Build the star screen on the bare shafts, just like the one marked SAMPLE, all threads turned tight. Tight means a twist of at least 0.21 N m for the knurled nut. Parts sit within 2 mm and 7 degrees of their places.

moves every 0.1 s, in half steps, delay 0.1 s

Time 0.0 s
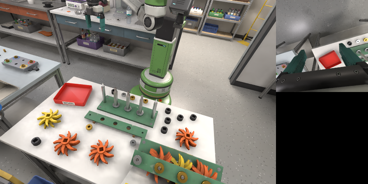C542 R440585483500600500589500455094e463539565

hold
B500503500
B498509500
B496518500
B495527500
B494535500
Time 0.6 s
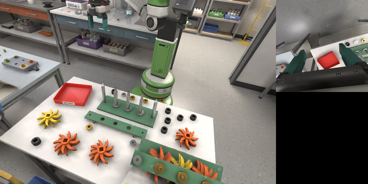C542 R446585482500600500589500455094e467539564

B493542500
B492547500
B491551500
B491554499
B491555499
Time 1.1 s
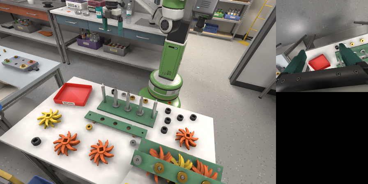C542 R470585474500600500589500455094e490539557

B490554500
B490552500
B492548500
B493542500
B494534500
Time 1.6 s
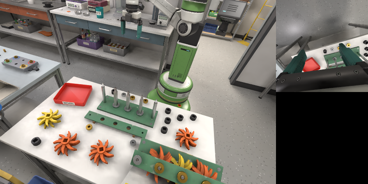C542 R497585466500600500589500455094e518539548

B495526500
B497518500
B499509500
hold
hold
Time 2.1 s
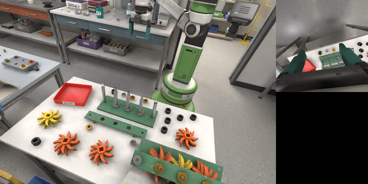C542 R507585463500600500589500455094e530539545

hold
hold
hold
R500496500
R500486500e500486500
R500470500e500470500
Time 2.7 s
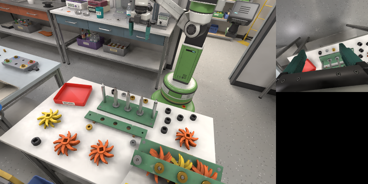C542 R507584463500600500589500455094e530539544

R500456500e500458500
R500448500e501454498
R500450500e501456498
R502458501e500460500
R502460501e500460500
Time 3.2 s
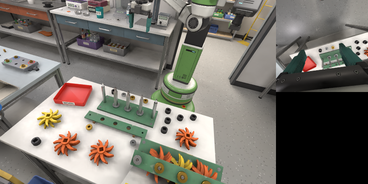C542 R507572463500600500589500455094e530528544

R500460500e500460500
R500470500e499464502
R500486500e497478501
hold
R500500500
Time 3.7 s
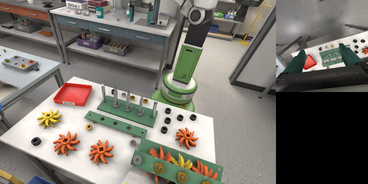C542 R507565463500600500589500455094e530519544

hold
hold
R497512496503510499460
R493528492504522497460
R485546485505540496460
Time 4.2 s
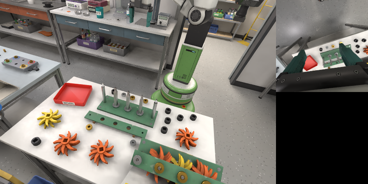C542 R507567462501600501587500451094e530519544

R481558481508556493500
R479564475509566491466e463528464
R479564472509568491500e462538466
R480564473508568490500e470530468
R480560473506568489500e476520469
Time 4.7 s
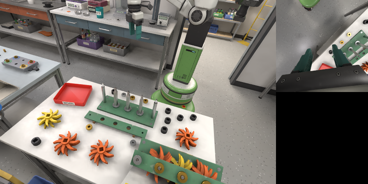C542 R501583456510599506549500413053e522524536

R479558472502568488500e479522475
R478560470501568489500e480526478
R478560470500568488500e483530481
R478560470498568487500
R478560470498568487500
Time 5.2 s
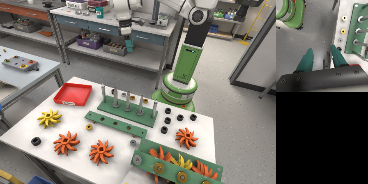C542 R495599449523597497487500401050e516530529

R477558467495568488500
R475558466492568489500
R474560468491568491500e495536504
R474560465490568492500e500530509
R473558467490568492500e500534509
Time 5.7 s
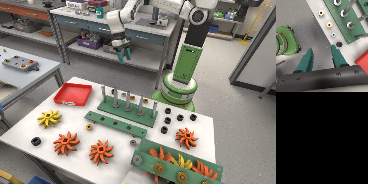C542 R489616440526594476431500428050e513541528

R470558468488570493500e502534513
R470558468487570495500e500520504
R470558468488568498500e498514499
R469556469487564500500e497514496
R479540480491546500500
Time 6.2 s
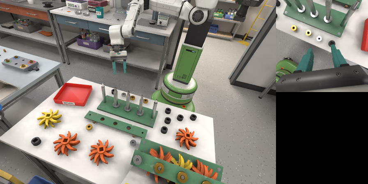C542 R481630432511590457403500477050e513548529

R490518490495524502500
R498508492496512503500e502518505
R506514485496506500500
R503512486496506500500e521634525
R490506497497512501500e549714536
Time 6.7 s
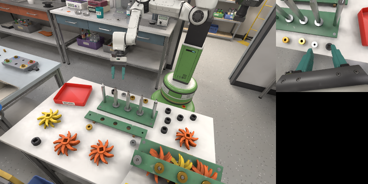C542 R479638427500587450400500501050e513553528

R482504504498516504500e559708514
R487506500498516504500e553658486
R491512500499514502500e549624472
R493512501498512499500e541596470
R495512497498512499500e532570470
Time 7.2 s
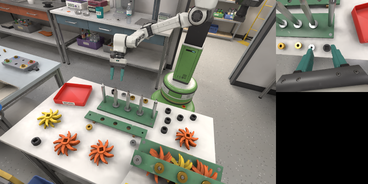C542 R476640427493586449401500514050e525597530

R492512493497514501500e534566466
R488520489496522503500e554594443
R484530487495530502500e572612418
R484536487495534502500e579604406
R485536490496534503500e571578416
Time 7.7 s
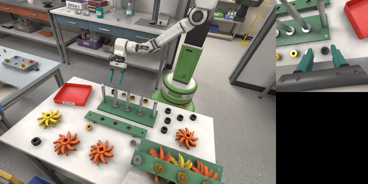C542 R473645424482583448406500533050e538620516

R489538492496526503500e558552436
R491530495498518504500e538532459
R495516497e519514481
R498504499
R499498502500500500500
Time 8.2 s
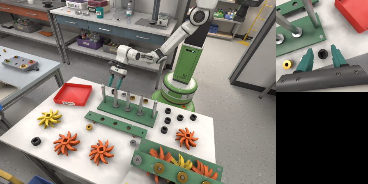C542 R471652423472582450413500548050e551633502

hold
R500498500
hold
hold
R503498499
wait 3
R500512500
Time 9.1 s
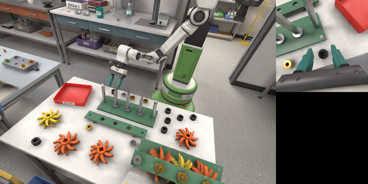C542 R471652423472582450412500548050e551633501

R501524503e518512487
R501532503e525516479
R502534501
R500528500
R500516500
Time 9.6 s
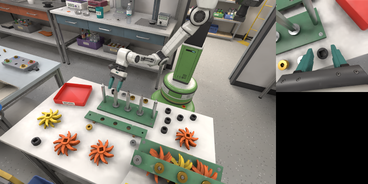C542 R471658423472582450412500548050e555635498

hold
hold
R500498500500500500460
R500500500500500500460
R500500500500500500460
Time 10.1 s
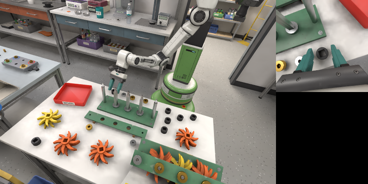C542 R471661423472582450412500548050e556636498

R500500500500500500460
R500498500500500500463
hold
R500496500
R505484496
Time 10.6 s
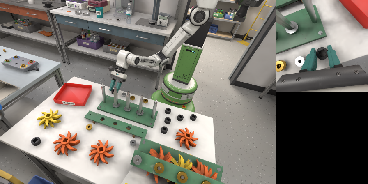C542 R471661423472582450412500548032e555636498

R509466487e497500489
R522444469e496500470
R532428449e496500452
R535424444500502500500e502502433
R534430446e510502419
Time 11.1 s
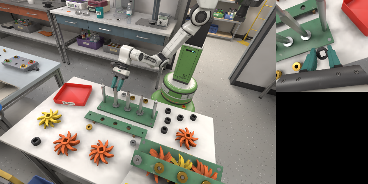C542 R476647415472582450413500548032e554636492

R535434448500502500500e516498413
R535436448e517494411
R536434447500502500500e515488410
R538430443e515480406
R541424438500502500500e515474401
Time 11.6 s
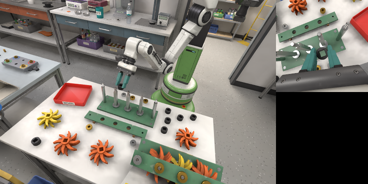C542 R485630401471582450413500550032e557635470

R546434432e524472402
R548452428502502501500e534472412
R535488448502502501500e538486443
R515518476e532502479
R503524495e520508497
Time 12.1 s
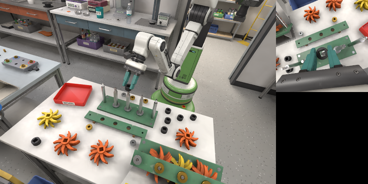C542 R495619386470582451414500552032e564628447

hold
hold
hold
R500508504
R499518506e513508505
R500530504e522510505
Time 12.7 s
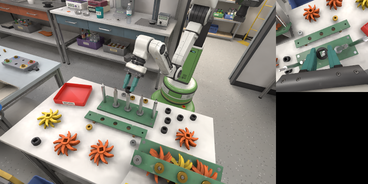C542 R496622386470582451414500551032e567630447

R502542501e522514510
R500556500500502500500e522520523
R500568500
R500582500
R499590502
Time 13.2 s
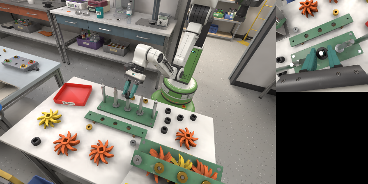C542 R495634386470582451415500552032e573634451

R499582502
R499568502
R500546500
R500524500500500500518
R500508500
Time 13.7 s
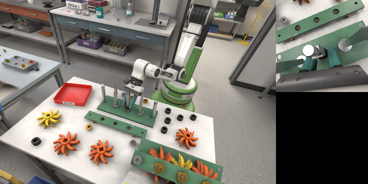C542 R495654386470582451415500552032e577638458

hold
hold
hold
hold
hold
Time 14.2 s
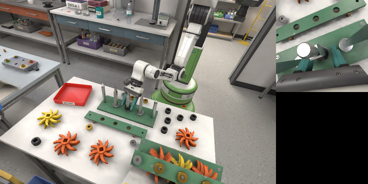C542 R495655386470582451415500552050e578639459

hold
R500482500
R500462500
R500432500
R500408500
R500394500
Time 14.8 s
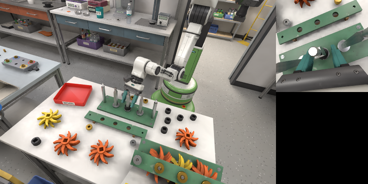C542 R495648386470582451415500552050e576637456

R504392497
R513392493500498500500
R524396486e493458433
R548422471500496500500e527460426
R573452458500492500500e557470433
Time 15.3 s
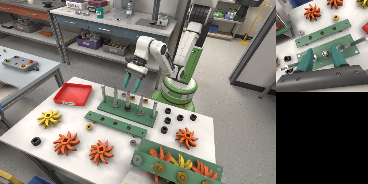C542 R498619385470582451414500551050e571628442

R589490450500492500500e577486455
R592516448500492500500e587498474
R592528448502492501500e593500485
R592530448502492501500e593498489
R593530446500492500500e592494491
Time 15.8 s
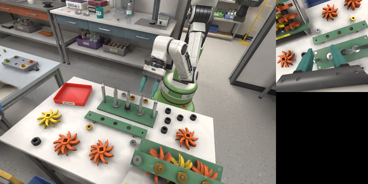C542 R518616373474582448411500546050e591625431

R595530447501490498500e592490493
R594530449500490500500e591484495
R592528448500492500500e591478497
R592530448500492500500e590474499
R592530448500492500500e590466499
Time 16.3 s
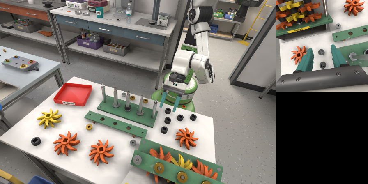C542 R545625357478582447407500538050e615622429

R594532449502492501500e587462500
R591536450502492501500e573466504
R576552457500494500500e558478511
R556564469500496500500e543486512
R531558485500496500500e529490509
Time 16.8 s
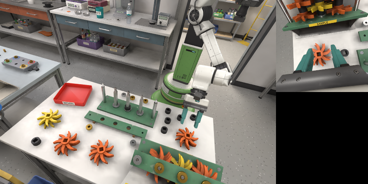C542 R568635344482582446405500531050e636613430

R512542495e512498507
R500522500
hold
hold
hold
hold
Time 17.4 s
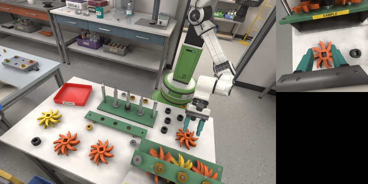C542 R572645341483582445404500529050e639613432

hold
R499500502
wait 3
R499510502
R497524501
R497534501e503500504
R500534500e510490499
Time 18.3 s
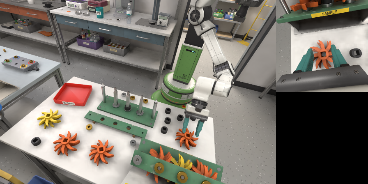C542 R572648342483582445404500529050e639614433

R503526499e509492500
R502516501
R500506500
hold
R499500502500502500500
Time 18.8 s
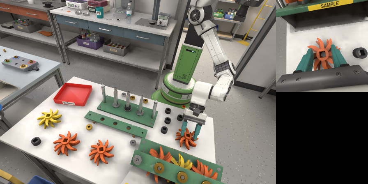C542 R572654342483582445404500529050e640613433

R499498502500502500460
R500498500500500500460
R500500500500500500460
R500500500500500500460
R500500500500500500462
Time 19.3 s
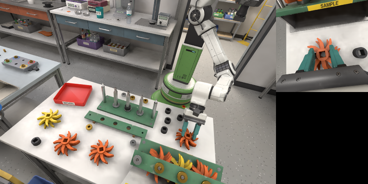C542 R572654342483582445405500530038e640613433

hold
R500496500
R500484500
R499466502
R492438507
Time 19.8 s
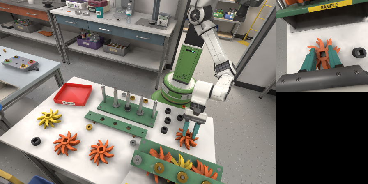C542 R572652342483582445405500530035e640612432

R482414513
R465408522
R450412530
R439422537500502500500
R431432542
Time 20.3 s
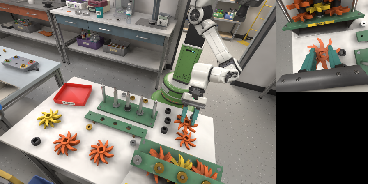C542 R563630347483582445405500530035e640605425

R424442547
R419448549500502500500
R418454551
R417458553
R414462553500502500500
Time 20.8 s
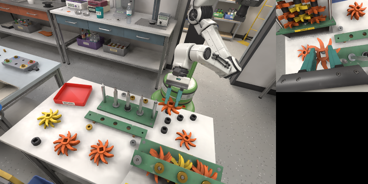C542 R542616360482582446405500532035e630598415

R414466553
R413474555500502500500
R413488555500502500500
R424516547500502500500
R439544537
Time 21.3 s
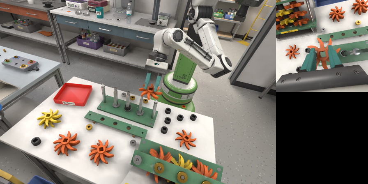C542 R520610375481582446406500533035e610592407

R464548524
R487538511e493528512
R499520502
R500508500
hold
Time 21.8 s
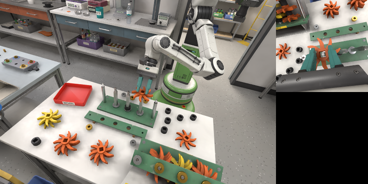C542 R513619379481582446406500533035e603598409

hold
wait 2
R500512500
R500524500500502500500
R500534500
R502542501
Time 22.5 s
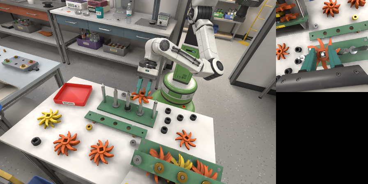C542 R513623379480582446406500534035e604599410

R502556501
R500568500
R500582500
R502588501
R500580500
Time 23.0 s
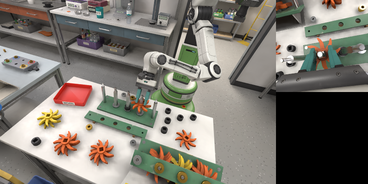C542 R513641379481582446406500534035e606607415

R500564500
R502540501
R502522501500500500515
hold
hold
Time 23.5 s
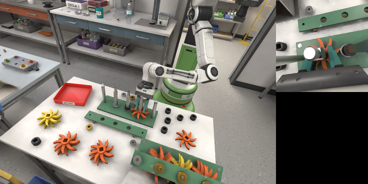C542 R513654379480582446406500534035e608613419

hold
hold
hold
hold
hold
R500482500
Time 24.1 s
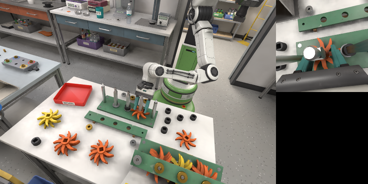C542 R513654379480582446406500534050e608613419

R500462500
R499430502
R499406502
R501390498500498500500
R505388496
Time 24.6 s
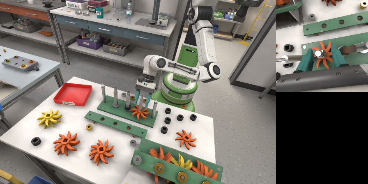C542 R513640379480582446406500534050e607607415

R515390490500492500500e489452471
R531402481500484500500
R552442467500474500500
R572486455500466500500
R581520451500462500500
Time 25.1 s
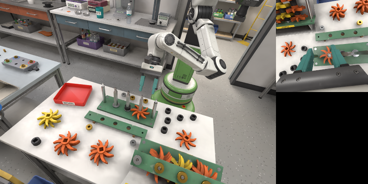C542 R520615375486582444403500523050e606596408

R581540451500460500500
R581548451499460497500
R581550451499460497500
R583548452500460500500
R582548454500462500500
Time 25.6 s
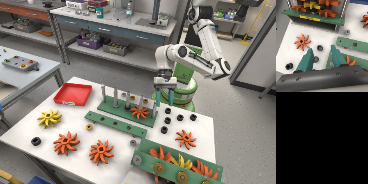C542 R541625361508582443401500487050e615600412

R580548453500462500500
R579548455500462500500
R580548457500462500500
R576548457498462499500
R566548463498468499500
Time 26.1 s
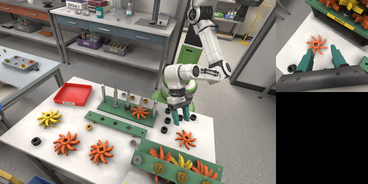C542 R563638349527582450412500453050e620605416

R552548471500476500500
R529542484500486500500
R510534494
R499520502
hold
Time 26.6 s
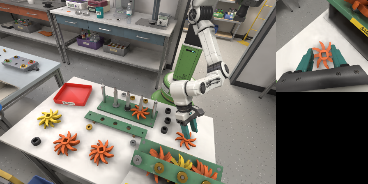C542 R574650342536582455422500437050e620608418

hold
hold
R500510500
R500522500
R498532499
R498534499
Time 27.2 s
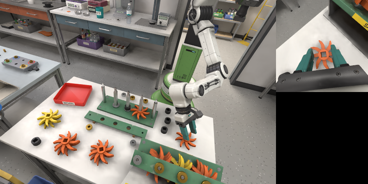C542 R574653342536582455422500437050e620609419

R499528502
R499516502
hold
R500500500
R502500501500498500460
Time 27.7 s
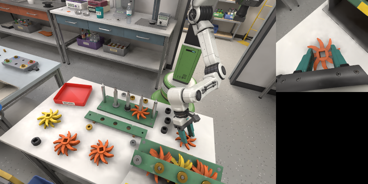C542 R574659342536582455422500438050e619611421

R502500501500498500460
R500498500500500500460
R500498500
hold
R500500500500500500460
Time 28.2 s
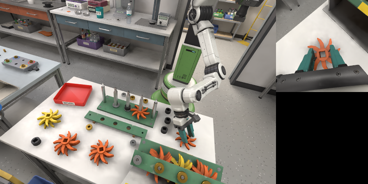C542 R574659342536582455422500437040e619611421

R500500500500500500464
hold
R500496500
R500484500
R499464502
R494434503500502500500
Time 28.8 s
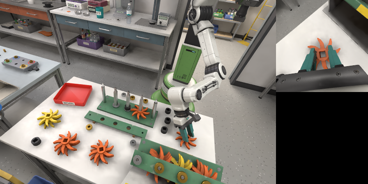C542 R574657342536582455422500437035e619611420

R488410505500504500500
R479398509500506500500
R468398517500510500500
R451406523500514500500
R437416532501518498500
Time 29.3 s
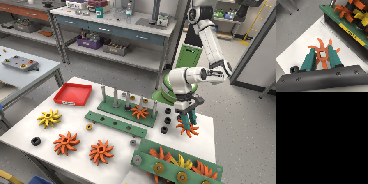C542 R568633345533582453418499442036e620603415

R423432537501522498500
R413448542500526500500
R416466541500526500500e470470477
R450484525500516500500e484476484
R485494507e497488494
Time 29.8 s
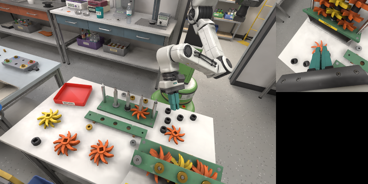C542 R548618355523582447408500461002e612595408

hold
hold
R505510498500500500540e507494499
R510526494500498500540e519490499
R520548488500496500540
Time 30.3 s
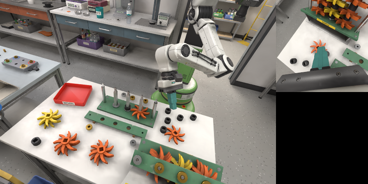C542 R548620355522582447408500461000e612593407

R528570486500494500540
R534582484500494500540
R535586482500494500540
R533584481500494500539
R531576485500494500500
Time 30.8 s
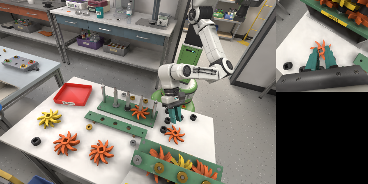C542 R556640351525582448410500456025e617599412

R525556488499496502500
R515536493
R506516497500498500500
hold
hold
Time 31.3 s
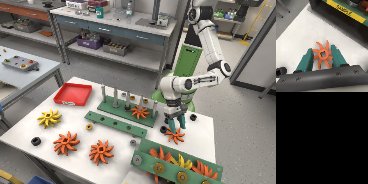C542 R560651348527582449411500453050e619604416

hold
R500510500
R502524501
R502534501
R502534501
R500526500500502500500
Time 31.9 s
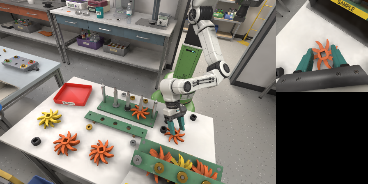C542 R560655348527582449411500453050e619606417

R500516500
hold
hold
R500498500500500500460
R500500500500500500460
R500500500500500500460
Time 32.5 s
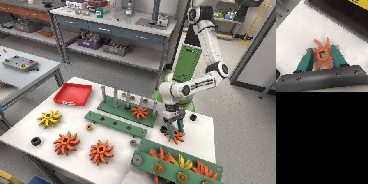C542 R561659348527582449411500454050e619608418

hold
hold
R499498502500500500460
R499498502500500500465
hold
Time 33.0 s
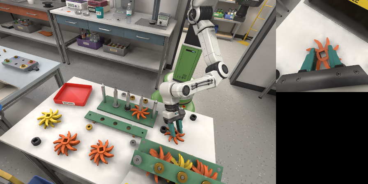C542 R560659348527582449411500454035e619608418

R500496500
R500482500
R500462500
R497432501
R492406502500502500500
R485392507500506500500
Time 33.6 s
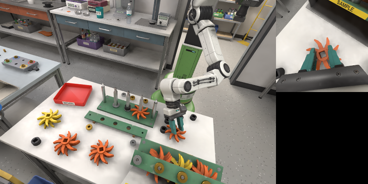C542 R560651348526582449411500454034e619605416

R477392513500508500500
R464396519500512500500
R451402523500516500500
R435414531500522500500e475440466
R423430537500526500500e471420461
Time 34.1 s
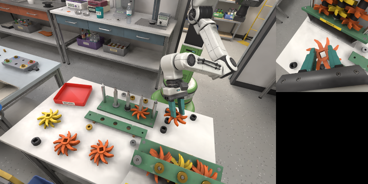C542 R552623352521582447407500463034e618593409

R410448544500532500500e470412463
R403466548500534500500e459428471
R399482552502536501500e451462482
R396490553502536501500
R396492553500536500500
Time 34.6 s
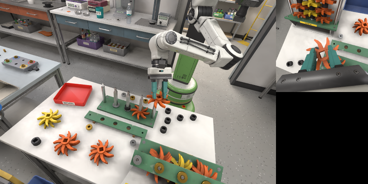C542 R528611365505582443400500491034e608575401

R395494554500538500500
R397496555500538500500
R395496554500536500500
R396500553499536502500
R398508554501536503500
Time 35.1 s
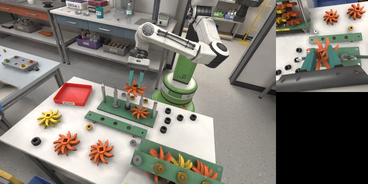C542 R501610379486582444403501525034e590574400

R405522553502534501500
R415536547500530500500
R445542529499520502500
R477538513499510502500
R496520503
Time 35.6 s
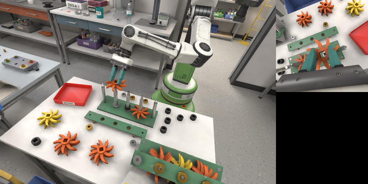C542 R478617392471582450414500550034e575577403

hold
R503500499
hold
R500500500
hold
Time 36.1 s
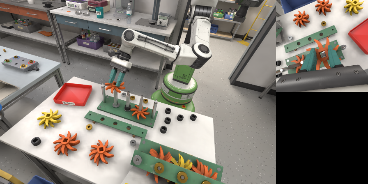C542 R477620392470582451414500552034e576578404

R500506500
R502518501
R502530501
R500536500
R500548500
R500562500
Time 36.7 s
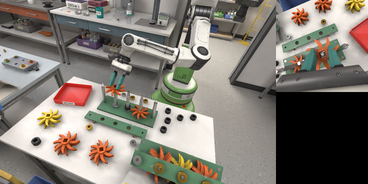C542 R477624392470582451414500552034e576581405

R500576500
R502586501
R502586501
R499574502
R500552500
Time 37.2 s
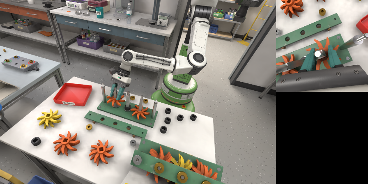C542 R478646392471582451414500552034e577592408

R500530500
R500512500500500500516
hold
hold
hold
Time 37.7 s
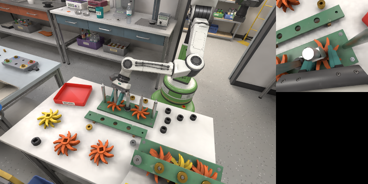C542 R477654392470582451414500552038e577595410

R502500501
hold
hold
hold
R499484502
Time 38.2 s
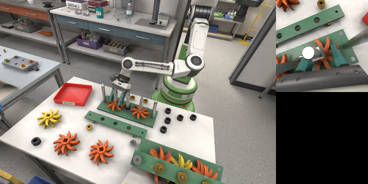C542 R478654392470582451414500552050e577595410

R499464502
R500434500
R501412498
R501398498e496444477
R503394499
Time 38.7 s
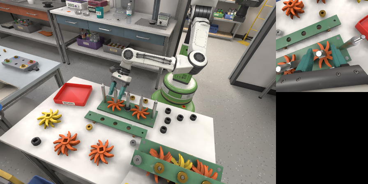C542 R478639392470582451414500552050e577590407

R511394497501498498500
R522398494
R544410485500494500500
R568430480500490500500
R587466474500490500500
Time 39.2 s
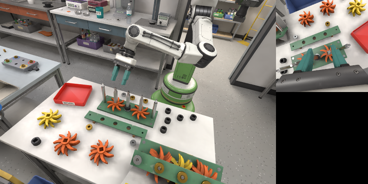C542 R485613390472582450413500549050e580576402

R598496471500488500500
R605512471500486500500
R604514472500486500500
R605514471500488500500
R603514470501488498500
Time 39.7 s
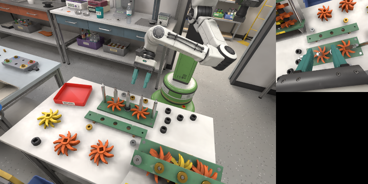C542 R511612382477582447408500539050e603577401

R603514470501488498500
R602514471500486500500
R605516471500486500500
R601524473501488498500
R589544475501490498500
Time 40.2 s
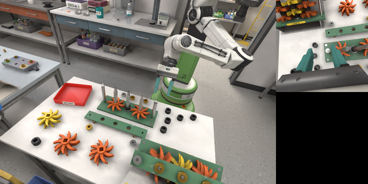C542 R539617374484582445404500528050e628580407

R572566480500490500500
R548588487
R526598494500496500500
R510602499
R502596501
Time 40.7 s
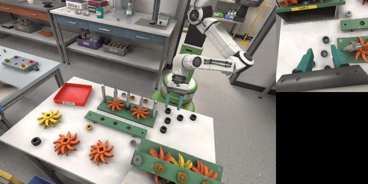C542 R553638370487582444402500522050e642590417

R500572500
R500546500
R500522500
hold
hold
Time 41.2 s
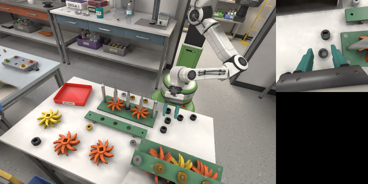C542 R553652369488582444402500522050e641598421

hold
R500510500500502500500
R500524500
R500534500
R499534502
R499526502
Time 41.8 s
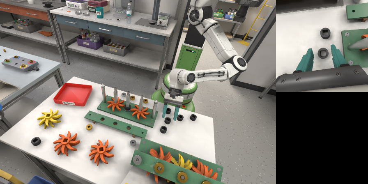C542 R553656369487582444403500523050e641600422

R500516500
R500506500
hold
hold
R500500500500500500460
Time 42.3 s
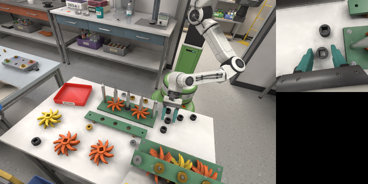C542 R553660370487582444403500523050e640601423

R500500500500500500460
R500498500500500500460
R500498500500500500460
R500498500500500500462
hold
R500492500
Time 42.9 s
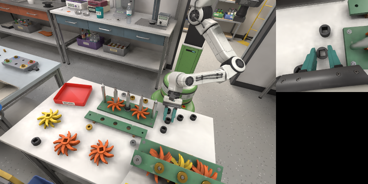C542 R553660369487582444403500523033e640601423

R500478500
R499452502
R497424501
R495406502
R489398503500502500500
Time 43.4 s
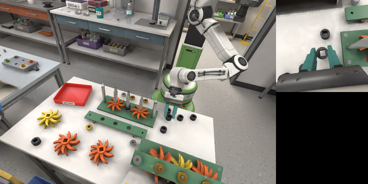C542 R552651370487582444403500523033e641597420

R482396504
R472396505500502500500e477456467
R460404510500502500500
R444416515500504500500
R426436519500506500500
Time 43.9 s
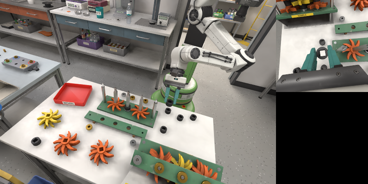C542 R546624371486582445403500524033e637584412

R411462522500508500500
R405486523500508500500
R411500522498508499500
R421510520
R434516516500506500500
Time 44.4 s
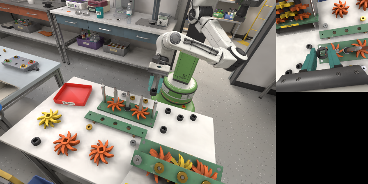C542 R524615377483582446405500531033e616579403

R454522514
R476524507
R491520504
R499510502
R500502500
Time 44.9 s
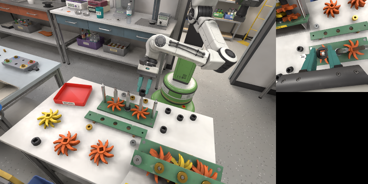C542 R513620380481582446406500533033e606581402

hold
hold
R502510501
R502522501
R500532500
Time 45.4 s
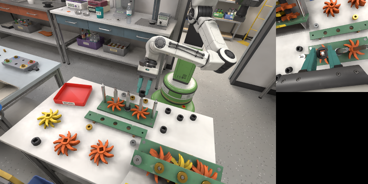C542 R514622380481582446406500533033e607582402

R500536500
R500546500499500502500
R502556501
R500568500
R500576500
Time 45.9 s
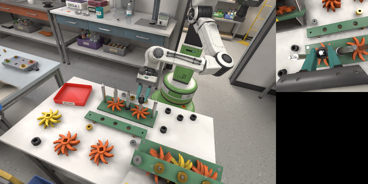C542 R514635380481582446406500533033e608588405

R500568500
R502552501
R500532500
R500516500500500500517
R500506500
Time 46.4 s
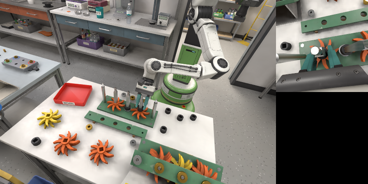C542 R514649380481582446406500533033e608595408

hold
hold
hold
hold
hold
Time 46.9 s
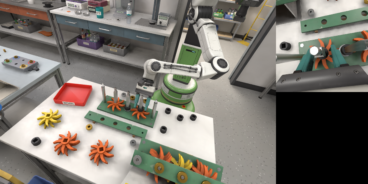C542 R514649380481582446406500533050e608596408

hold
R499484502
R500466500
R503438499
R504414497
R506398497500502500500
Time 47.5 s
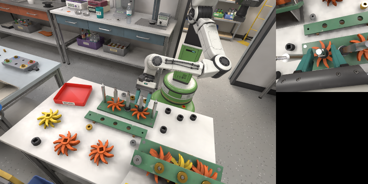C542 R514640380481582446406500533050e608592407

R509396491
R520398484500504500500
R532408474500504500500
R550442459500508500500
R565482447501510498500
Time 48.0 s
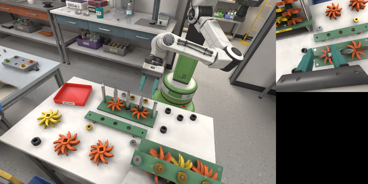C542 R519614375479582446407500536050e613579402

R573518442500510500500
R569544444500510500500
R564564450500510500500
R558574456500510500500
R547584464500508500500
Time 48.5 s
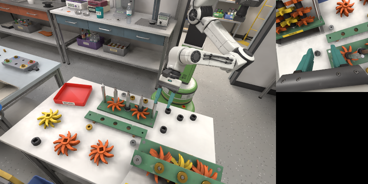C542 R537624361474582449411500545050e631582408

R536592472500506500500
R523596483
R515592490
R506570497500502500500
R503544499
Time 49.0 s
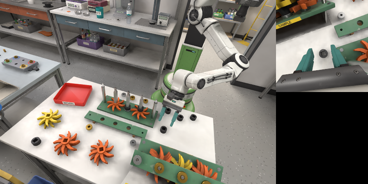C542 R544648355473582450413500548050e637593416

R503520499
hold
hold
hold
R499510502
R497524501
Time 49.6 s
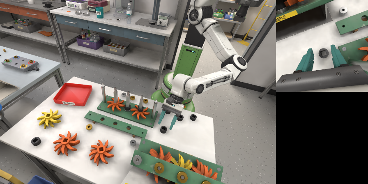C542 R545652355472582450413500549050e637596417

R497534501
R500534500
R500526500
R499516502
R499508502
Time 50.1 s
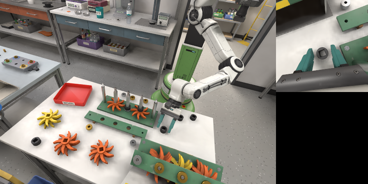C542 R544660355472582450413500549050e635599419

R500502500
hold
R500498500499500502460
R500498500499500502460
R502500501500500500460
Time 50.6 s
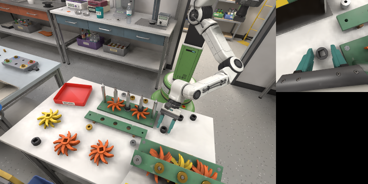C542 R544660355472582450413500549050e635600419

hold
hold
R500498500500500500460
R500498500500500500467
hold
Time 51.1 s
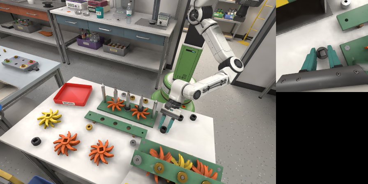C542 R544660355472582450413500549032e635600419

R500496500
R500482500
R499464502
R495434504
R490410506
R479398509
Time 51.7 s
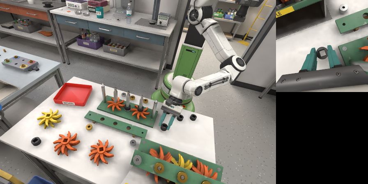C542 R544653355472582450413500549032e636596418

R468398517
R457402524
R447410530
R432422536500502500500
R421434544
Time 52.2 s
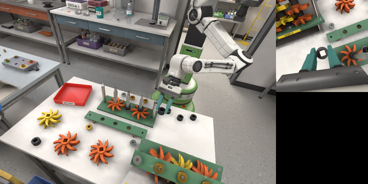C542 R535627360472582450413500549032e632584409

R415448547
R411460550
R409468550
R406472551500502500500
R405474553
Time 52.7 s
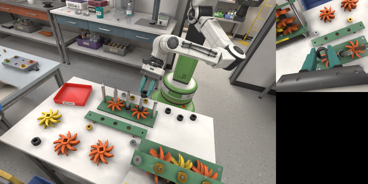C542 R512613373471582450413500550032e611576401

R405478553
R405488553500502500500
R406500551
R418528546
R434552537
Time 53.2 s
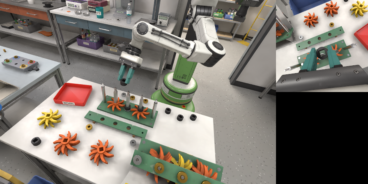C542 R487610387471582451414500551032e585573401

R462554523
R485542510
R499522502
hold
hold
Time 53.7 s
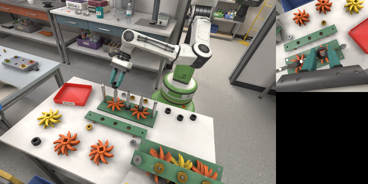C542 R478621393471582451414500551032e576578404

hold
R500510500
R502522501
R502532501
R500538500
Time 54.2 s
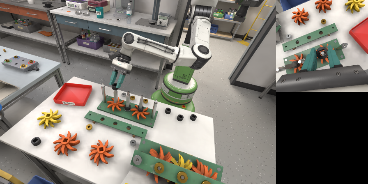C542 R478624393471582451414500551032e576579404

R500546500
R500554500
R500568500
R500578500
R500570500
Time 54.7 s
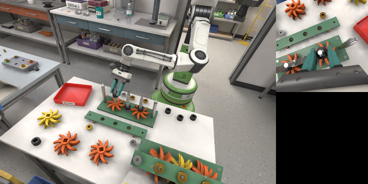C542 R478639393471582451414500551032e577587406

R500552500
R502532501
R502516501500500500518
R500506500
hold
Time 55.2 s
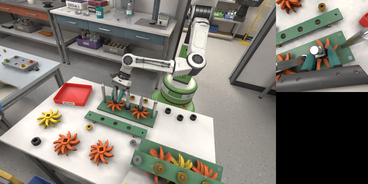C542 R478649393471582451414500551032e577593409

hold
hold
hold
hold
hold
R500484500
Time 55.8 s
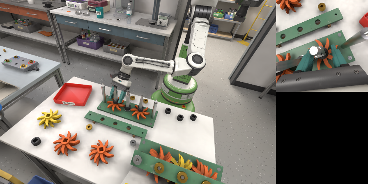C542 R478650393471582451414500551050e577593409

R500462500
R500432500
R500410500
R500398500
R500402500
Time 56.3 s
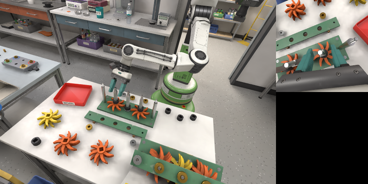C542 R478634392471582451414500551050e577587406

R500424500
R500450500
R500476500
hold
hold
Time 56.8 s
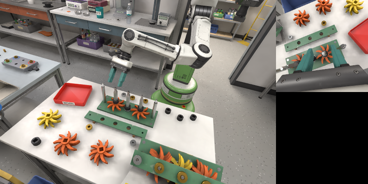C542 R478619392471582451414500551050e576578404

hold
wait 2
B504500500
B510500500
B516500500
B522500500
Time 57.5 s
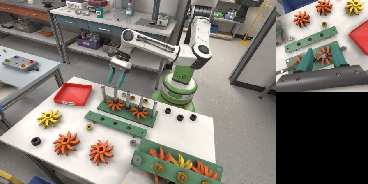C542 R477619390471582451414500551050e575578402

B527500500
R500500500 B530500500
B532500500
B534500500
B533500499
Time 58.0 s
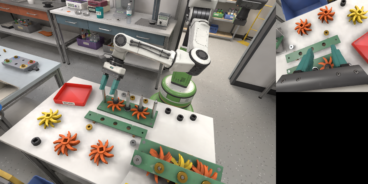C542 R470619377471582451414500551050e568578388

B530500499
B526500500
B522500500
B516500500
B508500500
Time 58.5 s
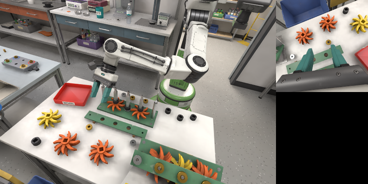C542 R463619364471582451414500551050e561578375

B503498500
B501492500
B501484500
B501476499
B502469499
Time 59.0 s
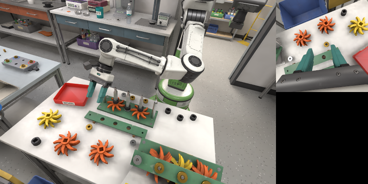C542 R457619364470582451414500551050e557578374

B503461499
B503454499
B504448499
B504443499
B504440498
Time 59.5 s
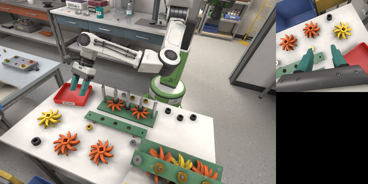C542 R434619374470582451414500552050e535578383

B505436498
B505434499
B505433498
B505434498
B505436499
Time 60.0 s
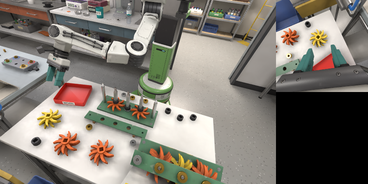C542 R400619390470582451415500552050e501578398

B505438498
B505441498
B504446499
B504452499
B503458499
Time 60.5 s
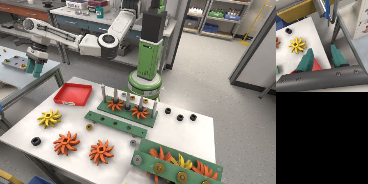C542 R369619403470582451415500553050e470578411

B503465499
B502473499
B501481499
B501489500
hold
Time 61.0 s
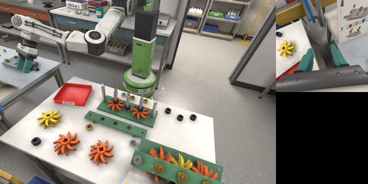C542 R355619410470582451415500553050e453578418

hold
hold
hold
hold
R507492492500496500500
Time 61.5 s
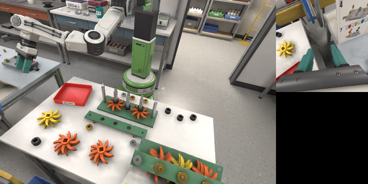C542 R354619410470582451415500553050e453578419

R517490482500490500500
R535498460500478500500
R552512442500468500500
R563522430500464500500
R566526429500462500500
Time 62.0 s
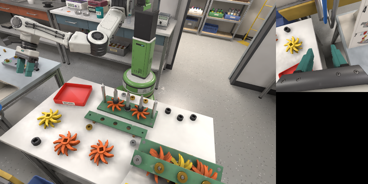C542 R363620400479582447407500537050e456578418

R567526427500460500500
R568524430500460500500
R568526430498460499500
R566530429498460499500
R565534431500460500500
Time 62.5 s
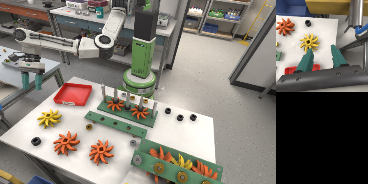C542 R381627380499582443400500501050e464582417

R564540432500462500500
R562552436500464500500
R556562444500468500500
R535556465500480500500
R515542485498492499500
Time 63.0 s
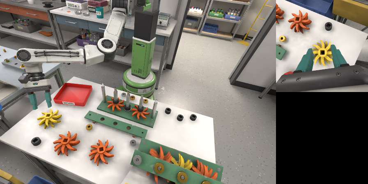C542 R396641363518582446405500469050e466587419

R504522497498498499500
hold
hold
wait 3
R497498501
hold
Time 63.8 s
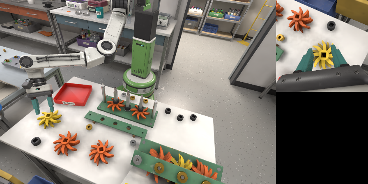C542 R397645362519582446406500467050e465589420

hold
hold
R499512502
R501524503
R501534503
R501534503
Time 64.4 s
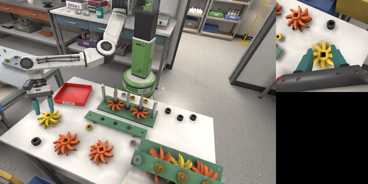C542 R397648363519582446406500467050e465590420

R499528502
R500516500
R500506500
hold
hold
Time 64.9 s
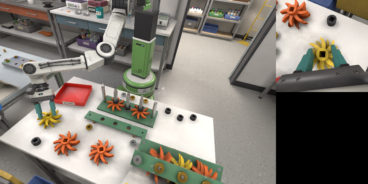C542 R397654363519582446406500467050e464593422

R500498500500500500460
R500498500500500500460
R500498500500500500460
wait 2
R500500500500500500460
hold
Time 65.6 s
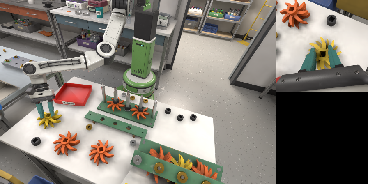C542 R397654363519582446406500467035e464593422

hold
R504492502
R508478502500502500500e514486492
R525462504500504500500
R552450513500506500500
R576446519500510500500
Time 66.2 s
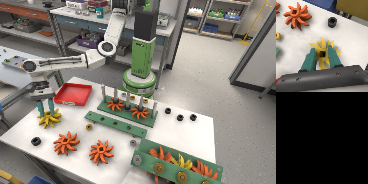C542 R399650363518582445405500469034e468591420

R589446521500512500500
R593450521503512499500
R595454522501512498500
R595456522500512500500
R595454522500512500500
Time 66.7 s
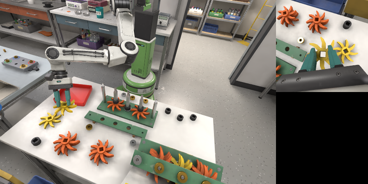C542 R422636369512582444402500479034e496588421

R595454522501512498500
R595456522501512498500
R596456520502512501500
R595456522502514501500
R597456523500514500500
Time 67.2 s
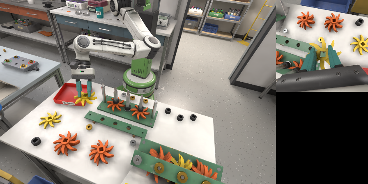C542 R447624374505582443400500490034e524583431

R595456522500512500500
R595456522500512500500
R595458522500514500500
R597466523500514500500
R598474524500512500500
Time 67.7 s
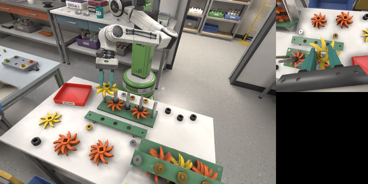C542 R473613380498582442400500503034e548576450

R594498524500512500500
R583528520500512500500
R557546513500508500500
R528544506
R508530502
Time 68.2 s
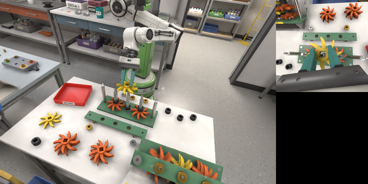C542 R495615385492582443401500514034e561578474

R501514503
R499502502
hold
hold
R501510498
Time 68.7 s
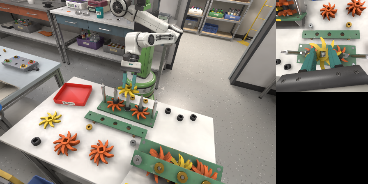C542 R496620386492582443401500514034e561581476

R501522498503500499500
R500532500
R500538500500500500500
R500546500
R500554500
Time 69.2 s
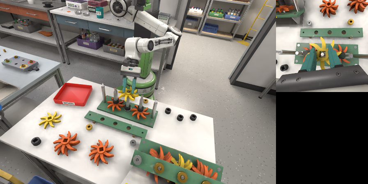C542 R496627385492582444401500514034e560584476

R499566502
R500576500
R500570500
R500552500
R500532500
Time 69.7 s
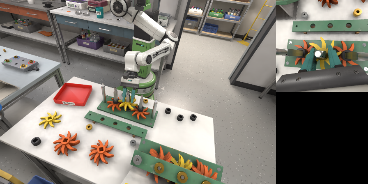C542 R496645385492582444401500514034e557593479

R500518500500500500516
R500506500
hold
hold
hold
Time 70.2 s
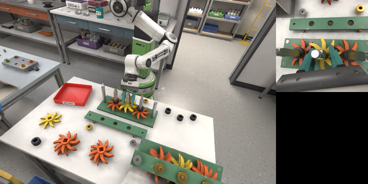C542 R496648385492582443401500514045e556595480

hold
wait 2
R500482500e502498501
R500460500
R502430501
R504406502
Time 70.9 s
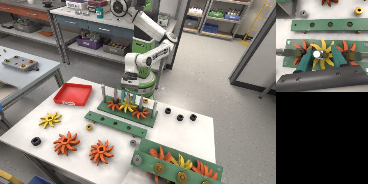C542 R496644385492582443401500514050e557594480

R509390500500496500500
R513388500500494500500e516442484
R525390500500490500500e515444490
R538398500500486500500
R561424501500476500500
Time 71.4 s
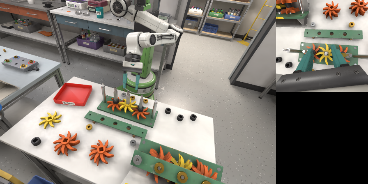C542 R500617385495582443400500509050e561579476

R582460504500466500500
R596508504500462500500
R597546505500462500500
R595566506500464500500
R593572505500464500500
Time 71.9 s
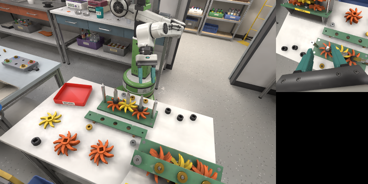C542 R521611386511582444402500480050e565575484

R590574506501464498500
R587576507501464498500
R585578508498466499500
R580582507498468499500
R571586507501472498500
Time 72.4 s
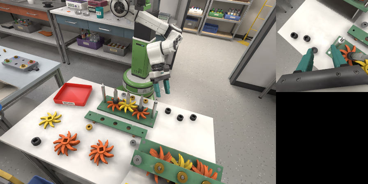C542 R545631387528582451413500450050e563586492

R557586504500476500500
R535570503500486500500
R514548503
R504522502
R500506500
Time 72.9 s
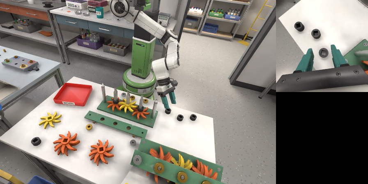C542 R558651388536582456423500436050e559595493

R500500500500498500500
hold
hold
R499510497
R497524496498502499500
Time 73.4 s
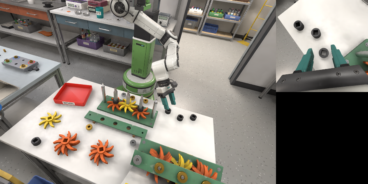C542 R558652388537582457424500435050e559595493

R497534496
R500534500
R500526500
R500516500
R500508500
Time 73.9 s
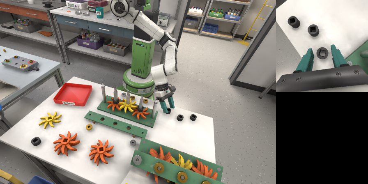C542 R558659388537582456423500436050e557599493

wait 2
R500498500500500500460
R500498500500500500460
R500498500500500500460
hold
R500500500500500500460
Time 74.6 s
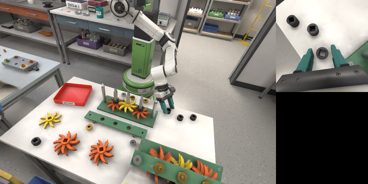C542 R558660388537582456423500436048e557599493

R500500500500500500461
hold
hold
R497496501
R496484500
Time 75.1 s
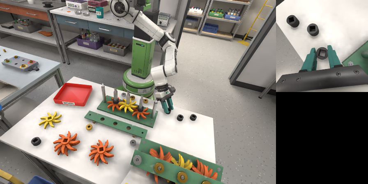C542 R558660388537582456423500436033e557599493

R488464500500502500500
R467440498500510500500
R445422497500518500500
R427416496500522500500e513468489
R421416495500524500500e511468483
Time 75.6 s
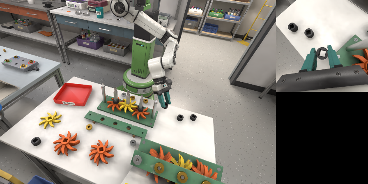C542 R549646387533582452418500443033e560594493

R418418496502524501500e512464477
R418418496502526501500e510462469
R415418497500526500500
R415420497500526500500
R415420497500526500500
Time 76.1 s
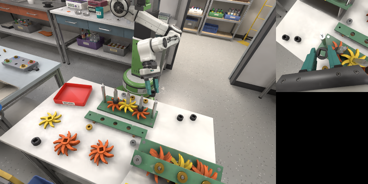C542 R526624387521582446407500463033e562584486

R413422496500526500500
R406432497500528500500
R403454497500528500500
R419508499500524500500
R441556500501518503500
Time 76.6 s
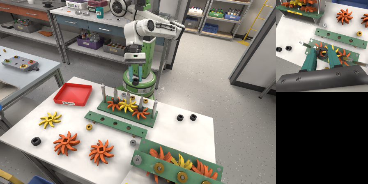C542 R502608386508582443401501488033e561574473

R469566499501510503500
R489548499500504500500
R498524499
hold
hold
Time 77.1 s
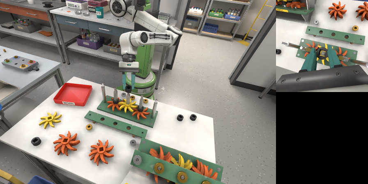C542 R496621386504582443400500494033e559581471

hold
R502512501
R502526501
R502536501497502501500
R500540500
R500552500500500500500
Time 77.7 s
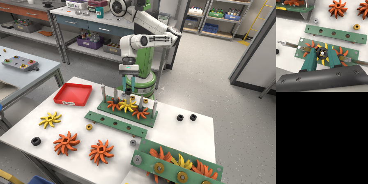C542 R497625386503582443400500494033e558584473

R500564500
R502566501
R499558502
R500540500e491526509
R500522500500500500517
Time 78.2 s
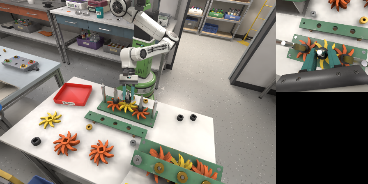C542 R497641386503582442400500495033e556592476

hold
hold
hold
hold
hold
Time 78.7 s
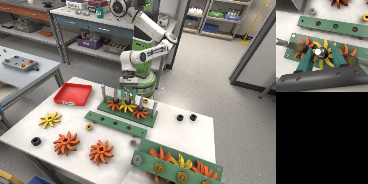C542 R497644386503582442400500495050e555594477

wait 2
R500484500
R500464500
R499434493500498500500
R496412482500496500500
R491408458500494500500
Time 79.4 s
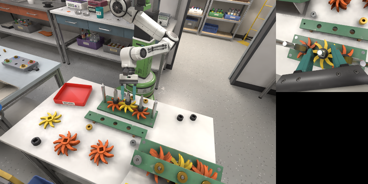C542 R497636385503582442400500494050e557590475

R486422438500490500500
R482450415500486500500
R478478402500482500500
R477502396500480500500
R477516396500480500500
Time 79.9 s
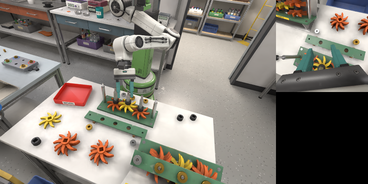C542 R493620367509582443401500483050e550580454

R477526396498480499500
R473532399498478499500
R469536403498476499500
R464540407498474499500
R457544415498470499500
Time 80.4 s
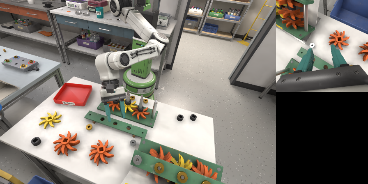C542 R485626340520582447407500464050e529580433

R453550427498466499500
R456556442498468499500
R466558458498474499500
R480550478498484499500
R491540491
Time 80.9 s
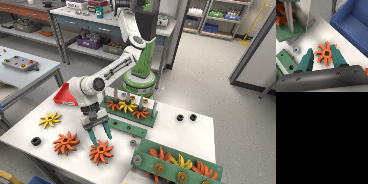C542 R474640322534582455420500440050e498580419

R500522496
R501508498
hold
hold
hold
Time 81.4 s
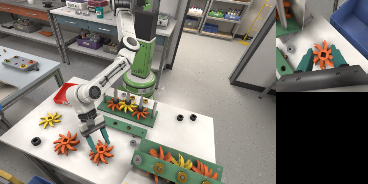C542 R473645321535582455422500438050e493582418

hold
R499510502
R499524502
R499534502
R499536502
R499526502
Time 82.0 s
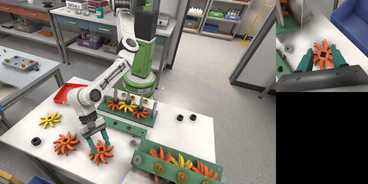C542 R473650321535582455422500438050e492584419

R498514499
R500506500
hold
hold
R500498500500500500460
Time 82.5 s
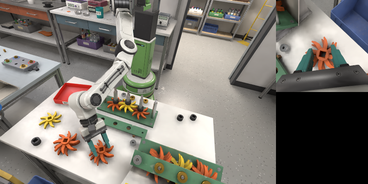C542 R472654321536582455422500438050e490585419

R500498500500500500460
R500498500500500500460
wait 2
R500500500500500500460
R500500500500500500464
hold
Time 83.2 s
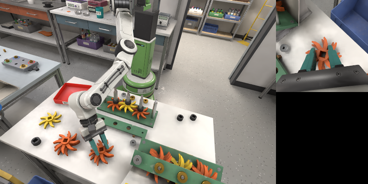C542 R472654321536582455422500438035e490585419

R501498503
R507486504500502500500
R517468507500506500500
R536446517500514500500
R557434529500522500500
R572430539500528500500e626486544
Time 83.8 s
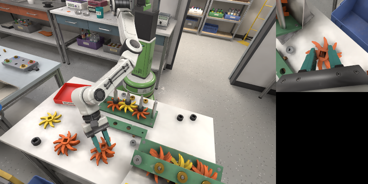C542 R476648323533582453418500442035e500585421

R573430546502528501500
R569432558502526501500
R563438568500526500500
R555442578500524500500
R550446584502522501500
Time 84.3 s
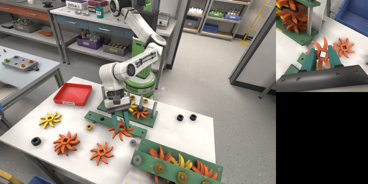C542 R494630337521582446407500464035e531582435

R547448589503520499500
R542452594501520498500
R540458597500520500500
R539466599502518501500
R540482597502518501500e552496601
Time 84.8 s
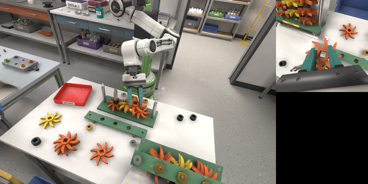C542 R507617361511581443402500482035e552580458

R535500590502516501500
R524520561502512501500
R510530528
R502524505
hold
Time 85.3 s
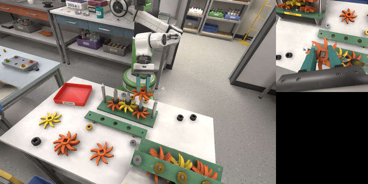C542 R514618379503582443400500494035e561582478

R500500500
hold
R499500502
R500512500
R500524500
R502534501498500499500
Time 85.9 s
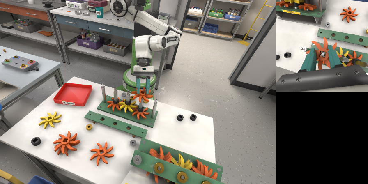C542 R514621379504582443400500494035e561583479

R500540500
R500554500
R500564500
R500566500
R500558500
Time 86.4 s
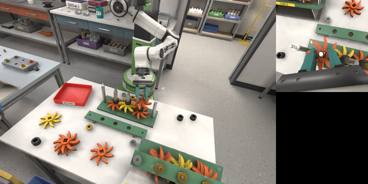C542 R514635379504582443400500494035e559590481

R502540501
R499520502500500500515
R499506502
hold
R500500500
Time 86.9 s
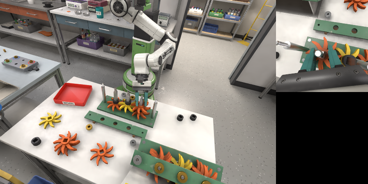C542 R514643379504582443400500494038e557595483

hold
hold
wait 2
R500482500
R500460500
R500430500
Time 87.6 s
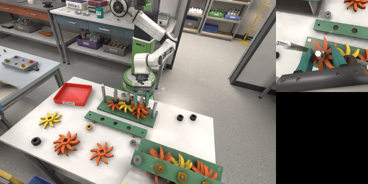C542 R514642379504582443400500494050e557594482

R496406498
R481398489
R461410476500502500500
R435450460
R416490450500502500500
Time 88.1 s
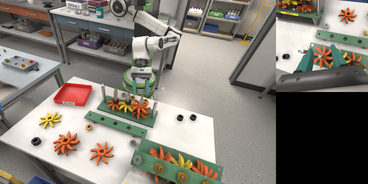C542 R510619377504582442400500495050e560582474

R405518444500502500500
R405528444500504500500
R405532444
R405532444499502502500
R405532444499502502500
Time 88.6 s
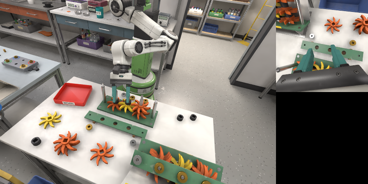C542 R486623362502582443400500497050e546582451

R408530443500504500500
R407530445
R407532445498502499500
R407532445497504501500
R408532443
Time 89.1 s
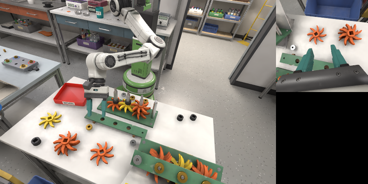C542 R461631348501582443400500499050e525585432

R408530443
R409530446500504500500
R418530451
R430530457
R455530471498502499500
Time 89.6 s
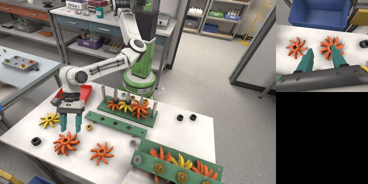C542 R437640333499582443400500502050e500585421

R478528486
R494516494
R498506499
hold
hold
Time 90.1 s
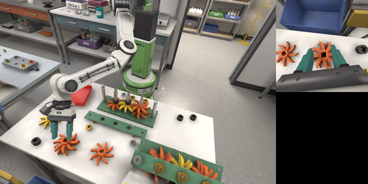C542 R430645329499582443400500503050e490586419

hold
hold
R500510500
R499522502
R499532502
R499534502
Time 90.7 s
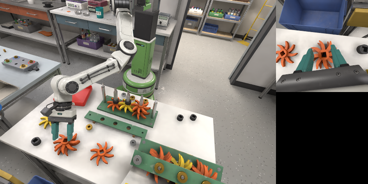C542 R430648329499582443400500503050e490588420

R499528502
R502516501
R500504500
hold
R500500500499500502460
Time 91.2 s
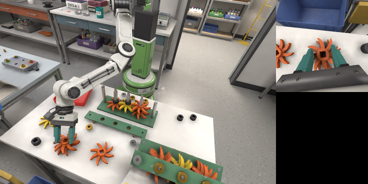C542 R430654329499582443400500503050e489590421

R500500500499500502460
R500498500500500500460
hold
hold
R502500501500500500460
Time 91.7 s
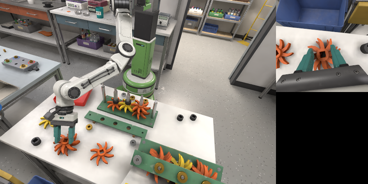C542 R430654329498582443400500503044e489590421

R502500501500500500464
hold
R500498500
R503486504
R506470510500502500500
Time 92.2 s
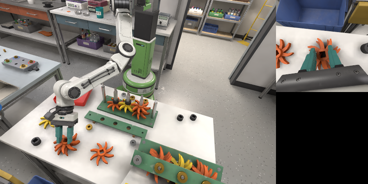C542 R430653330498582443400500503035e489590421

R521454528500504500500
R538446548500508500500
R550444564500510500500
R553448570500510500500
R554450573501510498500e591486534
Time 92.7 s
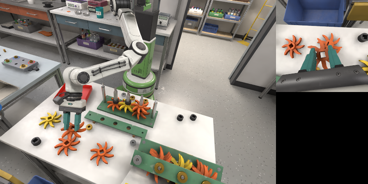C542 R438641341495581442400500509035e505589424

R556452574503510499500
R556452574502510501500
R555454575502510501500
R556454576503510499500
R557454575501510498500
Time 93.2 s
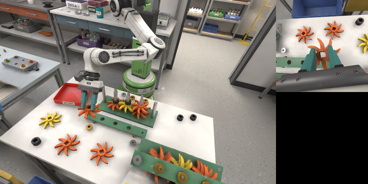C542 R453628360490582443402500518035e528586435

R557454575500512500500
R556456576502512501500
R556460576502510501500
R558466577501510498500
R557482575501512498500
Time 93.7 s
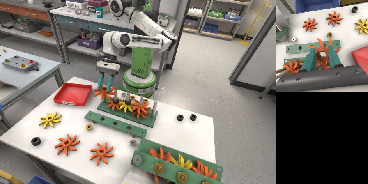C542 R469617380484582444404500527035e547582452

R551500569502510501500
R532518545502506501500
R515526519
R503520504
hold
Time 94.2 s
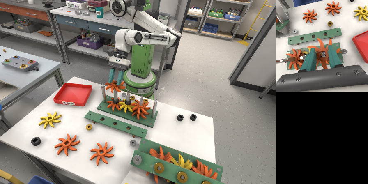C542 R478619392481582446406500533035e557583469

hold
R500512500
R500526500500502500500
R500536500
R502540501
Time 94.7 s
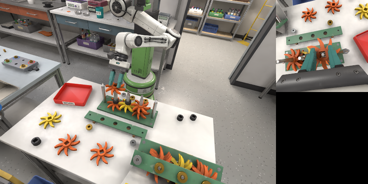C542 R478623392481582446406500534035e557585470

R502552501
R500564500
R500566500e488540518
R499558502
R499538502
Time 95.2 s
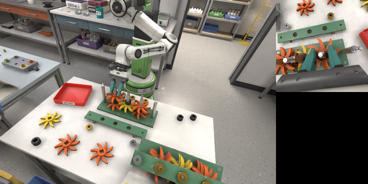C542 R478639392481582446406500534035e555593474

R500520500500500500515
R502508501
hold
hold
hold
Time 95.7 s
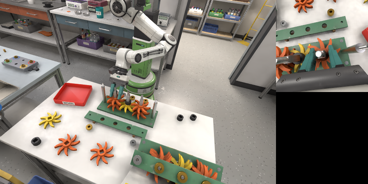C542 R478643392481582446406500534042e554596475

hold
hold
hold
R500482500
R500460500
R503432499500498500500
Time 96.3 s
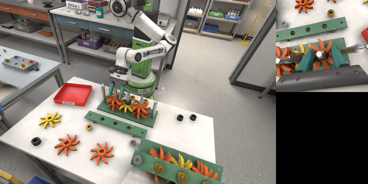C542 R478642392481582446406500534050e554595475

R508408498500496500500e512458482
R518394496500492500500
R530394496500488500500
R550402491500480500500
R568416487500472500500
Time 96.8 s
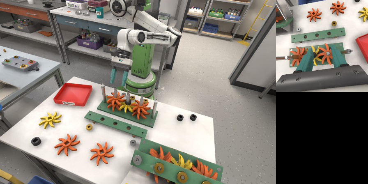C542 R483615391485582445404500527050e558583471

R584444484500466500500
R593472485500464500500
R597496485500462500500
R597512485500462500500
R597524485500462500500
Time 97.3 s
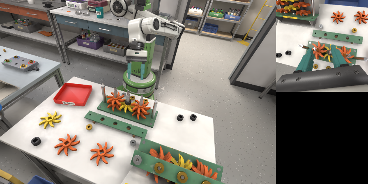C542 R507606386503582443400500495050e562575476

R597530485498460499500
R597530485498460499500
R598530487501460498500
R598530487501462498500
R596530486500462500500
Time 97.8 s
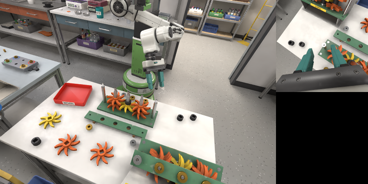C542 R533614382523582448409500459050e563578482

R595532488500462500500
R595536488498460499500
R594546487499462497500
R591556488501462498500
R583568490500466500500
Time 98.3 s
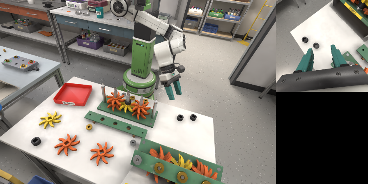C542 R559625378540582459428500430050e562582481

R573580492498470499500
R554592493498478499500
R532594495500486500500
R517576498
R505550498498498499500
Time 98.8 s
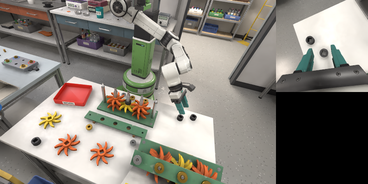C542 R574647377548582469445500416050e557591477

R498524499
hold
hold
R497512501
R497524501
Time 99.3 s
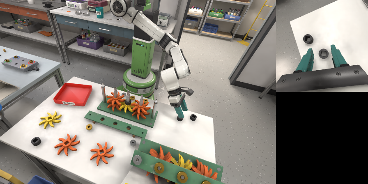C542 R574652376548582468445500416050e556594477

R498534499
R498534499
R500528500
R500516500
hold
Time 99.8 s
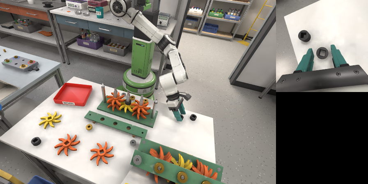C542 R574660376548582468445500416050e553598477

hold
R499500502500500500460
R499500502500500500460
R500500500500500500460
R500498500500500500460
R500498500500500500463
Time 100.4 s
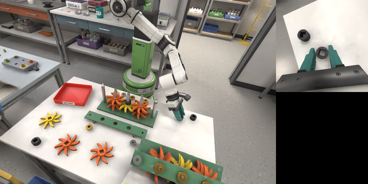C542 R573661376548582468445500416034e553598477

hold
R500498500
R497482501
R490464501500504500500
R470438502500514500500
R449418502502524501500
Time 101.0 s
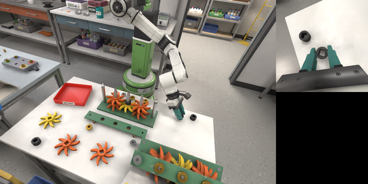C542 R573657376548582468444500417033e554597477

R436408501500530500500
R428410502500532500500
R424412502502534501500
R424410502502536501500
R423410503500536500500
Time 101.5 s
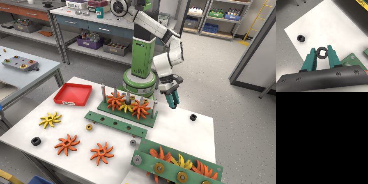C542 R556634377538582457425500434033e560588481

R421412503500536500500
R421412503500536500500
R421412503500536500500
R418416503500536500500
R416430504502538501500
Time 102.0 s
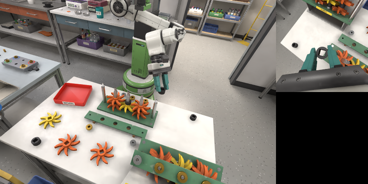C542 R535611378522582447407500462033e563576480

R417472505502538501500
R425518504499534502500
R448564504499524502500
R471588503500514500500
R487580502
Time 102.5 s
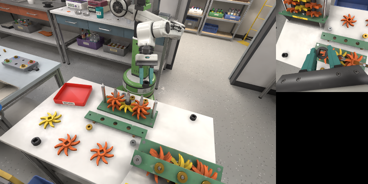C542 R516608380505582443400500492033e562576477

R496554503
R500526500
hold
hold
hold
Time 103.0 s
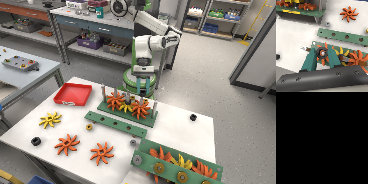C542 R514621380504582443400500494033e561584479

R501508503
R501520503
R499530502
R499534502
R500542500
R500546500
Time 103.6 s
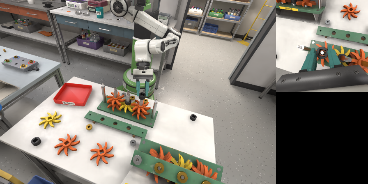C542 R514627380504582443400500494033e560587481

R500546500
R502540501
R499528502
R499516502500500500517
hold
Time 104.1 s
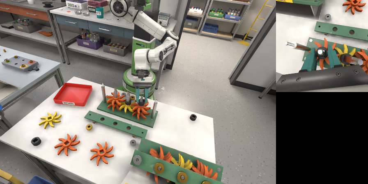C542 R514638380504582443400500494033e558592483

hold
hold
hold
hold
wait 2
R500482500
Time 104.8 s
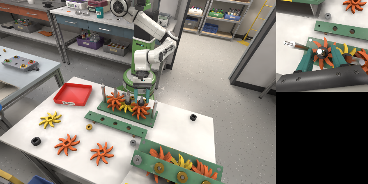C542 R514638380504582443400500494050e558593483

R500460500
R496430498
R488410493500502500500
R459420484500504500500
R427448471500506500500
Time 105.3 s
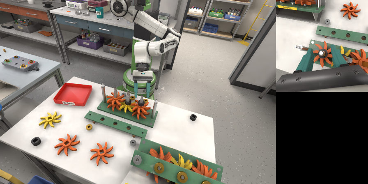C542 R513625380503582443400500495050e560586480

R406484460500506500500
R400512457500508500500
R396526457500508500500
R396528457500508500500
R397528460499508502500
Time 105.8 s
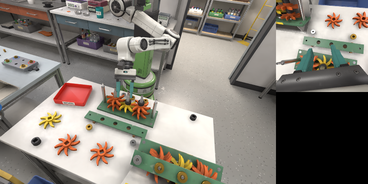C542 R490622370500582443400500501050e551583458

R397530460497508501500
R398530458498508499500
R398528458500508500500
R398526458500508500500
R397528460500508500500
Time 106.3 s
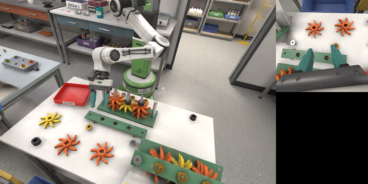C542 R462630359496582443400500508050e533586439

R397528460499508502500
R398526458497508501500
R398526458498508499500
R398528458500508500500
R399528456499508502500
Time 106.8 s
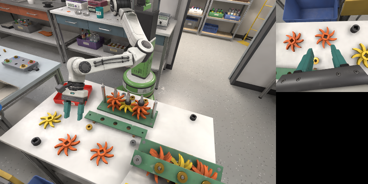C542 R434637348492582444401500515050e509588425

R399526456497506501500
R398526458497508501500
R399526459500508500500
R409526462500506500500
R421524466497506501500
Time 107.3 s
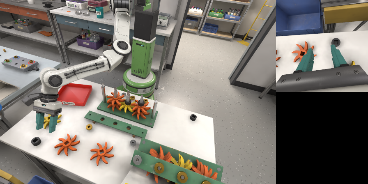C542 R406645337488582445402500522050e480587418

R449526477
R475526487
R494516494
R501504498500502500500
hold
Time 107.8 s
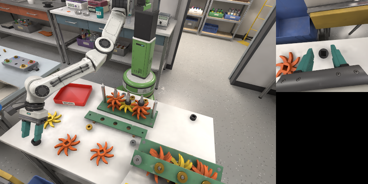C542 R394652332486582444403500524050e462586419

hold
R498510499
R497522501499502502500
R497532501
R500534500
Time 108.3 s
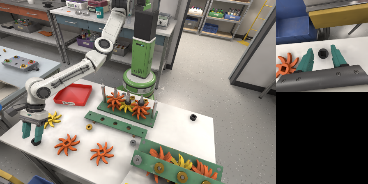C542 R394654332485582445403500526050e462587420

R499526502
R502514501
R500506500
hold
hold
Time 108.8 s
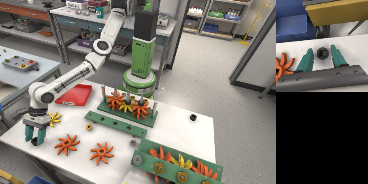C542 R394660332485582445403500526050e459589421

R502498501500500500460
R502498501500500500460
R500498500500500500460
hold
R500498500500500500460
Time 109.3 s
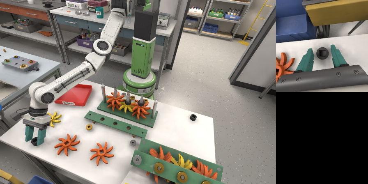C542 R394660332485582445403500526046e459589421

R500500500500500500463
hold
hold
R502496501
R505484503
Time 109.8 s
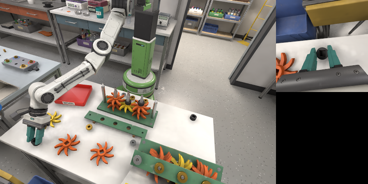C542 R394660332485582445403500526032e459589421

R513466505
R539448512500498500500
R567440523500496500500e606492489
R587440532500496500500
R594444537501496498500
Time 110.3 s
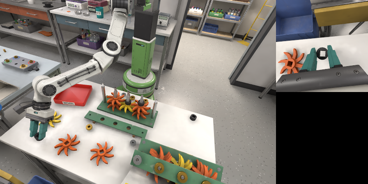C542 R402650334485581444403500525032e474588419

R594450540503494499500
R594452545
R593454551500496500500
R592456557500496500500
R587460561503496499500
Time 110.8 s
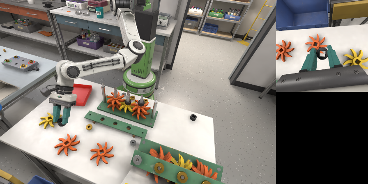C542 R426637346487581443402500521032e504588423

R585462565503496499500
R583462570501496498500
R582464575
R580466575501496498500
R577468576502496501500
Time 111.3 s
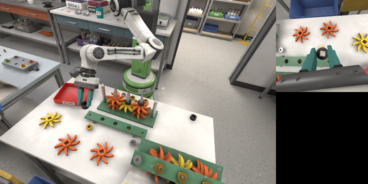C542 R449627363490581443402500518032e528587435

R572470573
R569474570502498501500
R565478565501496498500
R560484562
R553490554
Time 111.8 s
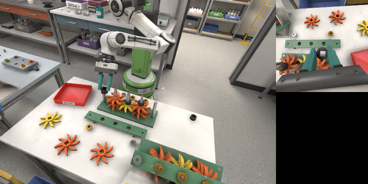C542 R468619382491582443401500515032e546585453

R546498545502498501500
R530508532
R515516518
R506514506
hold
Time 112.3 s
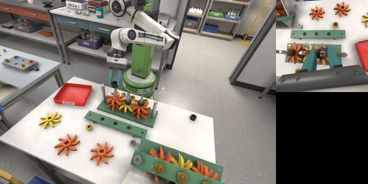C542 R478620393492582443401500514032e554586466

hold
hold
R500508500
R501520498
R501530498
R498536499
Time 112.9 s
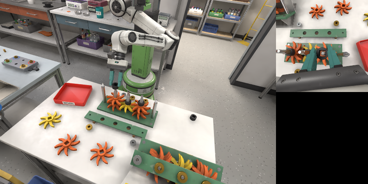C542 R479623392492582443401500514032e554587467

R500542500
R500546500
R500546500
R500540500
R500528500
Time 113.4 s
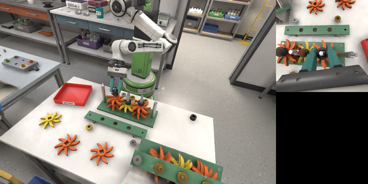C542 R479634392492582443401500514032e553593470

R499516502500500500518
hold
hold
R500500500
hold
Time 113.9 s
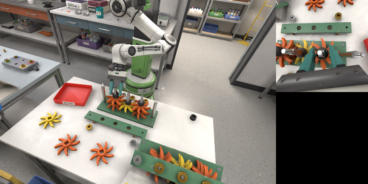C542 R478638392492582443401500514045e553595471

hold
hold
hold
R500482500
R500460500
R498430499
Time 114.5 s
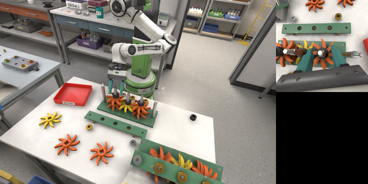C542 R479636392492582443401500514050e553594471

R488412498500502500500e503460465
R458420486500508500500
R426448473500514500500
R406486464500516500500
R399514463500518500500
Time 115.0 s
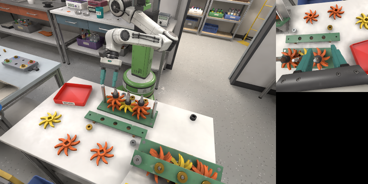C542 R468619388488582444402500521050e550585458

R395528463500518500500
R395530463498518499500
R395530463497518501500
R398530462499518502500
R397532464500520500500
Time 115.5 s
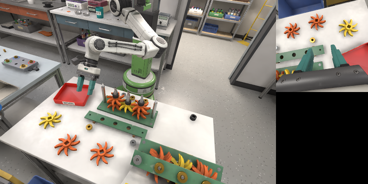C542 R440626379479582447407500537050e532587438

R397532464500520500500
R397532464499518502500
R398530462499518502500
R398532462497518501500
R401536464497518501500
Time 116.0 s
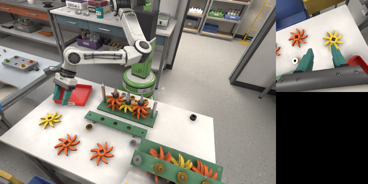C542 R412634369470582452415500552050e510588426

R416552470500516500500
R436566476500512500500
R464562487
R489546496
R503526499
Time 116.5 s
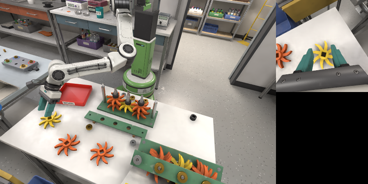C542 R394649363466582455420500560050e491592422

hold
hold
hold
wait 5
R502512501
R502524501500502500500
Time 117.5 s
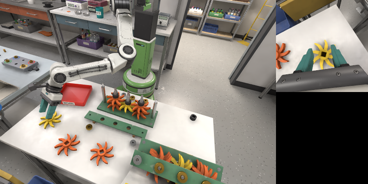C542 R395651363466582454420500560050e491594423

R500534500
R500534500
R499528502
R500516500
hold
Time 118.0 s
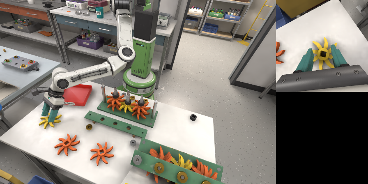C542 R395658363465582455421500561050e490597424

hold
R500500500499500502460
R500500500500500500460
R502498501500500500460
R499498502
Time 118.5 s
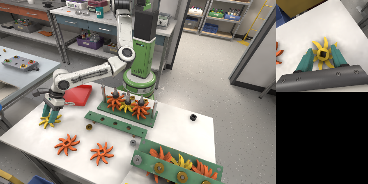C542 R395660363465582455421500561050e490598425

R500500500500500500460
R500500500500500500464
R502498501
R504486502
R512470502500498500500
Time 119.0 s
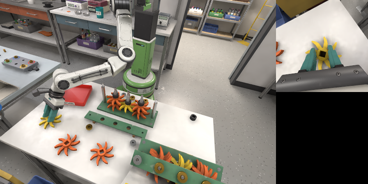C542 R395659363465582455421500561035e490598425

R539452508500492500500
R568442514500486500500
R585440519500482500500
R591444520500482500500
R595448522500480500500
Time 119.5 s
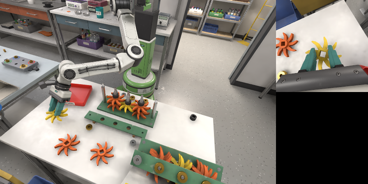C542 R408647366469582451416500554035e503595426

R598448521501480498500
R598450521501480498500
R598450521500480500500
R598450521502480501500
R598450521503480499500
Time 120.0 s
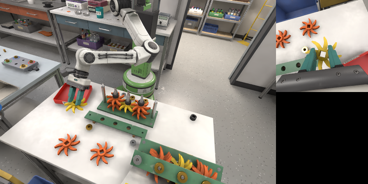C542 R433634371478581446408500538035e523591434

R598452521501480498500
R598452524500480500500
R598450524500480500500e559484550
R598450521500480500500
R598452521500480500500
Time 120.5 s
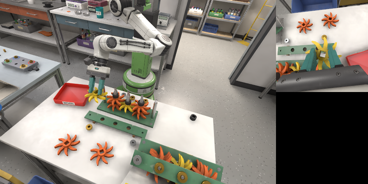C542 R459621377488582444402500521035e540586446

R601454523501478498500
R603464524501478498500
R601476523500480500500
R593506521500482500500
R576536519500484500500
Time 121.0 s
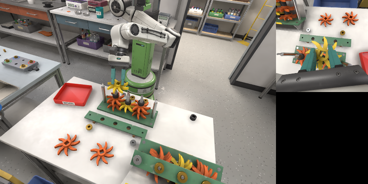C542 R486611383499582442400500502035e554581462

R544546511500490500500
R518538505
R504522502
hold
hold
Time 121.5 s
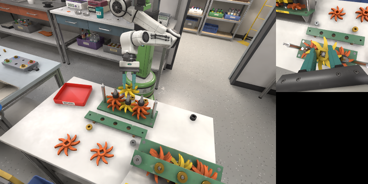C542 R497620386503582442400500494035e557586472

hold
R498508499
R496520498502500501500
R498530499
R499534502
R499542502
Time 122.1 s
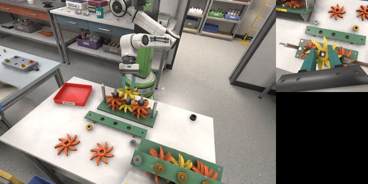C542 R497624385503582443400500494035e557588472

R500546500
R500546500
R500540500
R500528500
R499516502500500500515
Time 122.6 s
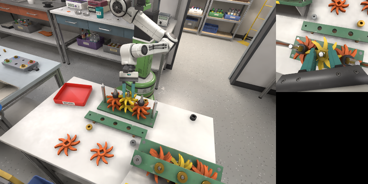C542 R497635385503582443400500494035e555594475

hold
hold
R500500500
hold
hold
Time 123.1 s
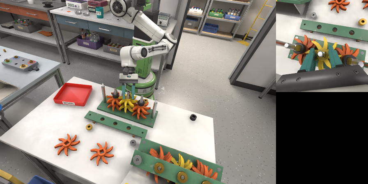C542 R497637385503582443400500494042e555595476

hold
hold
R500482500e499498497
R502460501
R507430499500498500500
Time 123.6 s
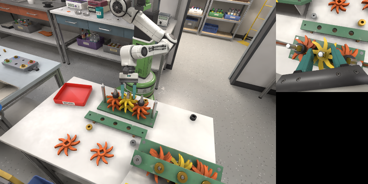C542 R497635385503582443400500494050e555595476

R514408499500494500500
R533402498500488500500
R557410497500482500500
R583436493500472500500
R602468492500464500500
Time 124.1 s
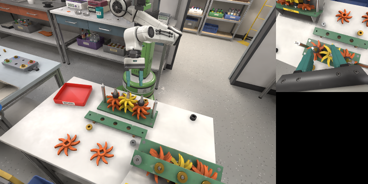C542 R506612385509582444401500483050e559582473

R611502492500462500500
R613524493500462500500
R611538492501464498500
R609544493499464497500
R608544495498464499500
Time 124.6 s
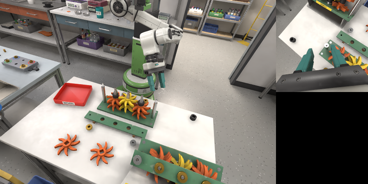C542 R536616382528582450413500451050e562581480

R608544495500464500500
R608544495500462500500
R605544496500462500500
R605546496499464497500
R603548495499466497500
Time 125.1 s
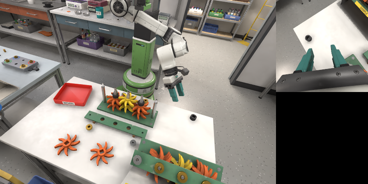C542 R564628380542582463434500425050e561586483

R600552496500466500500
R596556495500466500500
R587564495498470499500
R571570495498474499500
R545560497499484497500
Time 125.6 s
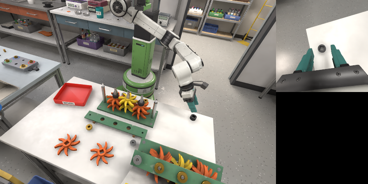C542 R590644379552582477460500409050e557590477

R519544499501494498500
R503522499
hold
R498500499498500499500
hold
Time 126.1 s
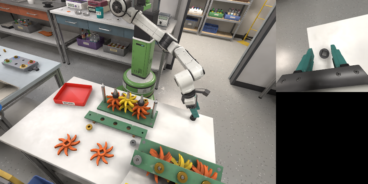C542 R594652379554582480464500407050e555593473

hold
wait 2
R499510497
R497522496
R497532496
R496534498
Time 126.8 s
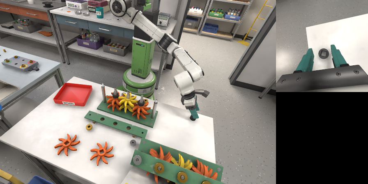C542 R594655378554582480465500407050e554594472

R498526499
R500514500
R502506501
hold
hold
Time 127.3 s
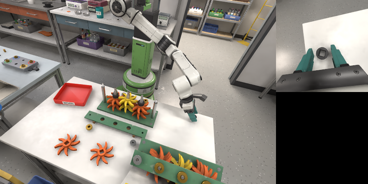C542 R594660378554582480464500407050e552596471

R500498500500500500460
R500498500500500500460
R500500500500500500460
hold
hold
R499498502500500500460
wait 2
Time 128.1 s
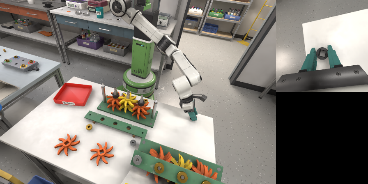C542 R594660378554582480464500407033e552596471

R500496500
R498482499500502500500
R491464500500504500500
R467442502500510500500
R441428504500520500500
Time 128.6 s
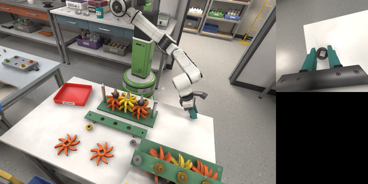C542 R592655378553582478462500407032e553595473

R420428504500528500500
R409434505502532501500
R401440505502534501500
R399446506500534500500
R394450506500536500500
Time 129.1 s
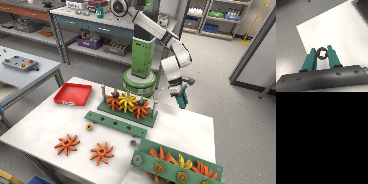C542 R569637380546582465439500421032e558592481

R391450507501536503500
R393450508502536501500
R394450506500536500500
R393450508500538500500
R393450508502538501500
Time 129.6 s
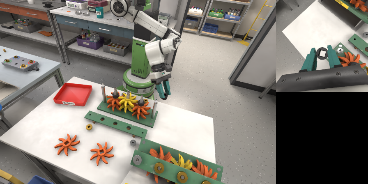C542 R544625382534582453418500442032e560588483

R391450507502536501500
R390452506499536502500
R388460509499538502500
R388474509500538500500
R398504508500536500500
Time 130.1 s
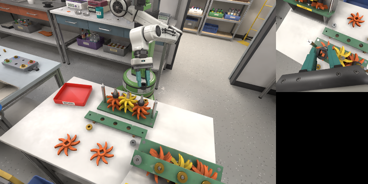C542 R512612385514582444403500476032e560582477

R414534508500530500500
R446546507500518500500
R477540504
R496522500501502503500
R500508500
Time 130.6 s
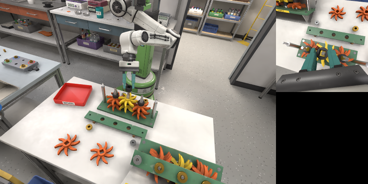C542 R497620386504582443400500494032e557586472

R502500501500500500500
hold
R500500500
R499510497
R499522497
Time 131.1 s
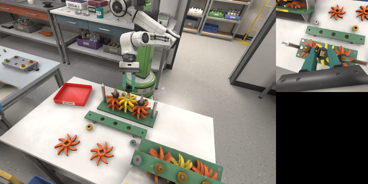C542 R497621386503582443400500494032e557587473

R501532498500498500500
R500536500
R500536500
R499534502
R500526500
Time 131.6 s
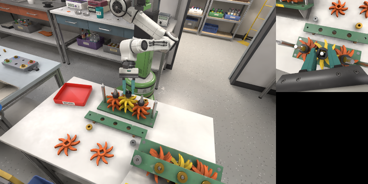C542 R497630386504582443400500493033e556591474

R500516500500500500518
hold
hold
hold
hold
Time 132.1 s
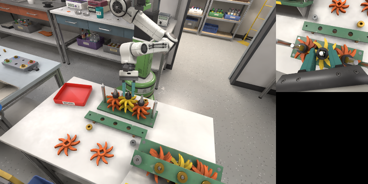C542 R497633386504582443400500493040e555593475

hold
hold
hold
R500484500
R496464498
R484438487
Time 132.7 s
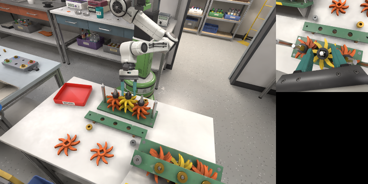C542 R497631386504582443400500493050e556592475

R467424473500502500500
R446442452
R427472437500504500500
R417502430
R418522428
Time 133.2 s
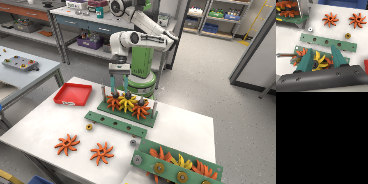C542 R483618375503582443400500495050e550584458

R419534431498504499500
R421540432
R421542432
R421542432499504502500
R423542433
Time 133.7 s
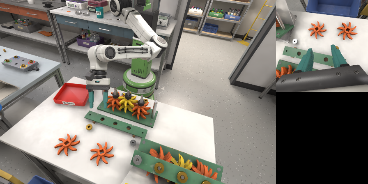C542 R462628356502582443400500497050e532586437

R425542434498504499500
R425542436
R431542439499502502500
R437540445499504502500
R441540450
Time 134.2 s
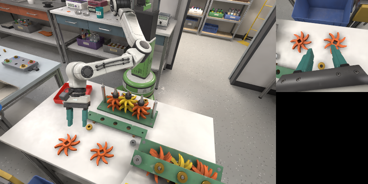C542 R442639339500582443400500500050e509588425

R449542456
R458542461498502499500
R473538474
R485534485
R497520494
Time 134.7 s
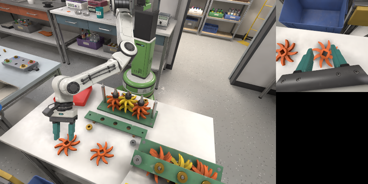C542 R430649330499582443400500502050e491589420

hold
R502500501
hold
hold
hold
R500510500
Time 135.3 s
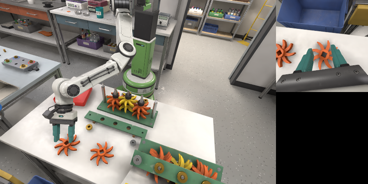C542 R430651329499582443400500502050e489590421

R499522502
R499532502
R499534502
R499528502
R499516502
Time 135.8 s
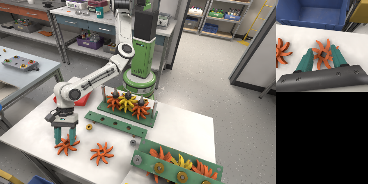C542 R430657329499582443400500502050e488592421

hold
hold
R500498500500502500460
R500500500500502500460
R500500500500500500460
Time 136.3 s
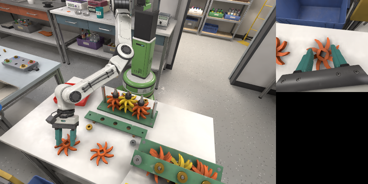C542 R430659330499582443400500503050e487593422

hold
R500498500500500500460
R500498500500500500463
hold
hold
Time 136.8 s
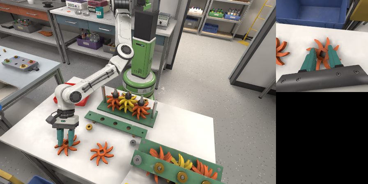C542 R430659329499582443400500503035e487593422

R502496501
R502482501
R505462503
R519436511500498500500
R539416524500496500500
R560416535500494500500
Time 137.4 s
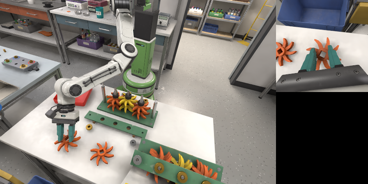C542 R433649331499582442400500502035e491591421

R574428545500492500500
R584442550502492501500
R589450553502492501500e593486535
R593456555500490500500
R595460556501490498500
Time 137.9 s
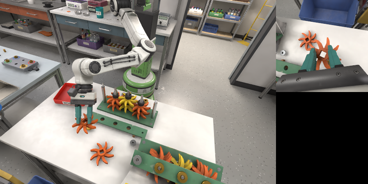C542 R454632343503581442400500495035e515587428

R595462556503490499500
R595462556502490501500
R595464559502490501500
R596464557500490500500
R595464556500490500500
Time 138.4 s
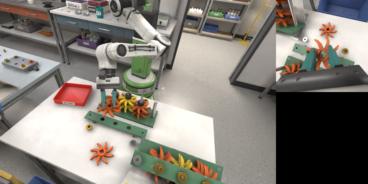C542 R479622358508582443401500486035e537585442

R596464557501490498500
R596466557503492499500
R596472557502490501500
R595490556500490500500
R588508552500492500500
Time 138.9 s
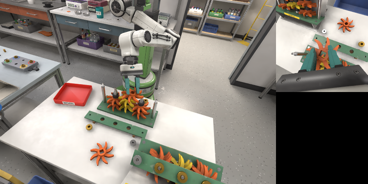C542 R504614373513582444403500478035e553583461

R558524536500494500500
R525530516
R505522503
R502508501
hold
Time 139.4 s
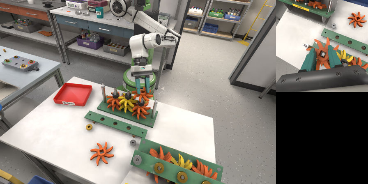C542 R515620379515582444403500474035e558586475

hold
R497510501
R497522501
R500532500
R500536500
R500536500
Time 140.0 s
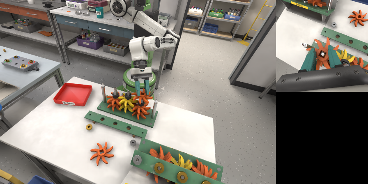C542 R515624379515582444403500474035e558589476

R500534500
R500524500
R500514500502500501515
R499506502
hold
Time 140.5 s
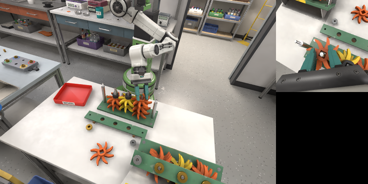C542 R515632379515582445403500474035e556592477

hold
hold
hold
hold
hold
R500488500
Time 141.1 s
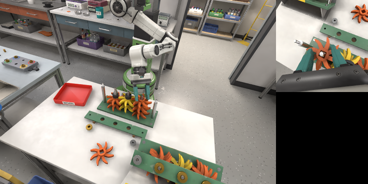C542 R515632379514582445403500474050e556593477

R500474500
R500458500
R500446500
R500452500
R500468500
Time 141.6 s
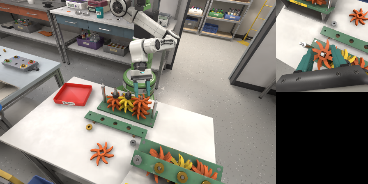C542 R515624379514582445403500474050e558588475

R500484500
hold
hold
hold
hold
B499503500
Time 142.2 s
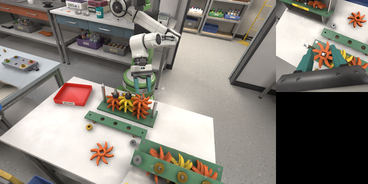C542 R515619379514582445403500474050e558586474

B499508500
B498513500
B497517500
B497521500
B496526501
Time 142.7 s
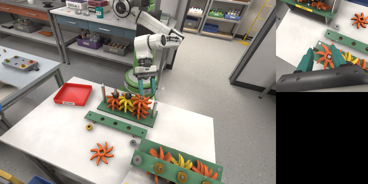C542 R521619377514582445403500474050e564586473

B495530501
B494533500
B494536500
B494539501
B493542501
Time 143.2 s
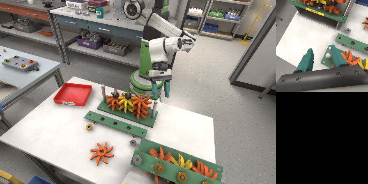C542 R536619372515582445403500474050e580586467

B493544501
B493546501
B492548501
B492549501
B492550501
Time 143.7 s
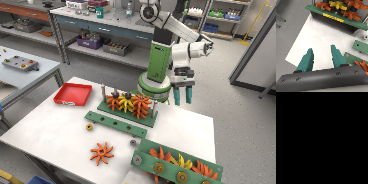C542 R564620363515582445404500474050e604586459

B492550500
B492550500
B492550501
B492549501
B492548501
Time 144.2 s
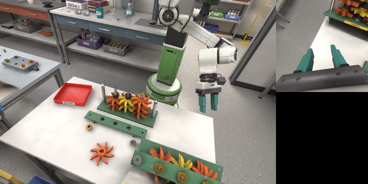C542 R591620354515582445404500474050e631586450

B492546501
B493544501
B494541501
B494538501
B494536500
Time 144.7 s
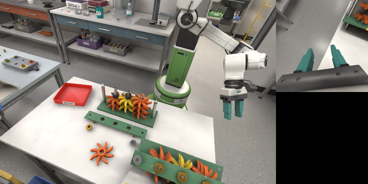C542 R615620346515582445404500473050e655586443

B494533500
B495529501
B496525501
B497521500
B498516500
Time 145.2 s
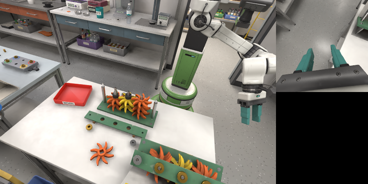C542 R631620341515582445404500473050e672586437

B498512500
B498508500
hold
hold
hold
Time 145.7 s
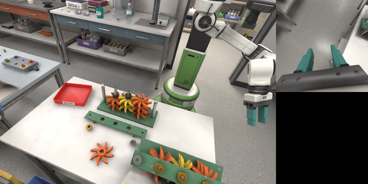C542 R635620340515582445404500473050e677586436

hold
hold
R494486499
R481476497500502500500
R448476495500508500500
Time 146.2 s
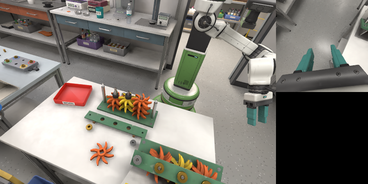C542 R634618340515582445404500473050e677585435

R417484489500512500500
R396492486500514500500
R390500485500516500500
R390504485500516500500
R390506485500514500500
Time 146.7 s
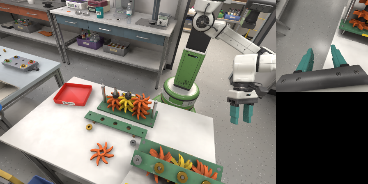C542 R610615337508582444401500485050e671583421

R390506485500514500500
R391508486500516500500
R391508486500516500500
R390508488499516502500
R389506487499516502500
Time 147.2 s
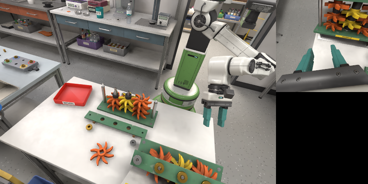C542 R581617333501582443400500499050e656583402

R391506486500516500500
R391506486498516499500
R391506486497516501500
R390508488499514502500
R390508488500514500500
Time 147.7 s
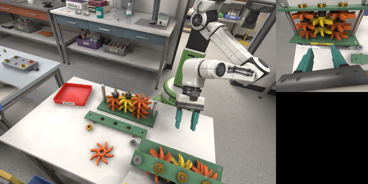C542 R551619330492582443401500513050e637583388

R391506486500516500500
R391506486499516502500
R391506486499516502500
R390508488500516500500
R390506488500516500500
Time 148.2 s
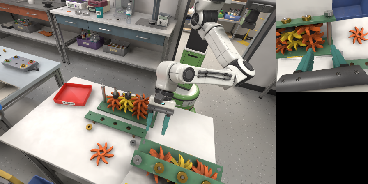C542 R522622326485582445404500527050e614582379

R391506486497516501500
R391508486497516501500
R391514486499516502500
R395522488499514502500
R399532488499514502500
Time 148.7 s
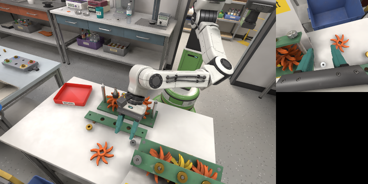C542 R495624324478582448408500539050e588580376

R408550489499514502500
R420566488499512502500
R442582493498508499500
R462586495498506499500
R483572498
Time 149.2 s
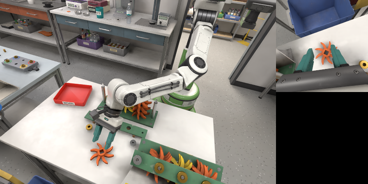C542 R471642321472582451413500549050e565583382

R496546498
R501522498499500502500
R501508498
hold
hold
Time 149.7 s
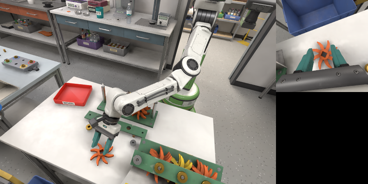C542 R470651321471582451413500550050e560587386

hold
hold
hold
R503498499
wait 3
R496512503
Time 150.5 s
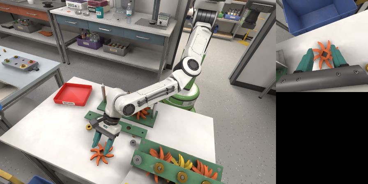C542 R470650321471582450413500550050e561587386

R495524504
R495534504
R499536502
R499528502
R499516502
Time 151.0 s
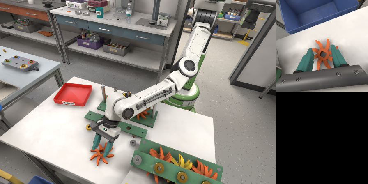C542 R470657321471582451413500550050e558589388

hold
hold
hold
R501500498500500500460
R501500498500500500460
R500498500500500500460
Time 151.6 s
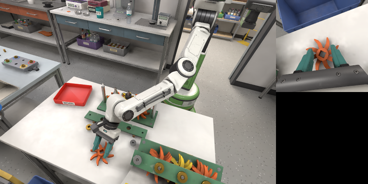C542 R469659321471582450413500550050e557590389

R499498502500500500460
R500498500500500500462
hold
R501492503
R502478505
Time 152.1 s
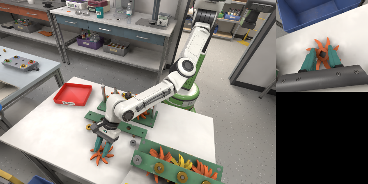C542 R469659321471582450413500550035e557590389

R503460520500494500500
R504442543500486500500e534482480
R508432564500480500500
R512432575501476498500
R511434579501474498500
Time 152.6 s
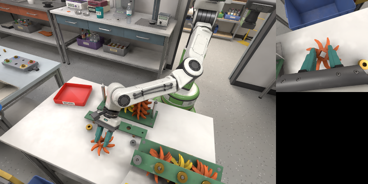C542 R471648329475582448409499542035e564587384

R511434581500472500500
R511436584500472500500
R510438585501472498500
R509438584501472498500
R510438585501472498500
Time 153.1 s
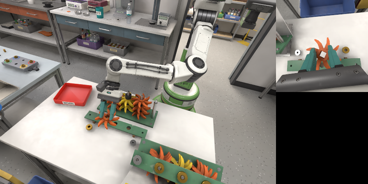C542 R474631351488582444402499519035e564583383

R512438586501472498500
R511438588501472498500e458462507
R510444590500470500500e454440505
R510450594500468500500e451428507
R511474593501470498500e448444515
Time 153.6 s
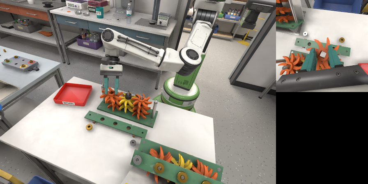C542 R477615374503582443400499494035e555574384

R510510583501474498500e455470519
R509532559501480498500e465484518
R503538531e478486511
R500528509e495488502
hold
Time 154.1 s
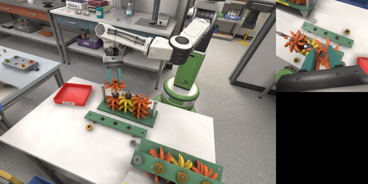C542 R480618391515582445403500474035e545565388

hold
hold
R499510502
R499522502500498500500e496500503
R499534502e494494503
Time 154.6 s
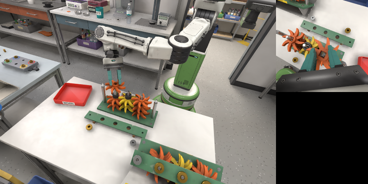C542 R479620391515582445403500474035e545565388

R500536500e491490504
R502538501e491490504
R500534500e491488504
R500526500e494490503
R500516500500500500515e494490503
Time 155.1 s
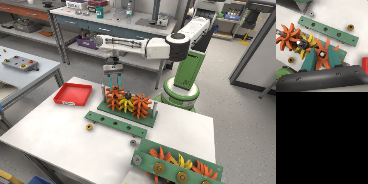C542 R479630392515582445404500474035e543563389

hold
hold
R502500501
hold
hold
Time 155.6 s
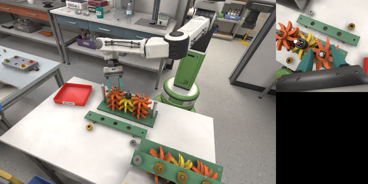C542 R479632392515582445404500474050e542561389

hold
hold
R500484500
R500470496502496501510
R504462480511480506500
R508462461522464510500
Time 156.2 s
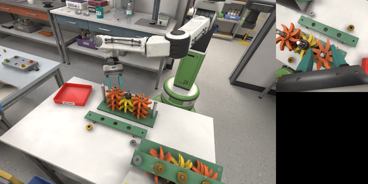C542 R480628391516583447404500471050e543560389

R511476447527452513500
R508496443530448516500
R507510442528446520500
R507514442524446522500e538524484
R504526443522446526500e540528485
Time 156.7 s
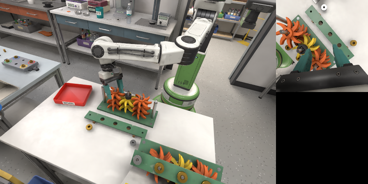C542 R481625377520595478427500432060e551563384

R503538440520448527500
R501560444515452526500
R500578454512458525500
R499590468507472517500
R499590481503484511500
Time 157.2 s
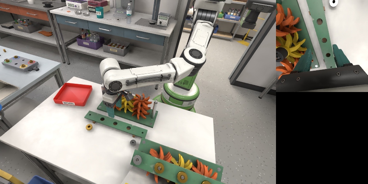C542 R482640362503600500463501407060e560575382

R499570493
R499544497499498502500
R500520500
hold
hold
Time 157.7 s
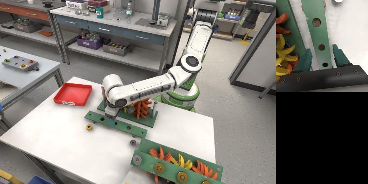C542 R482654361500600500468500405060e560584385

hold
hold
R499512502
R496524503e491504504
R498536504
R500536500
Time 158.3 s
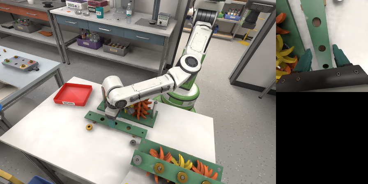C542 R481656361500600500468500405060e559584385

R502530501
R500516500
hold
hold
R500500500500502500460
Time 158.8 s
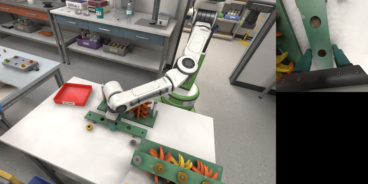C542 R481663361500600500468500405060e558587387

R500500500500502500460
R500498500500500500460
hold
R500498500500500500460
R500500500500500500490
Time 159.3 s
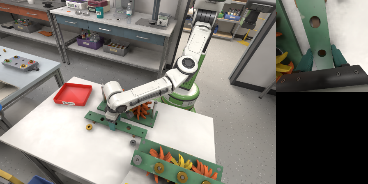C542 R481663361500600500467500406050e558587387

R500498500500500500490
R500484500500500500490
R501462503
R501430503
R503404506
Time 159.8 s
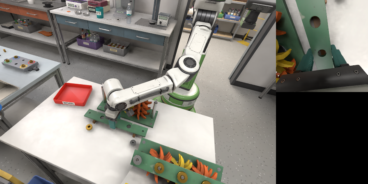C542 R481658361500600500467500406050e559586386

R508390514e523450474
R513392523e525448475
R521398537
R529406552
R537420566
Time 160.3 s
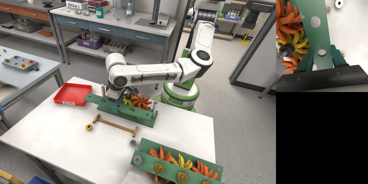C542 R485631368500600500467500405050e566575380

R543438576e540482485
R545468581
R541494575
R528518549
R511528522
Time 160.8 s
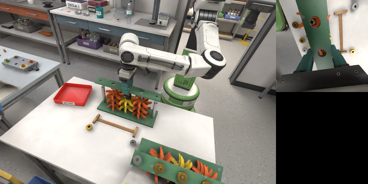C542 R496621386499600500467499406050e577573376

R502520505
R499506502500502500500
hold
hold
R502498501
R501500503
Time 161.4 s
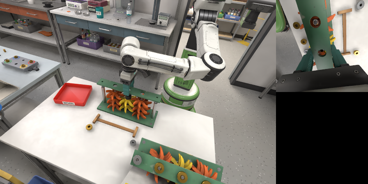C542 R496625387500600500466500406050e578576377

R501504503
R499506502
R499508502
R499508502
R500508500
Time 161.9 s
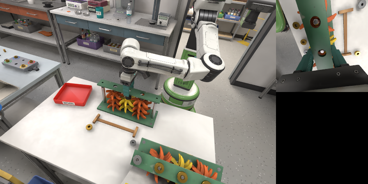C542 R496627388500600500466500406050e578577377

R500508500
R500510500
R500510500
R502508501
R502508501
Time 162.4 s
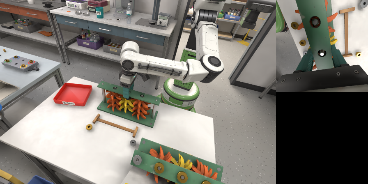C542 R496631388500600500466500406050e578579377

R500508500
R500508500
R500504500
hold
hold
R500502500500500500516
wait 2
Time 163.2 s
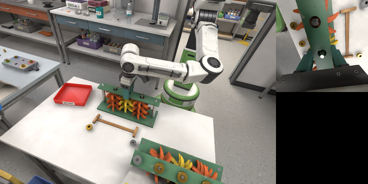C542 R496633388500600500466500406050e578580378

hold
hold
hold
R502490501e497486496
R502474501
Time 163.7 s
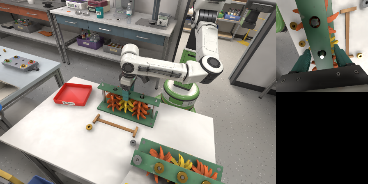C542 R496633388500600500467500406066e578580378

R508452507498506495484
R522432514496512486500
R535430524491518479500e487420486
R545452529488522475500e486404488
R549474531487526474500e482406495
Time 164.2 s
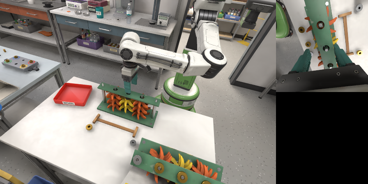C542 R501620390508600496459500409065e576569375

R549490531487526474500e478412499
R549500531485526474500e472420505
R550508530485524474500e464436512
R548520529484524475500e463446514
R546538528480524478500e455474516
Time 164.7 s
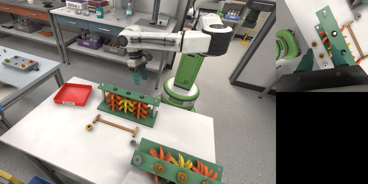C542 R514618399528594478439500421050e570547376

R540560527481524481500e454510514
R533586523485520482500e452542513
R525600516489514487500e457558513
R515604510492508493500e466566511
R508590507497504496500e478564511
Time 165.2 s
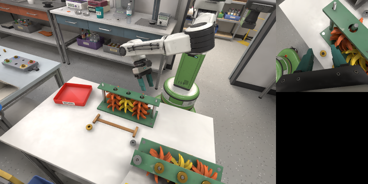C542 R524636404537583458425500434050e558551380

R503564504e490544506
R499536502
R500516500
R500502500
hold
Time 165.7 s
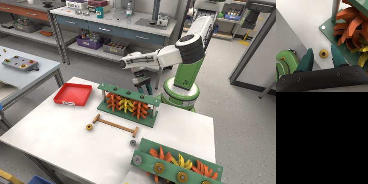C542 R525651405537582457424500435050e555561382

hold
R500510500
R500524500
R500534500
R500536500
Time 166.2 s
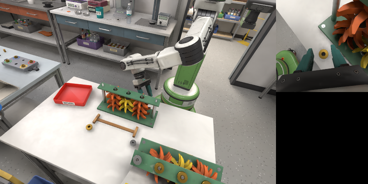C542 R525655405537582457424501435050e555563382

R500528500
R500516500
R500506500499502502500
hold
R500500500500500500500
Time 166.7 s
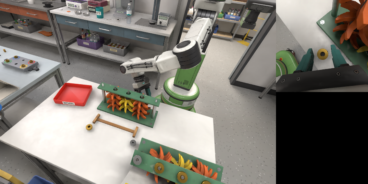C542 R525660405536582456423500436050e554567383

R500498500500500500460
R500498500500500500460
R500500500500500500460
R500500500500500500460
R500500500500500500461
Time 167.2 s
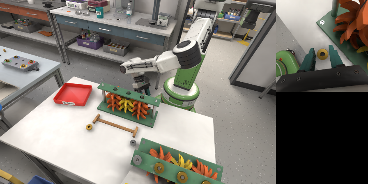C542 R525660405537582456423500436035e554567383

hold
R500496500
R500484500
R500468500
R498440499e504456493
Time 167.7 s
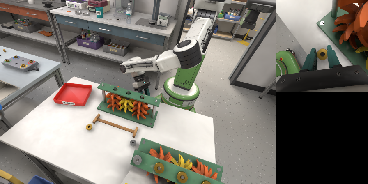C542 R525658405536582456423500436031e554567383

R498416495498502499500e508438490
R497402489500506500500e515426490
R495400484501510498500e518424492
R489400474500516500500e527422492
R486408463500522500500e530424496
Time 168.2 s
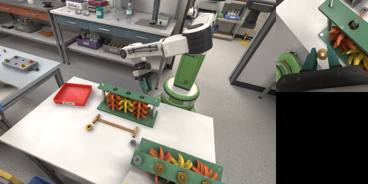C542 R524635402534582454420500441031e558550380

R482420449498528499500e537428495
R477434442498532499500e535436499
R476446439500534500500e539446499
R476454439500536500500e542454498
R479482443500534500500e536474497
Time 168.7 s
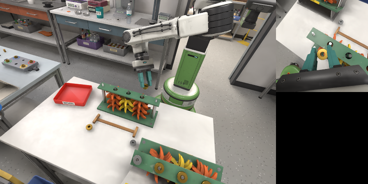C542 R518616388520582447406500465031e567532379

R479508450500530500500
R488524468500518500500
R495528488
R500520500
hold
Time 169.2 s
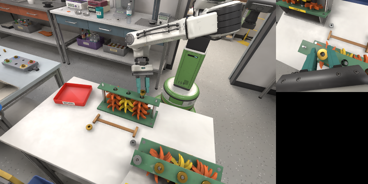C542 R514620379511582444402500482031e572531378

R500498500499500502500
R500498500
hold
hold
R500500500
R500504500
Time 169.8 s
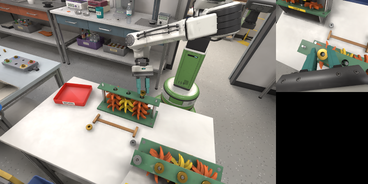C542 R515620379510582444402500482031e572532378

R499508502
R499510502
R500510500
R502510501
R502510501
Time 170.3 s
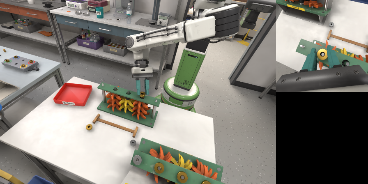C542 R515623379510582444402500482031e572534377

R500512500
R500512500
R500510500
R500510500
R499508502
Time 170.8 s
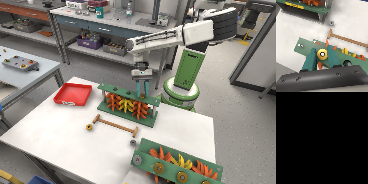C542 R515626379510582444402500482031e571536377

R499504502
hold
R502500501
hold
R500500500500500500519
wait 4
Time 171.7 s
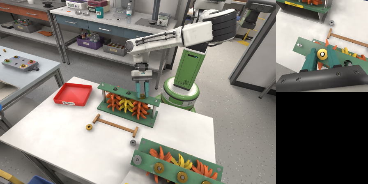C542 R515627379510582444402500482031e571537377

hold
hold
hold
R502496501
R502482501
R497472510500504500500
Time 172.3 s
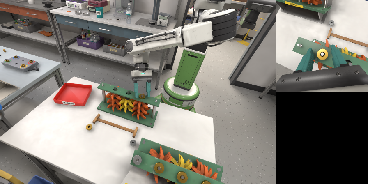C542 R515627379510582444402500482050e571537377

R485470531500516500500e488472509
R477478551500526500500
R473502565500532500500
R471526571500534500500
R469542574500536500500
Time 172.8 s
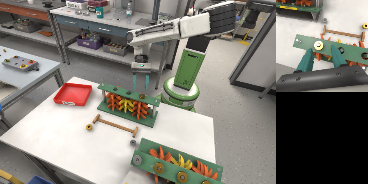C542 R511622389500582443400499499050e567533379

R469550574500534500500
R474564568500532500500e439542519
R477576558500528500500e444556519
R484584541500520500500e455566516
R491582525500512500500e472562510
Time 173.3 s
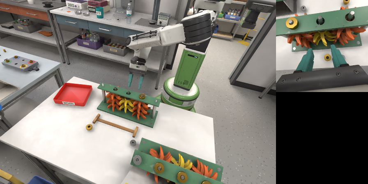C542 R503637407484582445404500528050e553543383

R496562511
R498538504
R499516502
hold
hold
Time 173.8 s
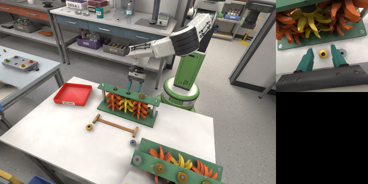C542 R502651410481582446406500533050e548555385

R501510498
R501524498
R501534498
R502536501
R500526500
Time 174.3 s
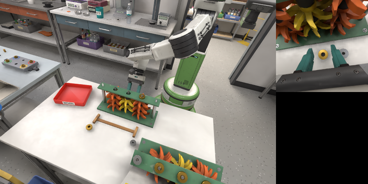C542 R502656410481582446406500533050e548558385

R500516500503500499500
hold
R502502501500500500500
hold
R500498500500500500460
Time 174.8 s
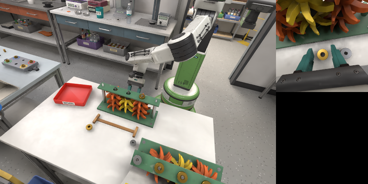C542 R502660410481582446406500533050e548561386

R501498498500500500460
R500498500500500500460
R500500500
hold
R500500500500500500460
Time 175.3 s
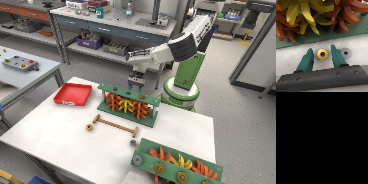C542 R502660410481582446406500533045e548561385

R500500500500500500464
hold
R500490500
R500476500
R500450500e503456495
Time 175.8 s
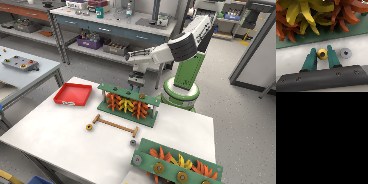C542 R502659410481582446406500533031e548561385

R499422497
R498404492
R496396486
R495396477
R491400463e540416497
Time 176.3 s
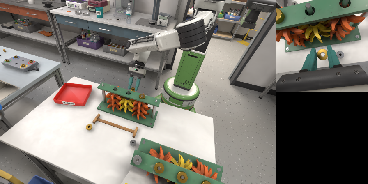C542 R502642409481582447406500533031e552545383

R488410448
R485420432
R482442424
R479472422
R483502439
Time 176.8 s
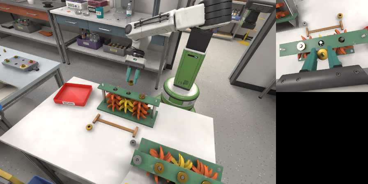C542 R498617394481582447406500533031e565527381

R494522469e503512495
R499524493
R500514500
hold
hold
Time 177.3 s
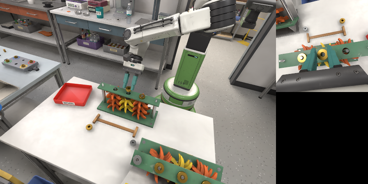C542 R496620385481582446406500533031e567529380

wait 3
R499500502
R499502502497500501500
R499506502
R500508500
R500510500
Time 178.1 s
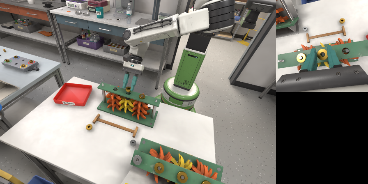C542 R496621386481582446406500533031e567530380

R500512500
R500512500
R500510500
R500510500
R500510500
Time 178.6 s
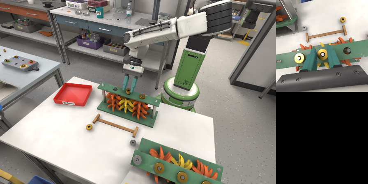C542 R496624385481582446406500533031e566532380

R500510500
R499510502
hold
hold
R500500500500500500519
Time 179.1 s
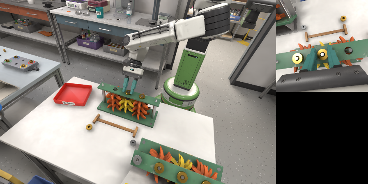C542 R496627385481582445406500533031e565534379

hold
hold
hold
hold
hold
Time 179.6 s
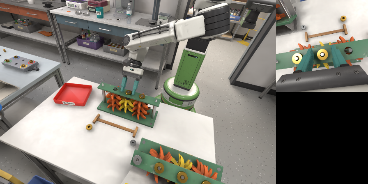C542 R495627385481582445406500533050e565534379

hold
R500490500
R496476498
R476470485500504500500
R448476462500508500500e493490505
R428496449502512501500e481506506
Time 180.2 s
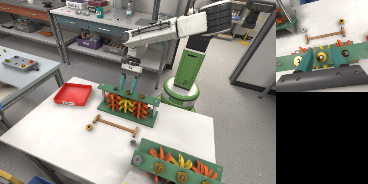C542 R492622383480582446406500535050e566532380

R421516445502514501500
R419530444500514500500
R419538444500512500500
R421542445500512500500
R422544446499514502500
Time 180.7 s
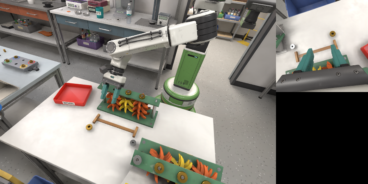C542 R470628368474582449411500545050e558540381

R424548447499514502500e454558518
R426554448499512502500
R434562455499512502500
R445570463500510500500
R465562476
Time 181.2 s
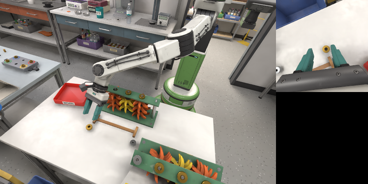C542 R451643355469582452416500555050e546557387

R482548490499504502500
R495526497
R499512502
hold
hold
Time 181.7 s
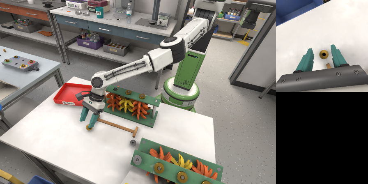C542 R448651353467582453418500557050e541568391

R500510500
R499524502
R499534502500498500500
R499536502
R500526500
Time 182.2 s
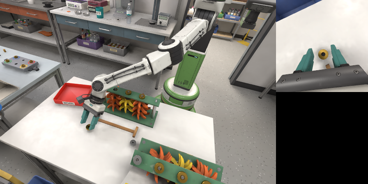C542 R448657353468582453417500556050e540571393

R501516503
R500506500
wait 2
R500498500500500500460
R500498500500500500460
R500498500500500500460
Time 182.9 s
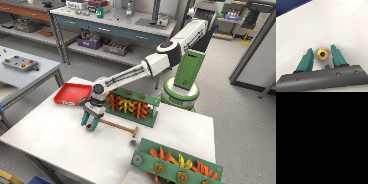C542 R447660353468582453417500556050e539574394

hold
R502500501500500500460
hold
R500498500
R500484500e497484496
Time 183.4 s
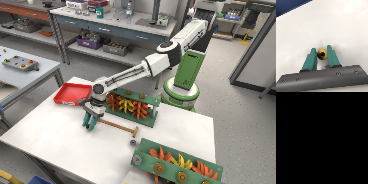C542 R448660353468582453417500556031e539574394

R503466504
R512440516500498500500
R524424531500494500500
R533416543500492500500
R542420553501490498500e527418476
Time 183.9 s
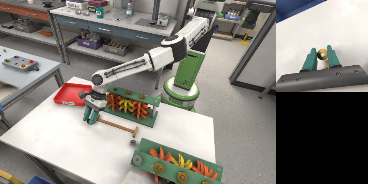C542 R450649356468582452416500555030e542564389

R545426559501488498500
R550430564501488498500
R550430566500486500500
R550432566500486500500e517436498
R550434566501486498500e514434503
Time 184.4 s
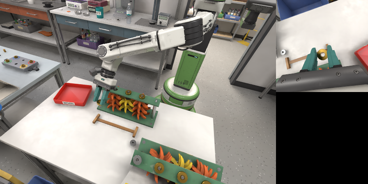C542 R462629372473582449411499546030e550544385

R552438567501486498500
R553456570501486498500
R550478566498488499500
R533506543498492499500
R515522519
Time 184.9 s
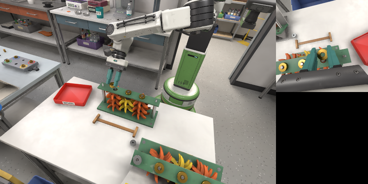C542 R476617389479582446406500535030e553531385

R503520504
hold
R499500502
hold
hold
hold
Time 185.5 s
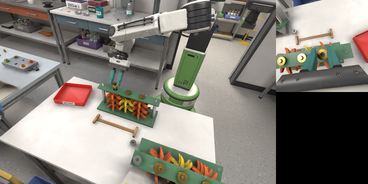C542 R478620392481582446406500534030e552533386

hold
R500502500
R500504500e500498500
R500508500e494500503
R500510500
R500512500
R502510501
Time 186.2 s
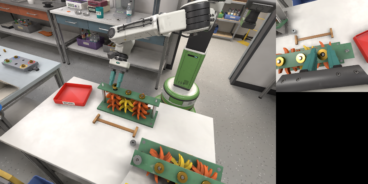C542 R478622392481582446406500534030e551534386

R502510501
R500510500
R500512500
R500510500
R500510500
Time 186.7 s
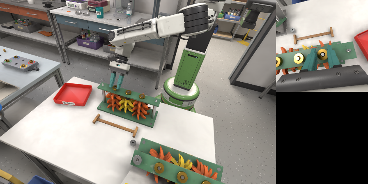C542 R478626392481582446406500534030e550536386

R500506500
hold
R502500501
hold
R500500500503500499520
R500500500
R500500500500500500500
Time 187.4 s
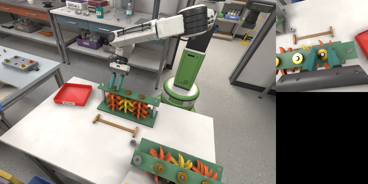C542 R478627392481582446406500534030e550537385

hold
hold
hold
hold
hold
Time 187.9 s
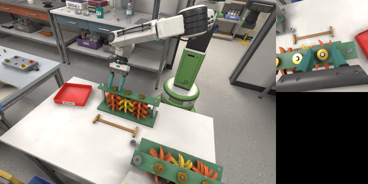C542 R478627391481582446406500534050e550537385

hold
R500488500500498500500
R503472499500496500500
R508460489503478499500
R517456477507456499500e500482504
R521466470510440499500e495492504
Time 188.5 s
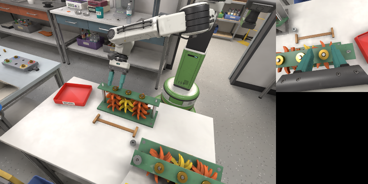C542 R479622391485583446404500527050e551535386

R523482470510434499500e492508502
R526498469509432500500e491522500
R526502469508432502500e494522499
R523506471510434503500
R520510472510434503500
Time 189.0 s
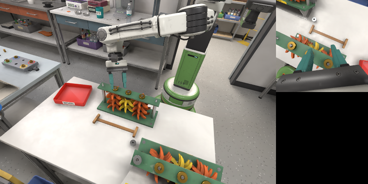C542 R485618382515587454405500468050e550537386

R520512472509432505500
R520514472508432507500e508526493
R520516472505434507500
R520516472504434509500
R517518473504434509500
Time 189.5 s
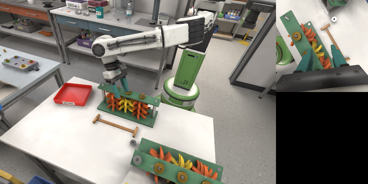C542 R490621375533592477442500419050e550545384

R515516472504434509500
R514518474501434510500e519524490
R515520472500432512500e521520486
R514520471499432511500
R514520471499434511500
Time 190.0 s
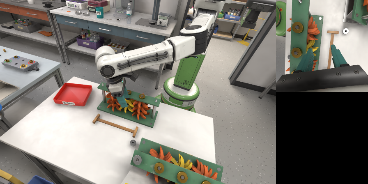C542 R494626367531595500500500400050e555553381

R512518470497434510500
R513520468495434509500
R511520467495434509500e529514489
R511520467493434508500
R512520466492432507500
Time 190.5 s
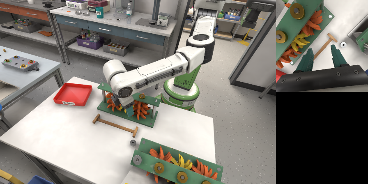C542 R497632359518597513558500419050e563559378

R511522467492432507500
R512524466490432506500
R512524466491434504500e526510494
R513524464491434504500e528506495
R514526462489432503500
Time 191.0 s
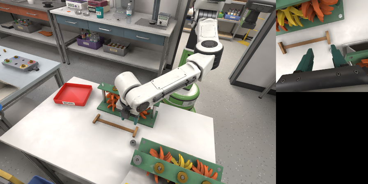C542 R500638350505599513595500469050e571563376

R515530465488432500500
R515530465489434499500
R516538463490434497500
R515546465490436497500e495518504
R512546474492452498500e491518504
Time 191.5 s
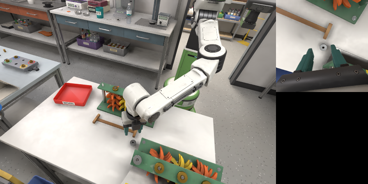C542 R504646340499600504595499530050e575567376

R507540488496474498500e492520507
R503528495498490499500e493514505
hold
hold
hold
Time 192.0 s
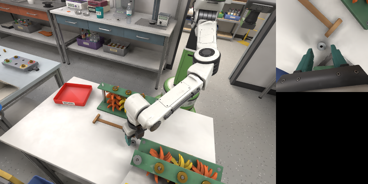C542 R506655336500600500585500552050e573571377

hold
R499512502
R496524503
R496534503
R497536501
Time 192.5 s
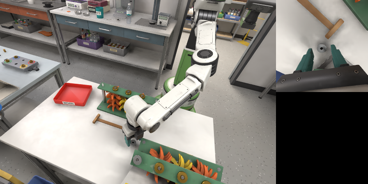C542 R505658336500600500585500552050e572573377

R500528500
R500516500
R500506500
hold
hold
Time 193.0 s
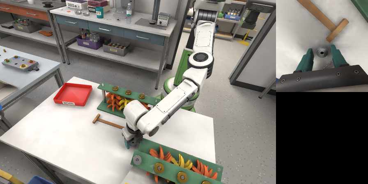C542 R505664336500600500585500552050e570577379

R500498500500500500460
R500498500500500500460
R500500500500500500460
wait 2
R502498501500500500460
R502498501500500500464
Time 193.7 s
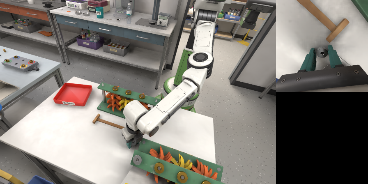C542 R505664336500600500585500552032e570577379

hold
hold
hold
Re501514503
Re504522505
R500500500e506522506
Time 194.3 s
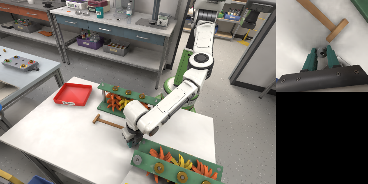C542 R505664336500600500585500552029e570578379

R499496502e505516503
R499484502e509508500
R503468504
R513442514500502500500
R520422529500506500500
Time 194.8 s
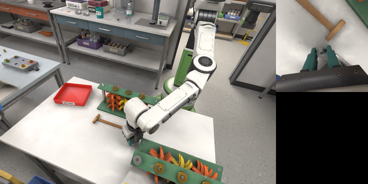C542 R506659337500600500586500552029e573581379

R531416544500508500500
R534418555501508498500e573458483
R540422561503510499500e571458486
R544426565503512499500e567462491
R545428568503510499500e566464495
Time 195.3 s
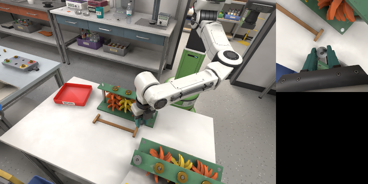C542 R514638350500600499589501545029e591571374

R542428569503510499500e558462498
R545430568501512498500
R547436569501512498500
R547454573503512499500
R544476570503512499500
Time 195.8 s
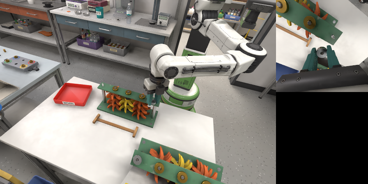C542 R527620367500600499593500536029e608561373

R530502546e531498506
R512520520
R502520505
hold
hold
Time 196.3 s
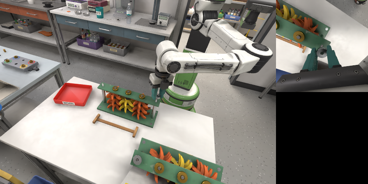C542 R532622375500600500595500532029e614562375

hold
R500502500
R499506502
R501510503
R501510503
R500510500
R500510500
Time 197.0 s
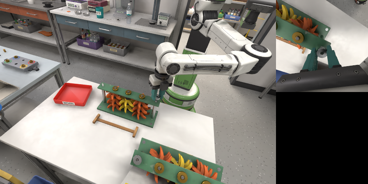C542 R532624375500600500595500532029e614563375

R500512500
R502512501
R500510500
R500506500
hold
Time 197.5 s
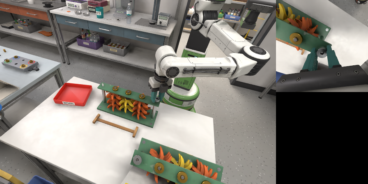C542 R532627375500600500595500532029e614565375

hold
R501500503500544500500
R501500503500588500500e503490499
R501500503500604500500
R499500502500606500500e501486498
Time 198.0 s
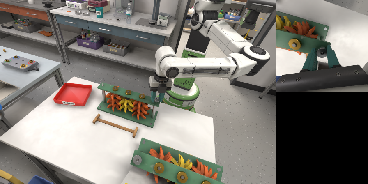C542 R532627375500600500600500501029e614564375

R499500502500606500500
R499500502500606500500e496486498
R499500502500606500500
R499500502500606500500
R499500502500606500500e498490499
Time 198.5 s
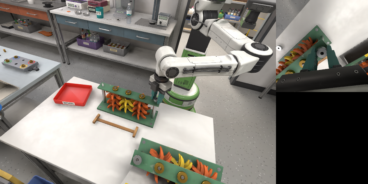C542 R532627375500600500558500418029e614561375

R499500502500606500500
R499498502500604500500
R499498502500604500500e498492499
R498498504500606500500
R498498504500606500500e498490499
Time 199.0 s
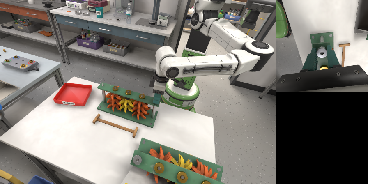C542 R532627375500600500465500406029e614559374

R498498504500606500500
R500498504500606500500
R500498504500606500500e500494500
R500498504503606499500
R500498504503604499500e498494499
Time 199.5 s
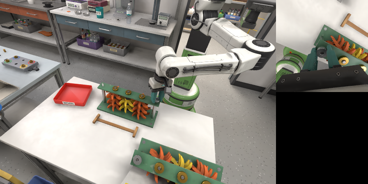C542 R532627375500600499403500476029e614558374

R500498504501604498500
R500498504500606500500e498490499
R500498504500606500500
R500498504501606498500
R500498504501598498510e498494499
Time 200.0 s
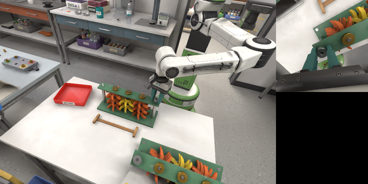C542 R532627375500600499425500566029e613556374

R501498503501562498509
R501498503501524498500
hold
hold
hold
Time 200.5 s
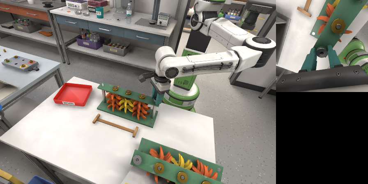C542 R532627375500600500464500593038e613556374

hold
hold
R500500500500456500500
R500500500499412502500e502506501
R502500501499394502500
R501498503500394500500e500500500
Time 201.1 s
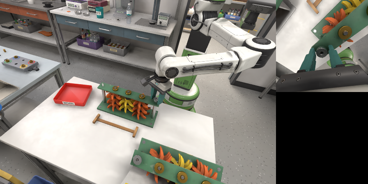C542 R532627375500600500430500571038e613556374

R499500502500394500500
R500498500500394500500e500502500
R500498500500394500500
R500498500500392500500e500502500
R500500500500392500500
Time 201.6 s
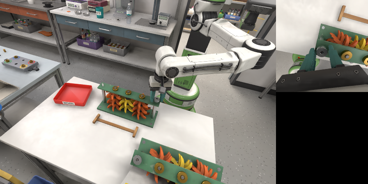C542 R532627375500600500402500481038e613557374

R502500501500394500500e502504501
R500500500500394500500
R500500500500394500500e500502500
R500500500500394500500
R500498500500394500500e500502500
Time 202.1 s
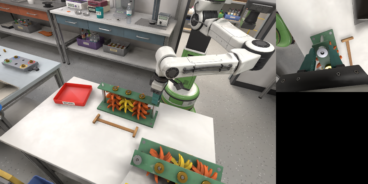C542 R532627375500600500462500408038e614559374

R500500500500392500500
R500500500500392500500e500504500
R500498500500394500500
R502498501500394500500e502506501
R502500501500394500500
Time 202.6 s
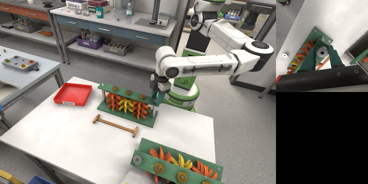C542 R532627375500600500556500417038e614560374

R499500502500394500500e500504500
R499500502500394500500
R500498500500392500500e500504500
R500500500500392500500
R500500500500394500500
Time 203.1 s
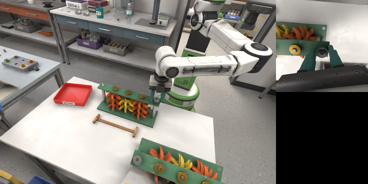C542 R532627375500600500600500501038e614562375

R500500500500394500500e502508501
R500498500500394500500
R500500500500394500500e502508501
R499500502500398500500
R500500500500422500500
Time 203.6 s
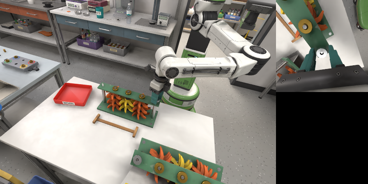C542 R532627375500600500555500583038e614564375

R500500500500450500500e500500500
R501500498500474500500
hold
hold
R500500500500502500462
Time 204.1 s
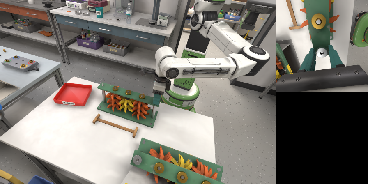C542 R532628375500600500525500597038e614565375

hold
hold
hold
hold
hold
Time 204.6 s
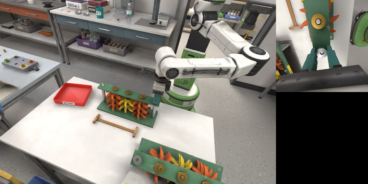C542 R532628375500600500526500597030e614565375

R501498503500506500500
R501498503500544500500
R501498503500586500500
R501498503500606500500e503490499
R501498503500610500500
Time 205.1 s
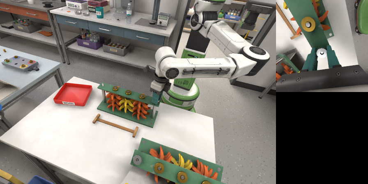C542 R532628375500600500562500578029e614565375

R501498503500612500500e501484498
R501498503500612500500
R501498503500610500500e503490499
R501498503500610500500
R501498503500612500500e498486499
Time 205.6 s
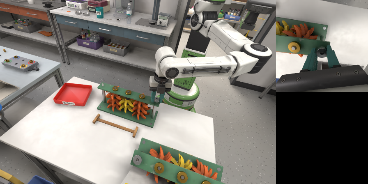C542 R532628375500600500599500489029e614562375

R501498503502612501500
R501498503500610500500
R501498503500610500500e498490499
R501498503501612498500
R501498503501612498500
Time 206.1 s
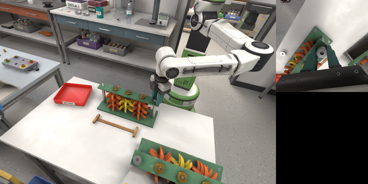C542 R532628375500600500543500410029e614560374

R501498503500610500500e500492500
R501498503500610500500
R501498503501610498500
R501498503501610498500e498494499
R501498503500610500500
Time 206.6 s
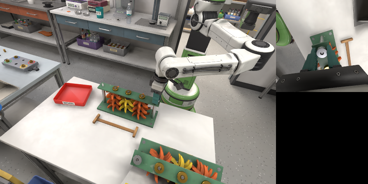C542 R532628375500600500447500415029e614559374

R501498503500612500500e500492500
R501496503501612498500
R501496503501610498500e498492499
R501496503500610500500
R501496503500610500500e500494500
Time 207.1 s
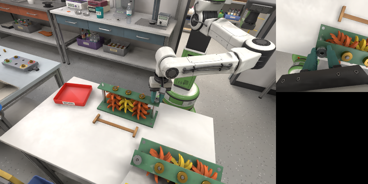C542 R532628375500600500400500500029e613557374

R501496503501610498500
R501496503501610498500e498490499
R501496503501610498500
R501496503500604500510
R501496503500566500509
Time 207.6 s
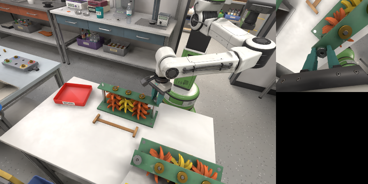C542 R532628375500600500447500585029e613556374

hold
R501496503501504498500
hold
hold
hold
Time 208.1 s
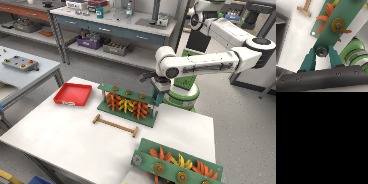C542 R532628375500600500465500594038e613557374

hold
R500500500500456500500e498492499
R500500500500412500500
R500498500500394500500
R500498500500394500500e500500500
R500500500500394500500
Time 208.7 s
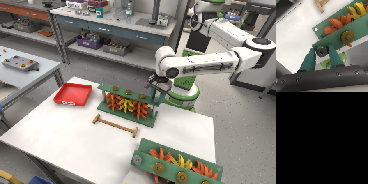C542 R532627375500600500417500556038e613556374

R500500500500394500500
R500500500500394500500e500502500
R500500500498394499500
R500498500498392499500
R500498500500392500500
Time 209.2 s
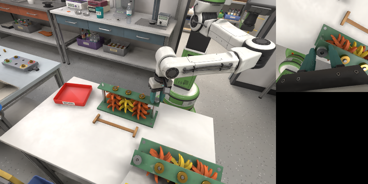C542 R532628375500600500407500463038e613557374

R502500501500394500500e502506501
R500500500500394500500
R499500502500394500500e500500500
R500500500500394500500
R500498500500394500500e500500500
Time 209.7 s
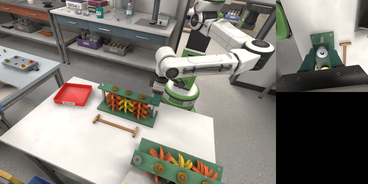C542 R532628375500600500480500402038e614559374

R500500500500392500500
R500500500500392500500
R499500502500394500500e500504500
R502498501500394500500
R502498501500394500500
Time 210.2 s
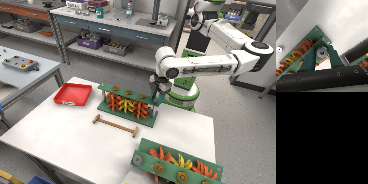C542 R532628375500600500570500429038e614560374

R500498500500394500500e502510501
R499500502500394500500
R500500500500392500500e500502500
R500500500500392500500
R500498500500394500500
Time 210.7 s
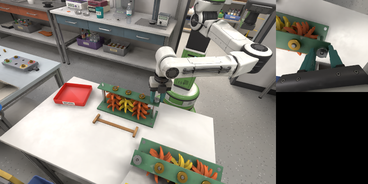C542 R532628375500600500598500520038e614562375

R499500502500394500500e502510501
R500500500500394500500
R500500500500398500500
R500500500500422500500e502506501
R500500500500450500500
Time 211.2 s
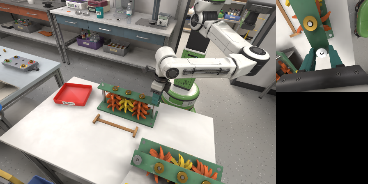C542 R532628375500600500541500591038e614565375

R500500500500476500500
R500500500500492500500
hold
R500500500500500500462
hold
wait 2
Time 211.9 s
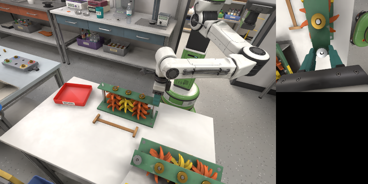C542 R532628375500600500526500597038e614566375

hold
hold
R499498502500508500500
R499498502500546500500
R499498502500586500500e501488498
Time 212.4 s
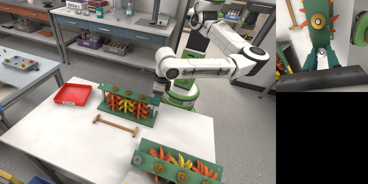C542 R532628375500600500528500596029e614566375

R501498503500604500500
R501498503500608500500e501484498
R501498503500610500500
R501498503500610500500
R501498503500610500500e498490499
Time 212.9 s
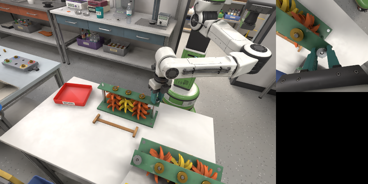C542 R532628375500600500593500537029e614563375

R501498503500610500500
R501498503500610500500e498488499
R501498503500610500500
R501498503500610500500
R501498503501608498500e498492499
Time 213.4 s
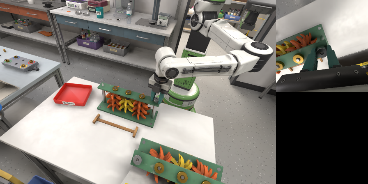C542 R532628375500600499581500441029e614561374

R501498503501608498500
R501498503502610501500e500492500
R501498503500610500500
R501498503500610500500e500492500
R501498503501610498500
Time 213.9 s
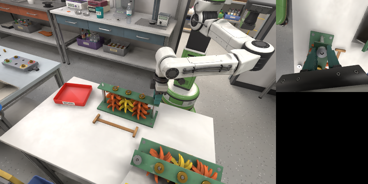C542 R532628375500600499494499400029e614559374

R501498503501610498500e498492499
R502498501500610500500
R502498501500610500500e500494500
R502498501501608498500
R501496503500608500500e500494500
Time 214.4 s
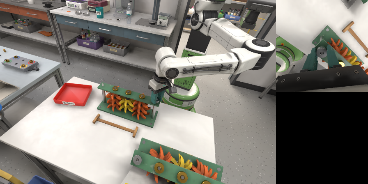C542 R532628375500600500412500453029e613558374

R501496503500610500500
R501496503501610498500e498494499
R502496501501610498500
R500496500500610500500e498488499
R500496500500610500500
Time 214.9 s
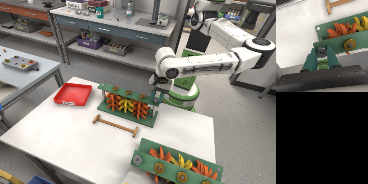C542 R532628375500600500413500549029e613557374

R499496502500602500510
R499496502500564500509
R499496502500524500500
hold
hold
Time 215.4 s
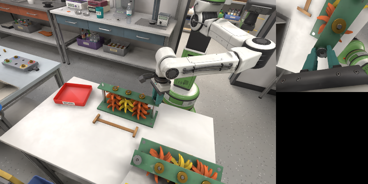C542 R532628375500600500464500593029e613557374

R502498501
hold
hold
hold
R500500500500456500500e498492499
R500500500500412500500
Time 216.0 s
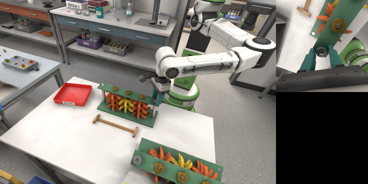C542 R532628375500600500461500592038e613556374

R500500500500394500500
R500500500500394500500e500502500
R500498500500394500500
R500498500500394500500
R500500500500394500500e500502500
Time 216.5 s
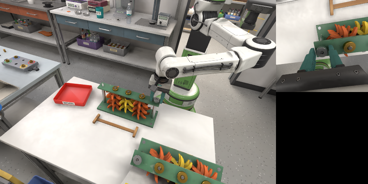C542 R532628375500600500402500521038e613556374

R500498500500394500500
R500498500500392500500
R500500500500392500500e500506500
R502500501500394500500
R501500503500394500500e500500500
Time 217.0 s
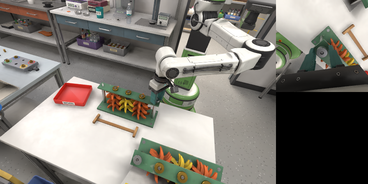C542 R532628375500600500429500430038e614558374

R500500500500394500500
R500500500500394500500
R500500500500394500500e500506500
R499498502500394500500
R499498502500392500500e500504500
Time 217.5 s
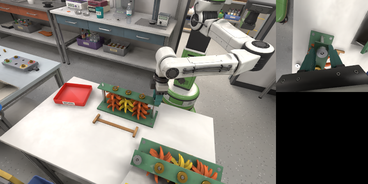C542 R532628375500600500519500402038e614559374

R500500500500392500500
R500500500500394500500e500502500
R500498500500394500500
R500498500500394500500
R500500500502394501500e502508501
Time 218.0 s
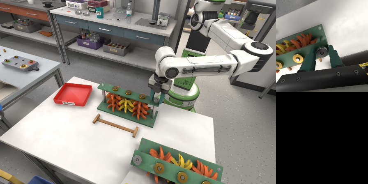C542 R532628375500600499592500461038e614561374

R502500501500394500500
R502498501500392500500
R499500502500392500500e502508501
R500500500500394500500
R500500500500394500500e502506501
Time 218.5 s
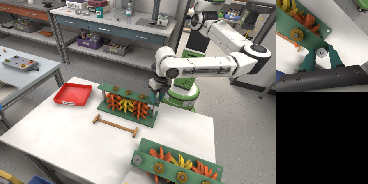C542 R532628375500600500583500556038e614563375

R500500500500398500500
R500500500500422500500
R499500502500450500500
R500500500500476500500
R500500500500492500500
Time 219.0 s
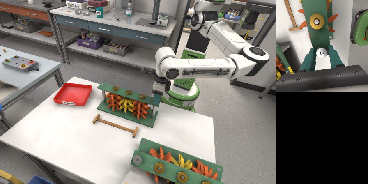C542 R532628375500600500527500596038e614566375

hold
R500500500500500500462
hold
hold
hold
hold
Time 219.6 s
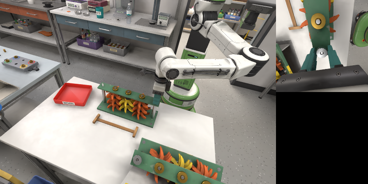C542 R532628375500600500526500597030e614566375

hold
R499498502500508500500
R499498502500546500500e501488498
R499498502500586500500
R501498503500604500500e501486498
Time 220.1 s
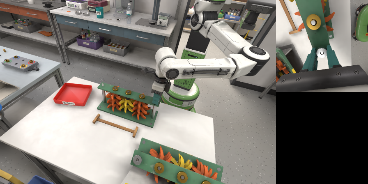C542 R532628375500600500547500588029e614565375

R501498503500608500500
R501498503500610500500e503490499
R501498503500610500500
R501498503500610500500e503488499
R501498503500610500500
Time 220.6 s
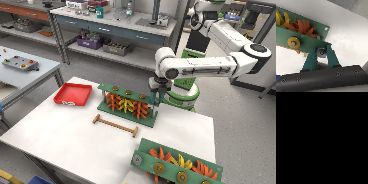C542 R532628375500600500600500508029e614563375

R501498503500610500500e503490499
R501498503502610501500
R501498503502610501500e498486499
R501498503500610500500
R501498503500610500500
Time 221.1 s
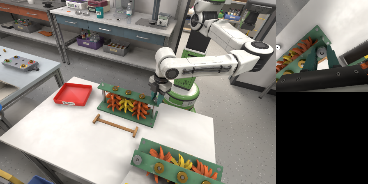C542 R532628375500600500560500420029e614560374

R501498503500610500500e500496500
R501498503500608500500
R501498503500608500500e500492500
R501498503500610500500
R502498501500610500500e500494500
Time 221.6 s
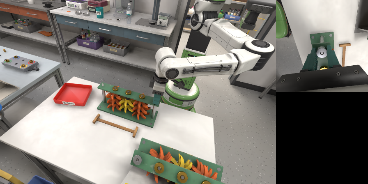C542 R532628375500600500464500407029e614559374

R502498501500610500500
R502496501500610500500e500494500
R501496503500610500500
R501496503500610500500e498488499
R502496501500610500500
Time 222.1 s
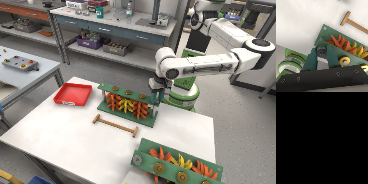C542 R532628375500600500402500481029e614558374

R502496501500610500500
R500496500500608500500e500496500
R499496502500608500500
R499496502500610500500e498488499
R499496502500602500510
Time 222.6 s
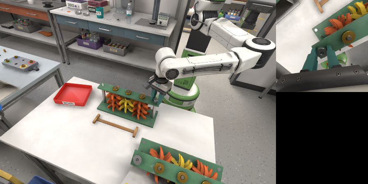C542 R532628375500600500431500573029e613557374

R502496501500564500509
R502496501500524500500
hold
R500500500
R500500500500500500500
hold
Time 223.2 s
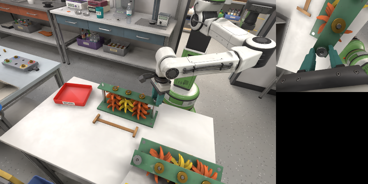C542 R532628375500600500465500594038e613556374

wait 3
R500500500500454500500
R500500500500410500500e496500500
R500500500500392500500
R499498502500390500500
R499498502500390500500e500504500
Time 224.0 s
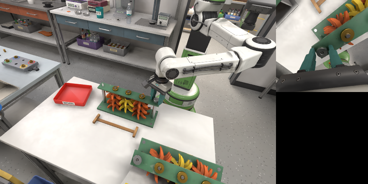C542 R532628375500600500423500563038e613556374

R500498500498390499500
R500498500498390499500e500500500
R500500500500390500500e500500500
R500500500500390500500
R500500500500390500500e500506500
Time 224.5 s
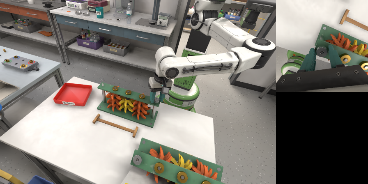C542 R532628375500600500405500468038e613557374

R500498500500390500500
R502500501500390500500e500500500
R502500501500388500500
R499498502500388500500
R499498502500390500500e502508501
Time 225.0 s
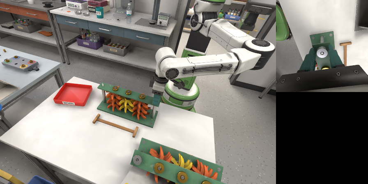C542 R532628375500600500478500402038e614558374

R500500500500390500500
R500500500500390500500e500502500
R500500500500390500500
R500498500500390500500e500504500
R500498500500390500500
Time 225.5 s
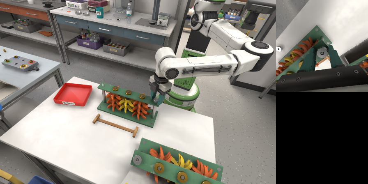C542 R532628375500600500572500430038e614560374

R500500500500390500500e502508501
R500500500500390500500
R502500501500390500500e502508501
R502500501500394500500
R500500500500420500500e500502500
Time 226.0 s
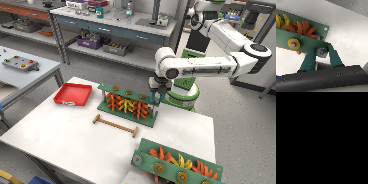C542 R532628375500600500599500514038e614563375

R499500502500450500500
R499500502500476500500
R500500500500492500500
hold
R500500500500500500462
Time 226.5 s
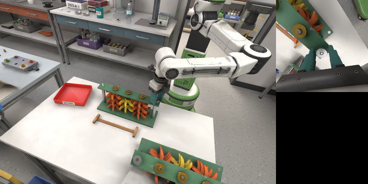C542 R532628375500600500578500563038e614563375

hold
hold
hold
hold
hold
R501498503500508500500
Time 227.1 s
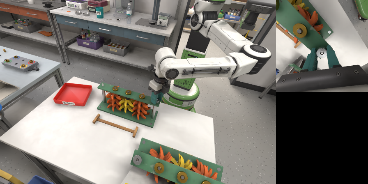C542 R532629375500600500578500563029e614563375

R501498503500546500500
R502498501500586500500e498490499
R502498501500608500500
R502498501500612500500
R499498502500612500500e498490499
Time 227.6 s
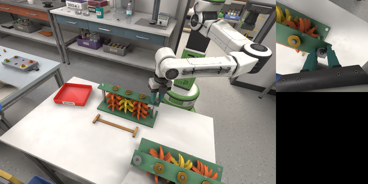C542 R532629375500600500599500515029e614562375

R499498502500612500500
R499498502500612500500e498490499
R502498501500612500500
R502498501500612500500e498486499
R502498501500612500500
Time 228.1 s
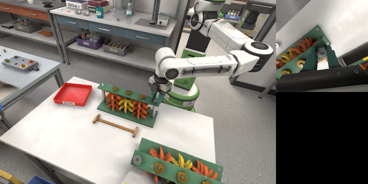C542 R532629375500600500564500423029e614560374

R499498502500612500500
R499498502500610500500e500496500
R499498502500610500500
R501498503500612500500e500492500
R501498503500612500500
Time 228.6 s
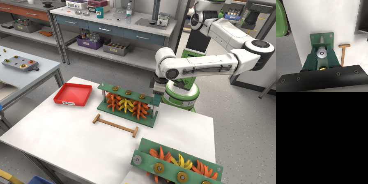C542 R532629375500600500468500405029e614559374

R501498503500612500500e498488499
R501498503500612500500
R501496503500608500500
R501496503500588500500
R501496503500570500500e497492496
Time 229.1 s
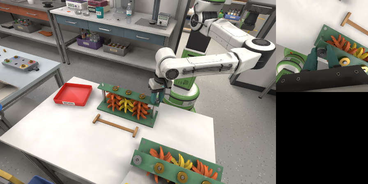C542 R532629375500600500402500478029e614557374

R500496500500560500500
R500498500500554500500
R500498500500534500500
hold
hold
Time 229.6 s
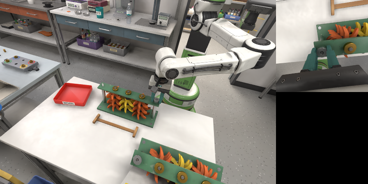C542 R532629375500600500404500528028e613557374

R500498500500502500522
hold
hold
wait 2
R500498500
hold
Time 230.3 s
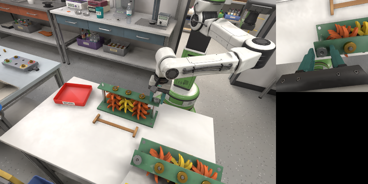C542 R532628375500600500404500529048e613557374

hold
R500498500
R499484502500498500500e502506501
R498468504500494500500e502510501
R488454514500474500500
R478450524500454500500
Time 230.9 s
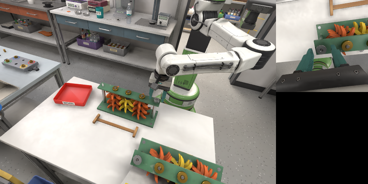C542 R531624376500600500403500525050e614558374

R470460529500442500500
R467478532500436500500
R466492534501434498500e461492492
R467498535501434498500
R468502533500432500500
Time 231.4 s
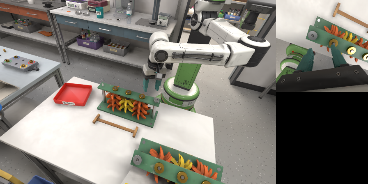C542 R523617384500600500405500470050e606555373

R468504533500432500500
R467506532500434500500e458500498
R466508534500434500500
R467510535500434500500
R468512533500434500500
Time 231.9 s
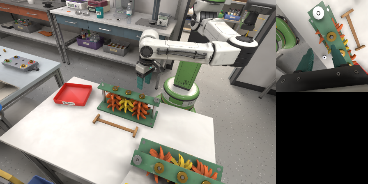C542 R514619393500600500440500420050e595556372

R467514532500434500500
R467514532500432500500e460510503
R467514535500432500500e457504504
R467516535500434500500
R467520532500434500500
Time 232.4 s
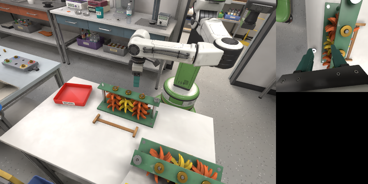C542 R506623402500600500497500400050e584558373

R467520532499434502500
R468524533500434500500
R467528535500434500500e458520511
R467534532500434500500e459520512
R468540533500434500500
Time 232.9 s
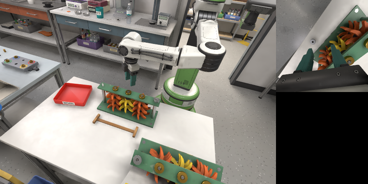C542 R497629411500600500555500417050e572564376

R468550533500432500500
R468562533499434502500
R471578528499446502500e468548521
R480586521500460500500
R490570510500478500500
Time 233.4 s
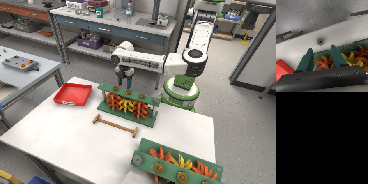C542 R489646419500600500591500458050e562575381

R497548505499492502500
R500522500
hold
hold
hold
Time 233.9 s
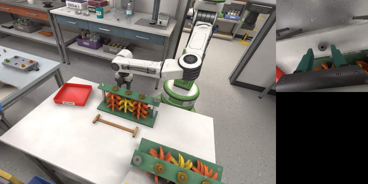C542 R488655420500600500594500465050e561582383

R500510500
R501524498501500498500
R501536498
R500536500e500514504
R500528500
R500516500
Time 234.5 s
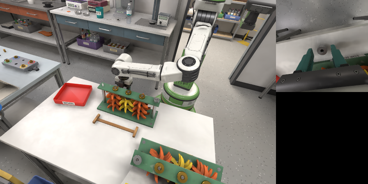C542 R488661419501600500594499465050e561585384

hold
hold
R500500500500500500460
R500500500500500500460
R500500500500500500460
hold
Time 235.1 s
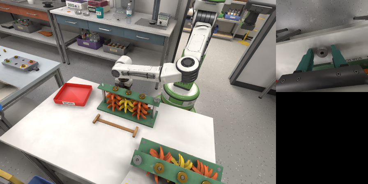C542 R488664419501600500594499465050e561586385

R500498500500500500460
hold
hold
hold
R500496500
R500486500
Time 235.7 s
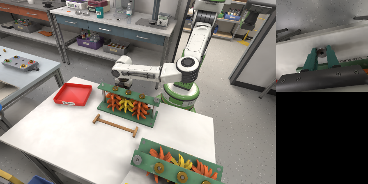C542 R488664419501600500594499465028e561586385

R500470500
R498442499
R496418498e500458487
R490404492e497444485
R483404489e490446490
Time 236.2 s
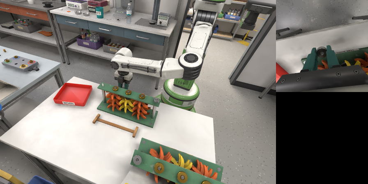C542 R488650419500600500594500465028e561580383

R475406484e485448494
R465408476e480448498
R454418468500502500500e473450504
R444428460e465458510
R436438454e459464516
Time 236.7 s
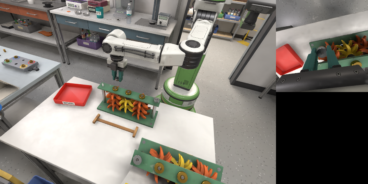C542 R478626412501600500593500464028e556566382

R433446452e455464521
R435474453499502502500
R441500458
R464520474
R487528491
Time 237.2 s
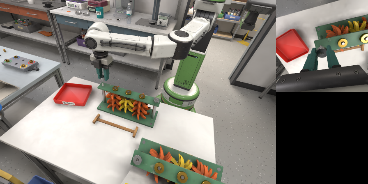C542 R462618401500600501593500463028e544560388

R498520499
hold
R500500500
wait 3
R499502502
R501506503
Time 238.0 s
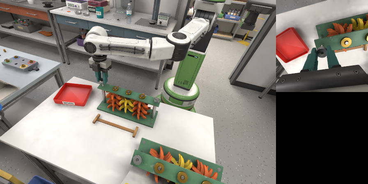C542 R461622400500600500593500463028e543562389

R501510503
R500510500
R500510500
R502510501
R502512501
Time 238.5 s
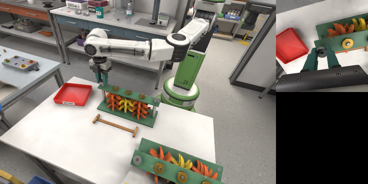C542 R461624400500600500593500463028e543564389

R500512500
R500510500
hold
hold
R499500502500546500500e500492500
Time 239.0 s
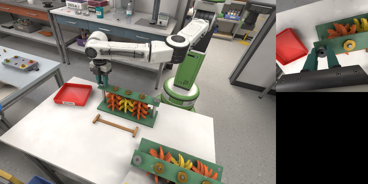C542 R461627400500600500593500463028e543565389

R499500502500592500500
R500500500500610500500
R500500500500610500500e500498500
R500500500500610500500
R499500502500610500500e500496500
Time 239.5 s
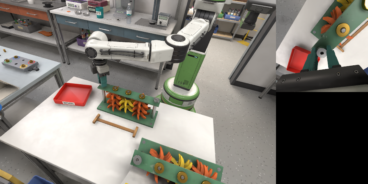C542 R461627400500600500544500410028e543564389

R499500502500610500500
R499500502500612500500e500496500
R499500502500612500500
R501500503500612500500e498492499
R501500503500610500500
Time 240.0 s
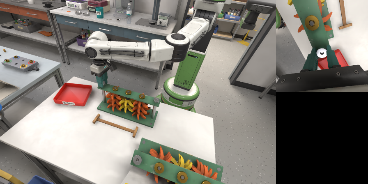C542 R461627400500600500447500415028e543564389

R501500503500610500500
R501500503500612500500e500498500
R501500503501612498500
R501500503501612498500
R501500503500610500500e500500500
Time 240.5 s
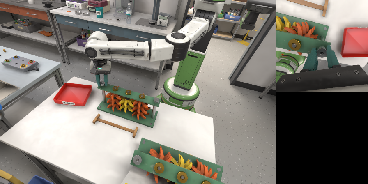C542 R461627400500600500400500502028e543563389

R501500503500610500500
R501500503501612498500e497492501
R501500503501612498500
R501500503500604500510
R501500503500566500500
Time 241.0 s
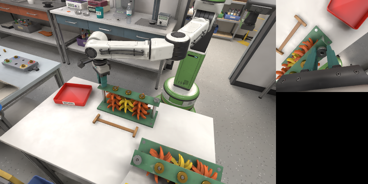C542 R461627400500600500449500586028e542562389

hold
hold
hold
hold
hold
hold
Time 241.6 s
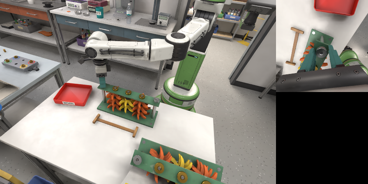C542 R461627401500600500476500597038e543563389

R500498500500456500500e500494500
R500498500500414500500
R500498500500396500500
R500500500500394500500e500500500
R501500498500392500500
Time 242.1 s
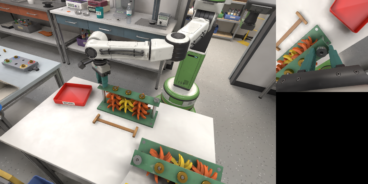C542 R461627401500600500426500567038e543563389

R500500500500392500500
R502500501500394500500e500502500
R500498500500394500500
R500498500500394500500
R500500500500394500500e497500501
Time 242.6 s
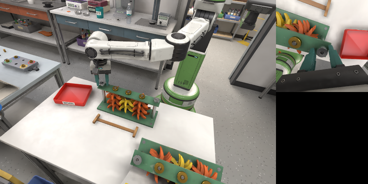C542 R461627400500600500403500475038e543563389

R499500502500394500500
R500500500500392500500
R502500501500392500500e500502500
R502498501500394500500
R500498500500394500500e497500501
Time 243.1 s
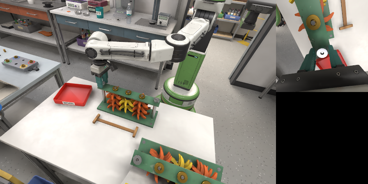C542 R461627400500600500468500405038e543564389

R500500500501394498500
R500498500500394500500e497502501
R500500500500394500500
R500500500500392500500e500502500
R502500501500392500500
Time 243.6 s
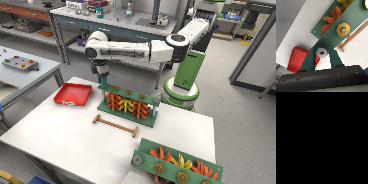C542 R461627400500600500553500415038e543565389

R502498501500394500500e498496499
R500498500500394500500
R499498502500394500500
R499500502500394500500
R500500500500394500500e500500500
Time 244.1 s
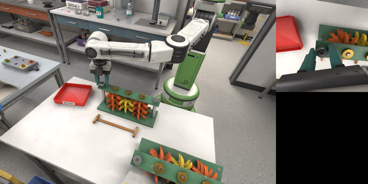C542 R461627401500600500600500507038e543565389

R500500500500394500500
R500498500500392500500
R500500500500398500500
R502500501500422500500e500502500
R502502501500450500500
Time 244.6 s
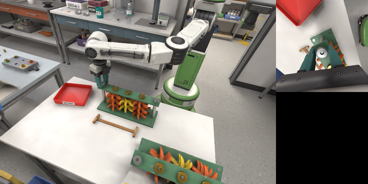C542 R461627400500600500553500585038e543567389

R500500500500474500500
R500500500
hold
R500498500500502500462
hold
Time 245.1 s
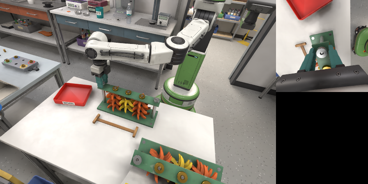C542 R461628400500600500538500593038e543567389

hold
hold
hold
hold
R502500501500508500500
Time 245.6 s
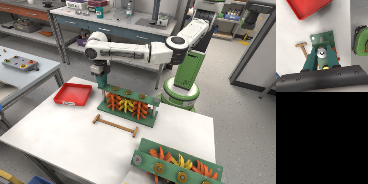C542 R461628400500600500538500592028e543567389

R502500501500544500500
R502500501500584500500e501492498
R502500501500606500500
R502500501500610500500
R500500500500610500500e500496500
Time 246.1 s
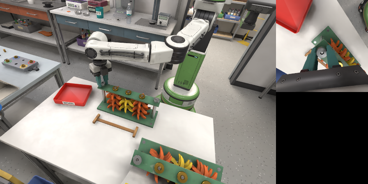C542 R461628400500600500584500554028e543566389

R500500500500610500500
R500500500500610500500
R500500500500610500500e501492498
R500498500500610500500
R500498500500610500500
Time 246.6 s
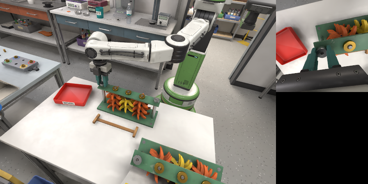C542 R461628400500600500590500457028e543565389

R500498500500610500500e500496500
R500498500500610500500
R500498500500610500500
R500498500500610500500e498492499
R499498502500608500500
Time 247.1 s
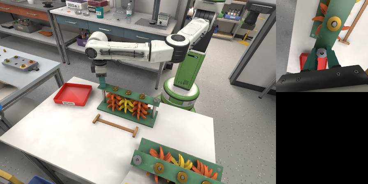C542 R461628400500600500511500401028e543564389

R499498502501608498500
R499498502501610498500e499496502
R499498502500610500500
R499498502502610501500
R499498502502610501500e498494499
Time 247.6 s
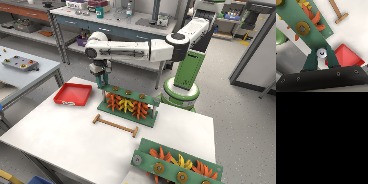C542 R461628400500600499422500438028e543563389

R501498503500610500500
R501498503500610500500
R501498503501610498500
R501498503501610498500e499496502
R501498503500610500500
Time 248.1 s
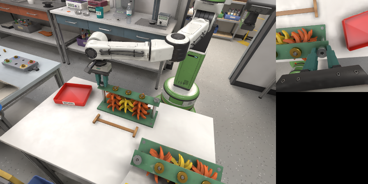C542 R461628400500600500406500533028e543563389

R501498503500610500500
R501498503501610498500e497494501
R501498503501602498510
R502498501500564500500
R502498501500524500500
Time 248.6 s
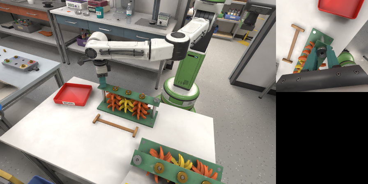C542 R461628400500600500472500596028e542562389

hold
hold
R500498500
hold
hold
hold
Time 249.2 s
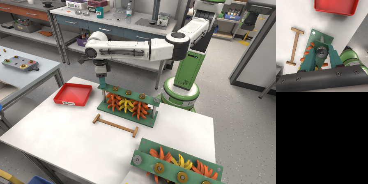C542 R461628400500600500477500597038e543562389

R500500500500456500500
R500500500500412500500e500498500
R502500501500396500500
R502498501500394500500
R500500500500394500500e502504501
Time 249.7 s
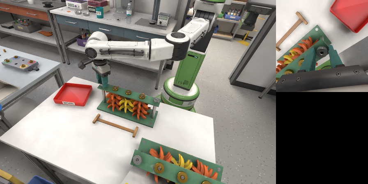C542 R461628400500600500426500567038e543562389

R500500500500394500500
R500498500500394500500e497500501
R500500500500392500500
R500498500500392500500e500500500
R499500502500394500500
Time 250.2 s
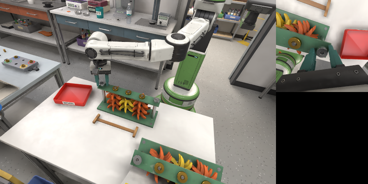C542 R461628400500600500403500475038e543563389

R500500500500394500500e497500501
R502500501500394500500
R502498501500394500500e498496499
R500500500500394500500
R500498500500392500500
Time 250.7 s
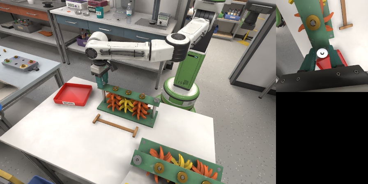C542 R461628400500600500467500406038e543563389

R500498500500392500500
R499500502500394500500e499502502
R500500500500394500500
R500498500500394500500e500498500
R502500501500394500500
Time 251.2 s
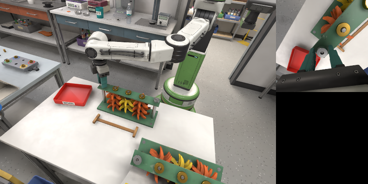C542 R461628400500600500561500420038e543564389

R500498500500394500500
R500498500500392500500e500500500
R500500500500392500500
R502500501500394500500
R502498501500394500500e500502500
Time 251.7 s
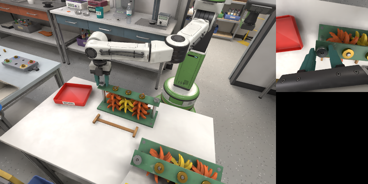C542 R461628400500600500600500507038e543565389

R500498500500394500500
R499500502500394500500
R500502500500398500500e502506501
R500500500500422500500
R500500500500450500500
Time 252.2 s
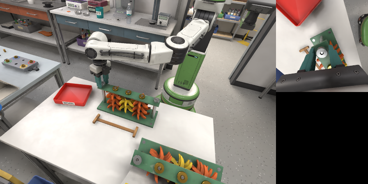C542 R461628400500600500553500585038e543567389

R502502501500474500500
hold
R500498500
R500498500500502500462
hold
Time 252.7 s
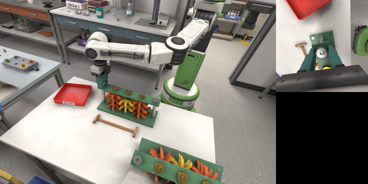C542 R461628400500600500538500592038e543567389

R500500500
hold
hold
hold
R499498502500506500500
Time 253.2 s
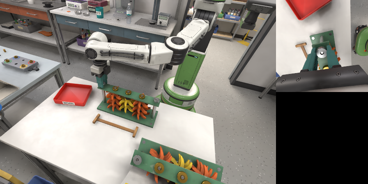C542 R461628400500600500539500592028e543567389

R499498502500544500500e501490498
R500498500500586500500
R502498501500606500500
R500498500500608500500e503494499
R499498502500610500500
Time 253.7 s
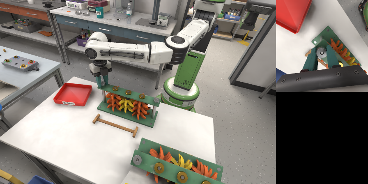C542 R461628400500600500585500553028e543566389

R499498502500610500500
R501498503500610500500e501492498
R502498501500610500500
R502498501500610500500
R501498503500608500500e500498500
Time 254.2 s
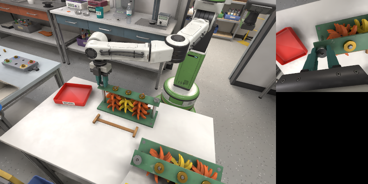C542 R461628400500600500590500456028e543565389

R501498503501608498500
R501498503501610498500e500492500
R501498503500610500500
R502498501501610498500
R502498501501610498500e497494501
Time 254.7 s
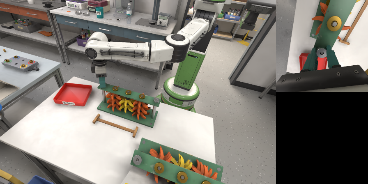C542 R461628400500600500511500401028e543564389

R502498501500610500500
R502498501500610500500
R501498503501610498500e499498502
R501498503501608498500
R501498503500608500500e498490499
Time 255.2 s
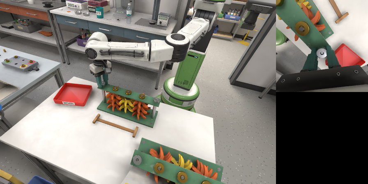C542 R461628400500600500421500438028e543564389

R502498501500610500500
R502498501501610498500
R502496501501610498500
R500496500500610500500e500496500
R500496500500610500500
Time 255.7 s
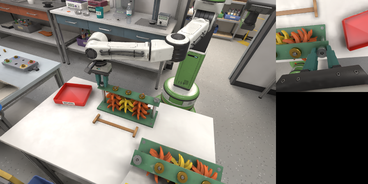C542 R461628400500600500406500534028e543563389

R500496500500610500500e497494501
R500496500500608500500
R500496500500602500510
R500496500500564500500
R499496502500524500500
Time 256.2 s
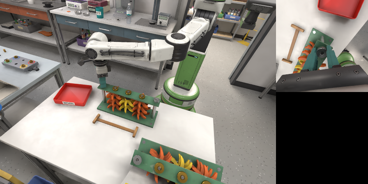C542 R461628400500600500473500596028e543563389

Re497492501
hold
hold
R503502499
hold
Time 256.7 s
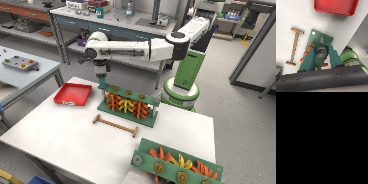C542 R461628400500600500477500597038e542562389

hold
hold
R500498500500456500500
R500498500500412500500e497502501
R500500500500396500500
R500500500500394500500e497500501
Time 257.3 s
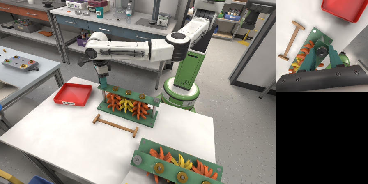C542 R461628400500600500448500585038e543563389

R502500501500394500500
R501498503500394500500e496496500
R500500500500394500500
R500498500500392500500
R500498500500392500500e499502502
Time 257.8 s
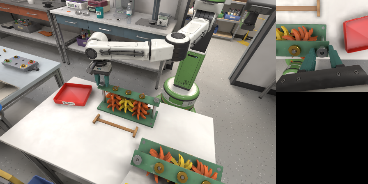C542 R461628400500600500400500505038e543563389

R500500500500394500500
R499500502500394500500e497496501
R502500501501394498500
R500496500500394500500
R500498500500392500500
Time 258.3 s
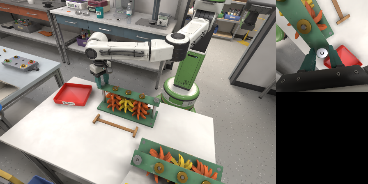C542 R461628400500600500441500419038e543563389

R500500500500392500500e500502500
R500500500500394500500
R500498500500394500500
R501500503500394500500e500500500
R502500501500394500500
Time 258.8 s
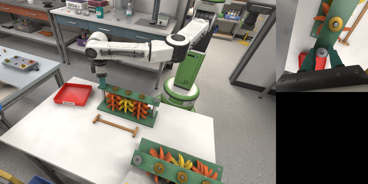C542 R461628400500600500535500406038e543565389

R500498500500394500500
R500500500500394500500e497500501
R500498500500394500500
R500498500500392500500
R500500500500392500500e502506501
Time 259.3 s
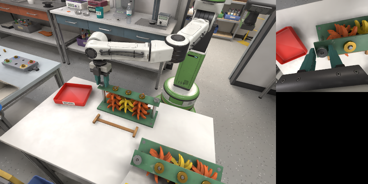C542 R461628400500600500597500477038e543565389

R499500502500394500500
R500500500500394500500e500500500
R502500501500394500500
R500498500500398500500
R500500500500422500500
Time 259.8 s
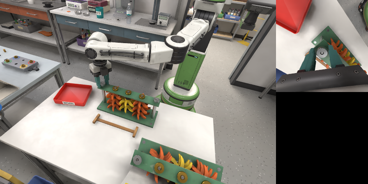C542 R461628400500600500573500568038e543566389

R500502500500450500500e500500500
R502500501500474500500
hold
hold
R500500500500502500462
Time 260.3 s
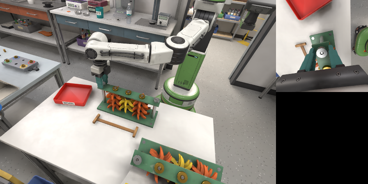C542 R461628400500600500538500593038e543567389

hold
hold
hold
hold
hold
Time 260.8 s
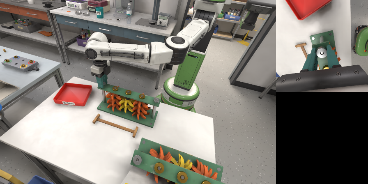C542 R461628400500600500539500592028e543567389

R499498502500506500500
R499498502500544500500
R499498502500586500500
R500498500500606500500e500494500
R502498501500610500500
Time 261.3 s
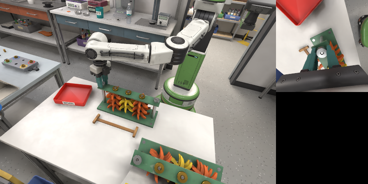C542 R461628400500600500565500576028e543567389

R502498501500610500500e501490498
R499498502500608500500
R499498502500608500500
R501498503500610500500e498492499
R502498501500610500500
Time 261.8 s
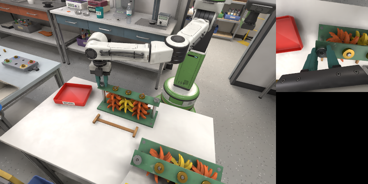C542 R461628400500600500599500485028e543566389

R502498501500610500500
R501498503500610500500e500498500
R501498503500610500500
R501498503500610500500e498492499
R502498501501610498500
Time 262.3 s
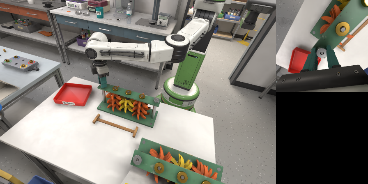C542 R461628400500600500540500408028e543565389

R502498501501610498500
R502498501500608500500e498494499
R501498503500608500500
R501498503500610500500
R502498501500610500500e500498500
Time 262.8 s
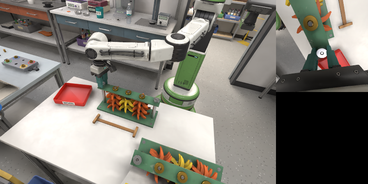C542 R461628400500600500444500417028e543563389

R502498501501610498500
R502498501501610498500
R500498500500610500500e498492499
R502498501500608500500
R502498501500608500500
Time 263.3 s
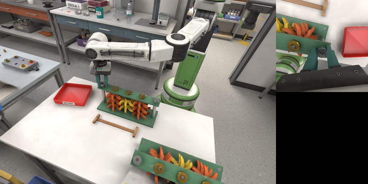C542 R461628400500600500400500504028e543563389

R500498500501610498500
R500498500501610498500e499494502
R500496500500610500500
R500496500500602500510
R500496500500564500500
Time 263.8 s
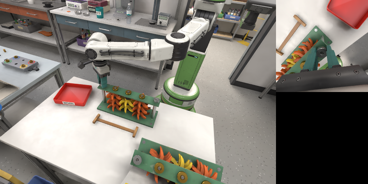C542 R461628400500600500450500587028e542563389

R499496502500524500500
hold
hold
R503500499
hold
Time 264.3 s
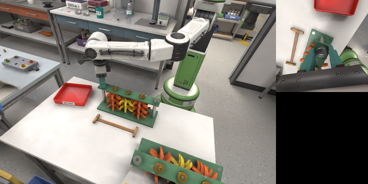C542 R461628401500600500477500597038e542563389

hold
hold
R500500500500456500500e500496500
R500500500500412500500
R499498502500394500500e500498500
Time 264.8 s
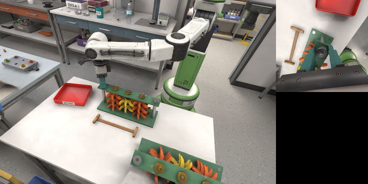C542 R461628400500600500465500594038e543563389

R499500502500394500500
R500498500498394499500
R500498500500394500500e500498500
R500500500500394500500
R500500500500394500500
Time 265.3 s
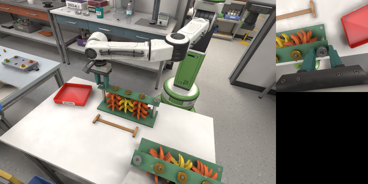C542 R461628400500600500403500524038e542563389

R502500501500394500500e498498499
R502498501500392500500
R500498500498392499500
R500500500500394500500
R500500500500394500500e500498500
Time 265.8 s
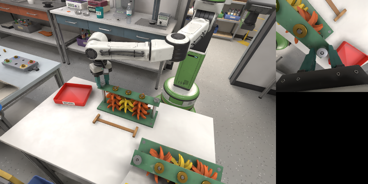C542 R461628400500600500427500432038e543563389

R500498500500394500500
R499498502500394500500
R502500501500394500500
R500500500500392500500e500500500
R500500500500392500500
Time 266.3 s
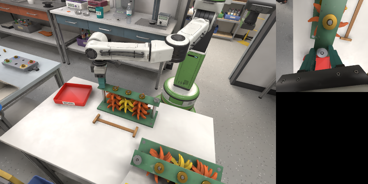C542 R461628400500600500516500401038e543565389

R500498500500394500500
R502500501500394500500e500502500
R500498500500394500500
R500498500500394500500
R500500500500394500500e500502500
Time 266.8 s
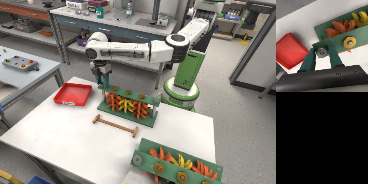C542 R461628400500600500591500459038e543565389

R499500502500394500500
R500498500500392500500
R502498501500392500500e500502500
R502500501500394500500
R500500500500398500500
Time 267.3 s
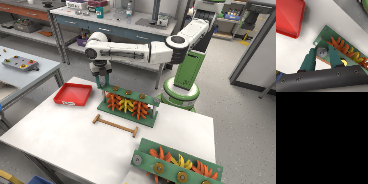C542 R461628400500600500585500553038e543566389

R500502500500422500500e500502500
R500500500500450500500
R500500500500476500500
R500500500500492500500
hold
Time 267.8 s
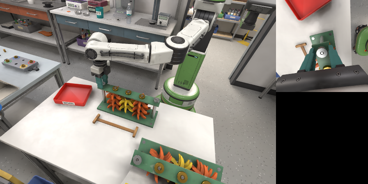C542 R461628400500600500539500592038e543567389

R499498502500500500462
hold
hold
hold
hold
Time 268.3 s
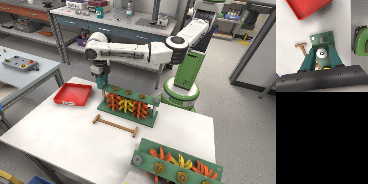C542 R461628400500600500538500593034e543567389

hold
R502500501500508500500
R502500501500544500500
R502500501500582500500
R502500501500602500500e501492498
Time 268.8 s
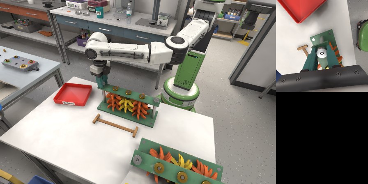C542 R461628400500600500557500582028e543567389

R502500501500604500500
R502500501500604500500
R500500500500606500500e503496499
R500500500500606500500
R500500500500604500500
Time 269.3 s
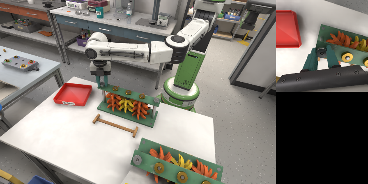C542 R461628400500600500600500500028e543566389

R500500500500604500500e498492499
R500500500500606500500
R500500500500606500500
R500498500500606500500
R500498500500606500500e500496500
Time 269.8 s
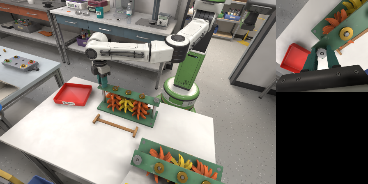C542 R461628400500600500557500418028e543565389

R500498500500604500500
R499498502500604500500e497494501
R499498502500606500500
R499498502501606498500e499496502
R499498502501606498500
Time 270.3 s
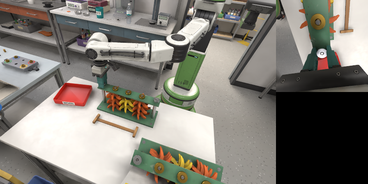C542 R461629400500600500464500407028e543564389

R499498502500606500500e497496501
R499498502500604500500
R499498502500604500500e500496500
R501498503500602500500
R501498503500586500500
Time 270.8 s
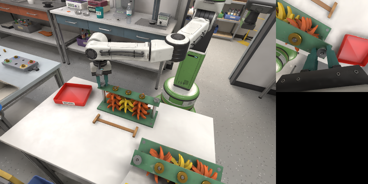C542 R461629400500600500403500477028e543563389

R501498503501568498500e497492501
R501498503501560498500
R501498503500556500500
R501498503500536500500
hold
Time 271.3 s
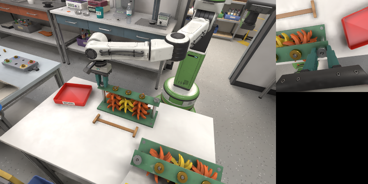C542 R461629400500600500406500533029e542563389

hold
R500498500500502500522
hold
hold
hold
hold
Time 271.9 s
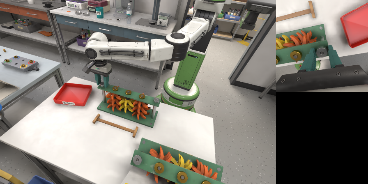C542 R461628400500600500406500535041e542563389

hold
R500496500
R500482500
R502462501500502500520
R505432503
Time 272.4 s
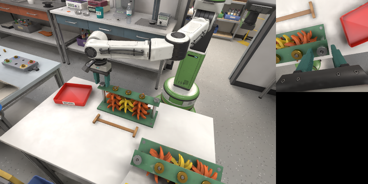C542 R461626400500600500407500536051e542562389

R514410508e513450489
R542418523e535452478
R574442536e559466466
R590464544e564480466
R590476544e567488468
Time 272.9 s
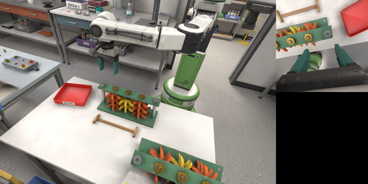C542 R472608406499600499407500537071e550552384

R571486537e551494478
R547488523e529494489
R523496512e515500494
R509498505e503498499
R501500503
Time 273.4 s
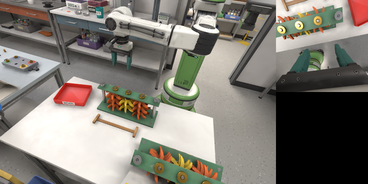C542 R486604412500600499407500537071e561550379

hold
hold
hold
hold
hold
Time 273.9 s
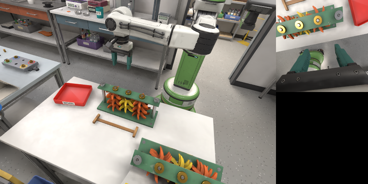C542 R486605412500600500407500537071e561549379

hold
hold
hold
hold
hold
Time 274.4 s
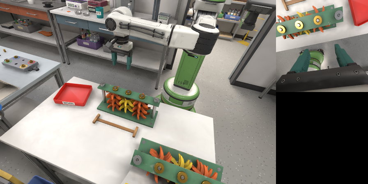C542 R486605412500600500407500537071e561549379

done
